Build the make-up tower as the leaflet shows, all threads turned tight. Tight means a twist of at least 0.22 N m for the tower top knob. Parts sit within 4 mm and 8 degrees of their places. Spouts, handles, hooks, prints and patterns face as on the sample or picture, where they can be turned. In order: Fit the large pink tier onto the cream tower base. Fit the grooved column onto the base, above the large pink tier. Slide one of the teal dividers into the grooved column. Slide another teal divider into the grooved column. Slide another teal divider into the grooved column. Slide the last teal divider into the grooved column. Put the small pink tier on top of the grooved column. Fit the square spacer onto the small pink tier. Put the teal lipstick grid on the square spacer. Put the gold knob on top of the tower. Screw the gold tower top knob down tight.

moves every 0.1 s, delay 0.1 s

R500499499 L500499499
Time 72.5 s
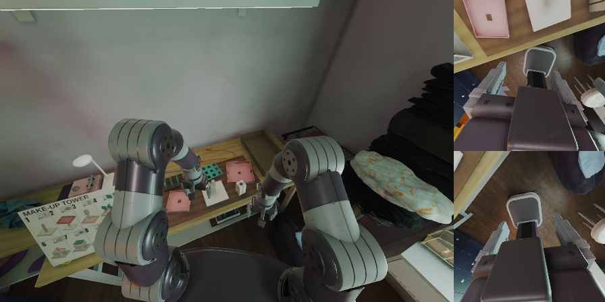C544 R538678326500600501599500490094e543555302 L467661341500600499599500489094e462546303

B502499504
B508495515
B517491531
B525487546
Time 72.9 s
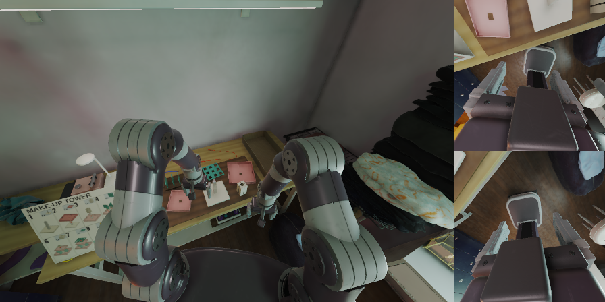C544 R539677326500600501599500489094e544555302 L467661342500600499599500489094e463546305

B532484558
B537481567
B540480573
B541479575
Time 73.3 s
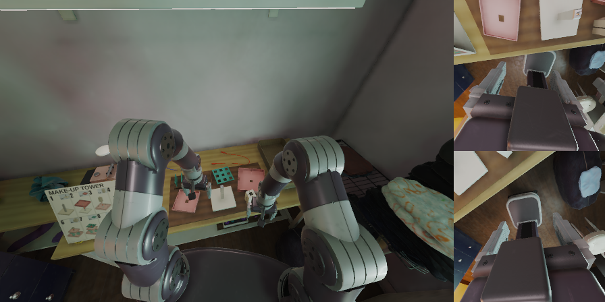C544 R538678326500600501599500489094e543555299 L467661341500600499599500489094e462546303

B540480573
B538481569
B533484560
B527486549
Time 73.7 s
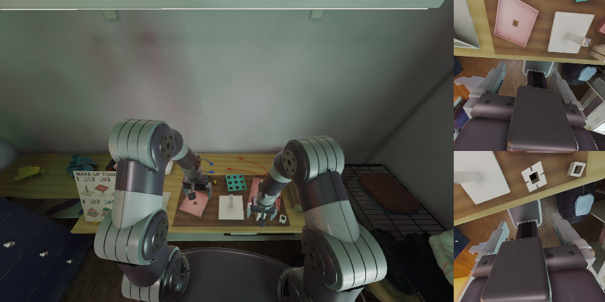C544 R538678325500600500599500489094e542555299 L467661341500600499599500489094e462546302

B519490535
B510494520
hold
hold
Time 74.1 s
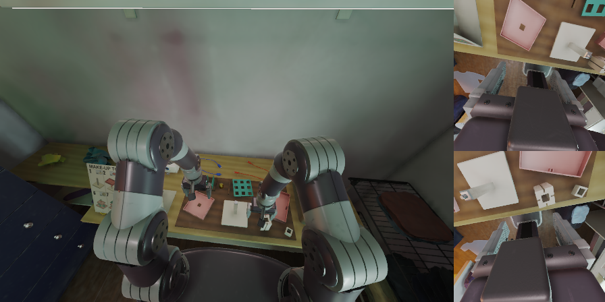C544 R538678325500600500599500490094e542555300 L467661340500600499599500489094e462546302

hold
hold
hold
hold
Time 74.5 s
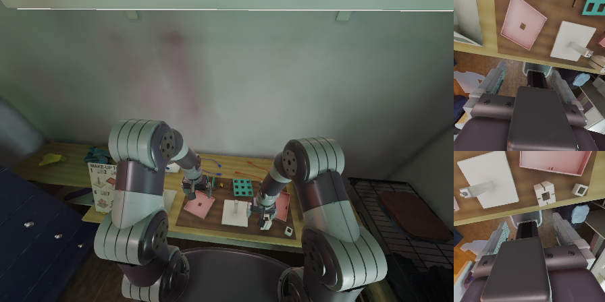C544 R538678326500600500599500489094e543555302 L467661341500600499599500489094e463546304

hold
R500499498
hold
hold
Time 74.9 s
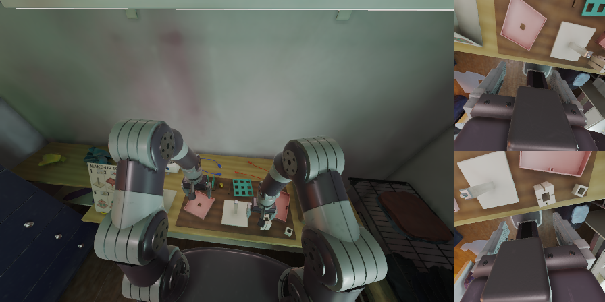C544 R538678326500600500599500489094e543555302 L467661341500600499599500489094e462546303

R504502505500496500497 L502504506500500500495
R509505512500492500487 L503509514500500500482
R517510523500485500500 L506517525
R524515532500479500490 L508523535500500500487
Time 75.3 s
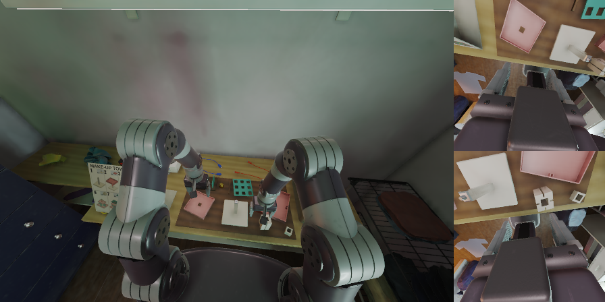C544 R541679329500600500600500497081e544556304 L468664346500600499599500489076e463548307

R528518538500475500500 L510528542
R530519541501473500489 L510529544501499500486
R530519541501472500500 L510529543
R530519541501472500489 L510529544501500500486
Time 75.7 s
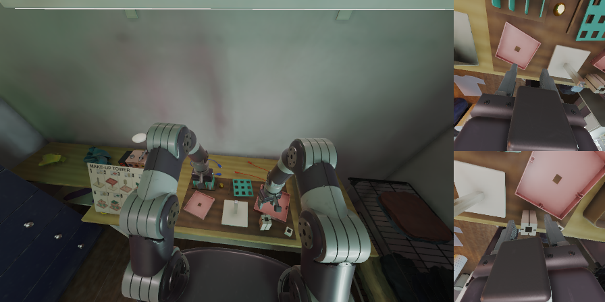C544 R552687345499600500594501533060e551565313 L471676362500600498599500489049e465560321

R530519541501472500500 L510530544
R530519542501472499490 L510530544501500500487
R530519542501472499500 L510529544
R530518541501472500490 L509527540502499500497
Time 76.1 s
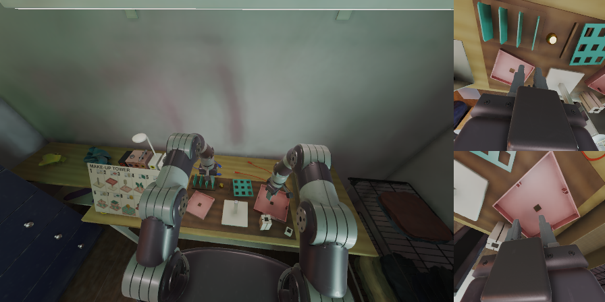C544 R565695363499600499574501567039e559579323 L475688381499600498599500489022e468578334

R529518540501473500500 L506522528
R527517536501475500500 L503516515
R519515525501483499500 L501508505
R510513514502490499500
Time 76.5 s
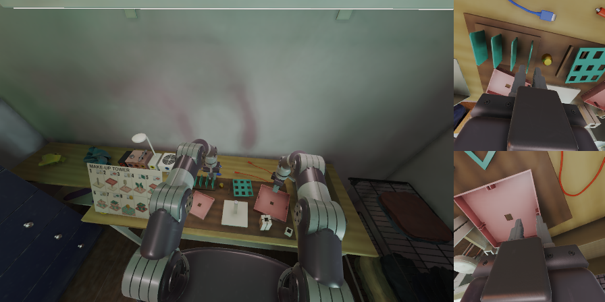C544 R576703378499600499545502589029e566595329 L477697391499600498600500490019e469593340

R503507505
R501501501501499500497
R500499500500500500497
hold
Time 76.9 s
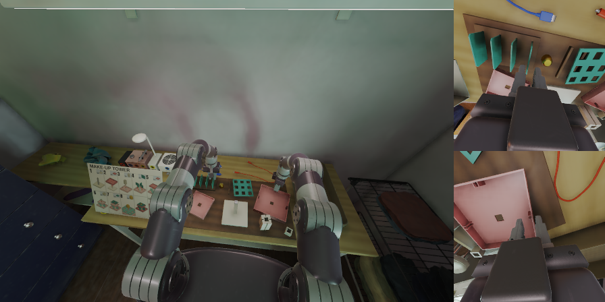C544 R578706381499600500540500592026e567602330 L477698391499600499600500490019e470594340

hold
hold
L500499499
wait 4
R499498498 L499498498
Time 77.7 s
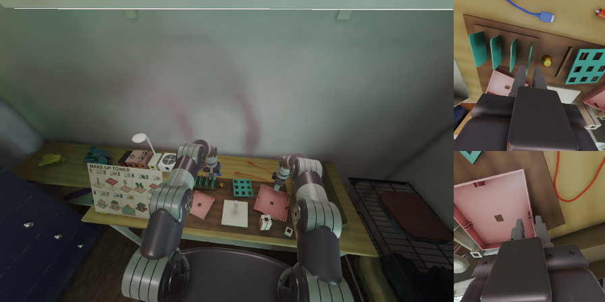C544 R578706381499600500540501592026e567602330 L478698391499600499600500490019e470594340

hold
hold
hold
R501505500501500499500
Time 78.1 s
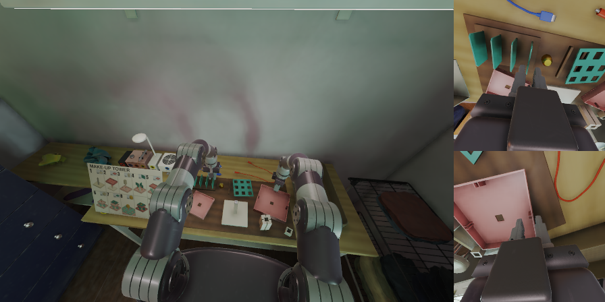C544 R578705381499600500540501592026e567601330 L477697391499600499600500490019e470593340

R501512500
R501520500501500499500
R500523500
R500519499
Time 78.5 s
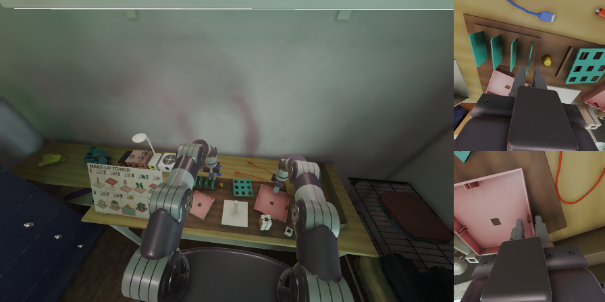C544 R578712381501600500540499592026e567606331 L477697391499600499600500490019e470593340

R500512499
hold
R499500499
hold
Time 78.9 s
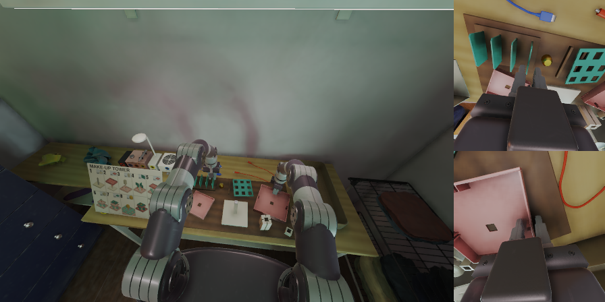C544 R578716381501600501540499592026e567611331 L477697391499600499600500490019e470593340

R500499499500500500474
R500499499
hold
hold
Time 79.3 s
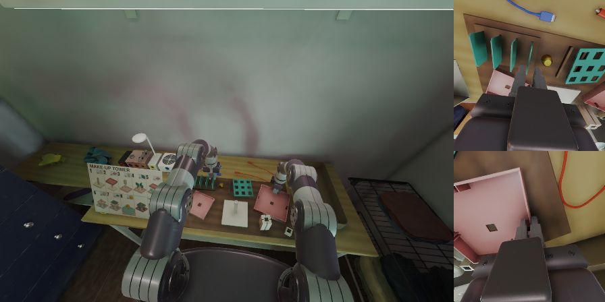C544 R578716381501600501540499592010e567611331 L477697391499600499600500490019e470593340

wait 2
R499491498
R499481498
R498465498500501500500
R496452496500503500500
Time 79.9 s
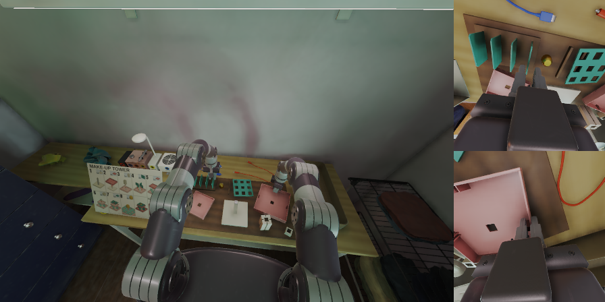C544 R578712381501600501540498592010e567608330 L477697391499600499600500490019e469593340

R493445493499505501500
R489444490499508501500
R485446487499512500500
R481448483499516500500
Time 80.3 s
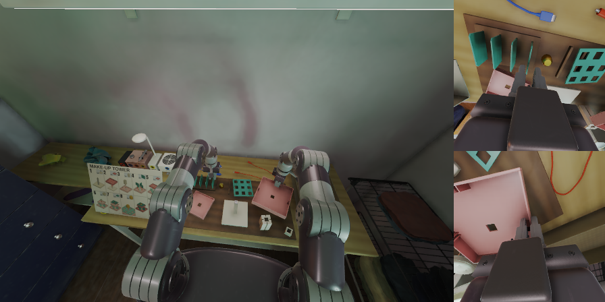C544 R575693379501600502546498589010e565589327 L477697391499600499600500490019e470593340

R475453478498520500500
R471458474498523501500
R466464471499526501500
R463470468499529501500
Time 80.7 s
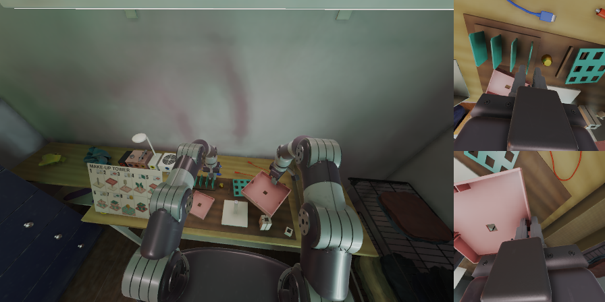C544 R564673369501600502573498569010e559570318 L477697391499600499600500490019e470593340

R461477466498531501500
R459483464498532501500
R458489464498533501500
R458496463499533501500
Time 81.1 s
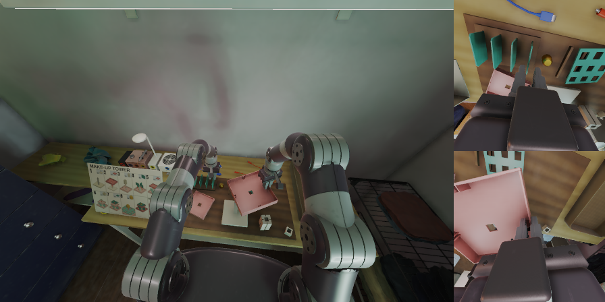C544 R548665356502600502595498530010e550558308 L477697391499600499600500490019e470594340

R464511469499528501500
R472525475499521501500
R484527485499512502500
R493521494499505502500
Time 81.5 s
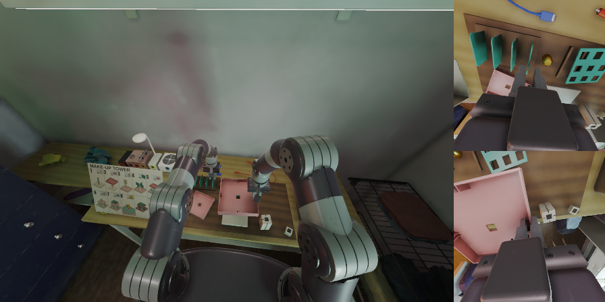C544 R535671344503600500600497493010e542556305 L478697391500600499600500490019e470594341

R498511498
hold
hold
hold
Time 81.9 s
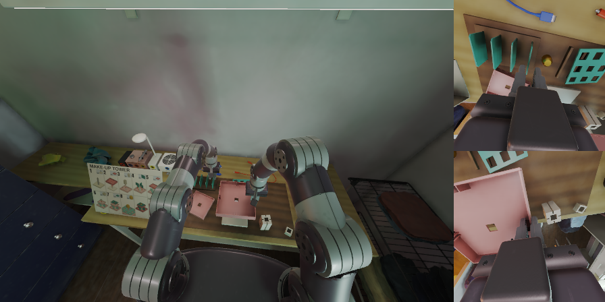C544 R534676343501600499600498491010e540560307 L477697391500600499600500490019e470594340

R500504500501501502500
R500510500
R500513499501500502500
R499513499
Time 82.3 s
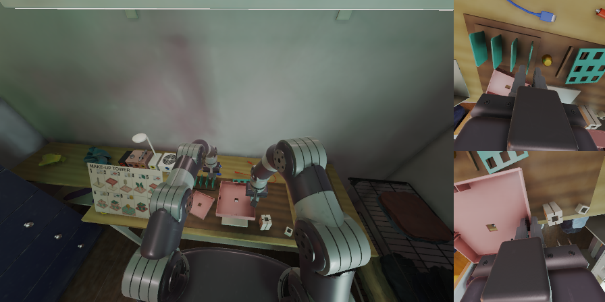C544 R534679344500600500600500490010e541561308 L477697391500600499600500490019e470594340

R499513499
R500514499
R500521499
R500528499
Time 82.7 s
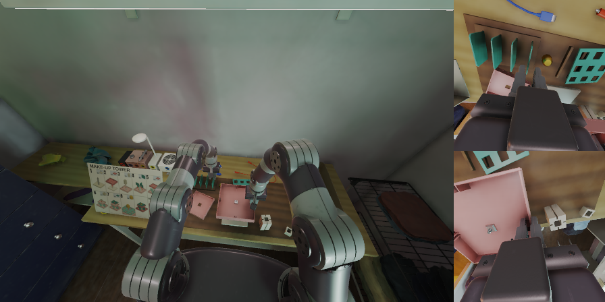C544 R534685344500600501600500491010e540565312 L477697391500600499600500490019e470594340

R499532499
R499533499
R500533498
R500533498
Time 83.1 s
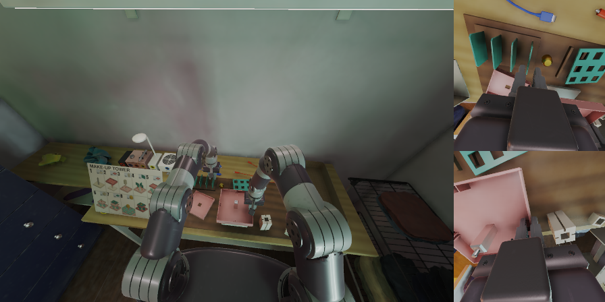C544 R534700344500600500600500491010e539576318 L477697391500600499600500490019e470594340

R500527499
R500521499
R499514499
R499510499
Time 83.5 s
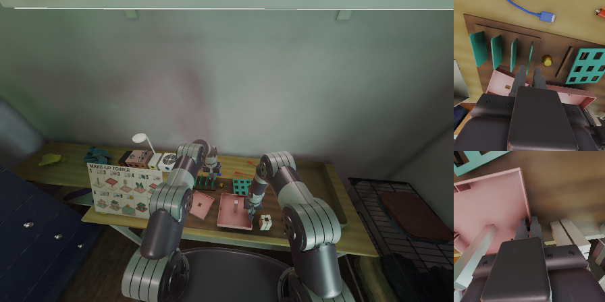C544 R534711344500600500600500490010e538587322 L477697391500600499600500490019e470593340

hold
R500500499
hold
hold
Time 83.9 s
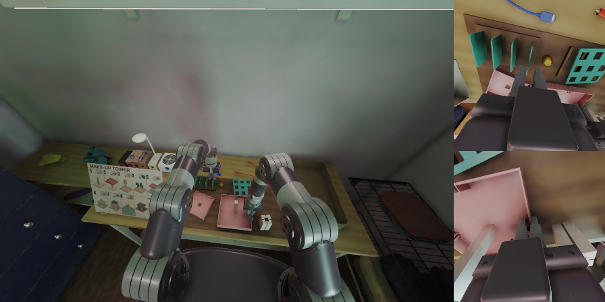C544 R534713344500600501600500491010e538589323 L477697391500600499600500490019e470593340

R500499499500500500517
hold
hold
hold
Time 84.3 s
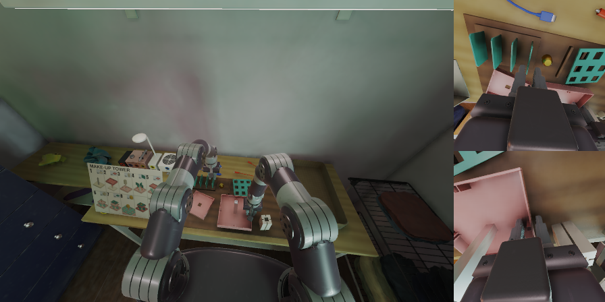C544 R534713344500600501600500491027e538589323 L478697391500600499600500490019e470594340

hold
hold
hold
R500493499
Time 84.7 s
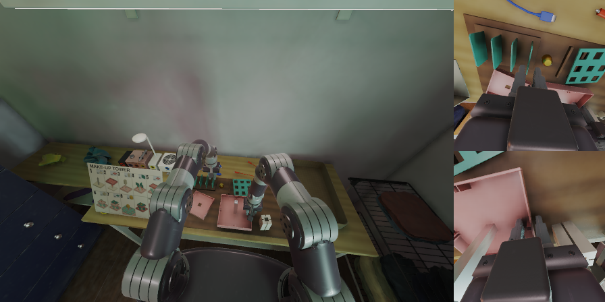C544 R534713344500600501600500490027e538589323 L477697391500600499600500490019e470594340

R500485499
R501472498
R503461497
R508455493500499500500
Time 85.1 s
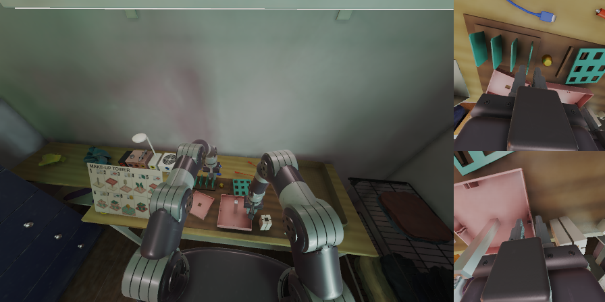C544 R534705344500600501600500490027e538584321 L478697391500600499600500490019e470594340

R514456487500497500522
R522463480500495500500
R529474474499494500525
R533489472499494500500e522484492 Le500502499
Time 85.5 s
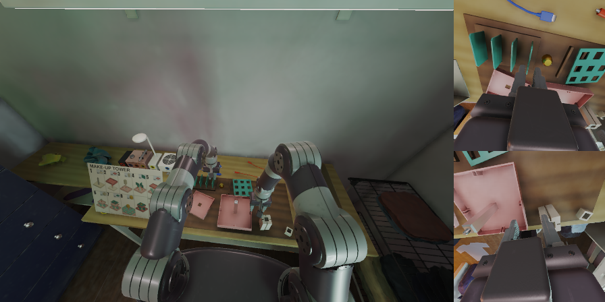C544 R541689338499600502600501496063e543568313 L478697391500600499600500490019e470594340

R531501473499494500500
R520510482
R509513491500498499500
R502508497
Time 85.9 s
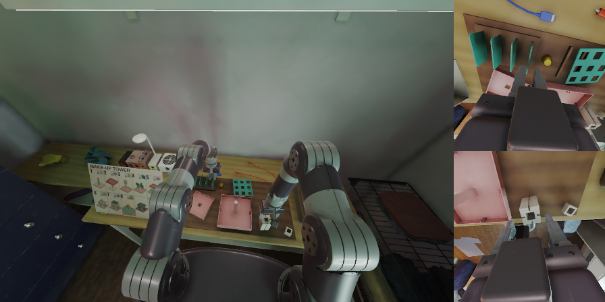C544 R551691330499600501600501502064e551565311 L477698391499600499600500490019e469595340

R500503498
hold
hold
R501506499
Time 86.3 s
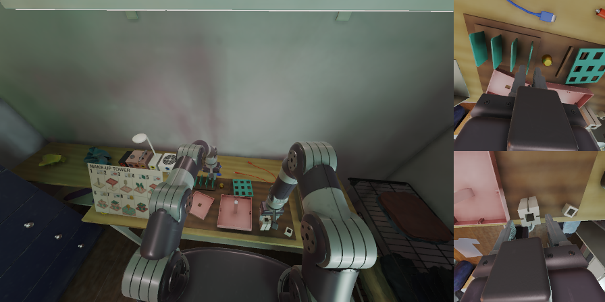C544 R551692329500600501600500503064e551567312 L477698391500600499600500490019e470594340

R500514499499500500500
R500521499
R500524499
R500520498
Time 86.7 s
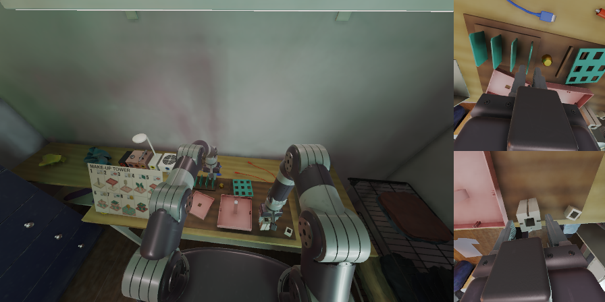C544 R551699329500600500600500503064e551572315 L477698391500600499600500490019e470594340

R500512498 L500499499
R500504499
hold
hold
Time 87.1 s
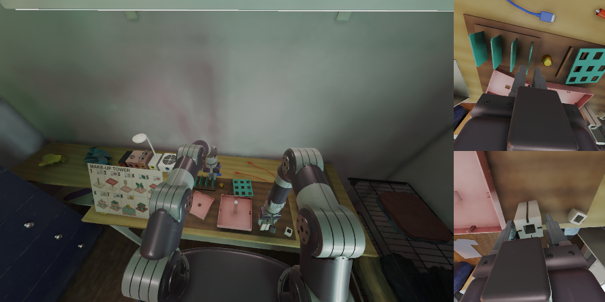C544 R551704329500600500600500503064e551578318 L477698391500600499600500490019e470595340

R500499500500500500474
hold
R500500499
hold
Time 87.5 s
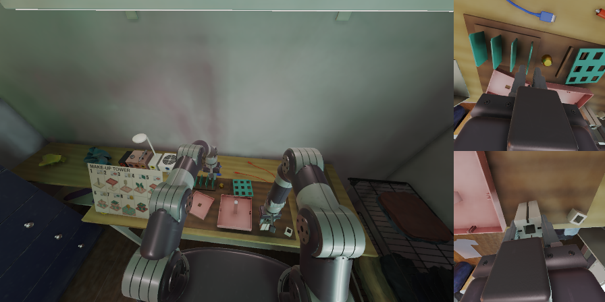C544 R551704329500600500600500503046e551578318 L477698391500600499600500490019e470595340

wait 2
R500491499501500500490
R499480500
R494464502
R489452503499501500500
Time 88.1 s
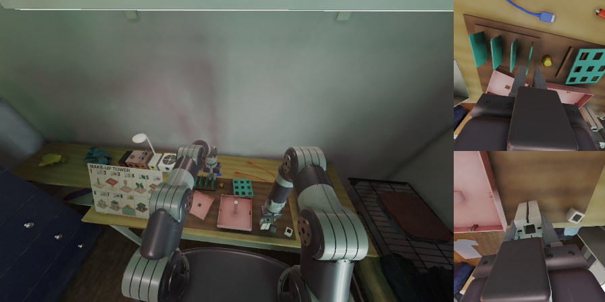C544 R551700329500600501600500503046e551574316 L477698391499600499600500490019e470595340

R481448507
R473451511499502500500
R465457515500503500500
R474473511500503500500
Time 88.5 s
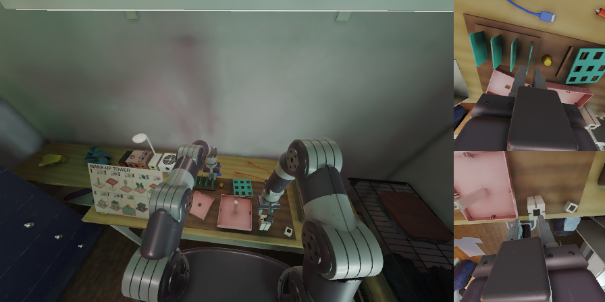C544 R544680333500600501600500501036e546558306 L477698392499600499600500490019e470595340

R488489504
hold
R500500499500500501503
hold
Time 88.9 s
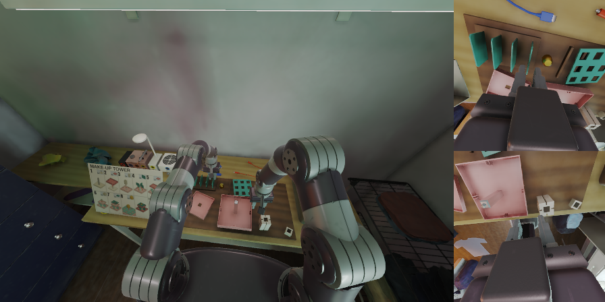C544 R537673335500600501600500499036e543555302 L478698391500600499600500490019e470595340

hold
R503504497500500500503
R508509495500500500513
R516519492
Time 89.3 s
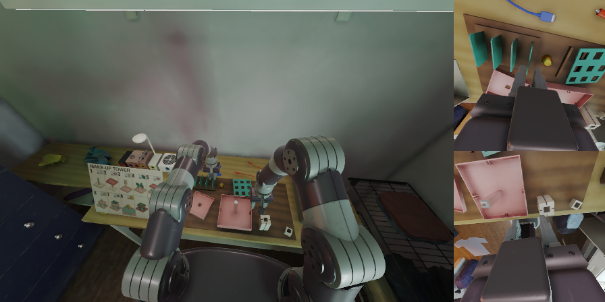C544 R538674335500600501600500499042e543555303 L478698391500600499600500490019e470595340

R522527489500501500512
R525531487
R524530487
R517524491
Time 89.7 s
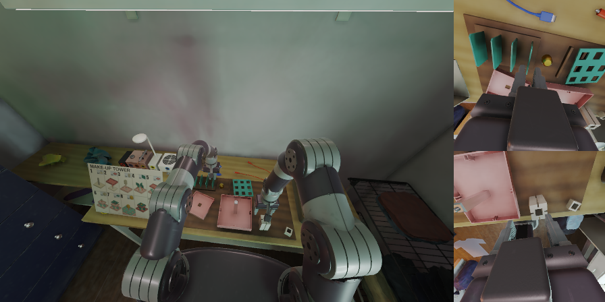C544 R544683332500600500600500498064e548561308 L478698391500600499600500490019e470595340

R509516495
R503507498
hold
hold
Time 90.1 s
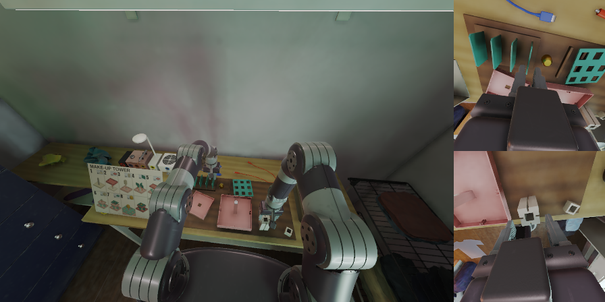C544 R550692329500600500600500498064e551567312 L477698391499600499600500490019e470595340

R500499499
R500501499
R500507499501501500500
R500513499
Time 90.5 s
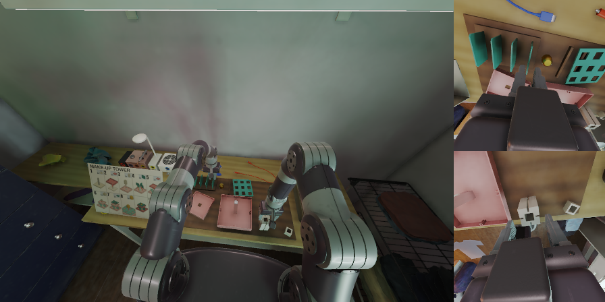C544 R551692329500600500600500498064e551567312 L477698391500600499600500490019e470595340

R500520499
R500524499
R500520499
R500512499
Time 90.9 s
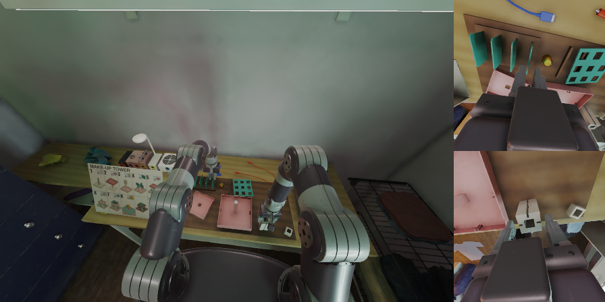C544 R551699329500600501600500497064e551575316 L477698392500600499600500490019e470595340

R500505499
hold
hold
R499499499500500500474
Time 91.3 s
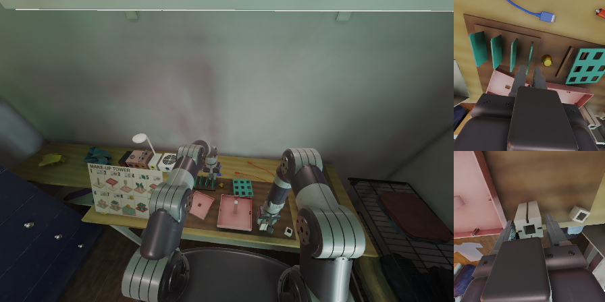C544 R551704329500600501600500497064e551578318 L477698391500600499600500490019e470595340

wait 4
R500499499500500500490
hold
hold
R500493499
R499484500
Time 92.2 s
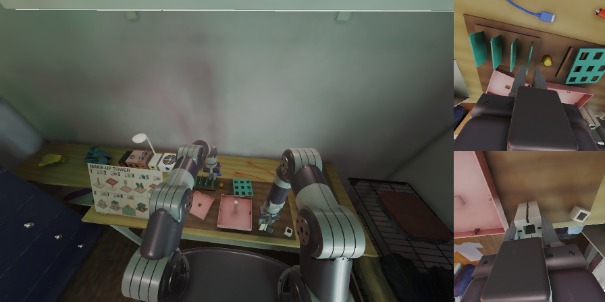C544 R550704329500600501600500497046e550578318 L477698391500600499600500490019e470595340

R495471502e496475485
R489461504e492469479
R481457507500501500500e487468476
R474457510
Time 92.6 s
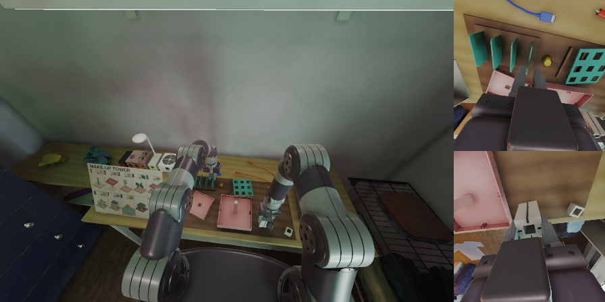C544 R548693330500600501600500497046e549568312 L477698391499600499600500490019e470594340

R469461513500502500500
R465464515
R464465516500502500500
R464464516
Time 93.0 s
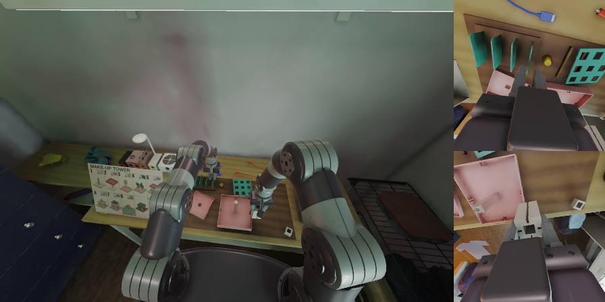C544 R536677335501600502600499495046e542558303 L478698392499600499600500490019e470595340

R464464515500502501500
R464466515
R465475515500502501500
R468487513
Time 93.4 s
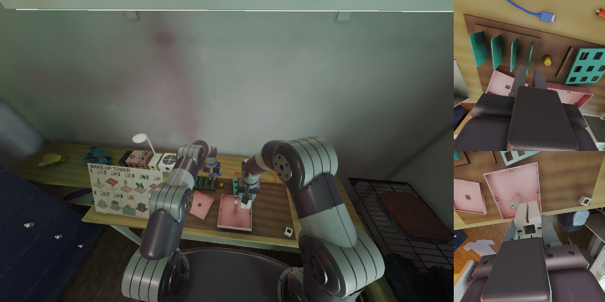C544 R523664341501600502600500492046e536553298 L478698391499600499600500490019e470595340

R479501508
R491509503
R499508500
hold
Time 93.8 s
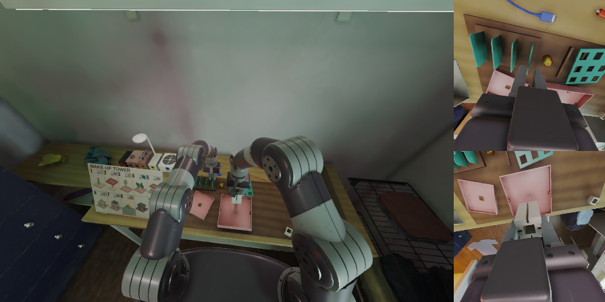C544 R512661346500600501600500491046e532555300 L478698391500600499600500490019e470595340

R501499499
hold
hold
R500499499
R500503499
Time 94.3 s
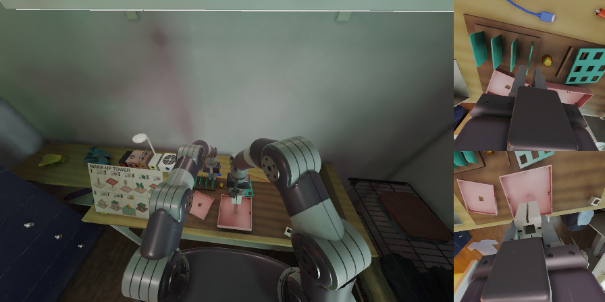C544 R512662346500600501600500491046e532555300 L478698391500600499600500490019e470595340

R500509499
R500514498
R500515498
R500516499
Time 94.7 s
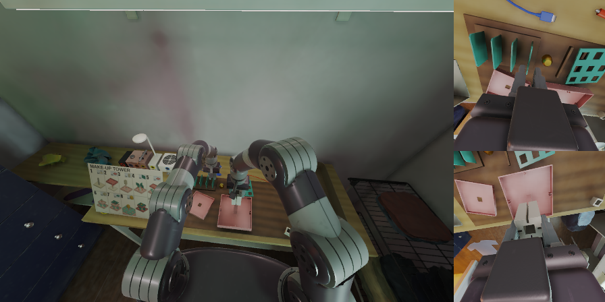C544 R512666346500600501600500491046e531557302 L478698391500600499600500490019e470595340

R501518499
R500525498
R500532499
R500538499
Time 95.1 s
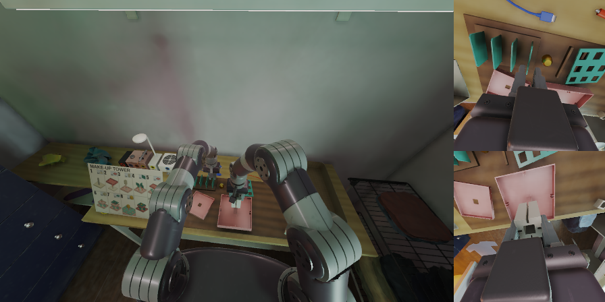C544 R512675346500600501600500491046e529562306 L478698391500600499600500490019e470595340

R500539499
R500536498
R500531498
R500524498500500500500
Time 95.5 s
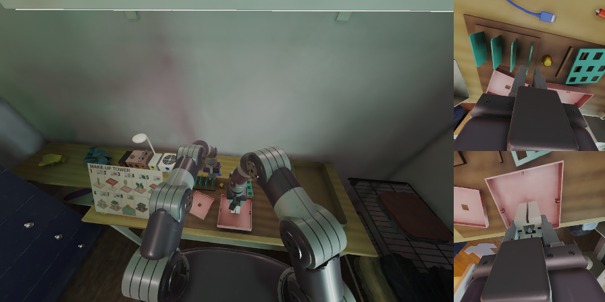C544 R512689346500600501600500491046e526573313 L478698391500600499600500490019e470595340

R500516498
R500509498
hold
hold
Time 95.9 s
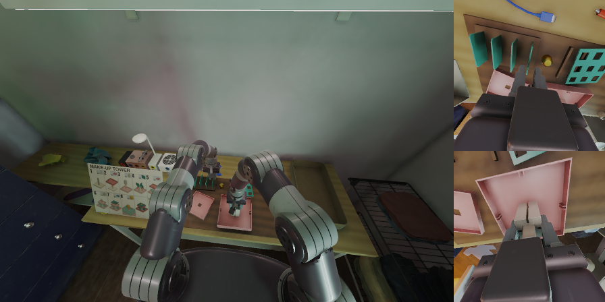C544 R512699346500600501600500491046e525580315 L478698391500600499600500490019e470594340

hold
R500499498500500500519
hold
R500499499
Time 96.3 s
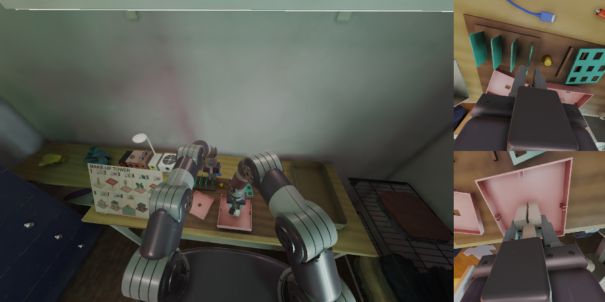C544 R512699346500600501600500491050e525580316 L478698391500600499600500490019e470595340

hold
hold
hold
hold
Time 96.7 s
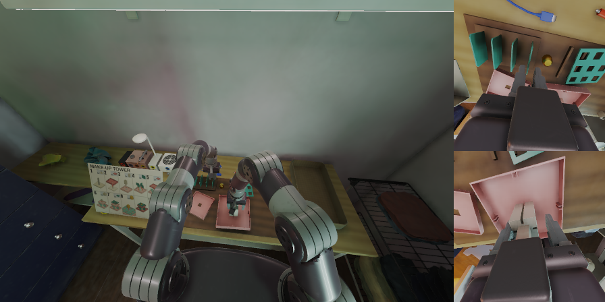C544 R512699346500600501600500491065e525580316 L478698391500600499600500490019e470595340

hold
hold
R501499499
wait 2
R501491499 L501506499
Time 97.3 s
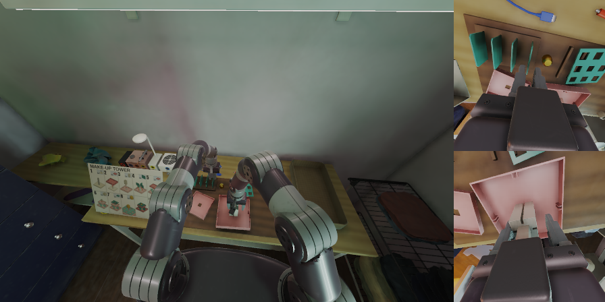C544 R512699346500600501600500491065e525580316 L478698391500600499600500490019e470595340

R501482499 L500513500
R502468499 L500520500
R504457498500501500500 L500523499
R511451496500502500500 L501519498
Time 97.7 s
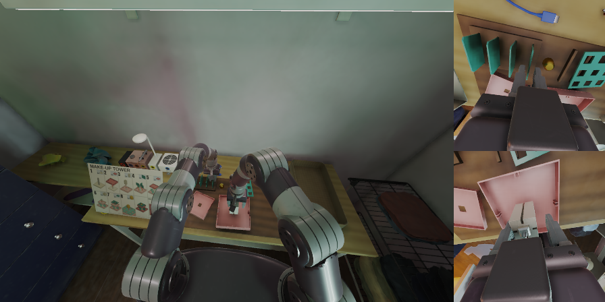C544 R512692346500600501600500491065e526574313 L478703392500600499600500490019e470599341

R519452492500503500497 L501511498500500500481
R531462488499505500500 L501504499
R541477484499507499497
R547495482499509499500
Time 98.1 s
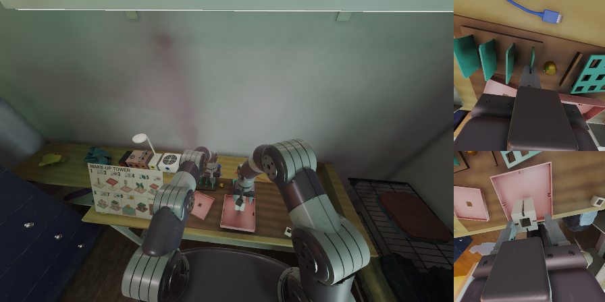C544 R522673343500600501599501485059e533560305 L478709392500600499599500490002e470604342

R548509481500509500500
R547521482500508500500
R545525483500508499496
R544527483500508499500
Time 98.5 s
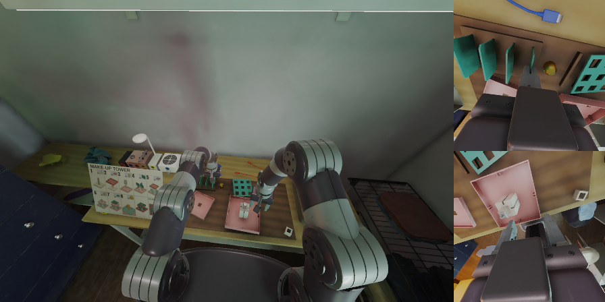C544 R541678336499600501596501473055e544558304 L477709392500600499599500490002e470605342

R544528483500508499500
R544529483500508499500
R544529483500507499496
R543528483500507499500
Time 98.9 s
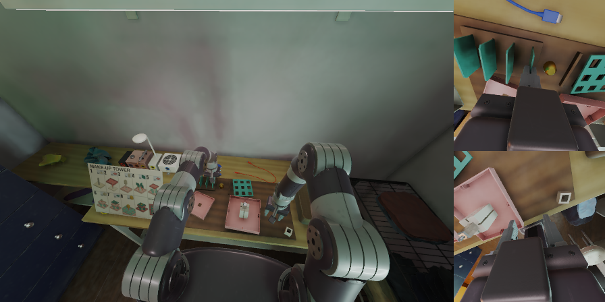C544 R559690329500600501593500463051e556565309 L477709392500600499600500490002e470604342

R542528482500508499500
R542527483500508499500
R539525485500507499500
R527520490500505500500
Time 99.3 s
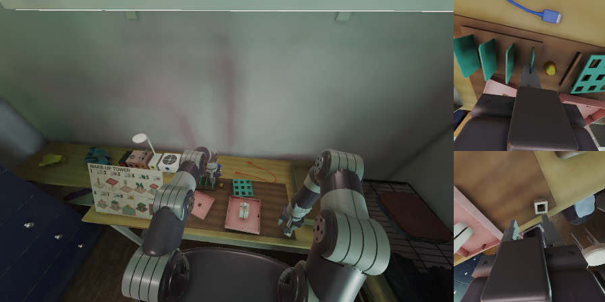C544 R577701322500600500588500453051e571574311 L477709392500600499600500490002e470604342

R515516494500502500497
R506508499501501499497
hold
hold
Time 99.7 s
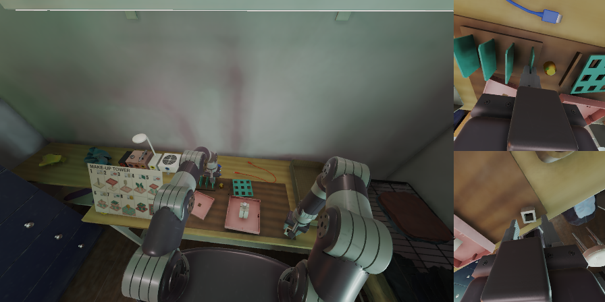C544 R583707320500600501586500450048e578581311 L477709392499600499600500490002e469604342

hold
R500499500500500500500
hold
hold
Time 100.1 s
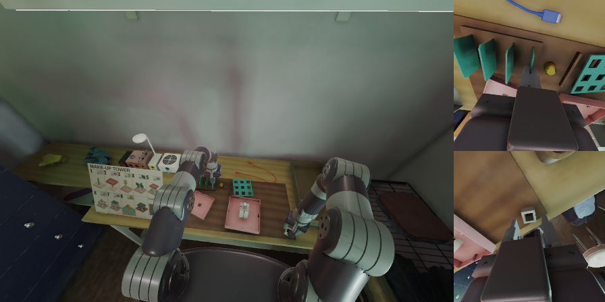C544 R583707321501600501586500450048e578581310 L477709392500600499600500490002e470604342

hold
hold
R499500499
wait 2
R499499500
hold
R499499499
L500499499
L500493499
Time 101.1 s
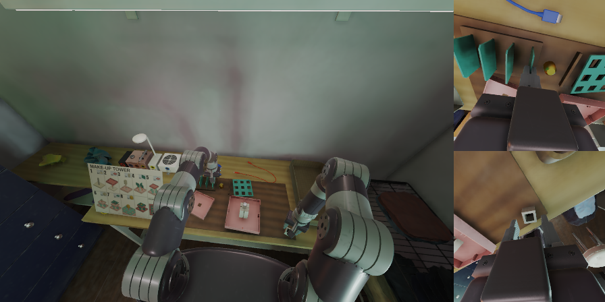C544 R583707321501600501586500450048e578581310 L477709392500600499600500490002e470604342

L501484498
L508473491
L517466481
L527467472
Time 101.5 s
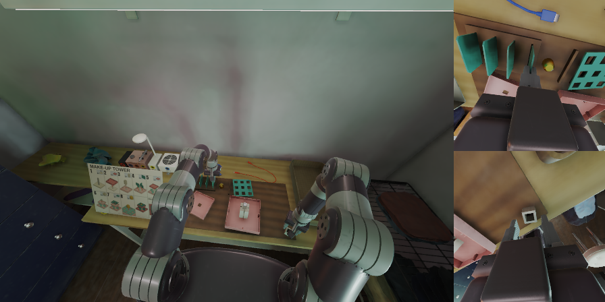C544 R583707320501600501586500450048e578581310 L479704390500600499600500490002e471599340

L532472466500499500500
L535476464
L535476464
L535476463
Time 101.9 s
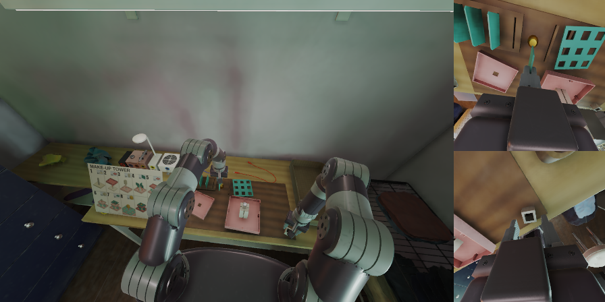C544 R583707321501600501586500450048e577581310 L491692378499600500600501491002e478583333

L535476463
L534477464499499499500
L532479466
L523488475
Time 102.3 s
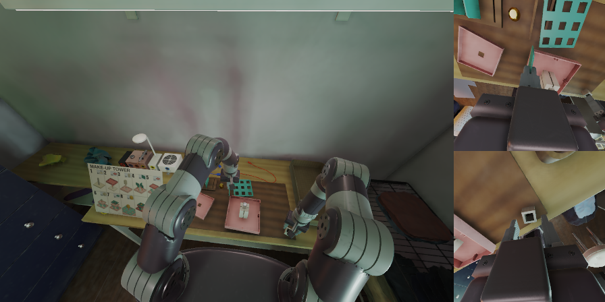C544 R583707321501600501586500450048e577581310 L504683366499600500600501491002e486572323

L514497485
L506501493
L501500497
hold
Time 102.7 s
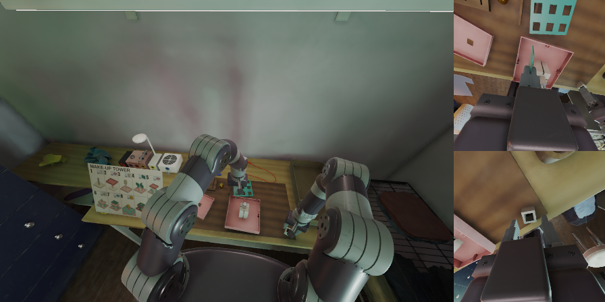C544 R582707321501600501586500450048e577581311 L512680357499600499600501492002e490569319

hold
L505498497500501500500
L513497496500502500500
L524495493500504500500
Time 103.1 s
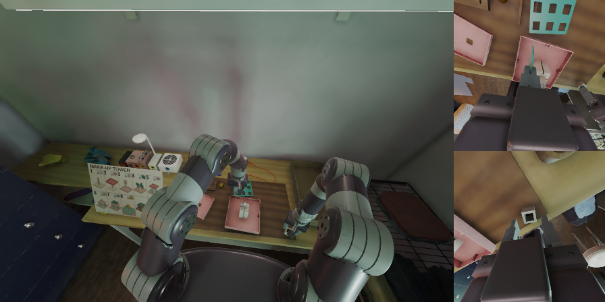C544 R583707321501600501586500450048e578581310 L513680357500600499600500491002e490569319

L530495492500505500500
L525499493500505500500
L515504495
hold
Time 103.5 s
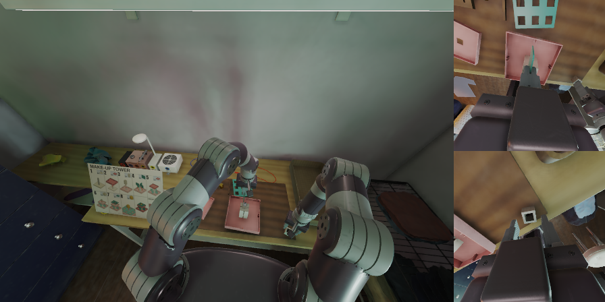C544 R582707321501600501586500450048e577581310 L524678354499600499599501485002e496570317

L500501499
hold
hold
L499503500
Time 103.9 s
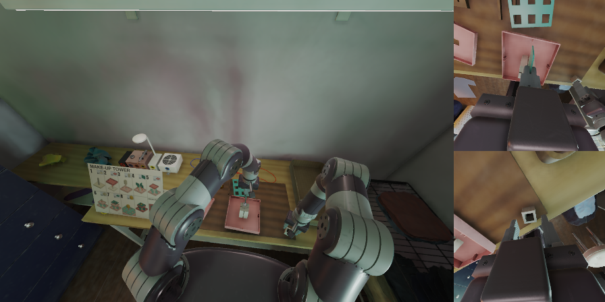C544 R582707321501600501586500450048e577581310 L525680354499600499599501485002e497571317

L499508500
L499510500
L499511499
L498513499
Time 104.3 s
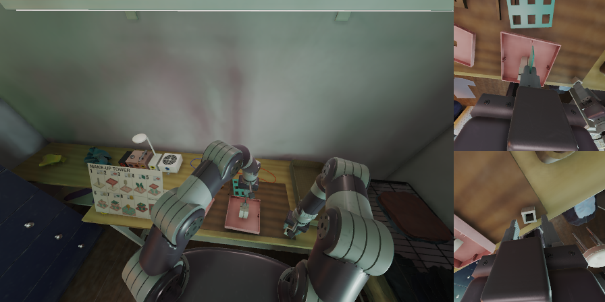C544 R582707321501600501586500450048e577581311 L525682354499600499599501485002e497573318

L499515498
L499519498
L499521497
L499521498
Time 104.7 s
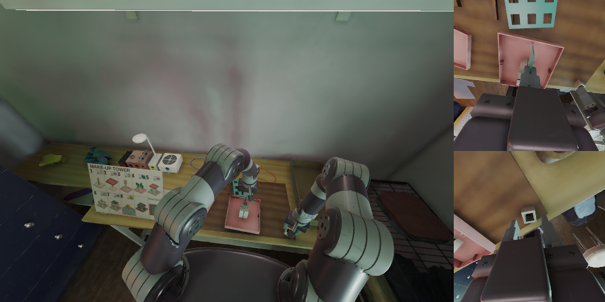C544 R582707321501600501586500450048e577581311 L525689354499600499599501485002e499578319

L499518499
L499515499
L499512499
L499512499
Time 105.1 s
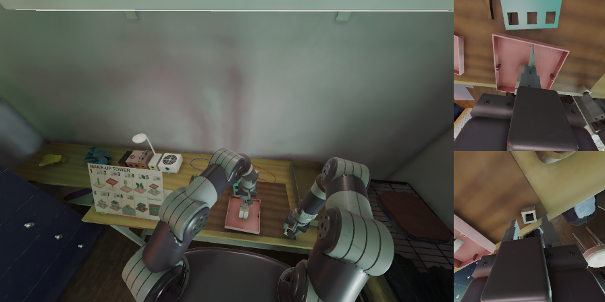C544 R582707321501600501586500450048e577581310 L525697354499600499599501485002e501584321

L499512499
L499512499
L499510499
L499506499
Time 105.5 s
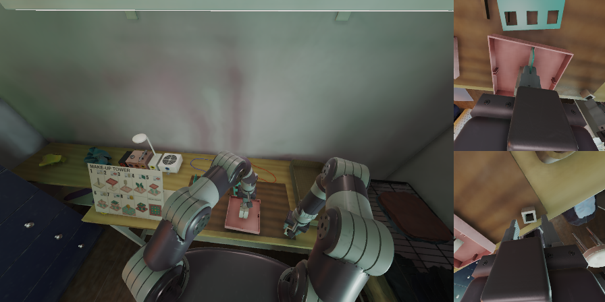C544 R582707321501600501586500450048e577581310 L525703354499600499599501485002e501588322

hold
hold
hold
L499499499500500500518
hold
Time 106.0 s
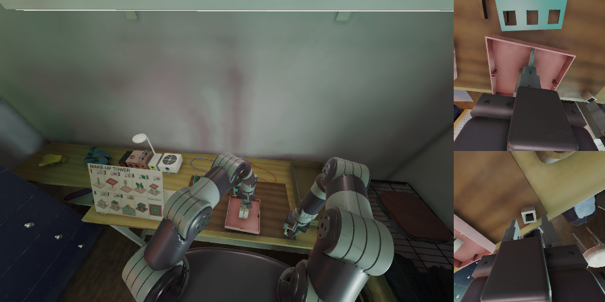C544 R582707321501600501586500450048e577581310 L525704353499600499599501485002e502589323

hold
hold
hold
hold
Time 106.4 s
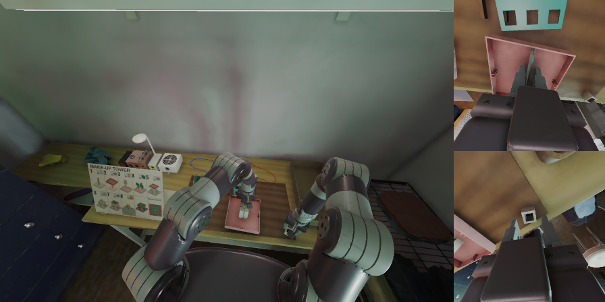C544 R582707321501600501586500450048e577581310 L525704353499600499599501485020e502590323

L499492500
L498484500
L493472503
L486466508
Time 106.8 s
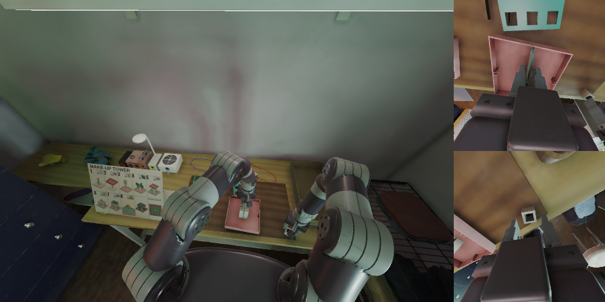C544 R582707321501600501586500450048e577581310 L525700354499600499599501485020e501587322

L474474517
L462489524500499500500
L457500529
L456503530
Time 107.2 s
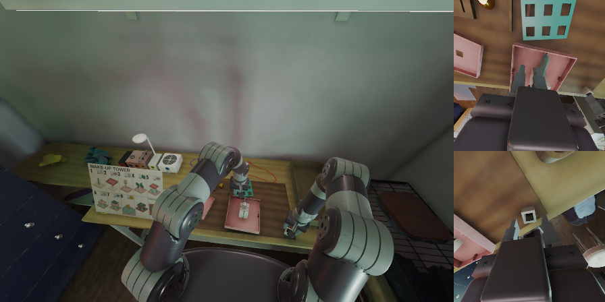C544 R582707321501600501586500450048e577581311 L513692362500600499599500485020e493580324

L455504529501499500500
L455504529501498501500
L456503529
L455504529500499500500
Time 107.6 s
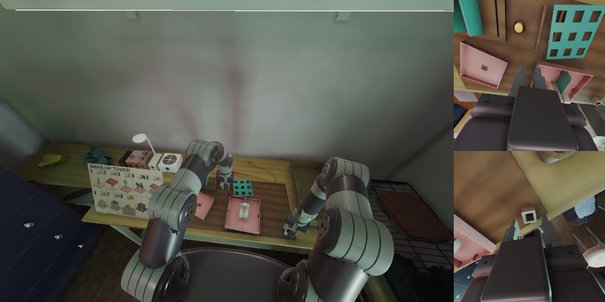C544 R583707321501600501586500450048e578581310 L495694374500600499599500487020e482582331

L455504529500499500500
L456504530
L458504528501499501500
L461504526
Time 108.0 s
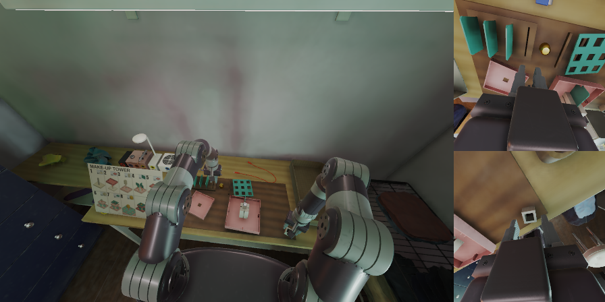C544 R583707321501600501586500450048e578581310 L478696386500600498599500488020e471588337

L472506518501499500500
L484508510
L494506504
hold
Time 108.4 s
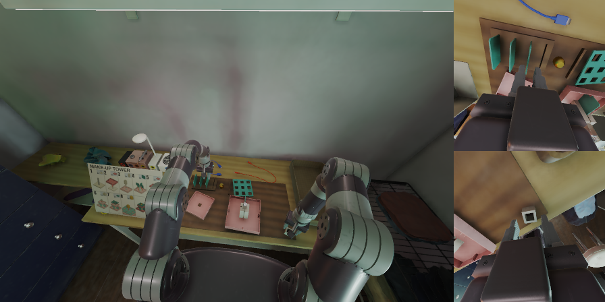C544 R583707320501600501586500450048e578581310 L468699393501600499599499489020e464595341

L500499499
hold
L499500499
L499506499
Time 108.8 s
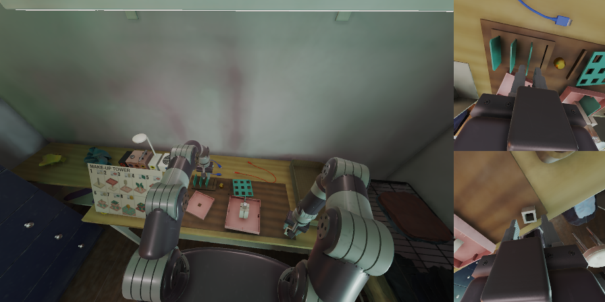C544 R583707321501600501586500450048e578581310 L467699393500600499599500489020e463596341

L499512499500499501500
L500518499
L500521499
L499517499
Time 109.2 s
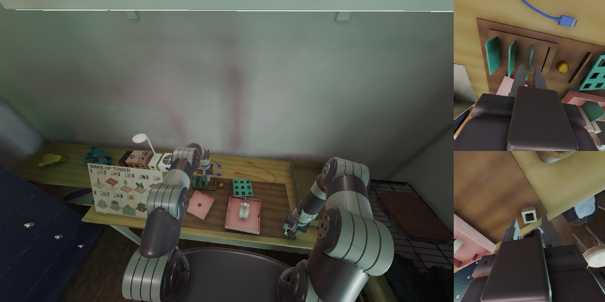C544 R583707321501600501586500450048e578581310 L467705393499600499600501490020e464600342

L499511499
hold
L500501499
hold
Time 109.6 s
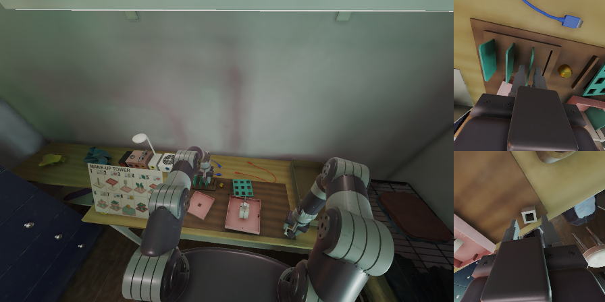C544 R583707321501600501586500450048e578581310 L467709393499600499600501490020e464604342

L500499499500500500481
hold
hold
hold
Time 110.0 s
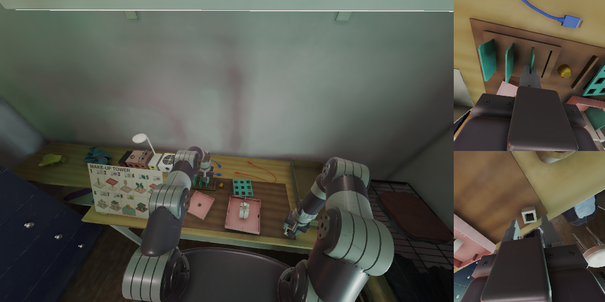C544 R583707321501600501586500450048e578581310 L467709393499600499600501490002e464605342

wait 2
L499492499
L500483498
L504468496501503500500
L510459491500507500500
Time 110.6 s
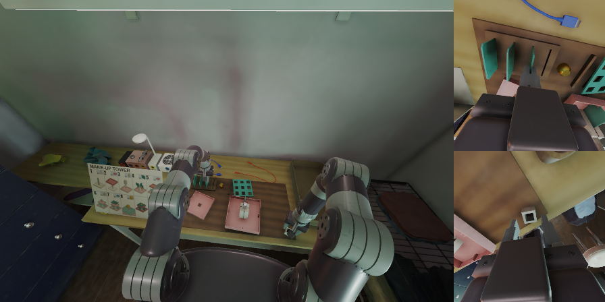C544 R583707320501600501586500450048e578581310 L467706393499600499600501490002e464602342

L520457484500514500500
L529461476500520500500
L534465472500524500500
L535468471499525500500
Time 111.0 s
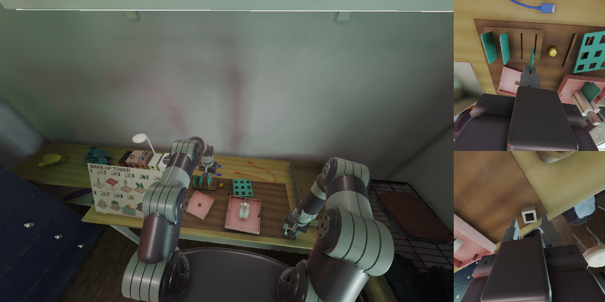C544 R583707321501600501586500450048e578581310 L473692388499600500597501476002e468585336

L536468471499525500500
L535468471499525500500
L535468471499525500500
L535468472499525500500
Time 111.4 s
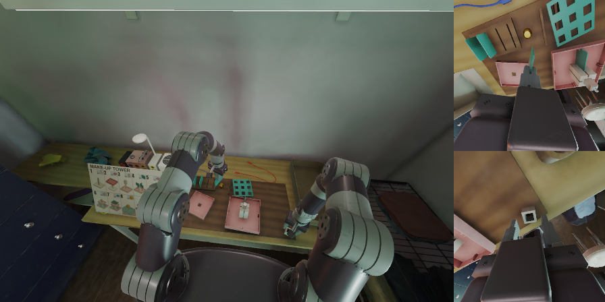C544 R583707321501600501586500450048e578581310 L489677376499600500581501441002e476571327

L536468472499525500500
L536468471499525500500
L536469470499526500500
L536471470500526500500
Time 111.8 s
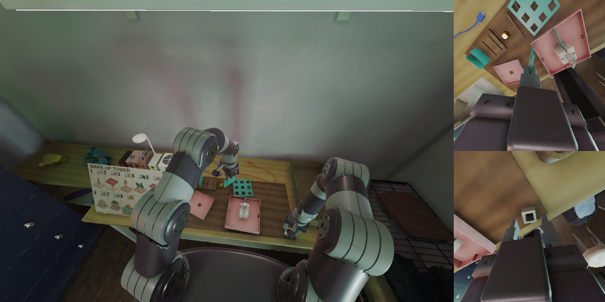C544 R583707321501600501586500450048e577581310 L504664364498600500555501416002e482561317

L538474469500527500500
L539480469499527500500
L541493468499528500500
L539507469499527499500
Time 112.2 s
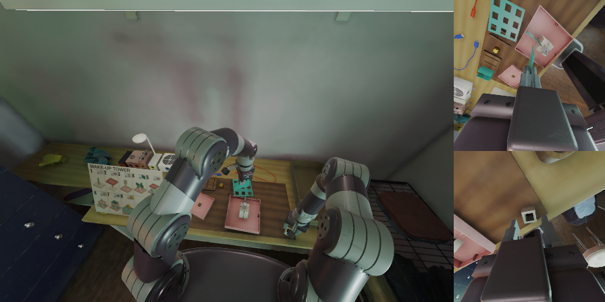C544 R583707321501600501586500450048e577581311 L517655354498600501525502403002e488555307

L531526474499523499500
L522539481499517499500
L514548487500510500500
L507547493500505499500
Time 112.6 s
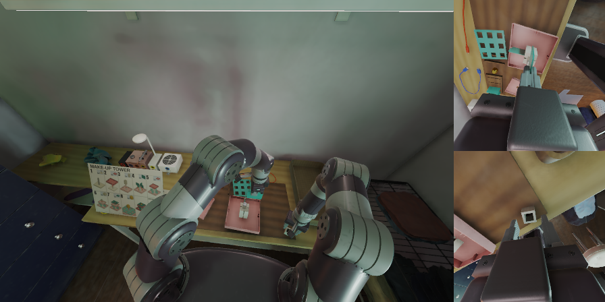C544 R582707321501600501586500450048e577581311 L532663343498600501488500401002e497560305

L503537496500503499500
L501524498
L499512498
hold
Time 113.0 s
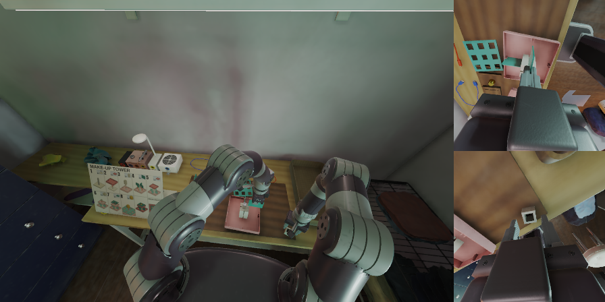C544 R582707321501600501586500450048e577581310 L535679341498600500482500402002e502569308

hold
hold
L500503499499499500500
L500508499
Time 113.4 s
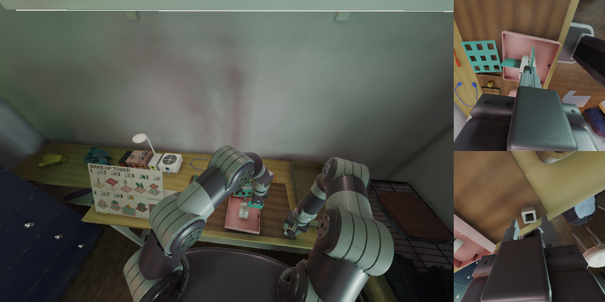C544 R582707321501600501586500450048e577581311 L535680341499600501483500402002e503570309

L499510499
L499511499500499499500
L498513499
L498516499
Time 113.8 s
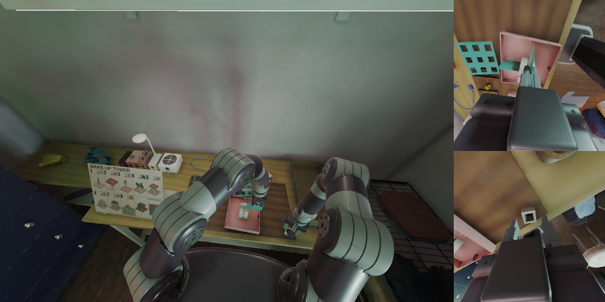C544 R582707321501600501586500450048e577581311 L535684340499600500484499401002e504573310

L497519499
L498521500
L498521500
L499518499
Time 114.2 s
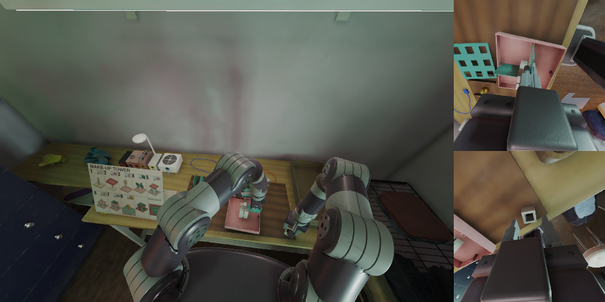C544 R582707321501600501586500450048e577581311 L534692341499600499484499401002e506578312

L499514499
L499512499
L499512499
L499513498
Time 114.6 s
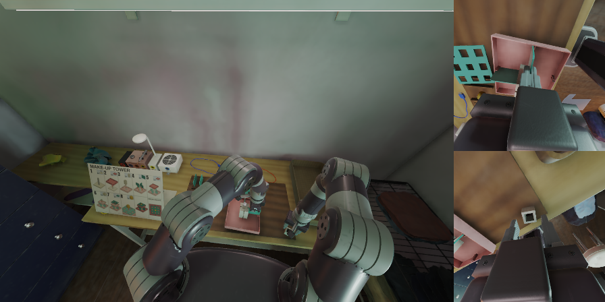C544 R582707321501600501586500450048e577581311 L534699341499600499484499401002e507583314

L499512499
L499510499
L499505499
hold
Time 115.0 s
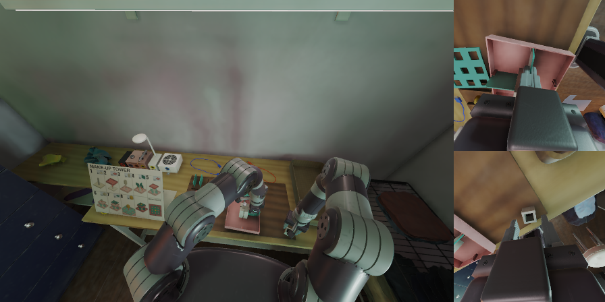C544 R582707321501600501586500450048e577581310 L534705340499600500484499401002e508588315

L499499499
hold
L499499499500500500518
hold
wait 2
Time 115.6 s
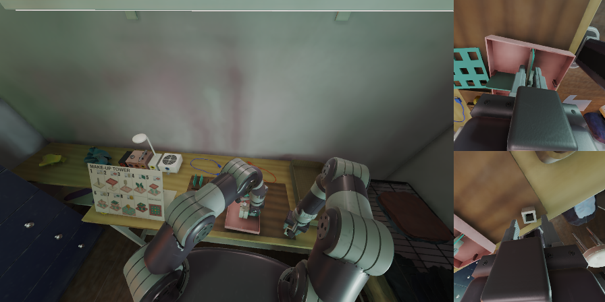C544 R582707321501600501586500450048e577581311 L534705340499600500484499401020e508588315

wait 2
L499491500
L499480500
L498464500
L496452501500498500500
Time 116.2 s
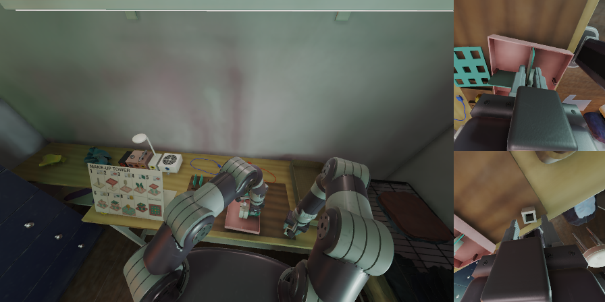C544 R582707321501600501586500450048e577581310 L534701341499600500484500401020e508585314

L491445505500495500500
L485446509500492500500
L476453515499486501500
L467461522499481501500
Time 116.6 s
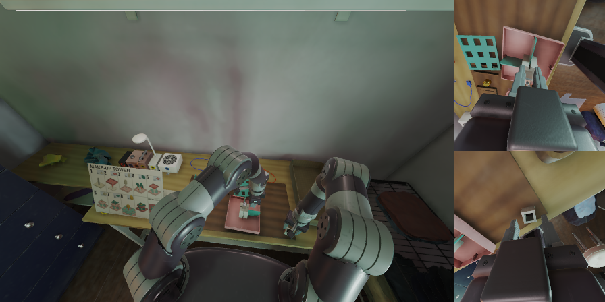C544 R582707321501600501586500450048e577581311 L532683342500600500489500401020e500570310

L458476528499476500500
L453490531500473500500
L452503532500471501500
L453512531500472501500
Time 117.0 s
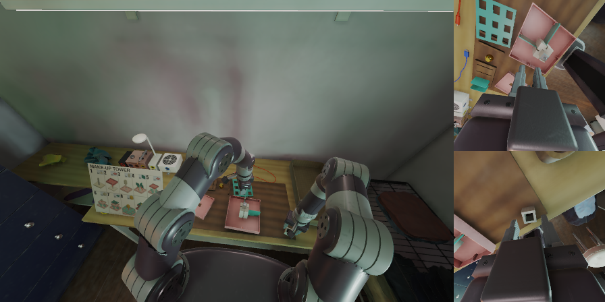C544 R582707321501600501586500450048e577581311 L516670353500600499522499403020e489563313

L454518531500472500500
L454521531500473500500
L454522531500473500500
L454522530501473501500
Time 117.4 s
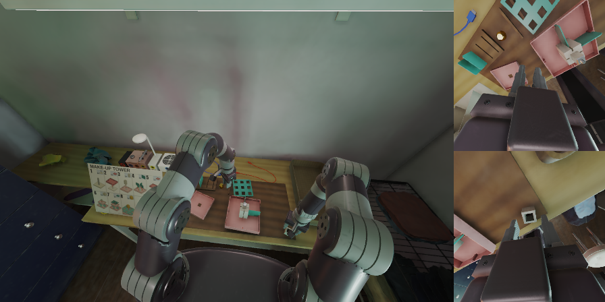C544 R582707321501600501586500450048e577581311 L498676366501600498558498419020e480568323

L454522530501473501500
L454522531501473500500
L454523531500473500500
L454523531500473501500
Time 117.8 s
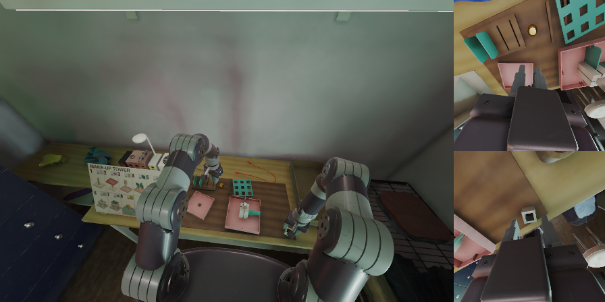C544 R583707321501600501586500450048e578581310 L479685379501600498584498446020e470578332

L456522529501474501500
L459520527501476500500
L470518519501482500500
L483515510501489501500
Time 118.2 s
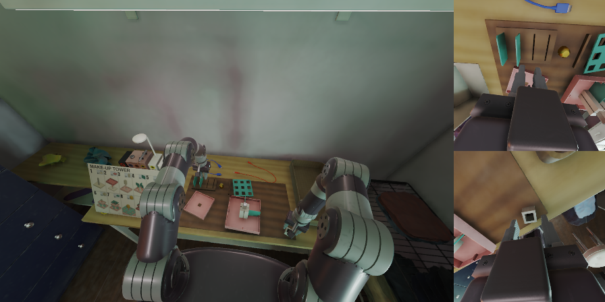C544 R583707321501600501586500450048e578581310 L464694389501600498597498476020e460591339

L493509504
hold
L499500500501500500500
hold
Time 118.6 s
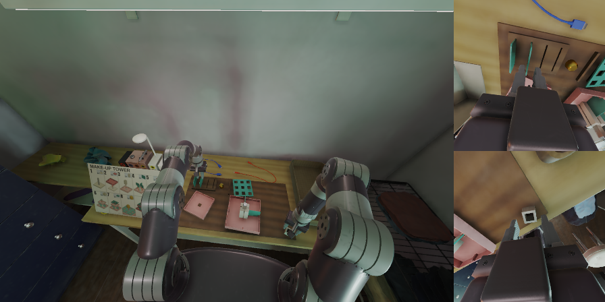C544 R583707320501600501586500450048e578581310 L458699394501600499599499490020e457597341

L499500499
L499505499
L499512499500500501500
L499519499
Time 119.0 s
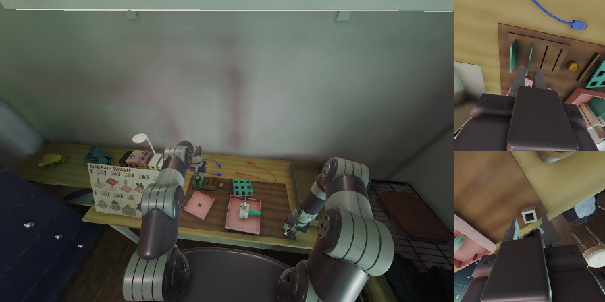C544 R583707321501600501586500450048e578581310 L457700394501600499599499490020e457597341

L500521499
L500517499501499500500
L500511499
hold
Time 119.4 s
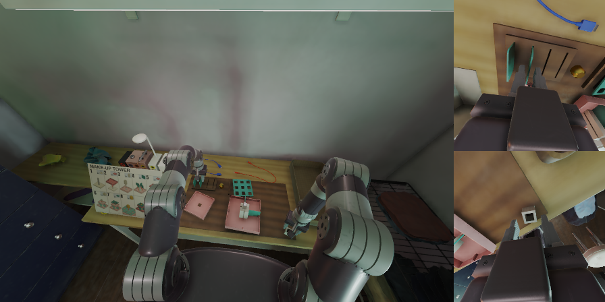C544 R583707321501600501586500450048e578581310 L457708394500600499600500490020e457604342

hold
L500499499
L500500499500500500481
hold
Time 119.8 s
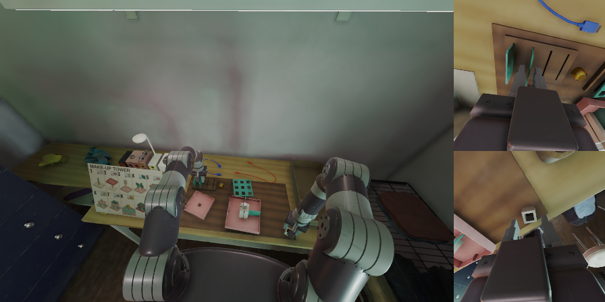C544 R583707321501600501586500450048e578581310 L457709394500600499600500491020e457605343

hold
hold
hold
hold
L499490499
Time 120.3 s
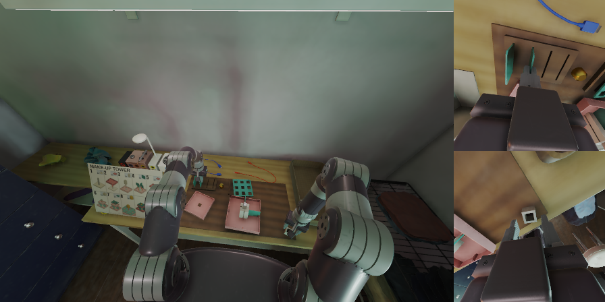C544 R583707321501600501586500450048e578581310 L457709394500600499600500490002e457605342

L501480497
L509469490500501500500
L518463480
L527462472500501500500
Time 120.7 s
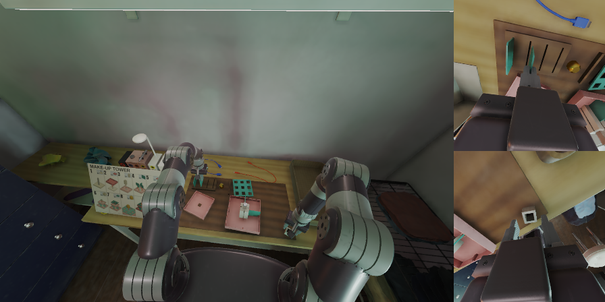C544 R583707320501600501586500450048e578581310 L460701391500600500599500490002e458598341

L532466466500501500500
L534469463
L535469462499501500500
L535469463499502500500
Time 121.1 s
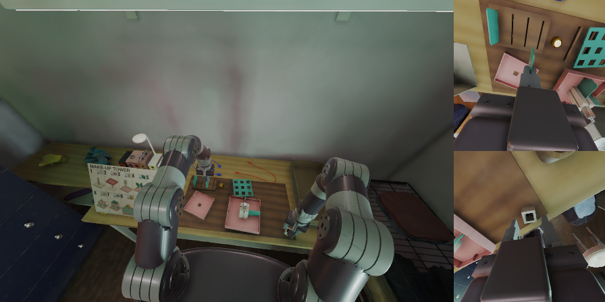C544 R583707321501600501586500450048e578581310 L472687378500600500599500489002e465579333

L535469462
L534469463
L534469462499501500500
L534469463499502500500
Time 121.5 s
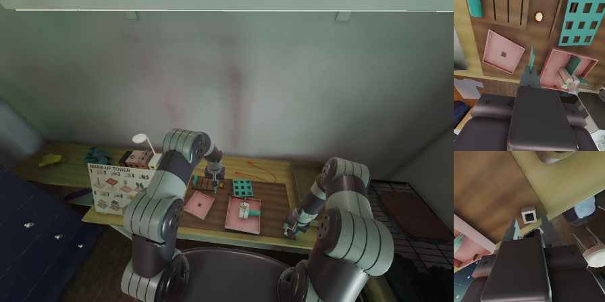C544 R583707321501600501586500450048e578581310 L487674363499600500599501487002e473565322

L535469463
L536470463499501499500
L535472462499501499500
L537478461499502499500
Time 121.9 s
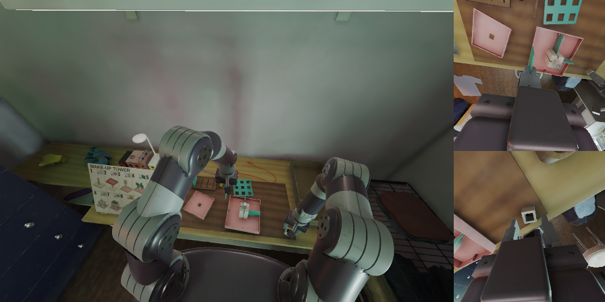C544 R583707321501600501586500450048e577581311 L501662349499600501599501485002e479555308

L538487459
L535507462499501500500
L530526467499501500500
L521542477
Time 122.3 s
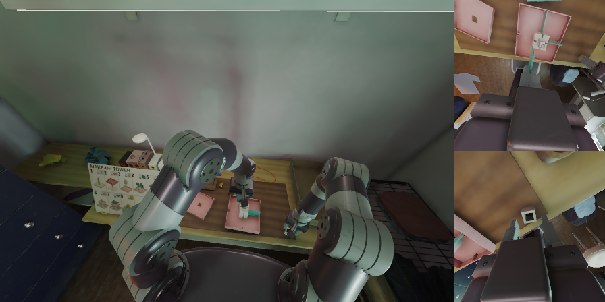C544 R583707321501600501586500450048e577581311 L516661334498600500599502483002e485551299

L512547486
L505540493
L501527497
L499513498
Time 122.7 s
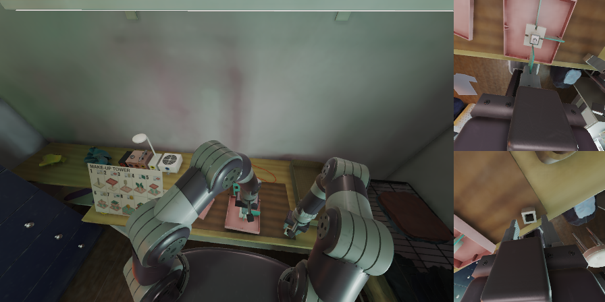C544 R582707321501600501586500450048e577581310 L520678328498600499599502483002e495560302

hold
hold
hold
L500504499
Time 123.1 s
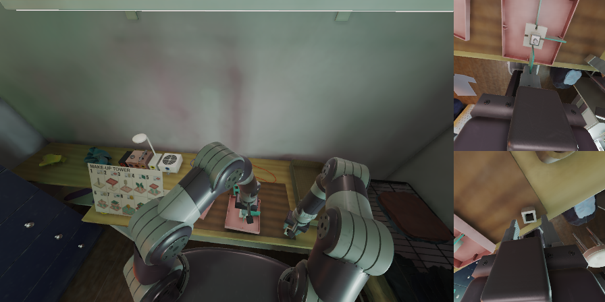C544 R582707321501600501586500450048e577581311 L521680328499600500599501483002e496563304

L500508499
L499510498
L499511498
L499513499
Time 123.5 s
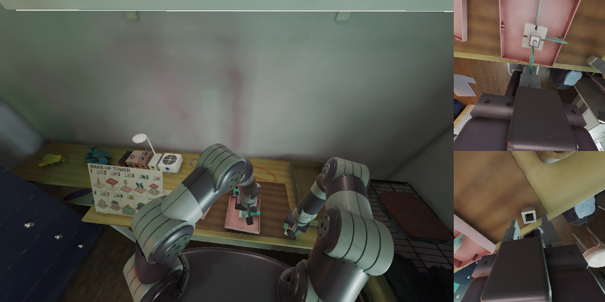C544 R582707321501600501586500450048e577581311 L521683328499600500599501483002e497565304

L499516500
L499519501
L499521501
L499520500
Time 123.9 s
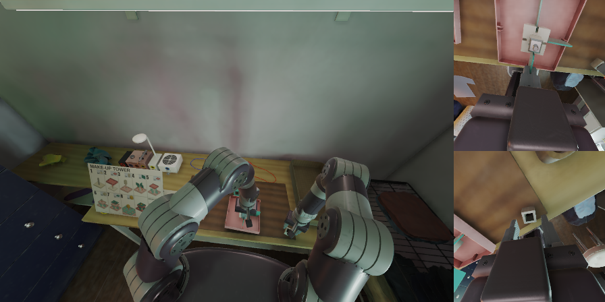C544 R582707321501600501586500450048e577581311 L521691329499600499598501483002e500570307

L499519499
L499515499
L499512499
L499512499
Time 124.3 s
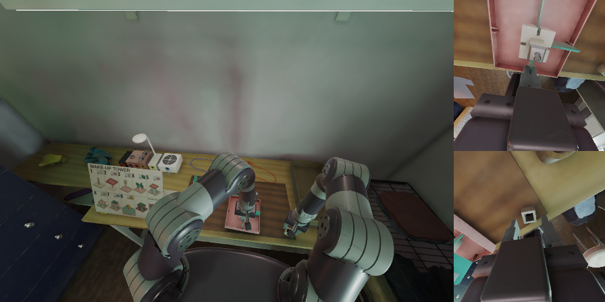C544 R582707321501600501586500450048e577581311 L521698329499600500598501483002e502576310

L499512499
L499512499
L499510499
L499506499
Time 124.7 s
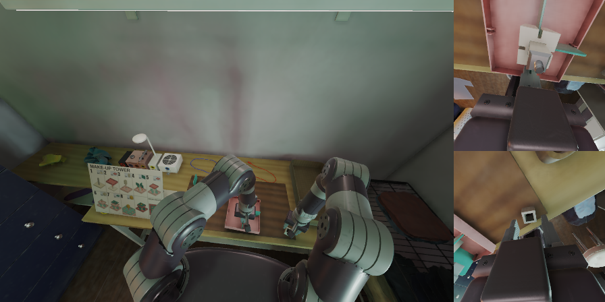C544 R582707321501600501586500450048e577581311 L521704329499600500598501483002e504581311

L499502499
hold
hold
L499499499
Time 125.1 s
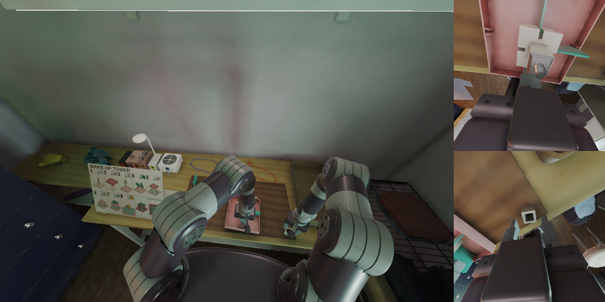C544 R582707321501600501586500450048e577581311 L521705329499600500598501483002e504582312

L499499499500501500518
hold
hold
hold
hold
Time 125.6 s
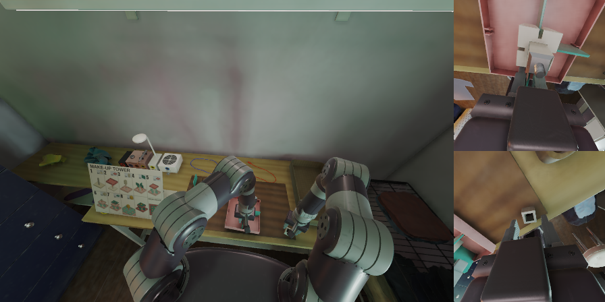C544 R582707321501600501586500450048e577581311 L521705328499600500598501482020e504582311

hold
hold
L499492499
L499482500
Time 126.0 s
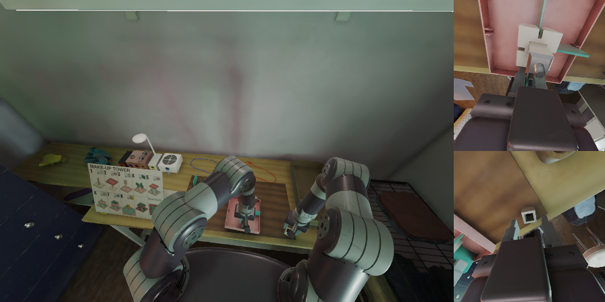C544 R582707321501600501586500450048e577581311 L521705328499600500598501482020e504582311

L498468501
L494457504500499500500
L486454512
L476459520
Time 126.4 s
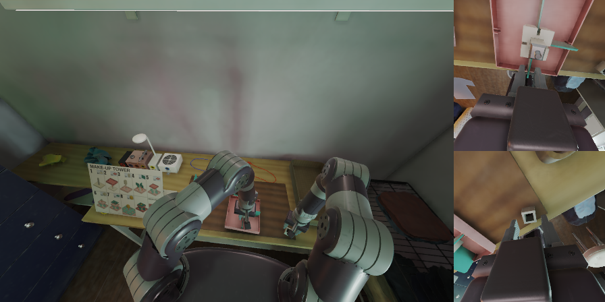C544 R582707321501600501586500450048e577581311 L520696329499600500598501482020e500572309

L467474527500499500500
L462488533
L459500536500499501500
L458506537500498501500
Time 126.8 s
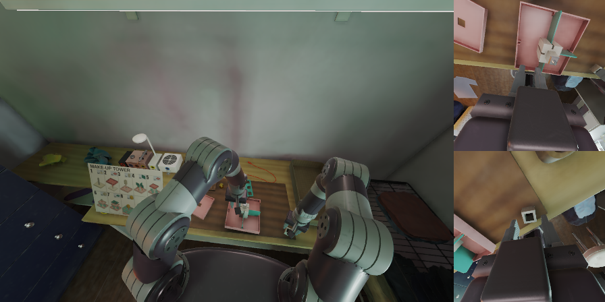C544 R582707321501600501586500450048e578581311 L508682340500600500599500483020e489564311

L458509536
L458510536
L458510536500499500500
L458510536500498500500
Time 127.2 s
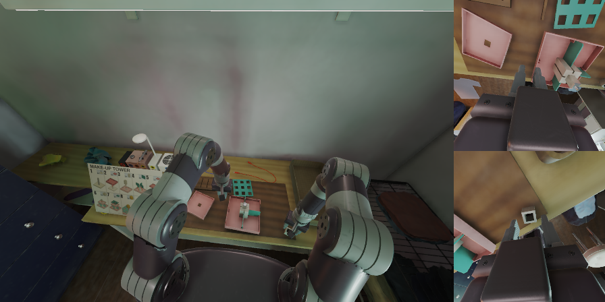C544 R583707321501600501586500450048e578581311 L492685355500600499599500485020e479568321

L459510536501498501500
L458510536
L458510536501499501500
L458510537501498500500
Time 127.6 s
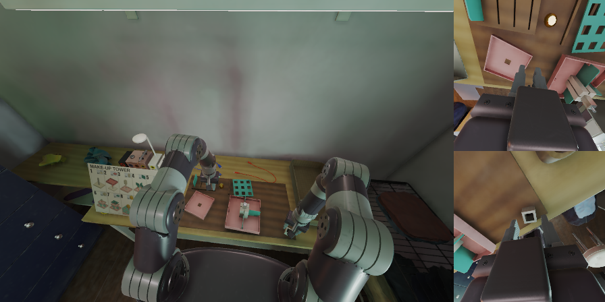C544 R583707321501600501586500450048e578581310 L476689369500600499599500487020e469576329

L459511536
L459511535
L459510535501499501500
L462510533501498501500
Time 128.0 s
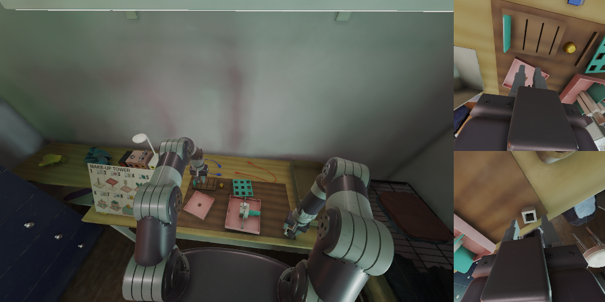C544 R583707321501600501586500450048e578581310 L459694384501600499599499489020e458586337

L473510523
L484510513
L493507505
hold
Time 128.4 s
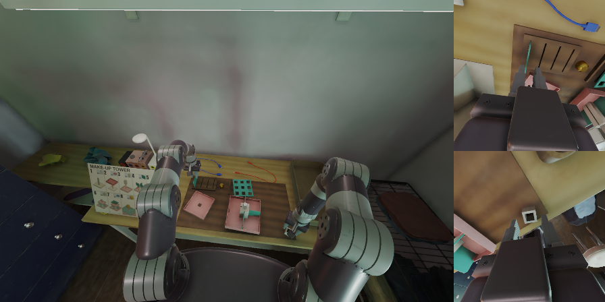C544 R583707320501600501586500450048e578581310 L448698394500600499600499490020e452597341

hold
hold
L500505499
L500512499
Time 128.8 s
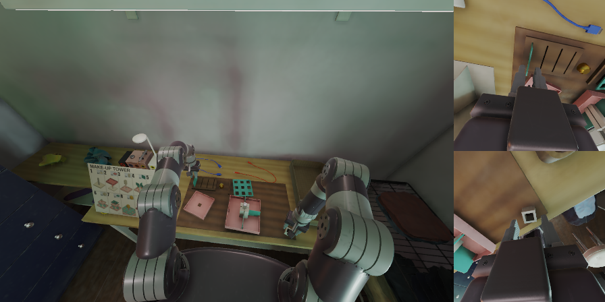C544 R583707321501600501586500450048e578581310 L447699395500600499600500491020e452598341

L500519499
L499522499
L499518498
L500511499
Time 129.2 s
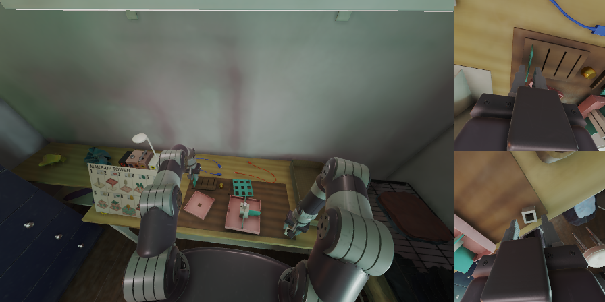C544 R583707321501600501586500450048e578581310 L447706395500600499600500491020e452604342

L500504499
hold
hold
L500499499500500500481
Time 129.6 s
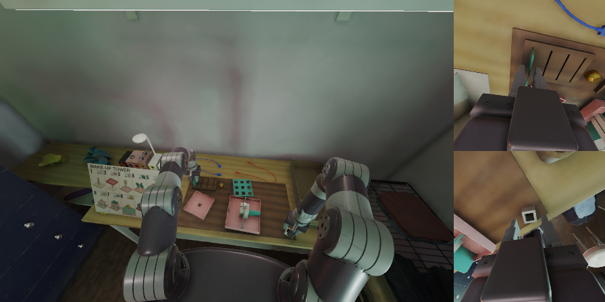C544 R583707321501600501586500450048e578581310 L447709395500600499600500491020e451607342

hold
hold
hold
hold
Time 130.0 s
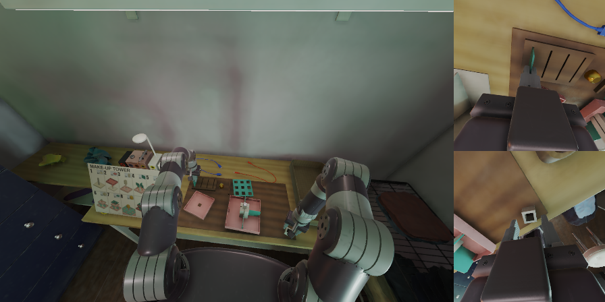C544 R583707321501600501586500450048e578581310 L447709395500600499600500491002e451607342

hold
L500491499
L501483498
L509475492500494500500
L519471484500487500500
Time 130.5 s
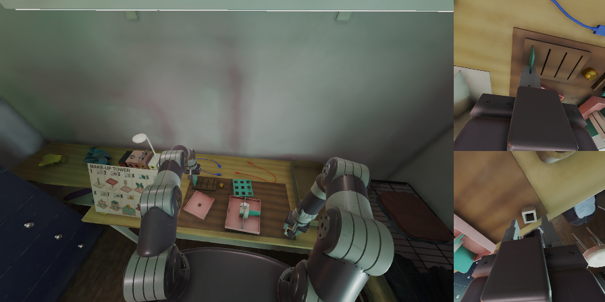C544 R583707320501600501586500450048e578581310 L448705394500600499600500491002e452604342

L530473476500480500500
L538480469499476500500
L540485466499474500500
L541485466499473500500
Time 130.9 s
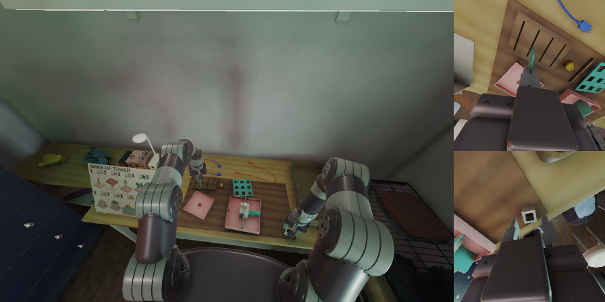C544 R583707321501600501586500450048e578581310 L460696385500600499598500520002e458589338

L541485467500472499500
L541485467500472499500
L540485466499473499500
L541485466499473499500
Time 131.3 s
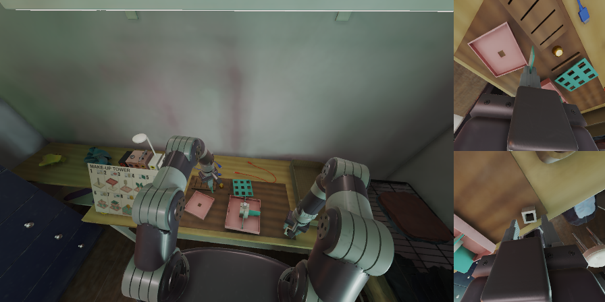C544 R583707321501600501586500450048e578581310 L477690371500600500583500556002e468578331

L541485466499473499500
L541486466499472499500
L541486467499472499500
L540486468500473499500
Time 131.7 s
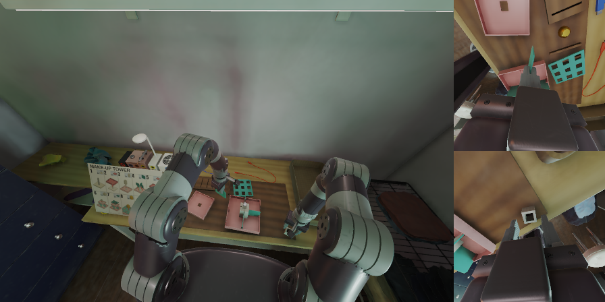C544 R583707321501600501586500450048e577581310 L494684358500600500555500584002e478570322

L538486468500474500500
L535488470499476499500
L525494479499483499500
L514501487499490499500
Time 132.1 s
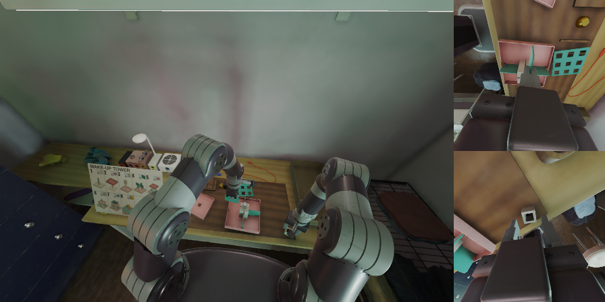C544 R582707321501600501586500450048e577581311 L508679348500600500526500597002e487565314

L506503494
hold
hold
hold
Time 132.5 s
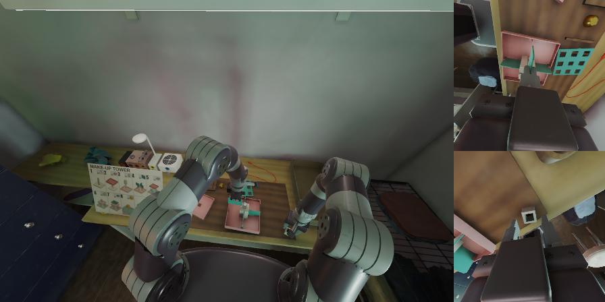C544 R582707321501600501586500450048e577581310 L512680344500600499517501598002e489565312

L499503499
L499508499
L499511499
L499511499
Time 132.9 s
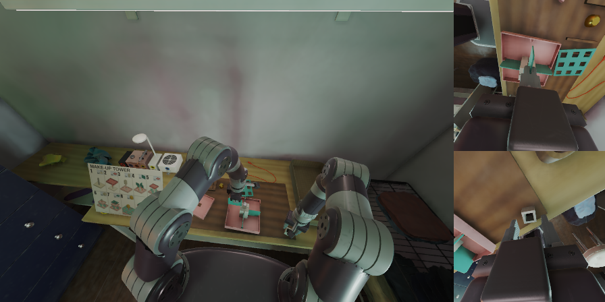C544 R583707321501600501586500450048e577581311 L512682344500600499517501598002e490566313

L500512499
L500515499
L500519499
L500522499
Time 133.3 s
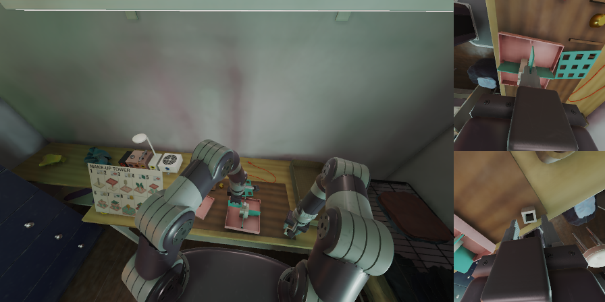C544 R582707321501600501586500450048e577581311 L512687344500600499517501598002e491570315

L500521499
L500518499
L499514499
L499512499
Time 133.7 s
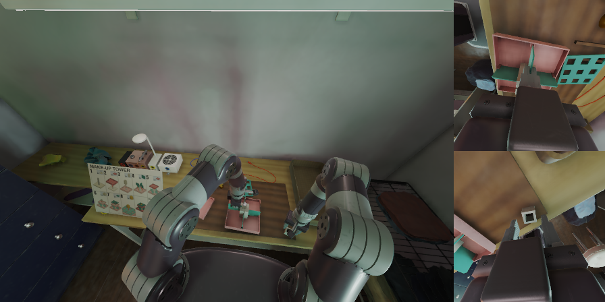C544 R582707321501600501586500450048e577581310 L512697344500600499517501598002e494577318

L499512499
L499513499
L499512499
L499510499
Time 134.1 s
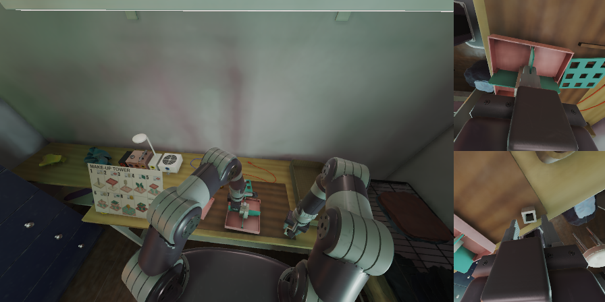C544 R582707321501600501586500450048e577581311 L512703344500600499517501598002e495582320

L499506499
hold
hold
L499499499500500500518
hold
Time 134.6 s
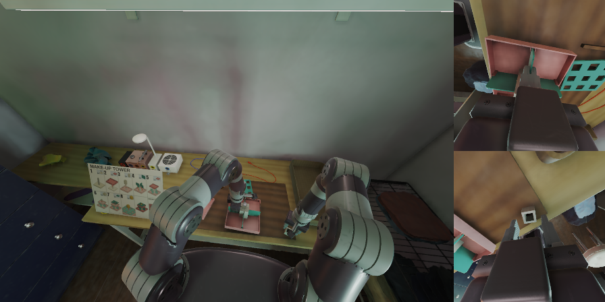C544 R582707321501600501586500450048e577581311 L512705344500600499517501598002e495584321

hold
hold
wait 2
L499491499
L497481501
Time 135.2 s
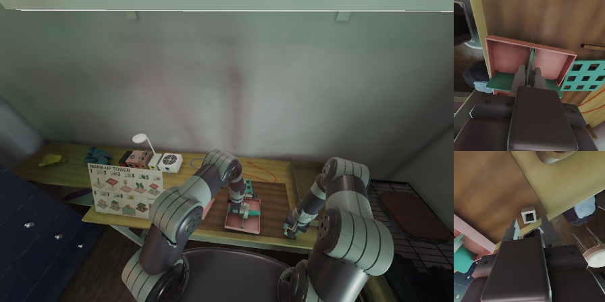C544 R582707321501600501586500450048e577581311 L512705344500600499517501598020e496584321

L489472506501501500500
L478471512500503500500
L465486520500505500500
L455504526500507501500
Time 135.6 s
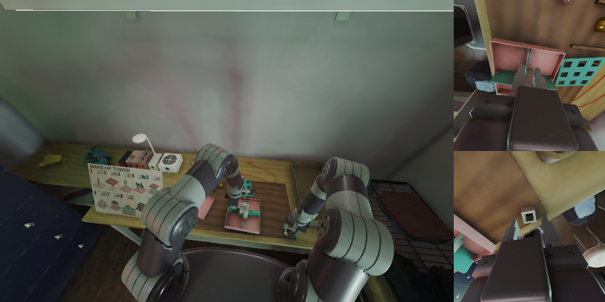C544 R582707321501600501586500450048e577581311 L508695347500600500519500598020e491576319

L451515528500508501500
L451517529500508501500
L451517529501507500500
L451516528501507500500
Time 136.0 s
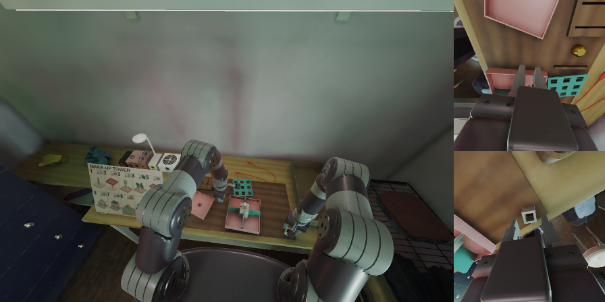C544 R583707321501600501586500450048e578581310 L489699358500600499530501596020e479580327

L452516527501507501500
L455516526501507501500
L467515519501505501500
L480513510501503501500
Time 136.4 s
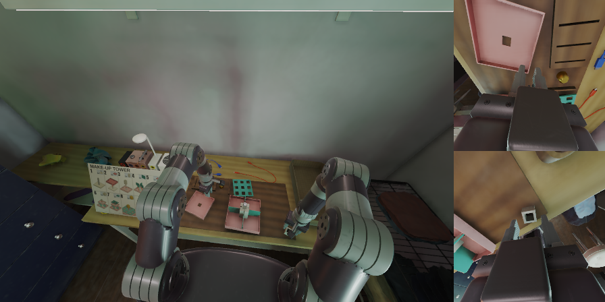C544 R583707321501600501586500450048e578581310 L471706369501600499539500592020e466588335

L491508504501502501500
hold
hold
hold
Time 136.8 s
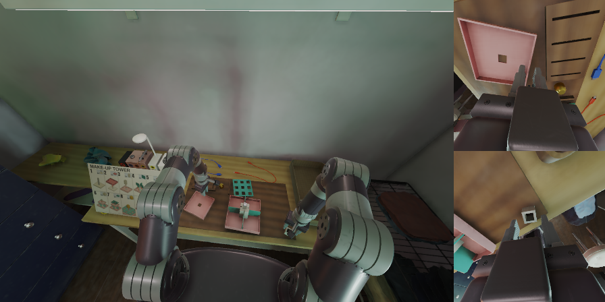C544 R583707321501600501586500450048e578581310 L465710372500600499542500591020e463592337

L500505499
L500511499
L500516499
L500518500499500500500
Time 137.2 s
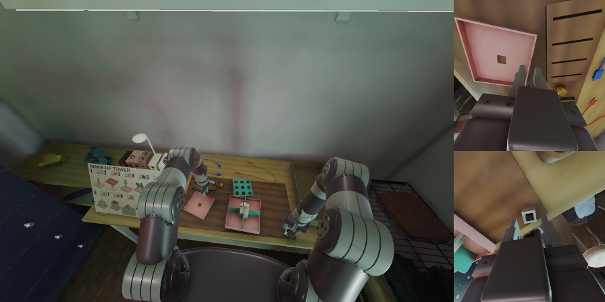C544 R583707321501600501586500450048e578581310 L465712372500600500542500591020e463594337

L500515499
L499509499
L499504499501500500500
hold
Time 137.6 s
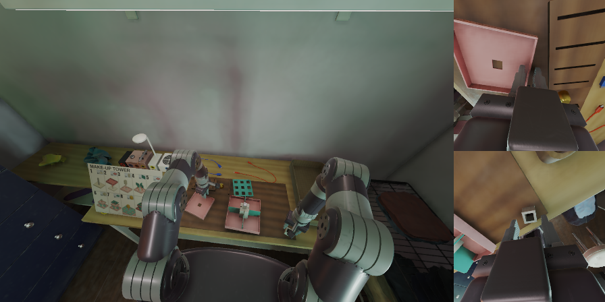C544 R583707321501600501586500450048e578581310 L465718372500600499542501591020e463600338

L500499499
L500499499500500500481
hold
hold
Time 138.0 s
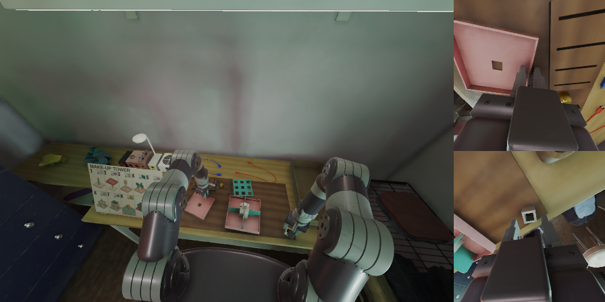C544 R583707321501600501586500450048e578581310 L465719372500600499542501591002e463600339

hold
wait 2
L500491499
L501481499
L504466498
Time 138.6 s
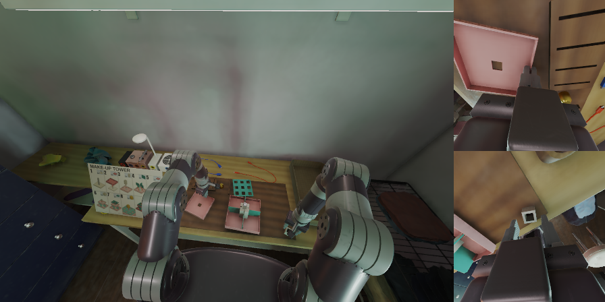C544 R583707321501600501586500450048e578581310 L465718372500600499542501591002e463599338

L509454497500499500500
L516449495500498500500
L524450493499497500500
L533455492499496500500
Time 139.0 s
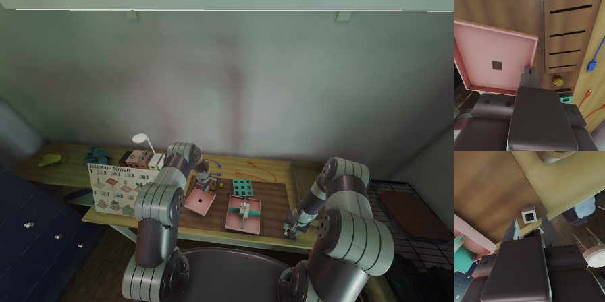C544 R583707321501600501586500450048e578581310 L469701371500600500540500591002e465585334

L540462491499495500500
L546470489499494500500
L549476487499494500500
L552480487500494499500
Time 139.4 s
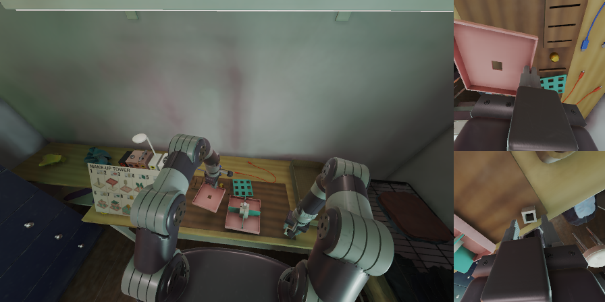C544 R583707321501600501586500450048e578581310 L482687369499600500535500594002e474573327

L553483487500494499500
L553483487500493499500
L553484486499493500500
L552486487499494499500
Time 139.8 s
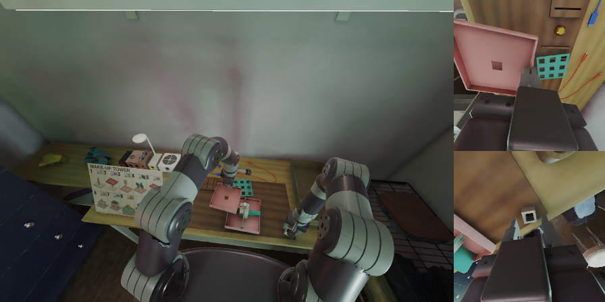C544 R583707321501600501586500450048e577581310 L506678363499600500525500597002e485570321

L548491488500495499500
L532501492500496499500
L515509495
L504509498
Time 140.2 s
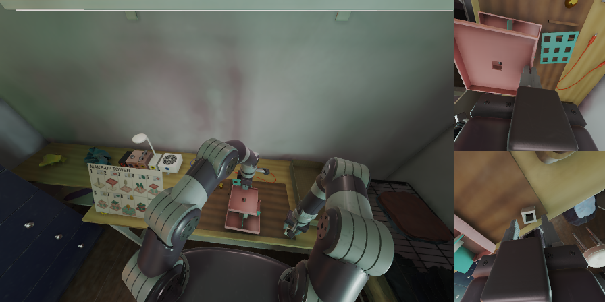C544 R582707321501600501586500450048e577581310 L524675359499600500517500598002e495571317

L501503499
hold
hold
L499505498
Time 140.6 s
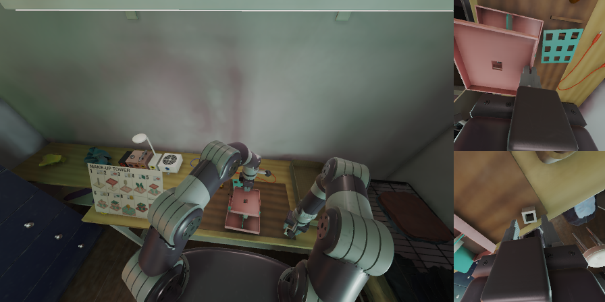C544 R582707321501600501586500450048e577581310 L526678359500600500517500599002e496573317

L499511498
L499515498
L499514498
L498514498
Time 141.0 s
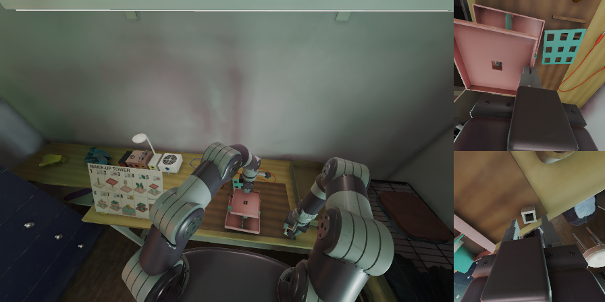C544 R582707321501600501586500450048e577581310 L526682359500600500517500599002e497576319

L499513499
L499514499
L499513499
L499512499
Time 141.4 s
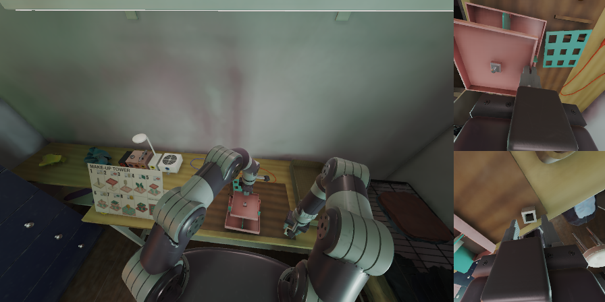C544 R582707321501600501586500450048e577581310 L526688358500600500517500599002e498580320

L499510499
L499505499
hold
hold
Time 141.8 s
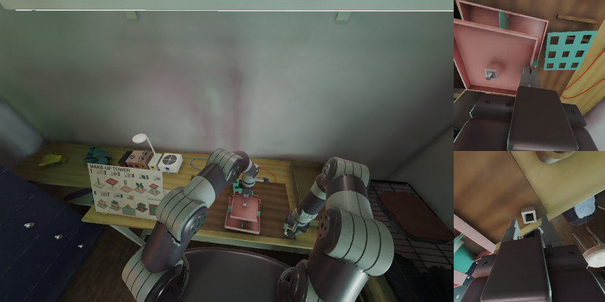C544 R582707321501600501586500450048e577581310 L526693358500600500517500599002e499583321

L499499499500500500517
hold
hold
hold
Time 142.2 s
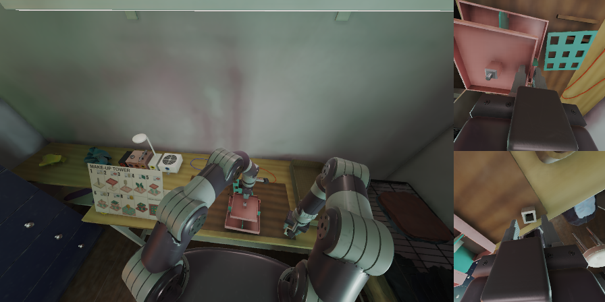C544 R582707321501600501586500450048e577581310 L526693358499600500517501599019e499583321

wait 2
R499505499 L499492499
R499512500 L497485499500499500505
R499519500 L489477499
R499521500500500500500 L478475500500498500510
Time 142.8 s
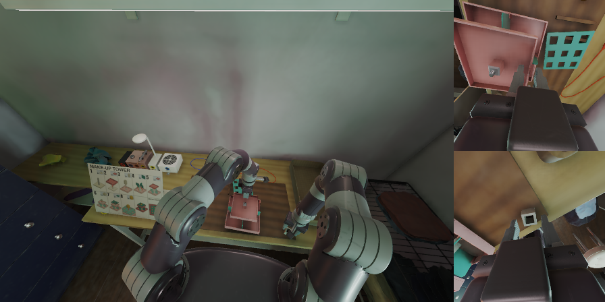C544 R582710321500600500586500450048e578584311 L526690358499600500517500599024e498581321

R499517499 L464484501500496500500
R499510499500500500477 L453496502500495500510
R499505499 L447503502500494500500
L447504501499494500510
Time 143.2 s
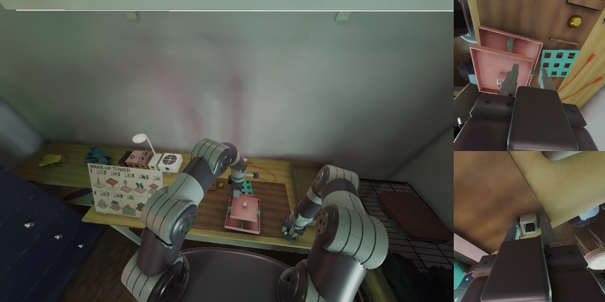C544 R582717321500600500586500450042e578591312 L513684359500600500512500599044e490573320

L447505501499494501500
L448505501500494501510
R500500499500500500494 L447504502500494501500
L448504502500495500508
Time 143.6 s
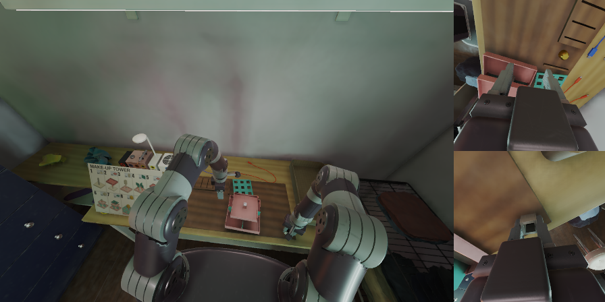C544 R583718321500600500586500450030e579591312 L489686360500600499502501600064e478571323

L449504502500495500500
L455504501500495501500
L467506500500496501500
L481508500
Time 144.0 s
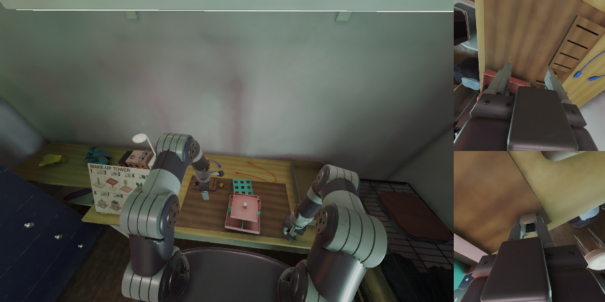C544 R583718321500600500587500450030e579591313 L470688360501600499495501600072e466571325

L492506500
L498502500501500501503
hold
hold
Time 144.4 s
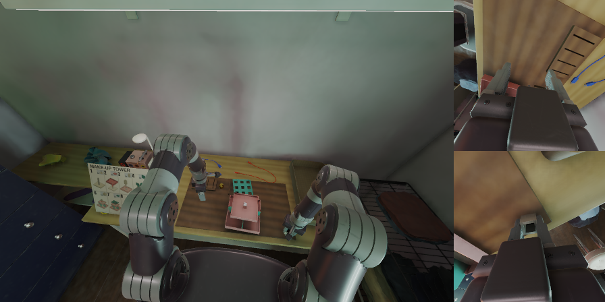C544 R583718321500600500586500450030e579591312 L467690361500600499494501600075e463572326

hold
hold
R499492500
R498483500
R495469501500499500500
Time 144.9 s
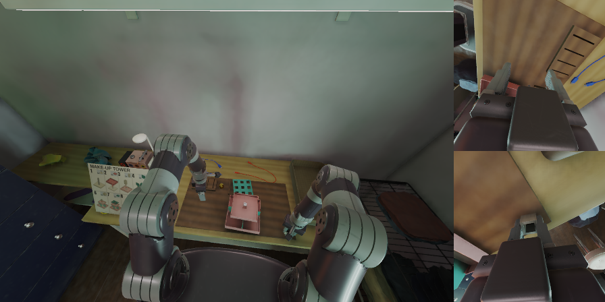C544 R583717321500600500586500450030e579590312 L467690361500600499494501600075e464572326

R490459502500498500500
R482454506500497500500e480459492
R474456509500495500500e471462488
R465463513500494500500
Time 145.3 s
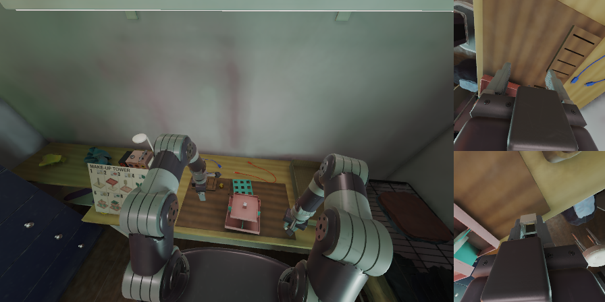C544 R579701322501600501588500452030e573576310 L467690360500600499494501600075e463572326

R459469515500493501500
R454475517500492501500
R452480518500491501500
R452483518500491501500
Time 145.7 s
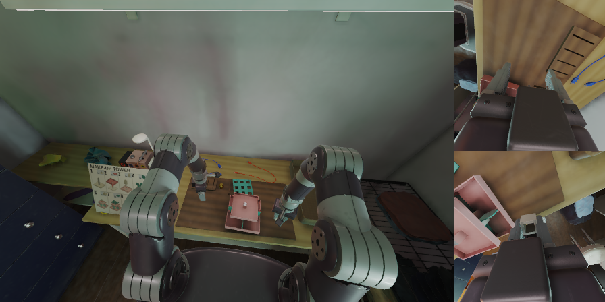C544 R563688329501600501592499461030e559565307 L467690361500600499494501600075e464572326

R451483519500491501500
R451482518500492501500
R452482519500492501500
R453483518500492501500
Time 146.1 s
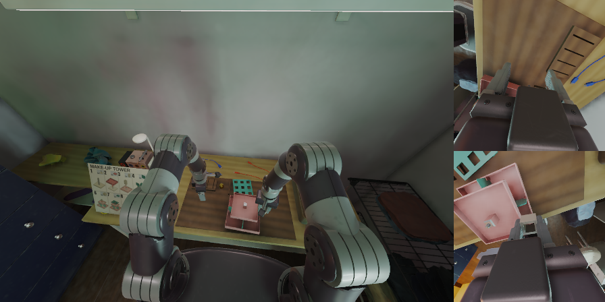C544 R543681336501600501596499472030e546561306 L467690360500600499494501600075e464572326

R458486516500492501500
R468492512500494501500
R481499507500496501500
R492502503
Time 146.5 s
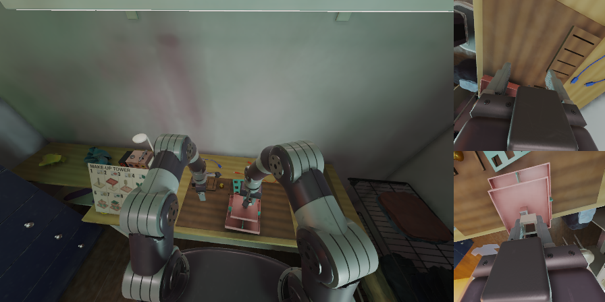C544 R526676343501600501598499482030e537561305 L467690360500600499494501600075e464572326

R498501500
hold
hold
hold
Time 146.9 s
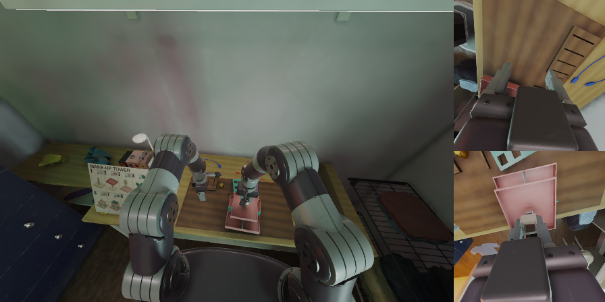C544 R524676344500600501599500484030e536562306 L467690360500600499494501600075e464572326

hold
hold
R501499499
hold
R501499499
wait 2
R500505499
R500511498
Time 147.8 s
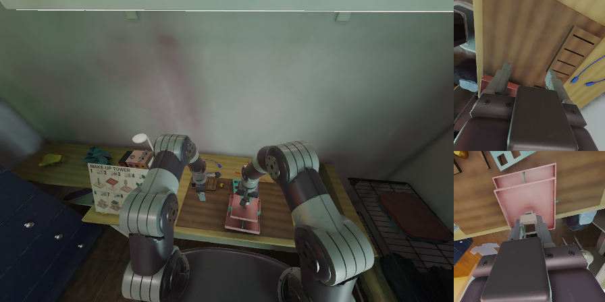C544 R524676344500600500599500484030e536562306 L467690360500600499494501600075e464572326

R500514498
R500514499
R501513498
R501513499
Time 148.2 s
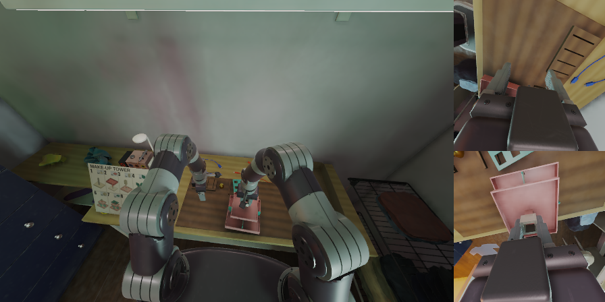C544 R524682344500600500599500484030e535565308 L467690360500600500494500600075e464572326

R500513499
R500513499
R500511499
R501509498
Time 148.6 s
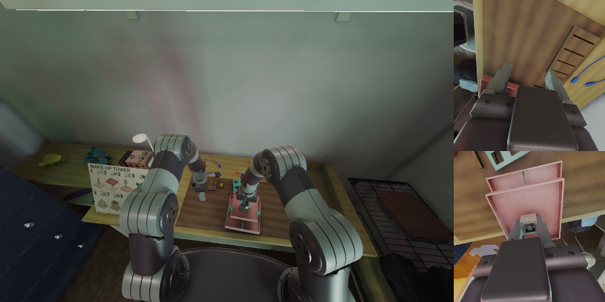C544 R524688344500600500599500484030e534570311 L467690360500600500494500600075e464572326

R501505499
hold
hold
R500499499500500500519
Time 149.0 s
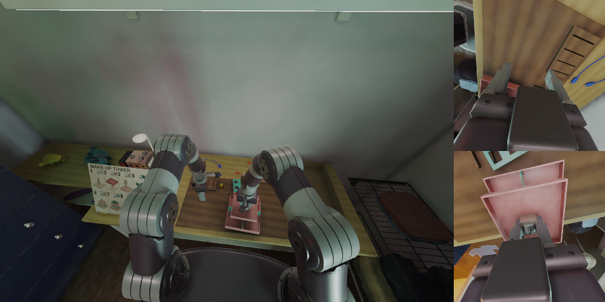C544 R524690343500600500599500484030e534571312 L467690360500600499494501600075e464572326

hold
hold
hold
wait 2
R501492499 L507500502500500499500
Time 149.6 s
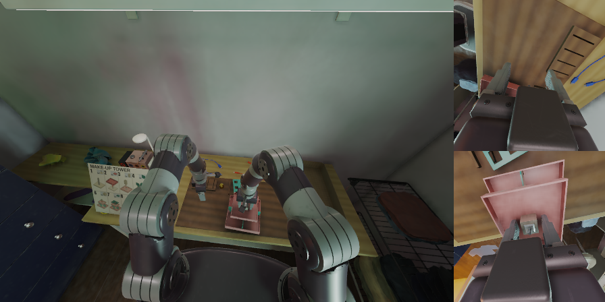C544 R524690343500600500599500484049e534571312 L467690360500600499494501600075e464572326

R501482499 L516501506
R504468499 L530502511500500498500
R510459497 L541504516501500496500
R525464495 L548505518501500495500
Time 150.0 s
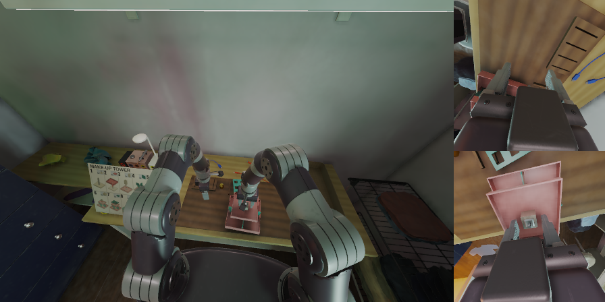C544 R525683343500600501599500484049e535566309 L474691363502600499494501600075e468574327

R540476493 L550505520501500495500
R549494491 L552505521501500495500
R552508491 L552506521501500495500
R553516491 L551506521501500494500
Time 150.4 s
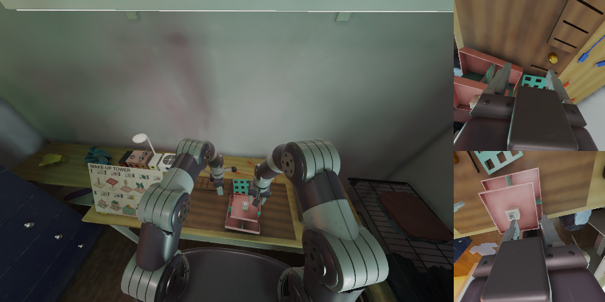C544 R539673341499600501599501484049e544558303 L493694372508600500494501600075e477582331

R552518491 L551506521501500494500
R552518490 L550507521501500494500
R552517490 L548511519502500495500
R551517490 L541522516502501495500
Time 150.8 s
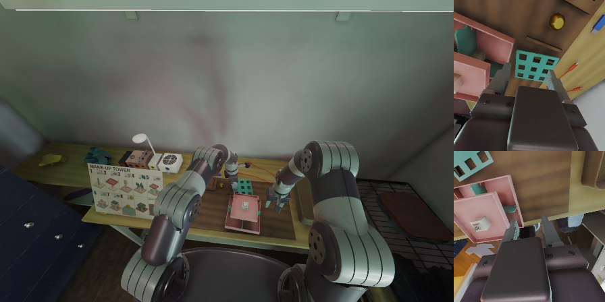C544 R560680338499600500599501484049e557561306 L514697381514599500494501600075e486593333

R546517491 L530531511
R533515494 L516530507
R519513496 L506522503501499498500
R507507497 L500511500
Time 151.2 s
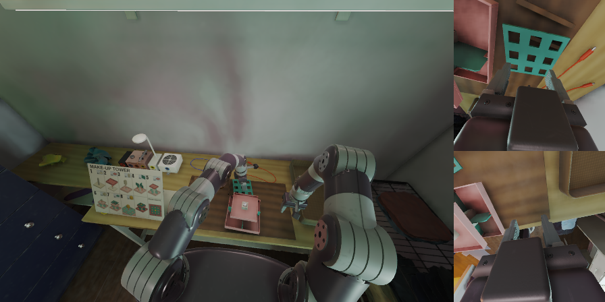C544 R578687335499600500599501484049e569567307 L527708386518598501495500600075e491610335

hold
hold
R500499499
L499500500
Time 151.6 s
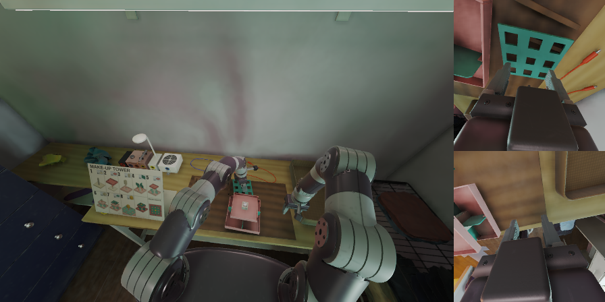C544 R581689335500600500599500484049e571568308 L528711387519598502494499600075e492613335

L499503500
L498507499
L498511499500501500500
L499513499
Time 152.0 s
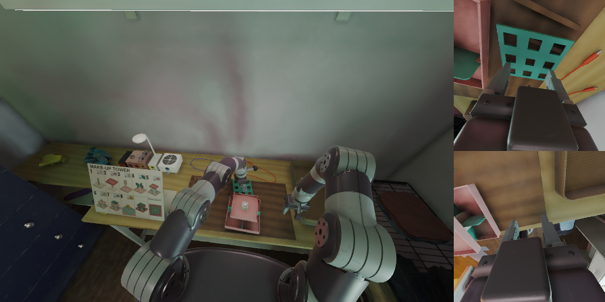C544 R581689335500600500599500484049e571568308 L527712387519598502494499600075e492615335

L499511499
L499507499501500500500
L499503499
hold
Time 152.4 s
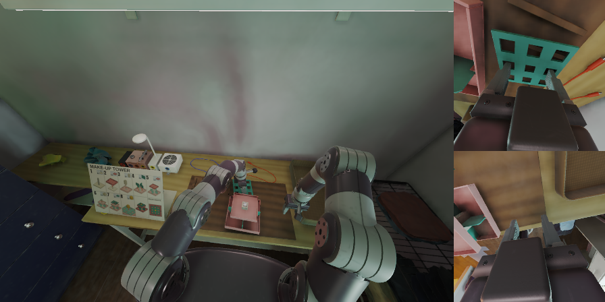C544 R581689335500600500599500484049e571568308 L527717387519598502495499600075e492620335

hold
L499499499500500500478
hold
hold
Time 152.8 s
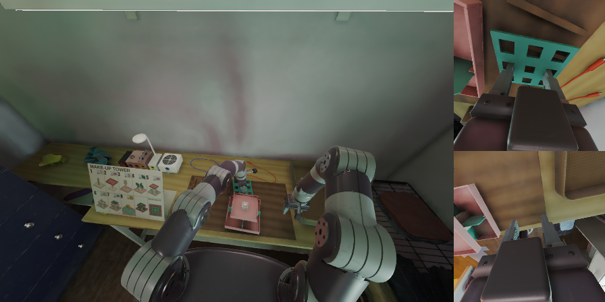C544 R581689335500600500599500484049e571568308 L527717387519598502495499600062e492620335

hold
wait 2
L499491499
L499482499
R499499499 L499467497
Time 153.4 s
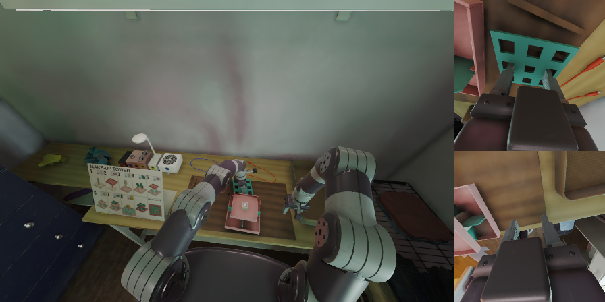C544 R581689335500600500599500484049e571568308 L527715387519598502495499600062e492619335

L499456494
L499448490500501499500
L498447486499502499500
L498448481499503499500
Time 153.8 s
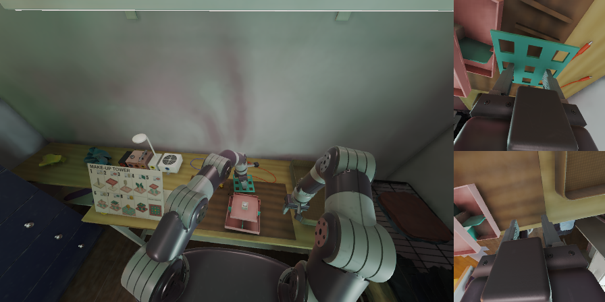C544 R581690335500600500599500484049e571569308 L527698384520598503496498600062e491602334

L498451475499504499500
L498456468499505498500
L497460462498505497500
L497466456498506497500
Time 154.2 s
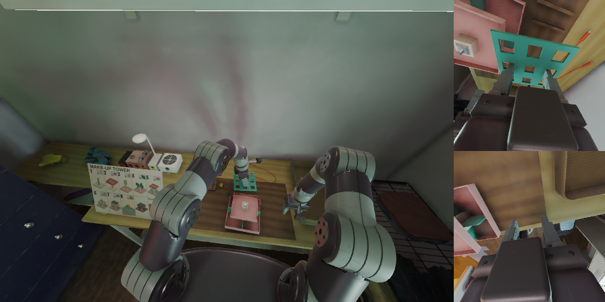C544 R581690335500600500599500484049e571569308 L527679374523597502501498600062e489581327

L497472452498507497500
L497479449498508497500
L496488448498508496500
L496506454498507497500
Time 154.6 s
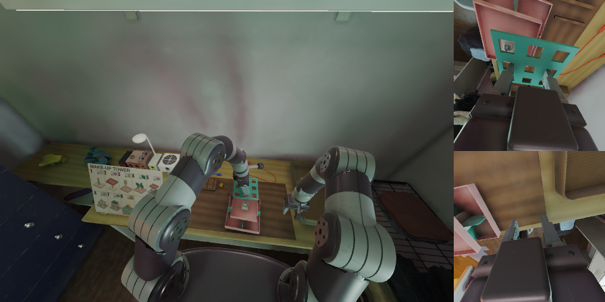C544 R581690335500600500599500484049e571569308 L526669357526596498509499600062e486565315

L497521464498505498500
L498525479
L499520492499501499500
L499511498
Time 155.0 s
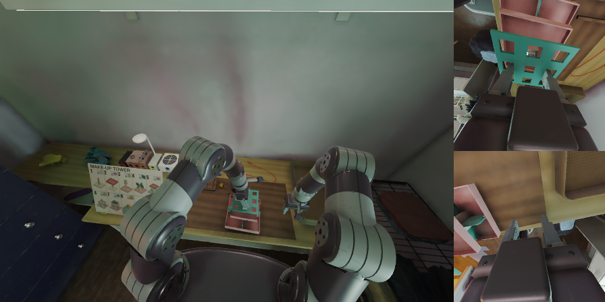C544 R581689335500600500599500484049e571569309 L525676342529595494517501599062e486564311

hold
hold
hold
hold
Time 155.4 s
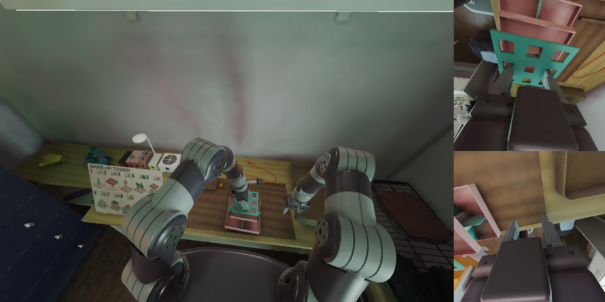C544 R581689335500600500599500484049e571569308 L525678342530595494517501599062e487566312

L499499499
L499502499
L499506499501500500500
L499510499
L499512499501501499500
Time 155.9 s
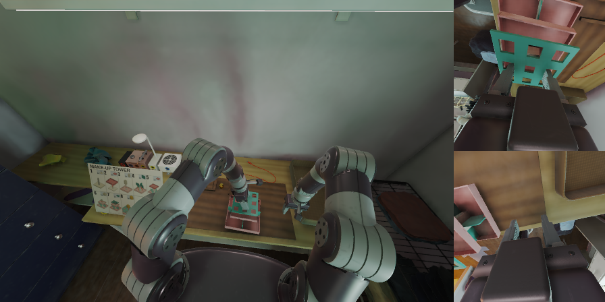C544 R581690335500600500599500484049e571569308 L525679342530595494517501599062e487567312

L500512499501501499500
L500510500
L499506499
hold
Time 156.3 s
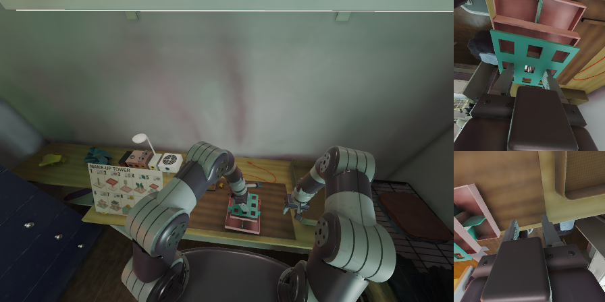C544 R581690335500600500599500484049e571569308 L525685342530595495518500598062e488571314

L499500499
hold
hold
L499499499500500500513
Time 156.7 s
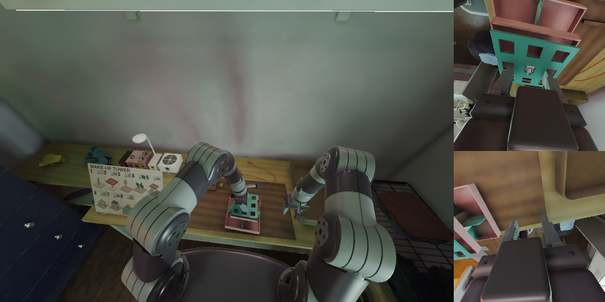C544 R581690335500600500599500484049e571569308 L525686342530595495518500598062e488571314

hold
hold
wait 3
L499493499
L498485501500499500497
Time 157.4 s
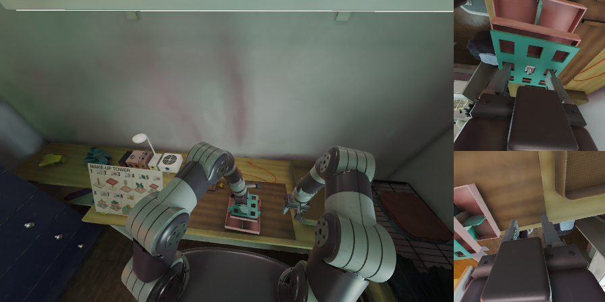C544 R581690335500600500599500484049e571569308 L525685342530595495518500598075e488571314

L493478509500498502500
L486478518500496504494
L477488530501493506500
L471501539501492507496
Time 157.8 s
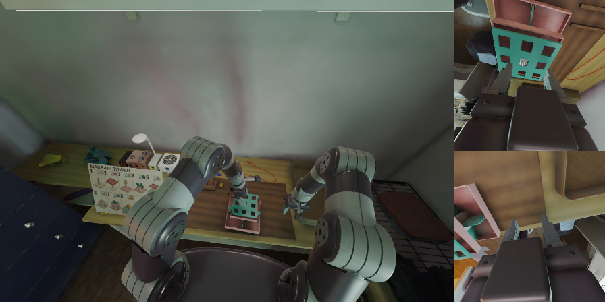C544 R581689335500600500599500484049e571569309 L521677347527596496513500599067e486566314

L468508543501491508500
L468509543501491508495
L468509543501490508500
L468510543500490508493
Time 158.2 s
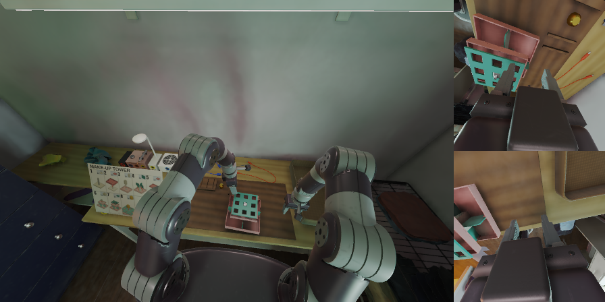C544 R581690335500600500599500484049e571569308 L509680365517599499501501600058e482570322

L468514541500491508500
L470519539500491508500
L474528535500492507500
L478536530500493506500
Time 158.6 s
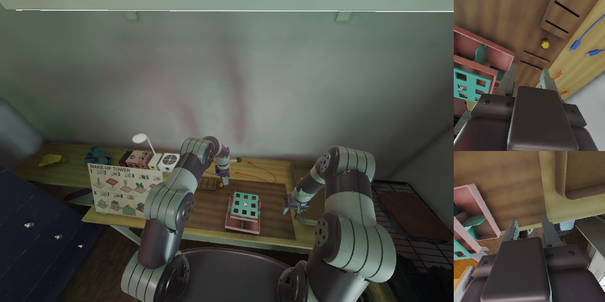C544 R581689335500600500599500484049e571569308 L496687382506600499487501599051e478581332

L484542520501496505500
L490543512501497503500
L495535505
L498523501
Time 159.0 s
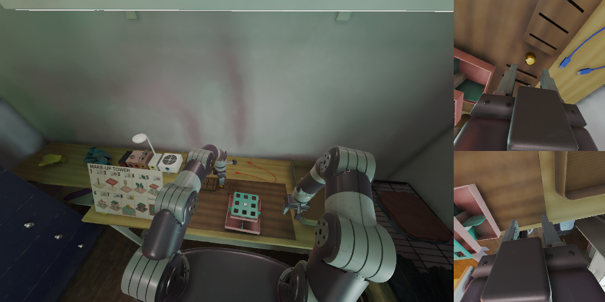C544 R581689335500600500599500484049e571568308 L490704389500600499481502598051e477599339

L500511499
hold
hold
hold
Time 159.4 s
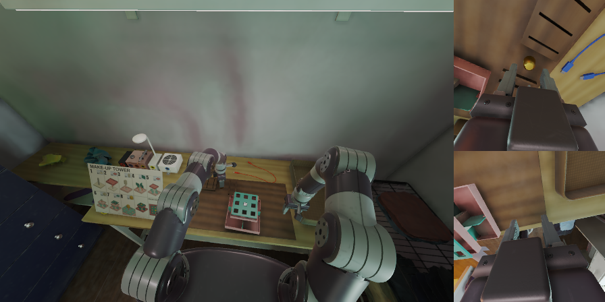C544 R581689335500600500599500484049e571568308 L490708390500600499481501598051e477605340

L499506499
L499513499500500501500
L499520499
L499523499
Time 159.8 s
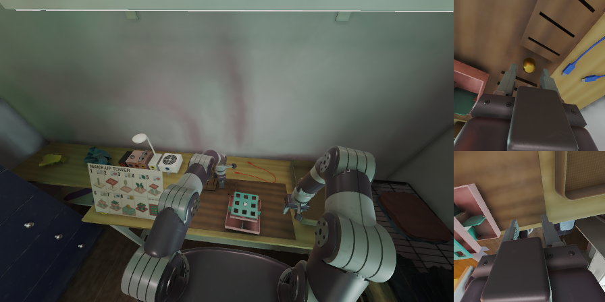C544 R581689335500600500599500484049e571569308 L490712390499600499481501598051e477607340

L499519499
L500511499
L500504499
hold
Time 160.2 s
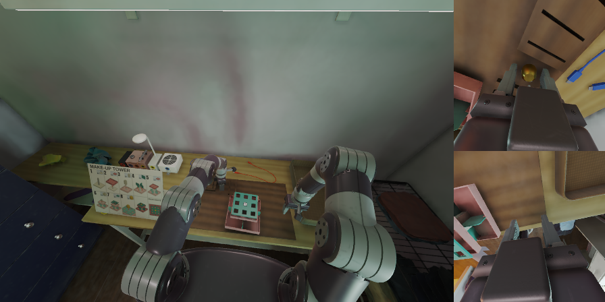C544 R581689335500600500599500484049e571569308 L490719390499600499481501598051e477615340

hold
L499500499500501500474
hold
hold
hold
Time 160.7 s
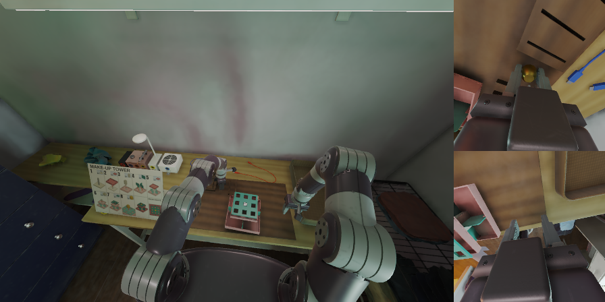C544 R581689335500600500599500484049e571569308 L490719390499600499482501598032e477615340

hold
L500499499500500500491
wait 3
L499491499
L500482498
L501468496500499500500
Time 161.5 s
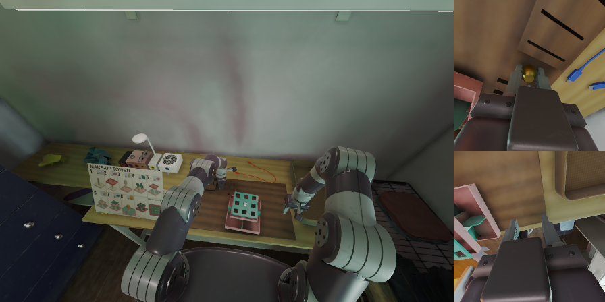C544 R581690335500600500599500484049e571569308 L490717390499600499482501598031e477614340

L503457493500498500500
L507450489500497500500
L511450483499496500500
L515454476499494500500
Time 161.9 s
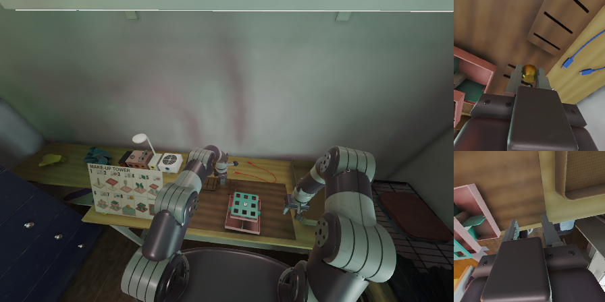C544 R581690335500600500599500484049e571569308 L493700387500600500479500598031e478598338

L519458471499492500500
L523465465499491500500
L526472461499490500500
L528479458499489499500
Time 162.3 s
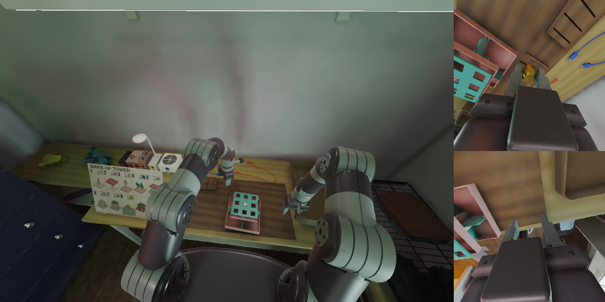C544 R581690335500600500599500484049e571569308 L501685375499600500468500595031e482580330

L529484457499488499500
L529489455499488500500
L530491455500488500500
L529492456500489499500
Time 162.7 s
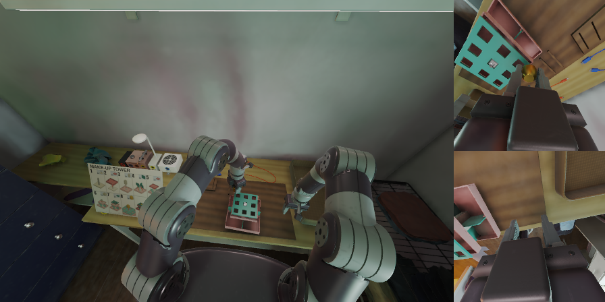C544 R581690335500600500599500484049e571569308 L513679357499600500453500588031e489570319

L526493459499490499500
L519498470499492499500
L510503482499495500500
L504504492
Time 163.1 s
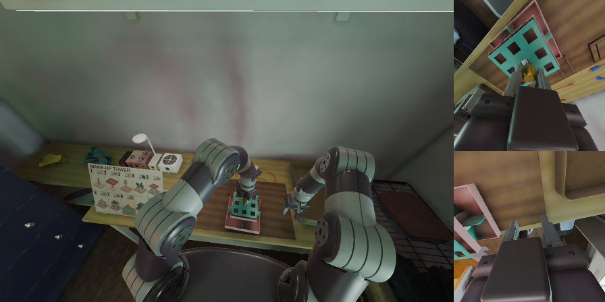C544 R581689335500600500599500484049e571569309 L522677344500600500442500582031e494566310

hold
hold
hold
L499503499
L499508499500499500500
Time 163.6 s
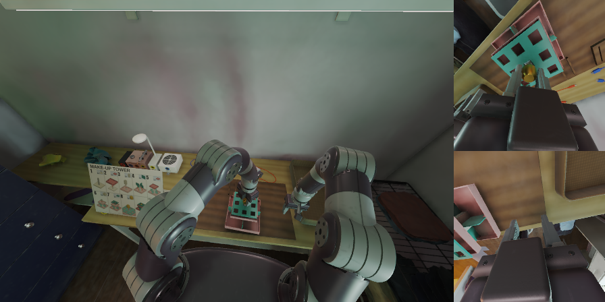C544 R581690335500600500599500484049e571569308 L523678342500600500441500581031e495566310

L499509499
L499508500500499499500
L499507499
L499506499
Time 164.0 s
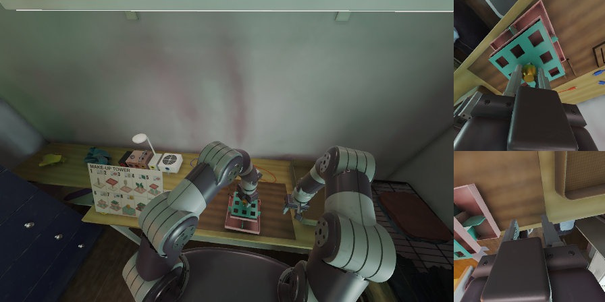C544 R581690335500600500599500484049e571569308 L523681342500600499441500581031e496569311

hold
hold
L500501500501523500500
L500501500501546500500
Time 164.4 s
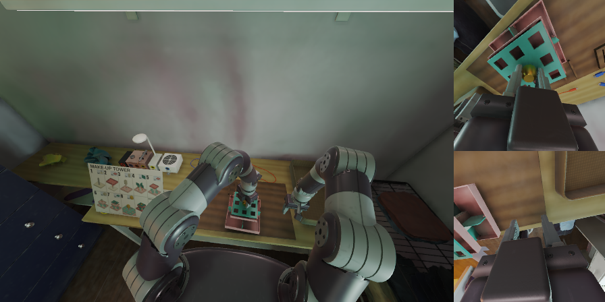C544 R581689335500600500599500484049e571569309 L523683343500600499440501580031e497570312

L500501500501557500500
L500501499501558500500
L500501499501558500500
L500501499501556500500
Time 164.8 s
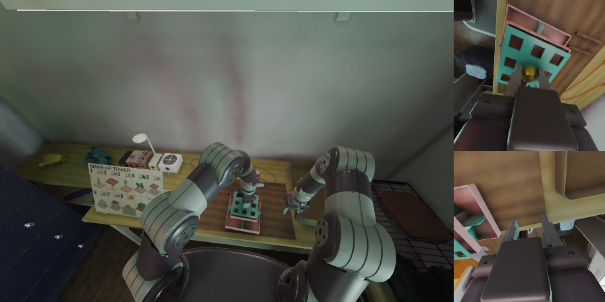C544 R581690335500600500599500484049e571569309 L523683343500600499508501600031e497570312

L500501499501543500500
L500501499501529500500
L500501499501522500500
L500501499501520500500
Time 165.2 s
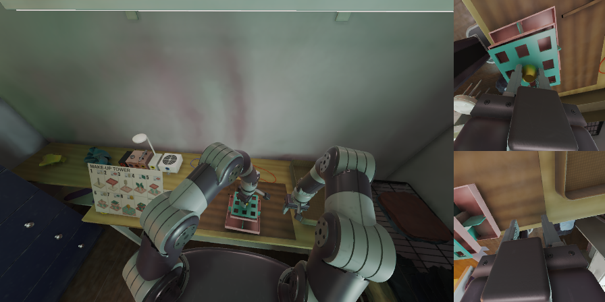C544 R581689335500600500599500484049e571569309 L523683343499600499565501576031e497570312

L500501498501520500500
L500501498501522500500
L500501498501535500500
L500501498500549500500
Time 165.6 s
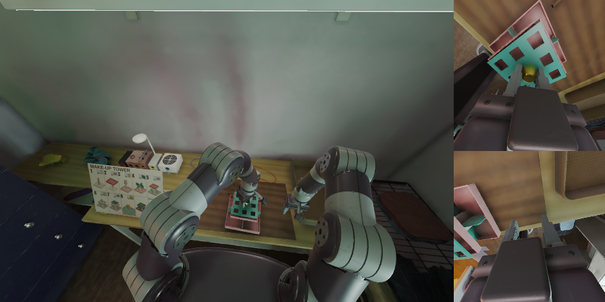C544 R581689335500600500599500484049e571569308 L523683342499600500582501558031e497570311

L500501498500557500500
L499501498500559500500
L499501498500559500500
L499501498500558500500
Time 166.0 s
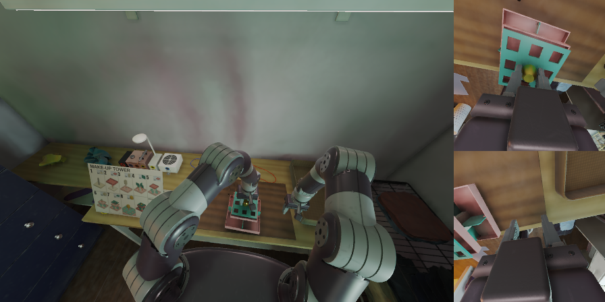C544 R581689335500600500599500484049e571569308 L523683343499600500598501482031e497570311

L499501498500558500500
L499501498500559500500
L499501498501558500500
L498501499501559500500
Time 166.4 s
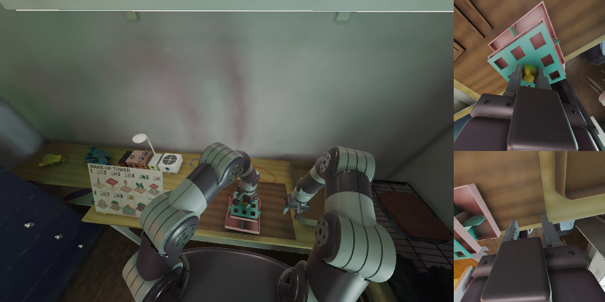C544 R581689335500600500599500484049e571569308 L523683342500600500553500415031e497570311

L498501499501559500500
L498501499501558501500
L498501499501558501500
L498501499501559500500
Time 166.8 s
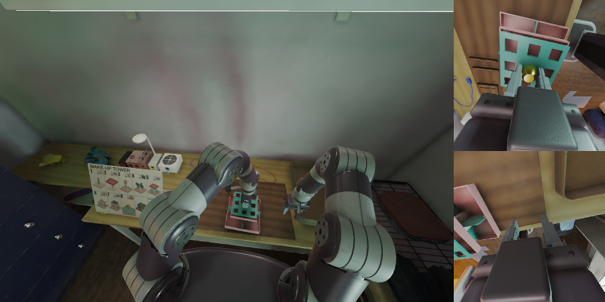C544 R581690335500600500599500484049e571569309 L523683343501600500474500404031e497570312

L499501500501559500500
L499501500501559500500
L499501500501559500500
L499501500502559500500
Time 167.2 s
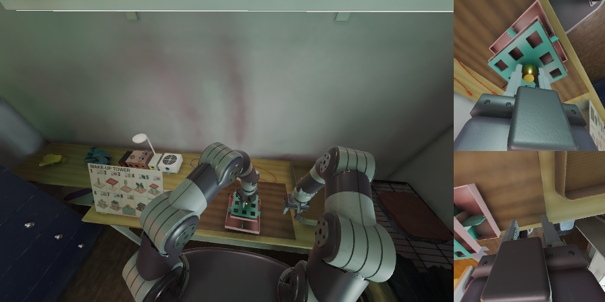C544 R581689335500600500599500484049e571569309 L523683343500600499411500455031e497570312

L499501500501559500500
L499501500501551500510
L499501500501512499509
L499500500500470499500
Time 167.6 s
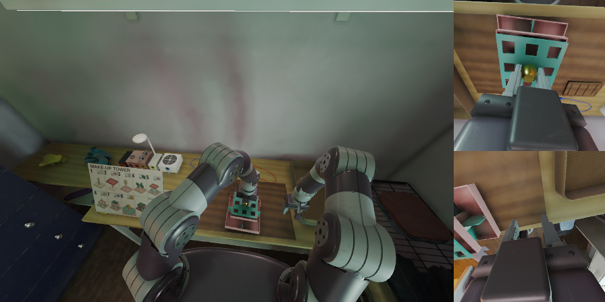C544 R581689335500600500599500484049e571569309 L523684343500600499403500525033e497570312

L499499499500447500500
L499499498500443500500
L499499498500442500500
L499498499500442499500
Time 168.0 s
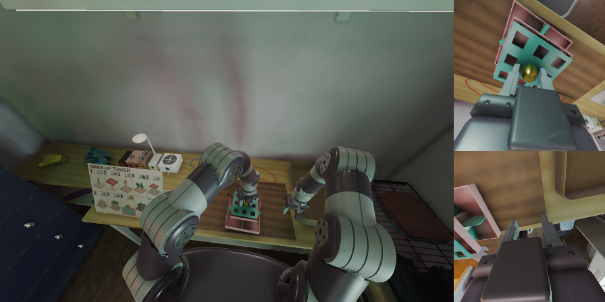C544 R581689335500600500599500484049e571569308 L523684342500600500403500475040e497570311

L499499500500442500500
L498499499500442500500
L499499499500442500500
L499499499500442499500
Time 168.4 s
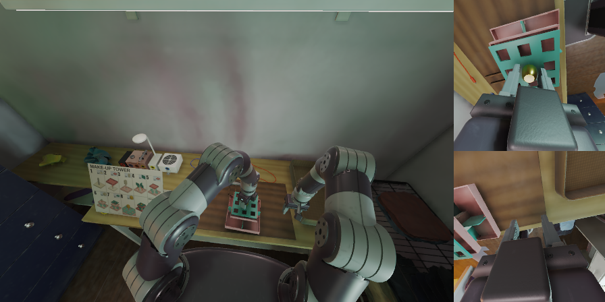C544 R581689335500600500599500484049e571569308 L523684343500600500445500417040e497570311

L499499499500442499500
L499499499499442499500
L499499499499442500500
L499499499500442500500
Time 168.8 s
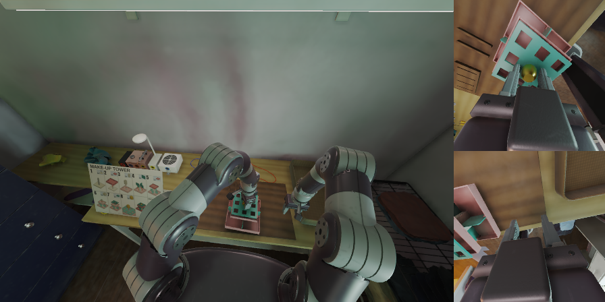C544 R581689335500600500599500484049e571569308 L523684342500600501524501403040e497570311

L499499499500442500500
L499499499500442499500
L499499499500442499500
L499499499500442499500
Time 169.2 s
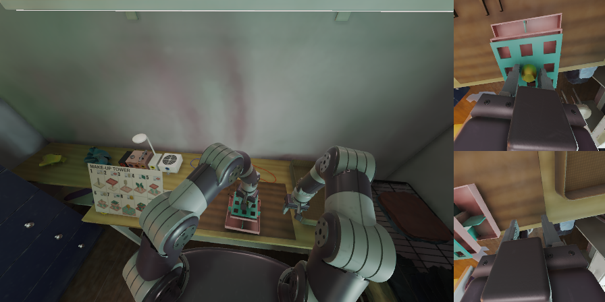C544 R581690335500600500599500484049e571569308 L523684342500600500593501463040e497570311

L499499499500442500500
L499499499500442500500
L499499499500442499500
L499499500500441499500
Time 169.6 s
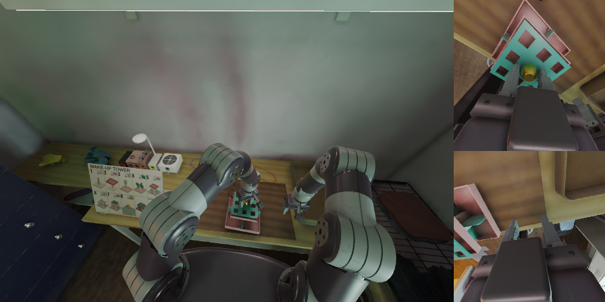C544 R581690335500600500599500484049e571569308 L523684342499600500590501543040e497570311

L499499500500442499500
L500499499500442499500
L500499499500442499500
L499499499500442500500
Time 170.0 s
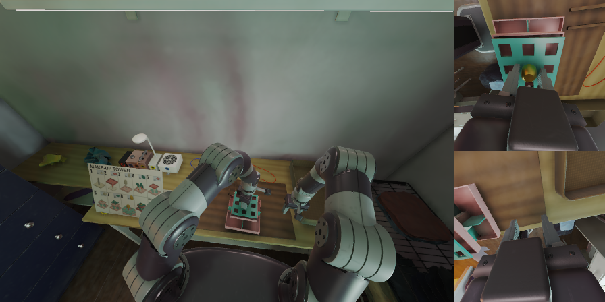C544 R581690335500600500599500484049e571569308 L523684342500600500528500596040e497570311

L499499500500442500500
L499499500500446499500
L499499499500465499500
hold
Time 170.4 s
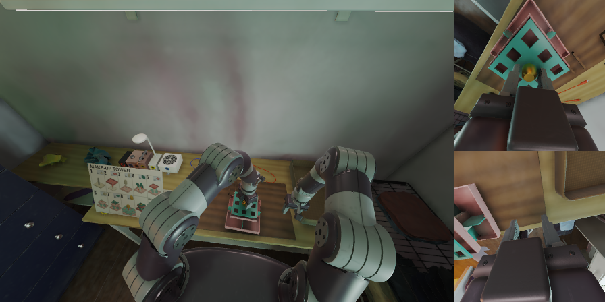C544 R581690335500600500599500484049e571569308 L523683343500600500449500586040e497570311

L499499499500498500500
L499499499500500500482
hold
hold
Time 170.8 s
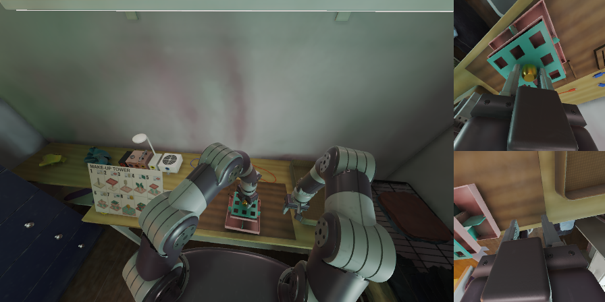C544 R581690335500600500599500484049e571569308 L523683342500600500439500579031e497570311

hold
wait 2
L499500499500523500500
L499500499500547500500
L499500499500557500500
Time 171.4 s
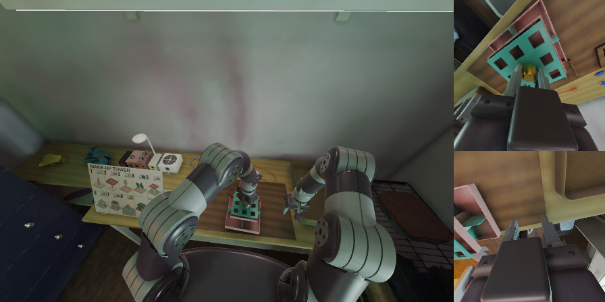C544 R581690335500600500599500484049e571569308 L523683342500600499449500586031e497570311

L499500499501558500500
L499500499501558500500
L499500499501558501500
L499500499501558500500
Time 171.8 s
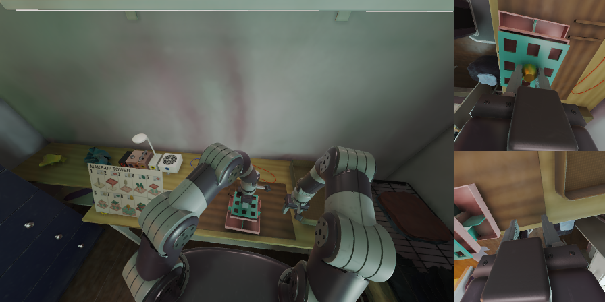C544 R581690335500600500599500484049e571569308 L523683342500600499528501596031e497570311

L499500499501558500500
L499500499501558500500
L499500499501559500500
L499500499501558500500
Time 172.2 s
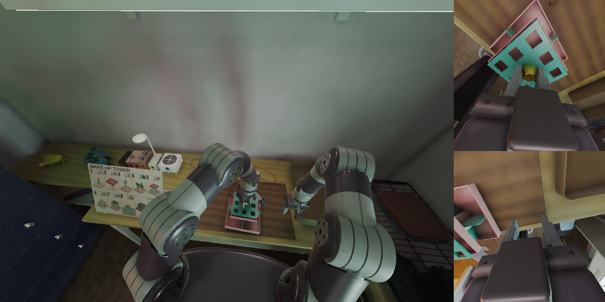C544 R581690335500600500599500484049e571569308 L523683342499600499590501543031e497570311

L499500499501558500500
L499500500501558500500
L499500500501559500500
L499500500501559500500
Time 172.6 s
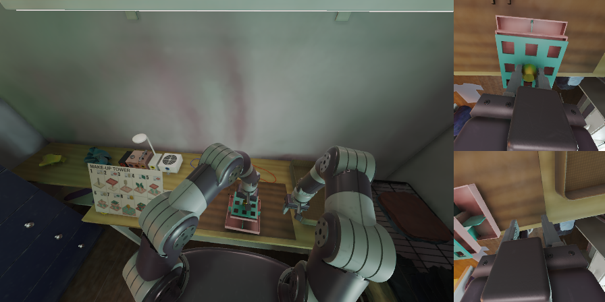C544 R581690335500600500599500484049e571569308 L523684342499600500593500462031e497570311

L499500500501558500500
L499500500501558500500
L499500500501558500500
L499500499501558500500
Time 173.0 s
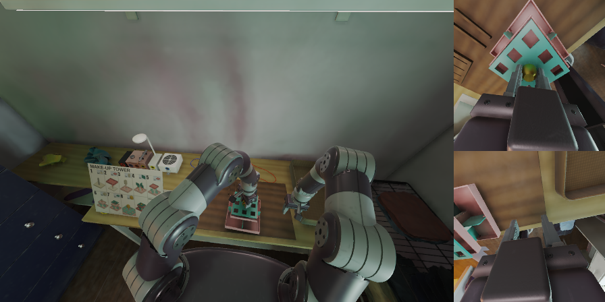C544 R581690335500600500599500484049e571569309 L523684342500600500534500406031e497570311

L499500499501558500500
L499500499501558500500
L499500499501558500500
L499500499501559500500
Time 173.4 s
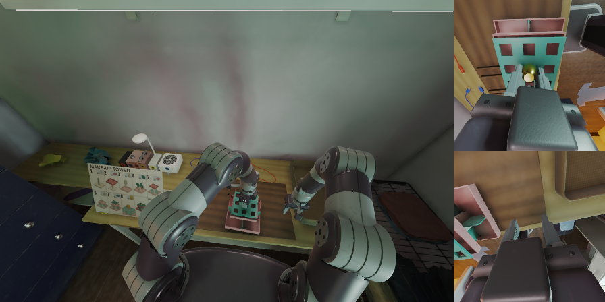C544 R581690335500600500599500484049e571569308 L523684342500600500463500407031e497570311

L499500499501558500500
L499500499501558500500
L499500499501558500500
L499500499501558500500
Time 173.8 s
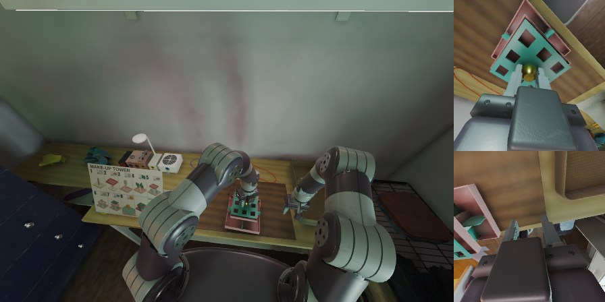C544 R581690335500600500599500484049e571569308 L523684342500600499403500476031e497570311

L499500499501550500510
L499500499500512499509
L500499500500470499500
L499498500500447500500
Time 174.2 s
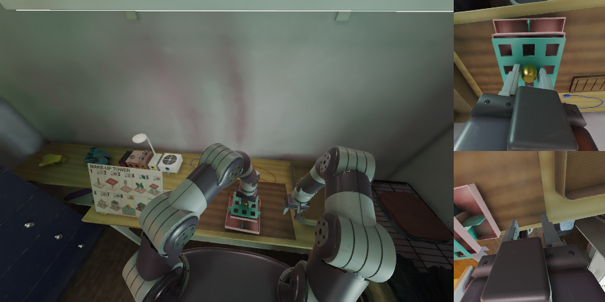C544 R581689335500600500599500484049e571569308 L523684342500600499406500533040e497570311

L499499500500442500500
L499499499500442500500
L499499499500441500500
L499499499500442500500
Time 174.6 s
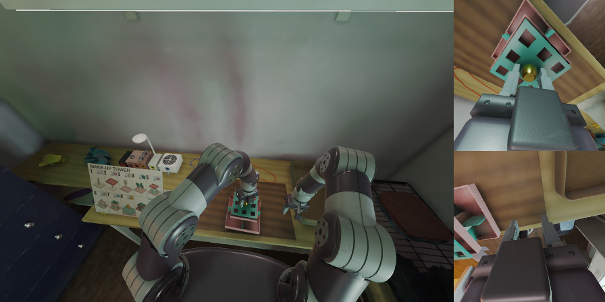C544 R581690335500600500599500484049e571569308 L523684343500600499406500466040e497570311

L499499499500442499500
L499499499500442499500
L499499499500442500500
L499499499500442500500
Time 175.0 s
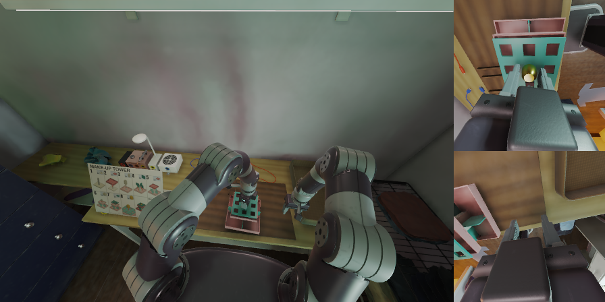C544 R581690335500600500599500484049e571569308 L523684342501600500472500404040e496570311

L499499499500442500500
L499499499500442499500
L499500499499442499500
L499500499499442499500
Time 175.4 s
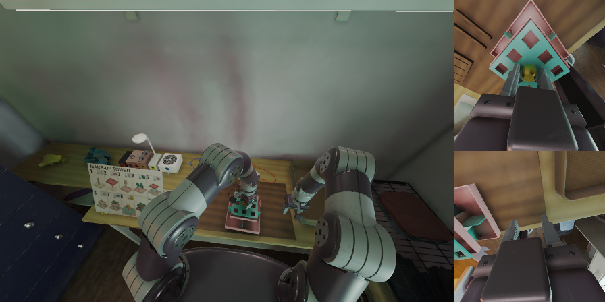C544 R581690335500600500599500484049e571569308 L523684342500600501552501415040e497570311

L499499499500442500500
L499499499500442500500
L499499499500442499500
L499499499500441499500
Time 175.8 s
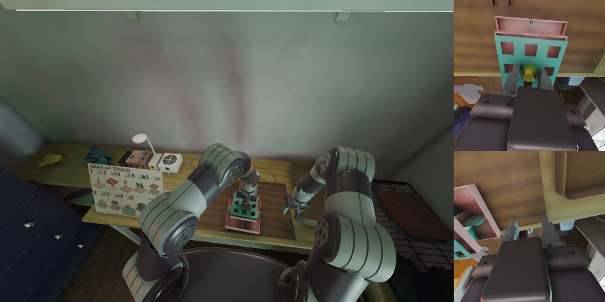C544 R581690335500600500599500484049e571569308 L523684342499600500598501481040e497570311

L499499499500442500500
L499499500500443500500
L499499500500442499500
L499499499500441499500
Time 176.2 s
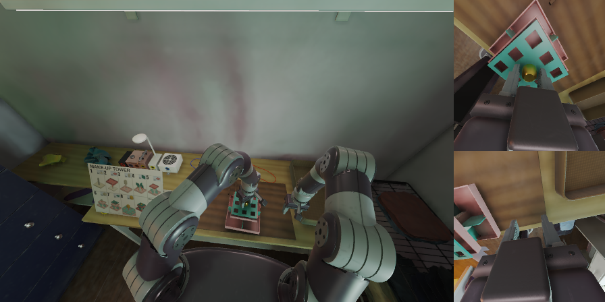C544 R581690335500600500599500484049e571569308 L523684342499600500586501552040e497570311

L499499499500442499500
L499499499500443499500
L499499500500442499500
L499499499500442500500
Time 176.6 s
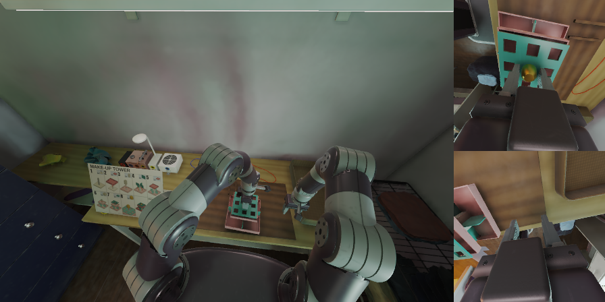C544 R581690335500600500599500484049e571569308 L523684342500600500509500600040e497570311

L499499499500446500500
L500499499500465500500
hold
hold
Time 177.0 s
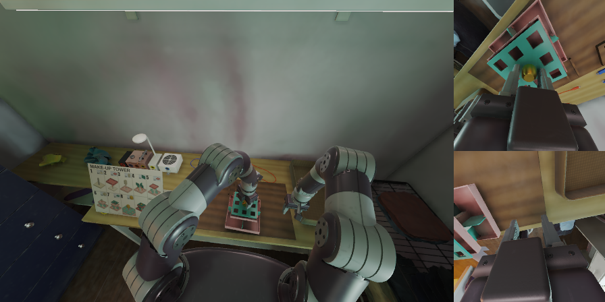C544 R581690335500600500599500484049e571569308 L523684342500600500442500581040e497570311

L499500499500500500482
hold
hold
hold
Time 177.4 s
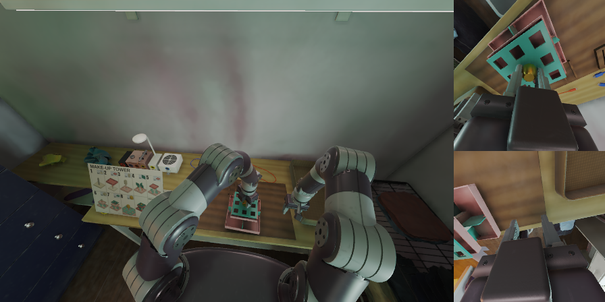C544 R581690335500600500599500484049e571569308 L524684342499600500440500580030e497570311

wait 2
L499500499500524500500
L499500499500547500500
L499500499500557500500
L498500499500557500500
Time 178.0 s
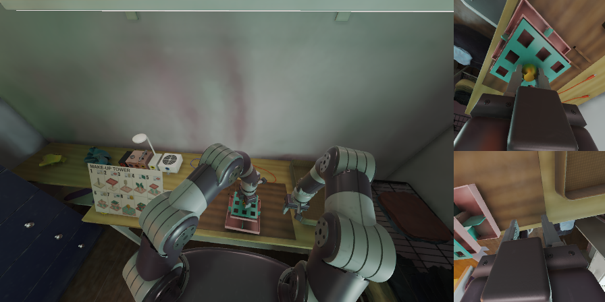C544 R581690335500600500599500484049e571569309 L524684342500600500478500598030e497570311

L498500499500558500500
L498500499500559500500
L498500499501559500500
L498500499501558500500
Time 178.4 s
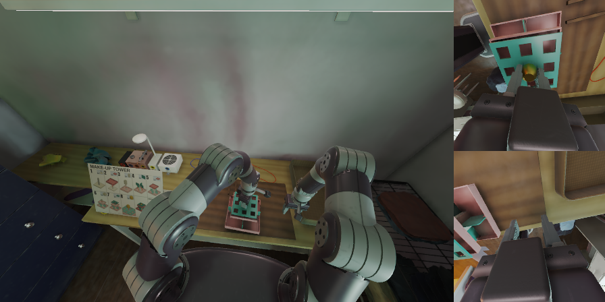C544 R581690335500600500599500484049e571569309 L523684342500600500558500582030e497570311

L498500500501558500500
L499500500501558500500
L499500500501558500500
L499500500501558500500
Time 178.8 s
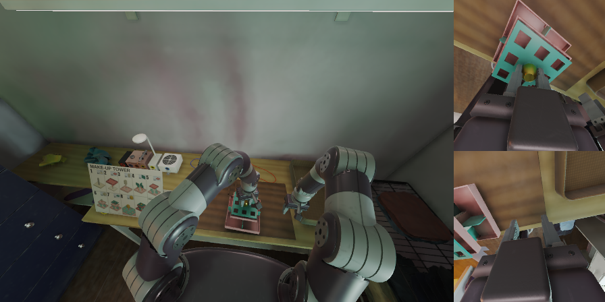C544 R581690335500600500599500484049e571569309 L523684342500600500597500523030e497570311

L499500500501558500500
L499500500501558500500
L499500500501559500500
L499500500501559500500
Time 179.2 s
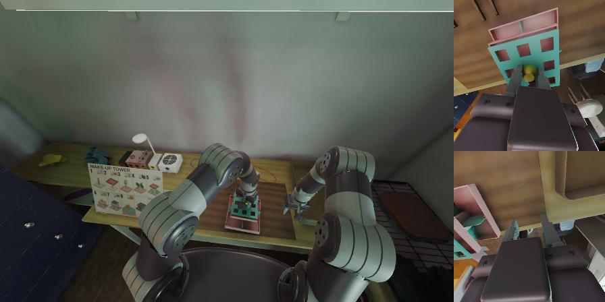C544 R581690335500600500599500484049e571569309 L523684342500600499582500443030e497570311

L499500500501558500500
L499500500501558500500
L500500500501558499500
L500500500501558499500
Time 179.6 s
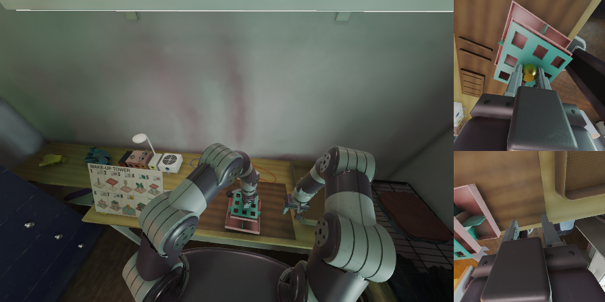C544 R581690335500600500599500484049e571569308 L523684342500600499513499401030e497570311

L500500500501558499500
L500500499501558499500
L500500499501558499500
L500500499501558499500
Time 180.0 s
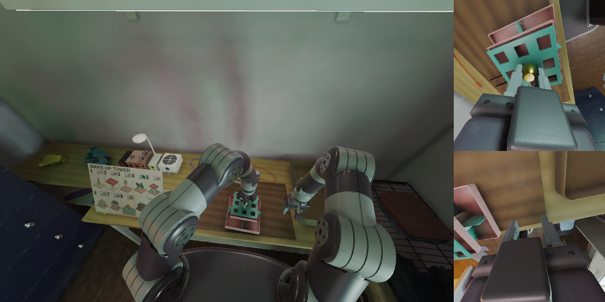C544 R581690335500600500599500484049e571569308 L523684342499600499427499431030e497570311

L500500499501558499500
L499500499501558499500
L499500499501558499500
L499500499500551499510
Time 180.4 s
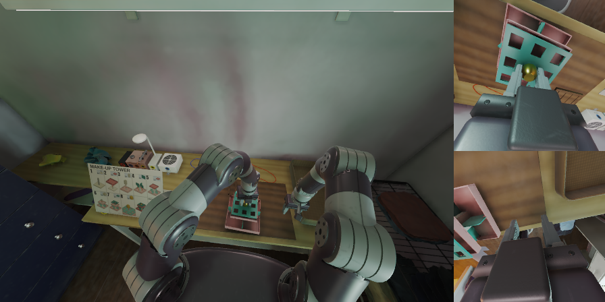C544 R581690335500600500599500484049e571569308 L523684343499600499400499508030e497570311

L499500499500512499500
L499499499501470499500
L499499499501446499500
L499499499500442499500
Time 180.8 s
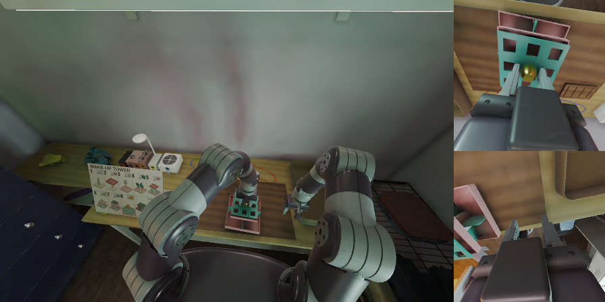C544 R581689335500600500599500484049e571569308 L523684342500600500400500508040e497570311

L499499499499442499500
L499499500500442500500
L499499500500442500500
L499499499500442500500
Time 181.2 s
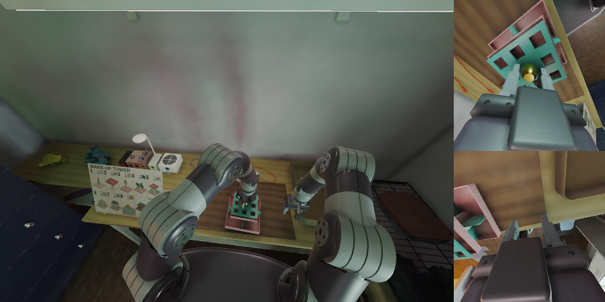C544 R581690335500600500599500484049e571569308 L523684343500600500427500432040e497570311

L499499498500442499500
L499499499500442499500
L499499499499442500500
L499499499499442500500
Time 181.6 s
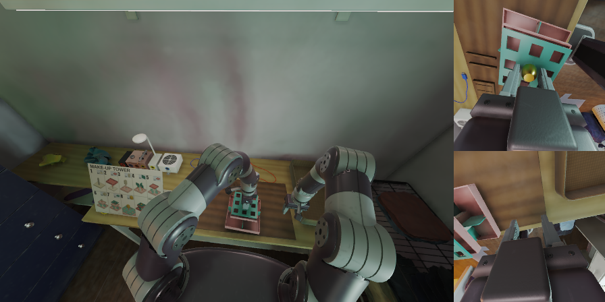C544 R581689335500600500599500484049e571569308 L523684342500600501502501400040e497570311

L499500499500442500500
L499499499500442499500
L499499499500442499500
L499499499500442499500
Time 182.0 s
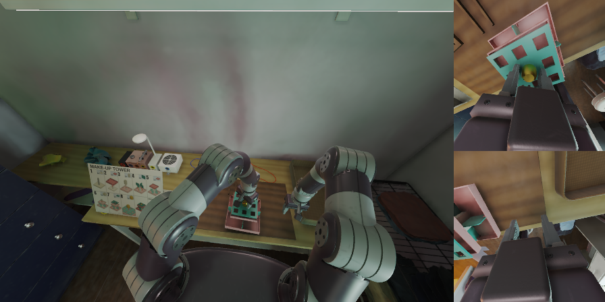C544 R581690335500600500599500484049e571569308 L523684342500600500576500434040e497570311

L499500499500442500500
L499499499500442500500
L499499499500442499500
L499499499500442499500
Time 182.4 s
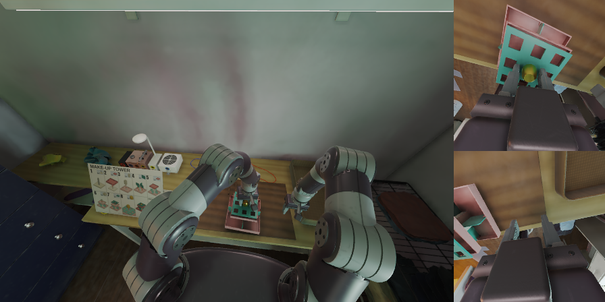C544 R581690335500600500599500484049e571569308 L523684342499600501599501512040e497570311

L499499499499442499500
L499499499499442499500
L499499500500442500500
L499500499500442500500
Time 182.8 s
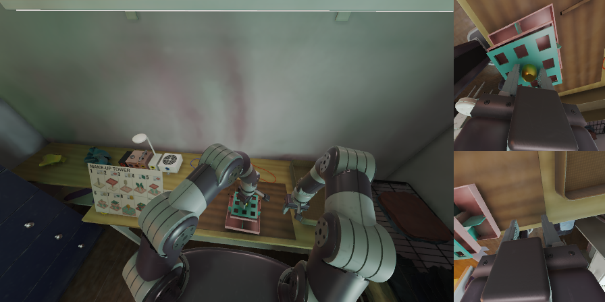C544 R581690335500600500599500484049e571569308 L523684342500600499558501581040e497570311

L500499499500442500500
L499499499500442499500
L499499500500442499500
L499499500500446500500
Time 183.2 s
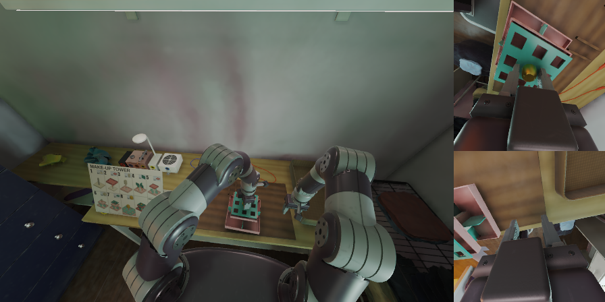C544 R581690335500600500599500484049e571569308 L523684342500600499478501598040e497570311

L499499499500466500500
L499499499500486500500
hold
L499499499500500500482
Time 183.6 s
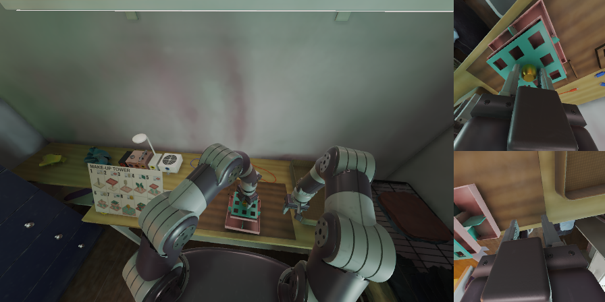C544 R581690335500600500599500484049e571569308 L523684342500600499440501580040e497570311

hold
hold
hold
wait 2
L499500499501524500500
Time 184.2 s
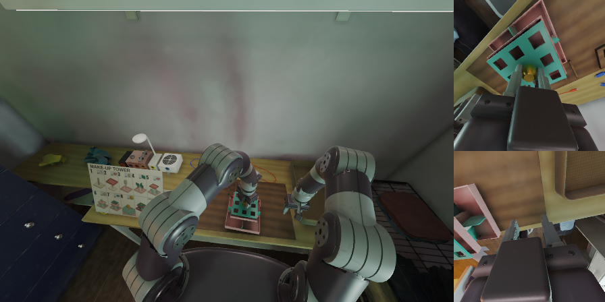C544 R581690335500600500599500484049e571569308 L523684342500600499441501580031e497570311

L499500499501547500500
L499500499501557500500
L499500499501557500500
L499500499501557500500
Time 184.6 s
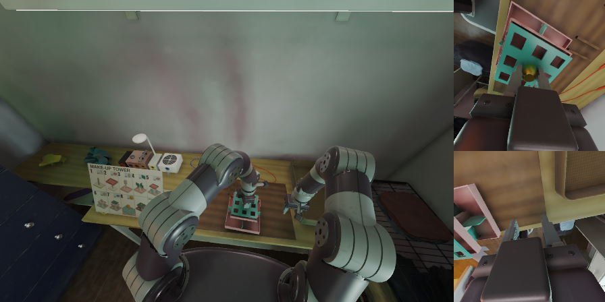C544 R581690335500600500599500484049e571569308 L523684342500600499499501600031e497570311

L499500499501558500500
L499500499501558500500
L499500499501558500500
L499500499501558500500
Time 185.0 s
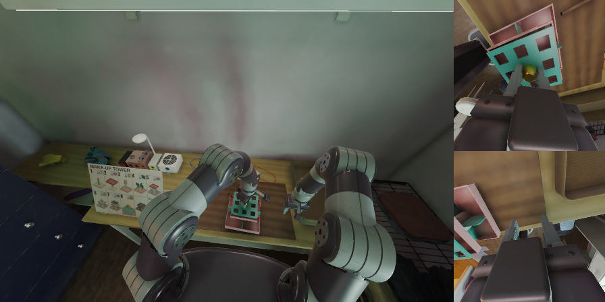C544 R581690335500600500599500484049e571569308 L523684342499600499573501568031e497571311

L499500499501558500500
L499500499501558500500
L499500499501558500500
L499500499500558500500
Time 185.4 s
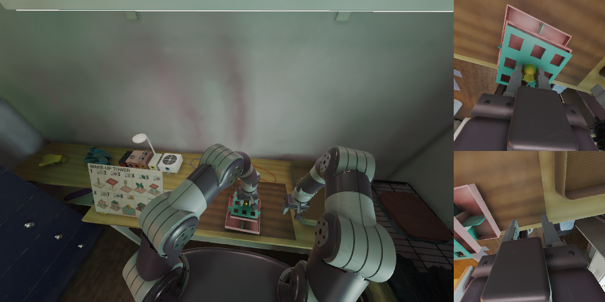C544 R581690335500600500599500484049e571569308 L523684342499600500600501492031e497570311

L499500499500558500500
L499500499500558500500
L499500499500558500500
L499500499500558500500
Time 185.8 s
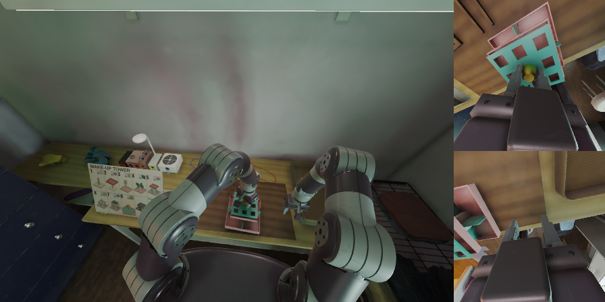C544 R581690335500600500599500484049e571569308 L523684342500600500568500427031e497570311

L499500499501558500500
L499500499501558500500
L499500499501558500500
L499500499501558500500
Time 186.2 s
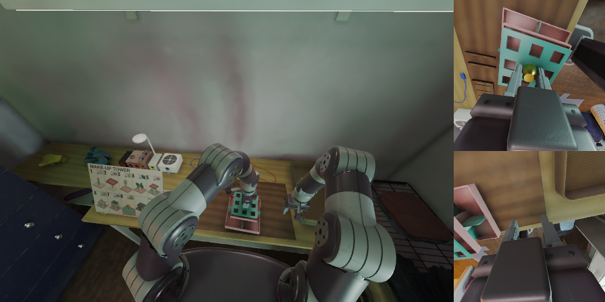C544 R581690335500600500599500484049e571569308 L523684342500600500482500402031e497570311

L499500499501557500500
L499500499501558500500
L499500499501558500500
L499500499501558500500
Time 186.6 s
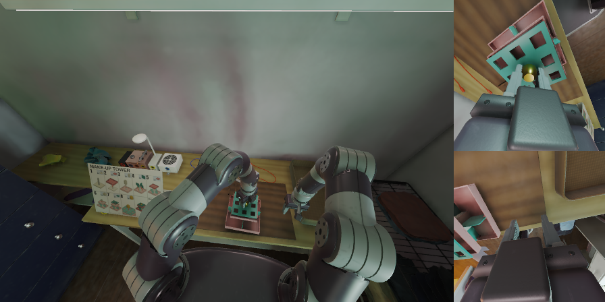C544 R581690335500600500599500484049e571569308 L523684342500600499415500447031e497570311

L499500499501558500500
L499500499501558500500
L499500499501550500510
L499499499501512500509
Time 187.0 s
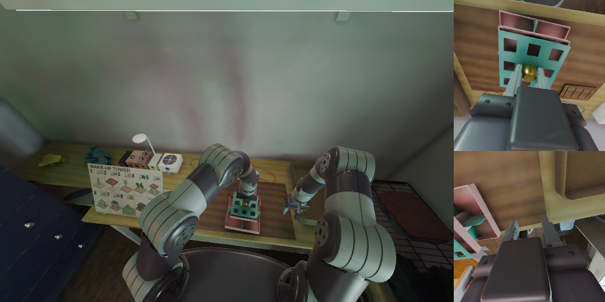C544 R581690335500600500599500484049e571569308 L523684342500600499403500526031e497571311

L499499499501469499500
L499499500500447499500
L499499500500442500500
L499499499500441500500
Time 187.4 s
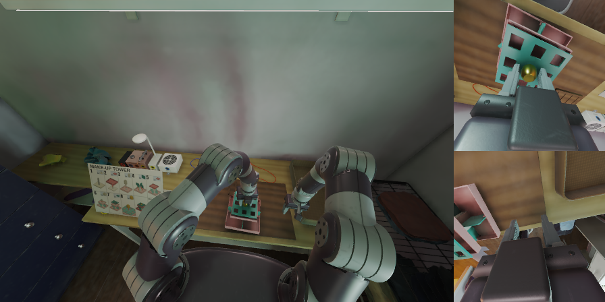C544 R581689335500600500599500484049e571569309 L523684343500600500401500485041e497570311

L499499499500442499500
L499499499500442499500
L499499499500442500500
L499500499499442500500
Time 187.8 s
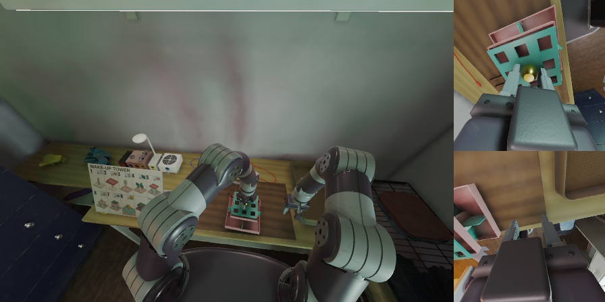C544 R581690335500600500599500484049e571569308 L523684342501600500444501417040e497570311

L499500499499442499500
L499499499500442499500
L499499499500442500500
L499499499500442500500
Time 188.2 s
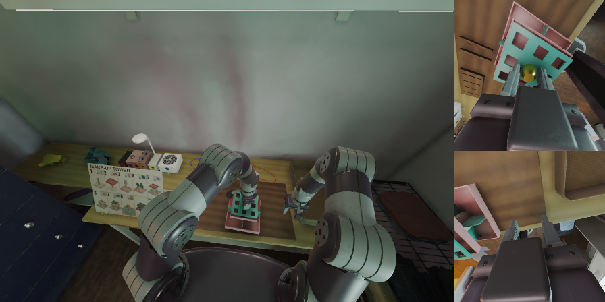C544 R581690335500600500599500484049e571569308 L523684342500600501524500403040e497570311

L499499499500442500500
L499499499500442499500
L499499499499442499500
L499499499499442499500
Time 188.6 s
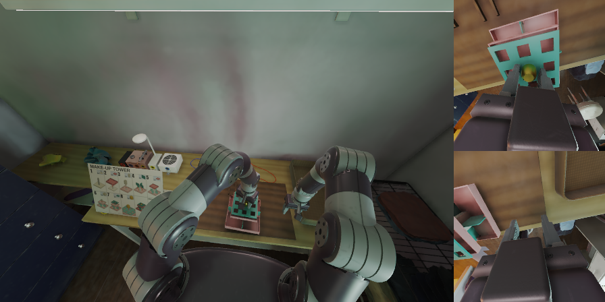C544 R581690335500600500599500484049e571569308 L523684342500600501588501453040e497570311

L499499499500442500500
L500500499500442500500
L500499499500442499500
L499499500500442499500
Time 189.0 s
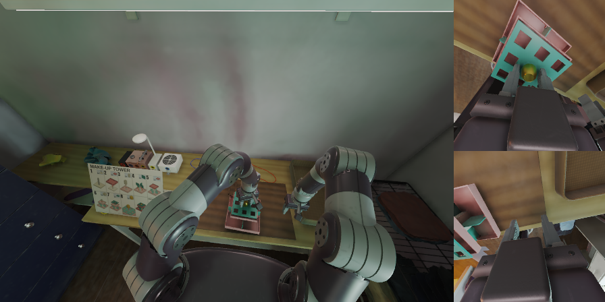C544 R581690335500600500599500484049e571569308 L523684342499600500594501534040e497571311

L498499500500442500500
L499499499500442500500
L500499499500443499500
L499499499500443499500
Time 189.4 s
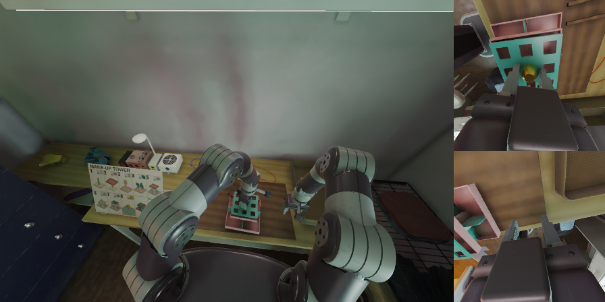C544 R581690335500600500599500484049e571569308 L523684342499600500538501593040e497571311

L499499500500442500500
L499499500500442500500
L499500499500446499500
L499499499500466499500
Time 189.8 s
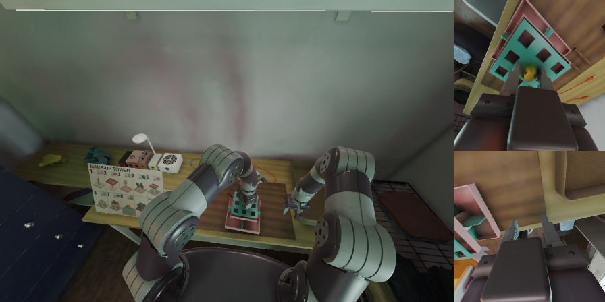C544 R581690335500600500599500484049e571569308 L523684343500600499458500591040e497571311

L499499499500486500500
hold
L499500499500500500482
L499499499
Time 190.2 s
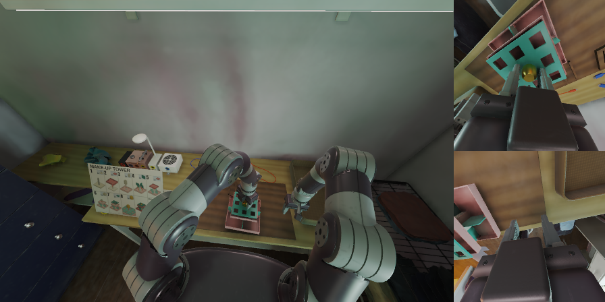C544 R581690335500600500599500484049e571569308 L523684342500600499439501579040e497571311

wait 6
L498499499
hold
hold
L498499499501523500500
L498499499501547500500
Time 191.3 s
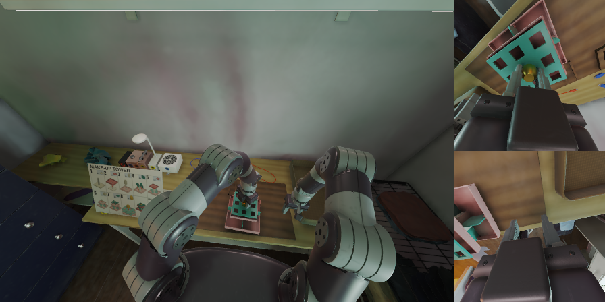C544 R581690335500600500599500484049e571569308 L523684342500600499439501580031e497571311

L498499499501558500500
L498499499501558500500
L498499499501559500500
L498499499501558500500
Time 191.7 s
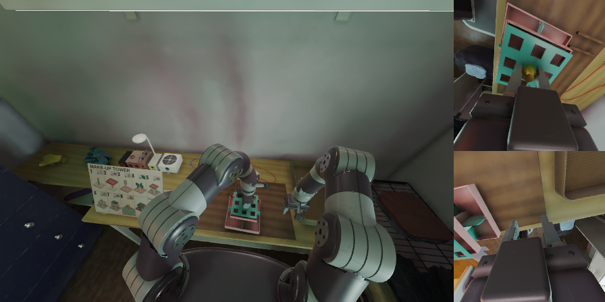C544 R580690335500600500599500484049e570569308 L523684342500600499508501600031e496571311

L498499499501558500500
L498499499501559500500
L498499499501560500500
L498499499501559500500
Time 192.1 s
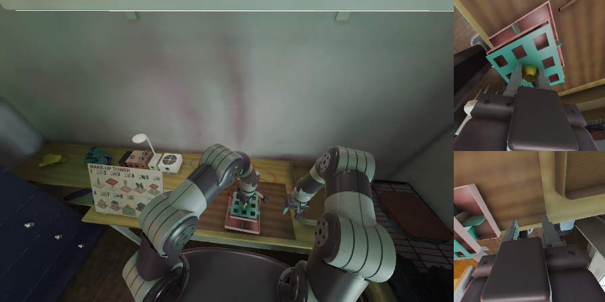C544 R580690335500600500599500484049e570569308 L523684342500600499579501561031e497571311

L498499499501559500500
L498499499501558500500
L498499499501558500500
L498499499501558500500
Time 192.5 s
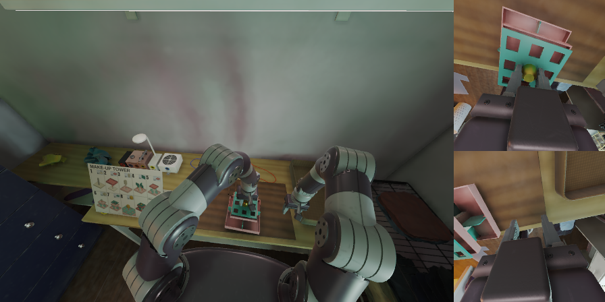C544 R581690335500600500599500484049e570569308 L523684342499600499600501492031e497571311

L498499499501558500500
L498499499501558500500
L499499499501558500500
L499499499501558500500
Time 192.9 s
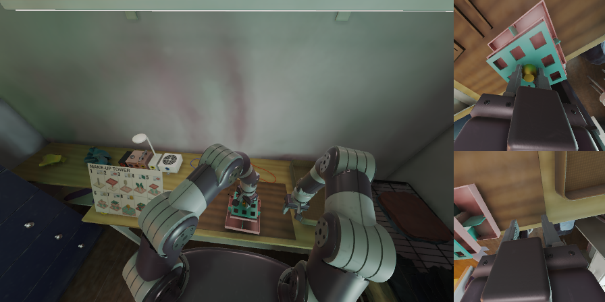C544 R581690335500600500599500484049e571569308 L523685342500600500553500415031e497570311

L499499499501558500500
L499499499501558500500
L499499499501558500500
L499499499501558500500
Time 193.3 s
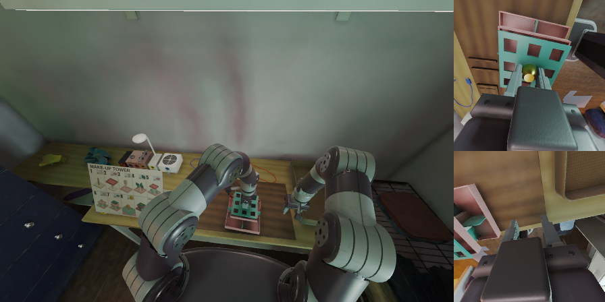C544 R581690335500600500599500484049e571569308 L523685342500600500483500401031e497571311

L499499499501558500500
L499499499500481500500
hold
hold
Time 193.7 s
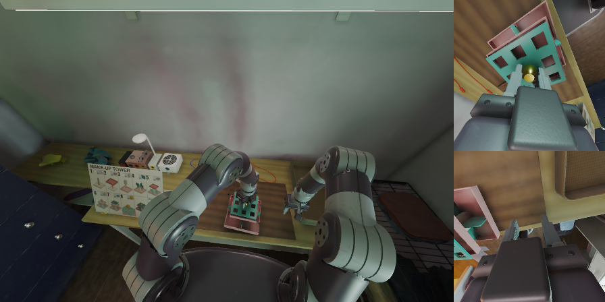C544 R581690335500600500599500484049e571569308 L523685342500600499421500439031e497571311

hold
hold
L499499499500506500500
L499500499500511500500
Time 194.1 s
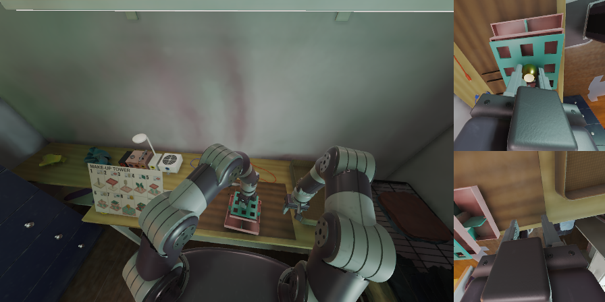C544 R581690335500600500599500484049e571569309 L523685342500600499450500413031e497571312

L499500499500514500500
L499500499500514500500
L499501499500510500500
hold
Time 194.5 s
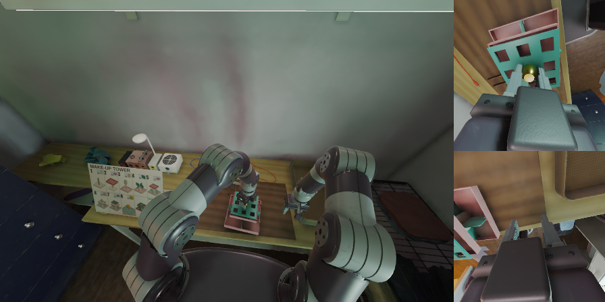C544 R581690335500600500599500484049e571569309 L523685342500600499437500422031e497571312

hold
L499499499500500500500
hold
hold
hold
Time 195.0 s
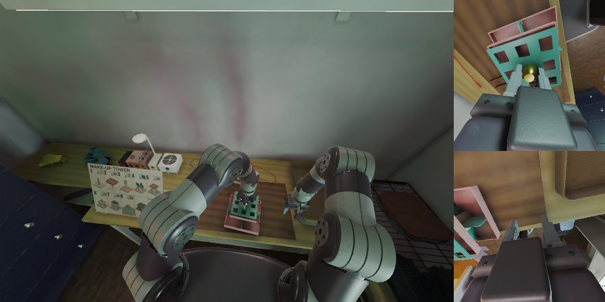C544 R581690335500600500599500484049e571569308 L523685342500600499435500424031e497571311

L499499499500500500519
hold
hold
hold
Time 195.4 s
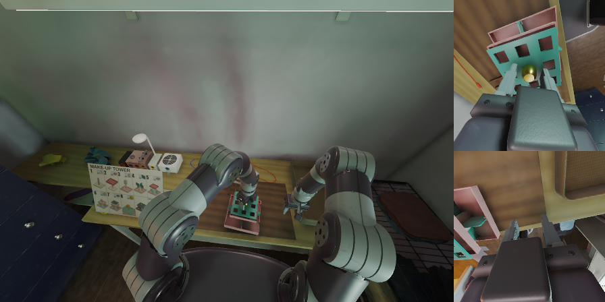C544 R581690335500600500599500484049e571569308 L523685342500600499435499424050e497571311

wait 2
L499491500500501500500
L498482500
L490470500
L479463501
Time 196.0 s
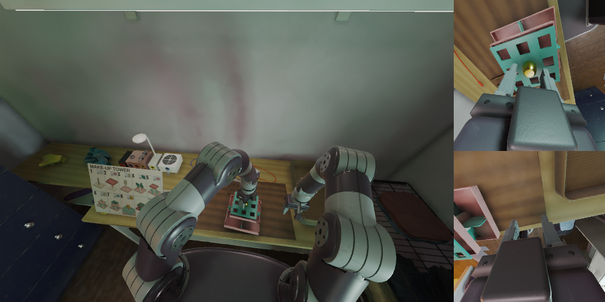C544 R581690335500600500599500484049e571569308 L522680342500600499434499425050e496568310

L463473503
L449489505500500500500
L441498506
L440500507
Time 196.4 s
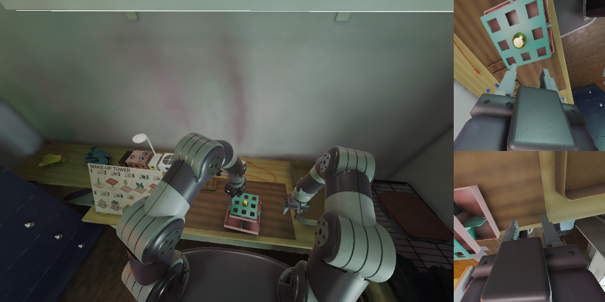C544 R581689335500600500599500484049e571569309 L510671344501600499434500425050e485559308

L441500506
L445499505
L456499503
L470500502
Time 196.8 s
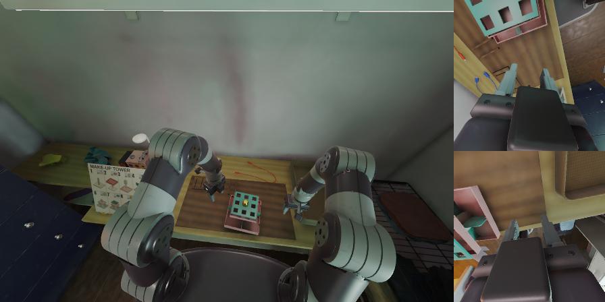C544 R581689335500600500599500484049e571569308 L484671346501600499434500425050e473556309

L485500501
hold
L499499499
hold
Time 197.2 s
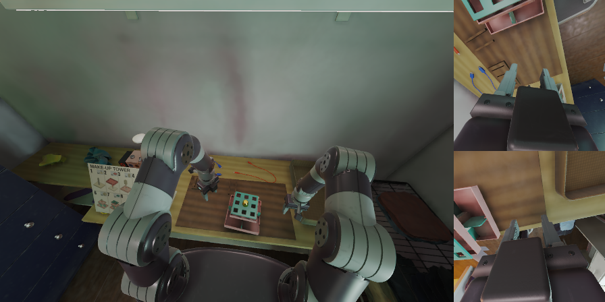C544 R581689335500600500599500484049e571569308 L479671347501600499434500425050e469556310

hold
hold
hold
hold
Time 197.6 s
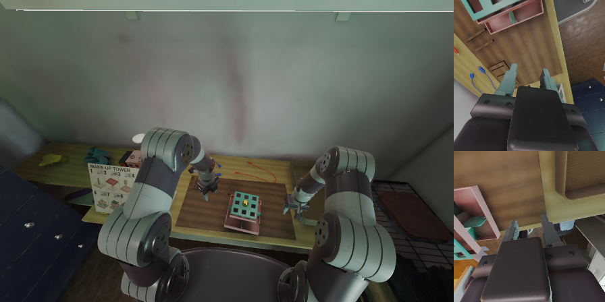C544 R581689335500600500599500484049e571569308 L479671347501600499434500425050e469556310

hold
hold
hold
hold
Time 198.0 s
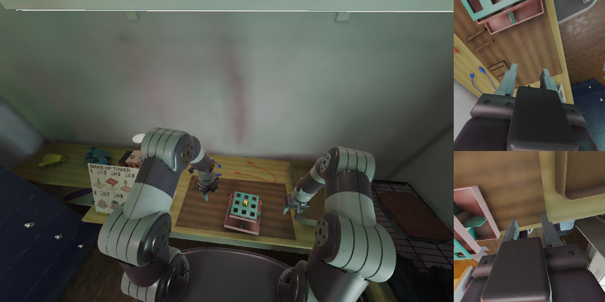C544 R581689335500600500599500484049e571569308 L479671347500600499434500425050e469556310

done
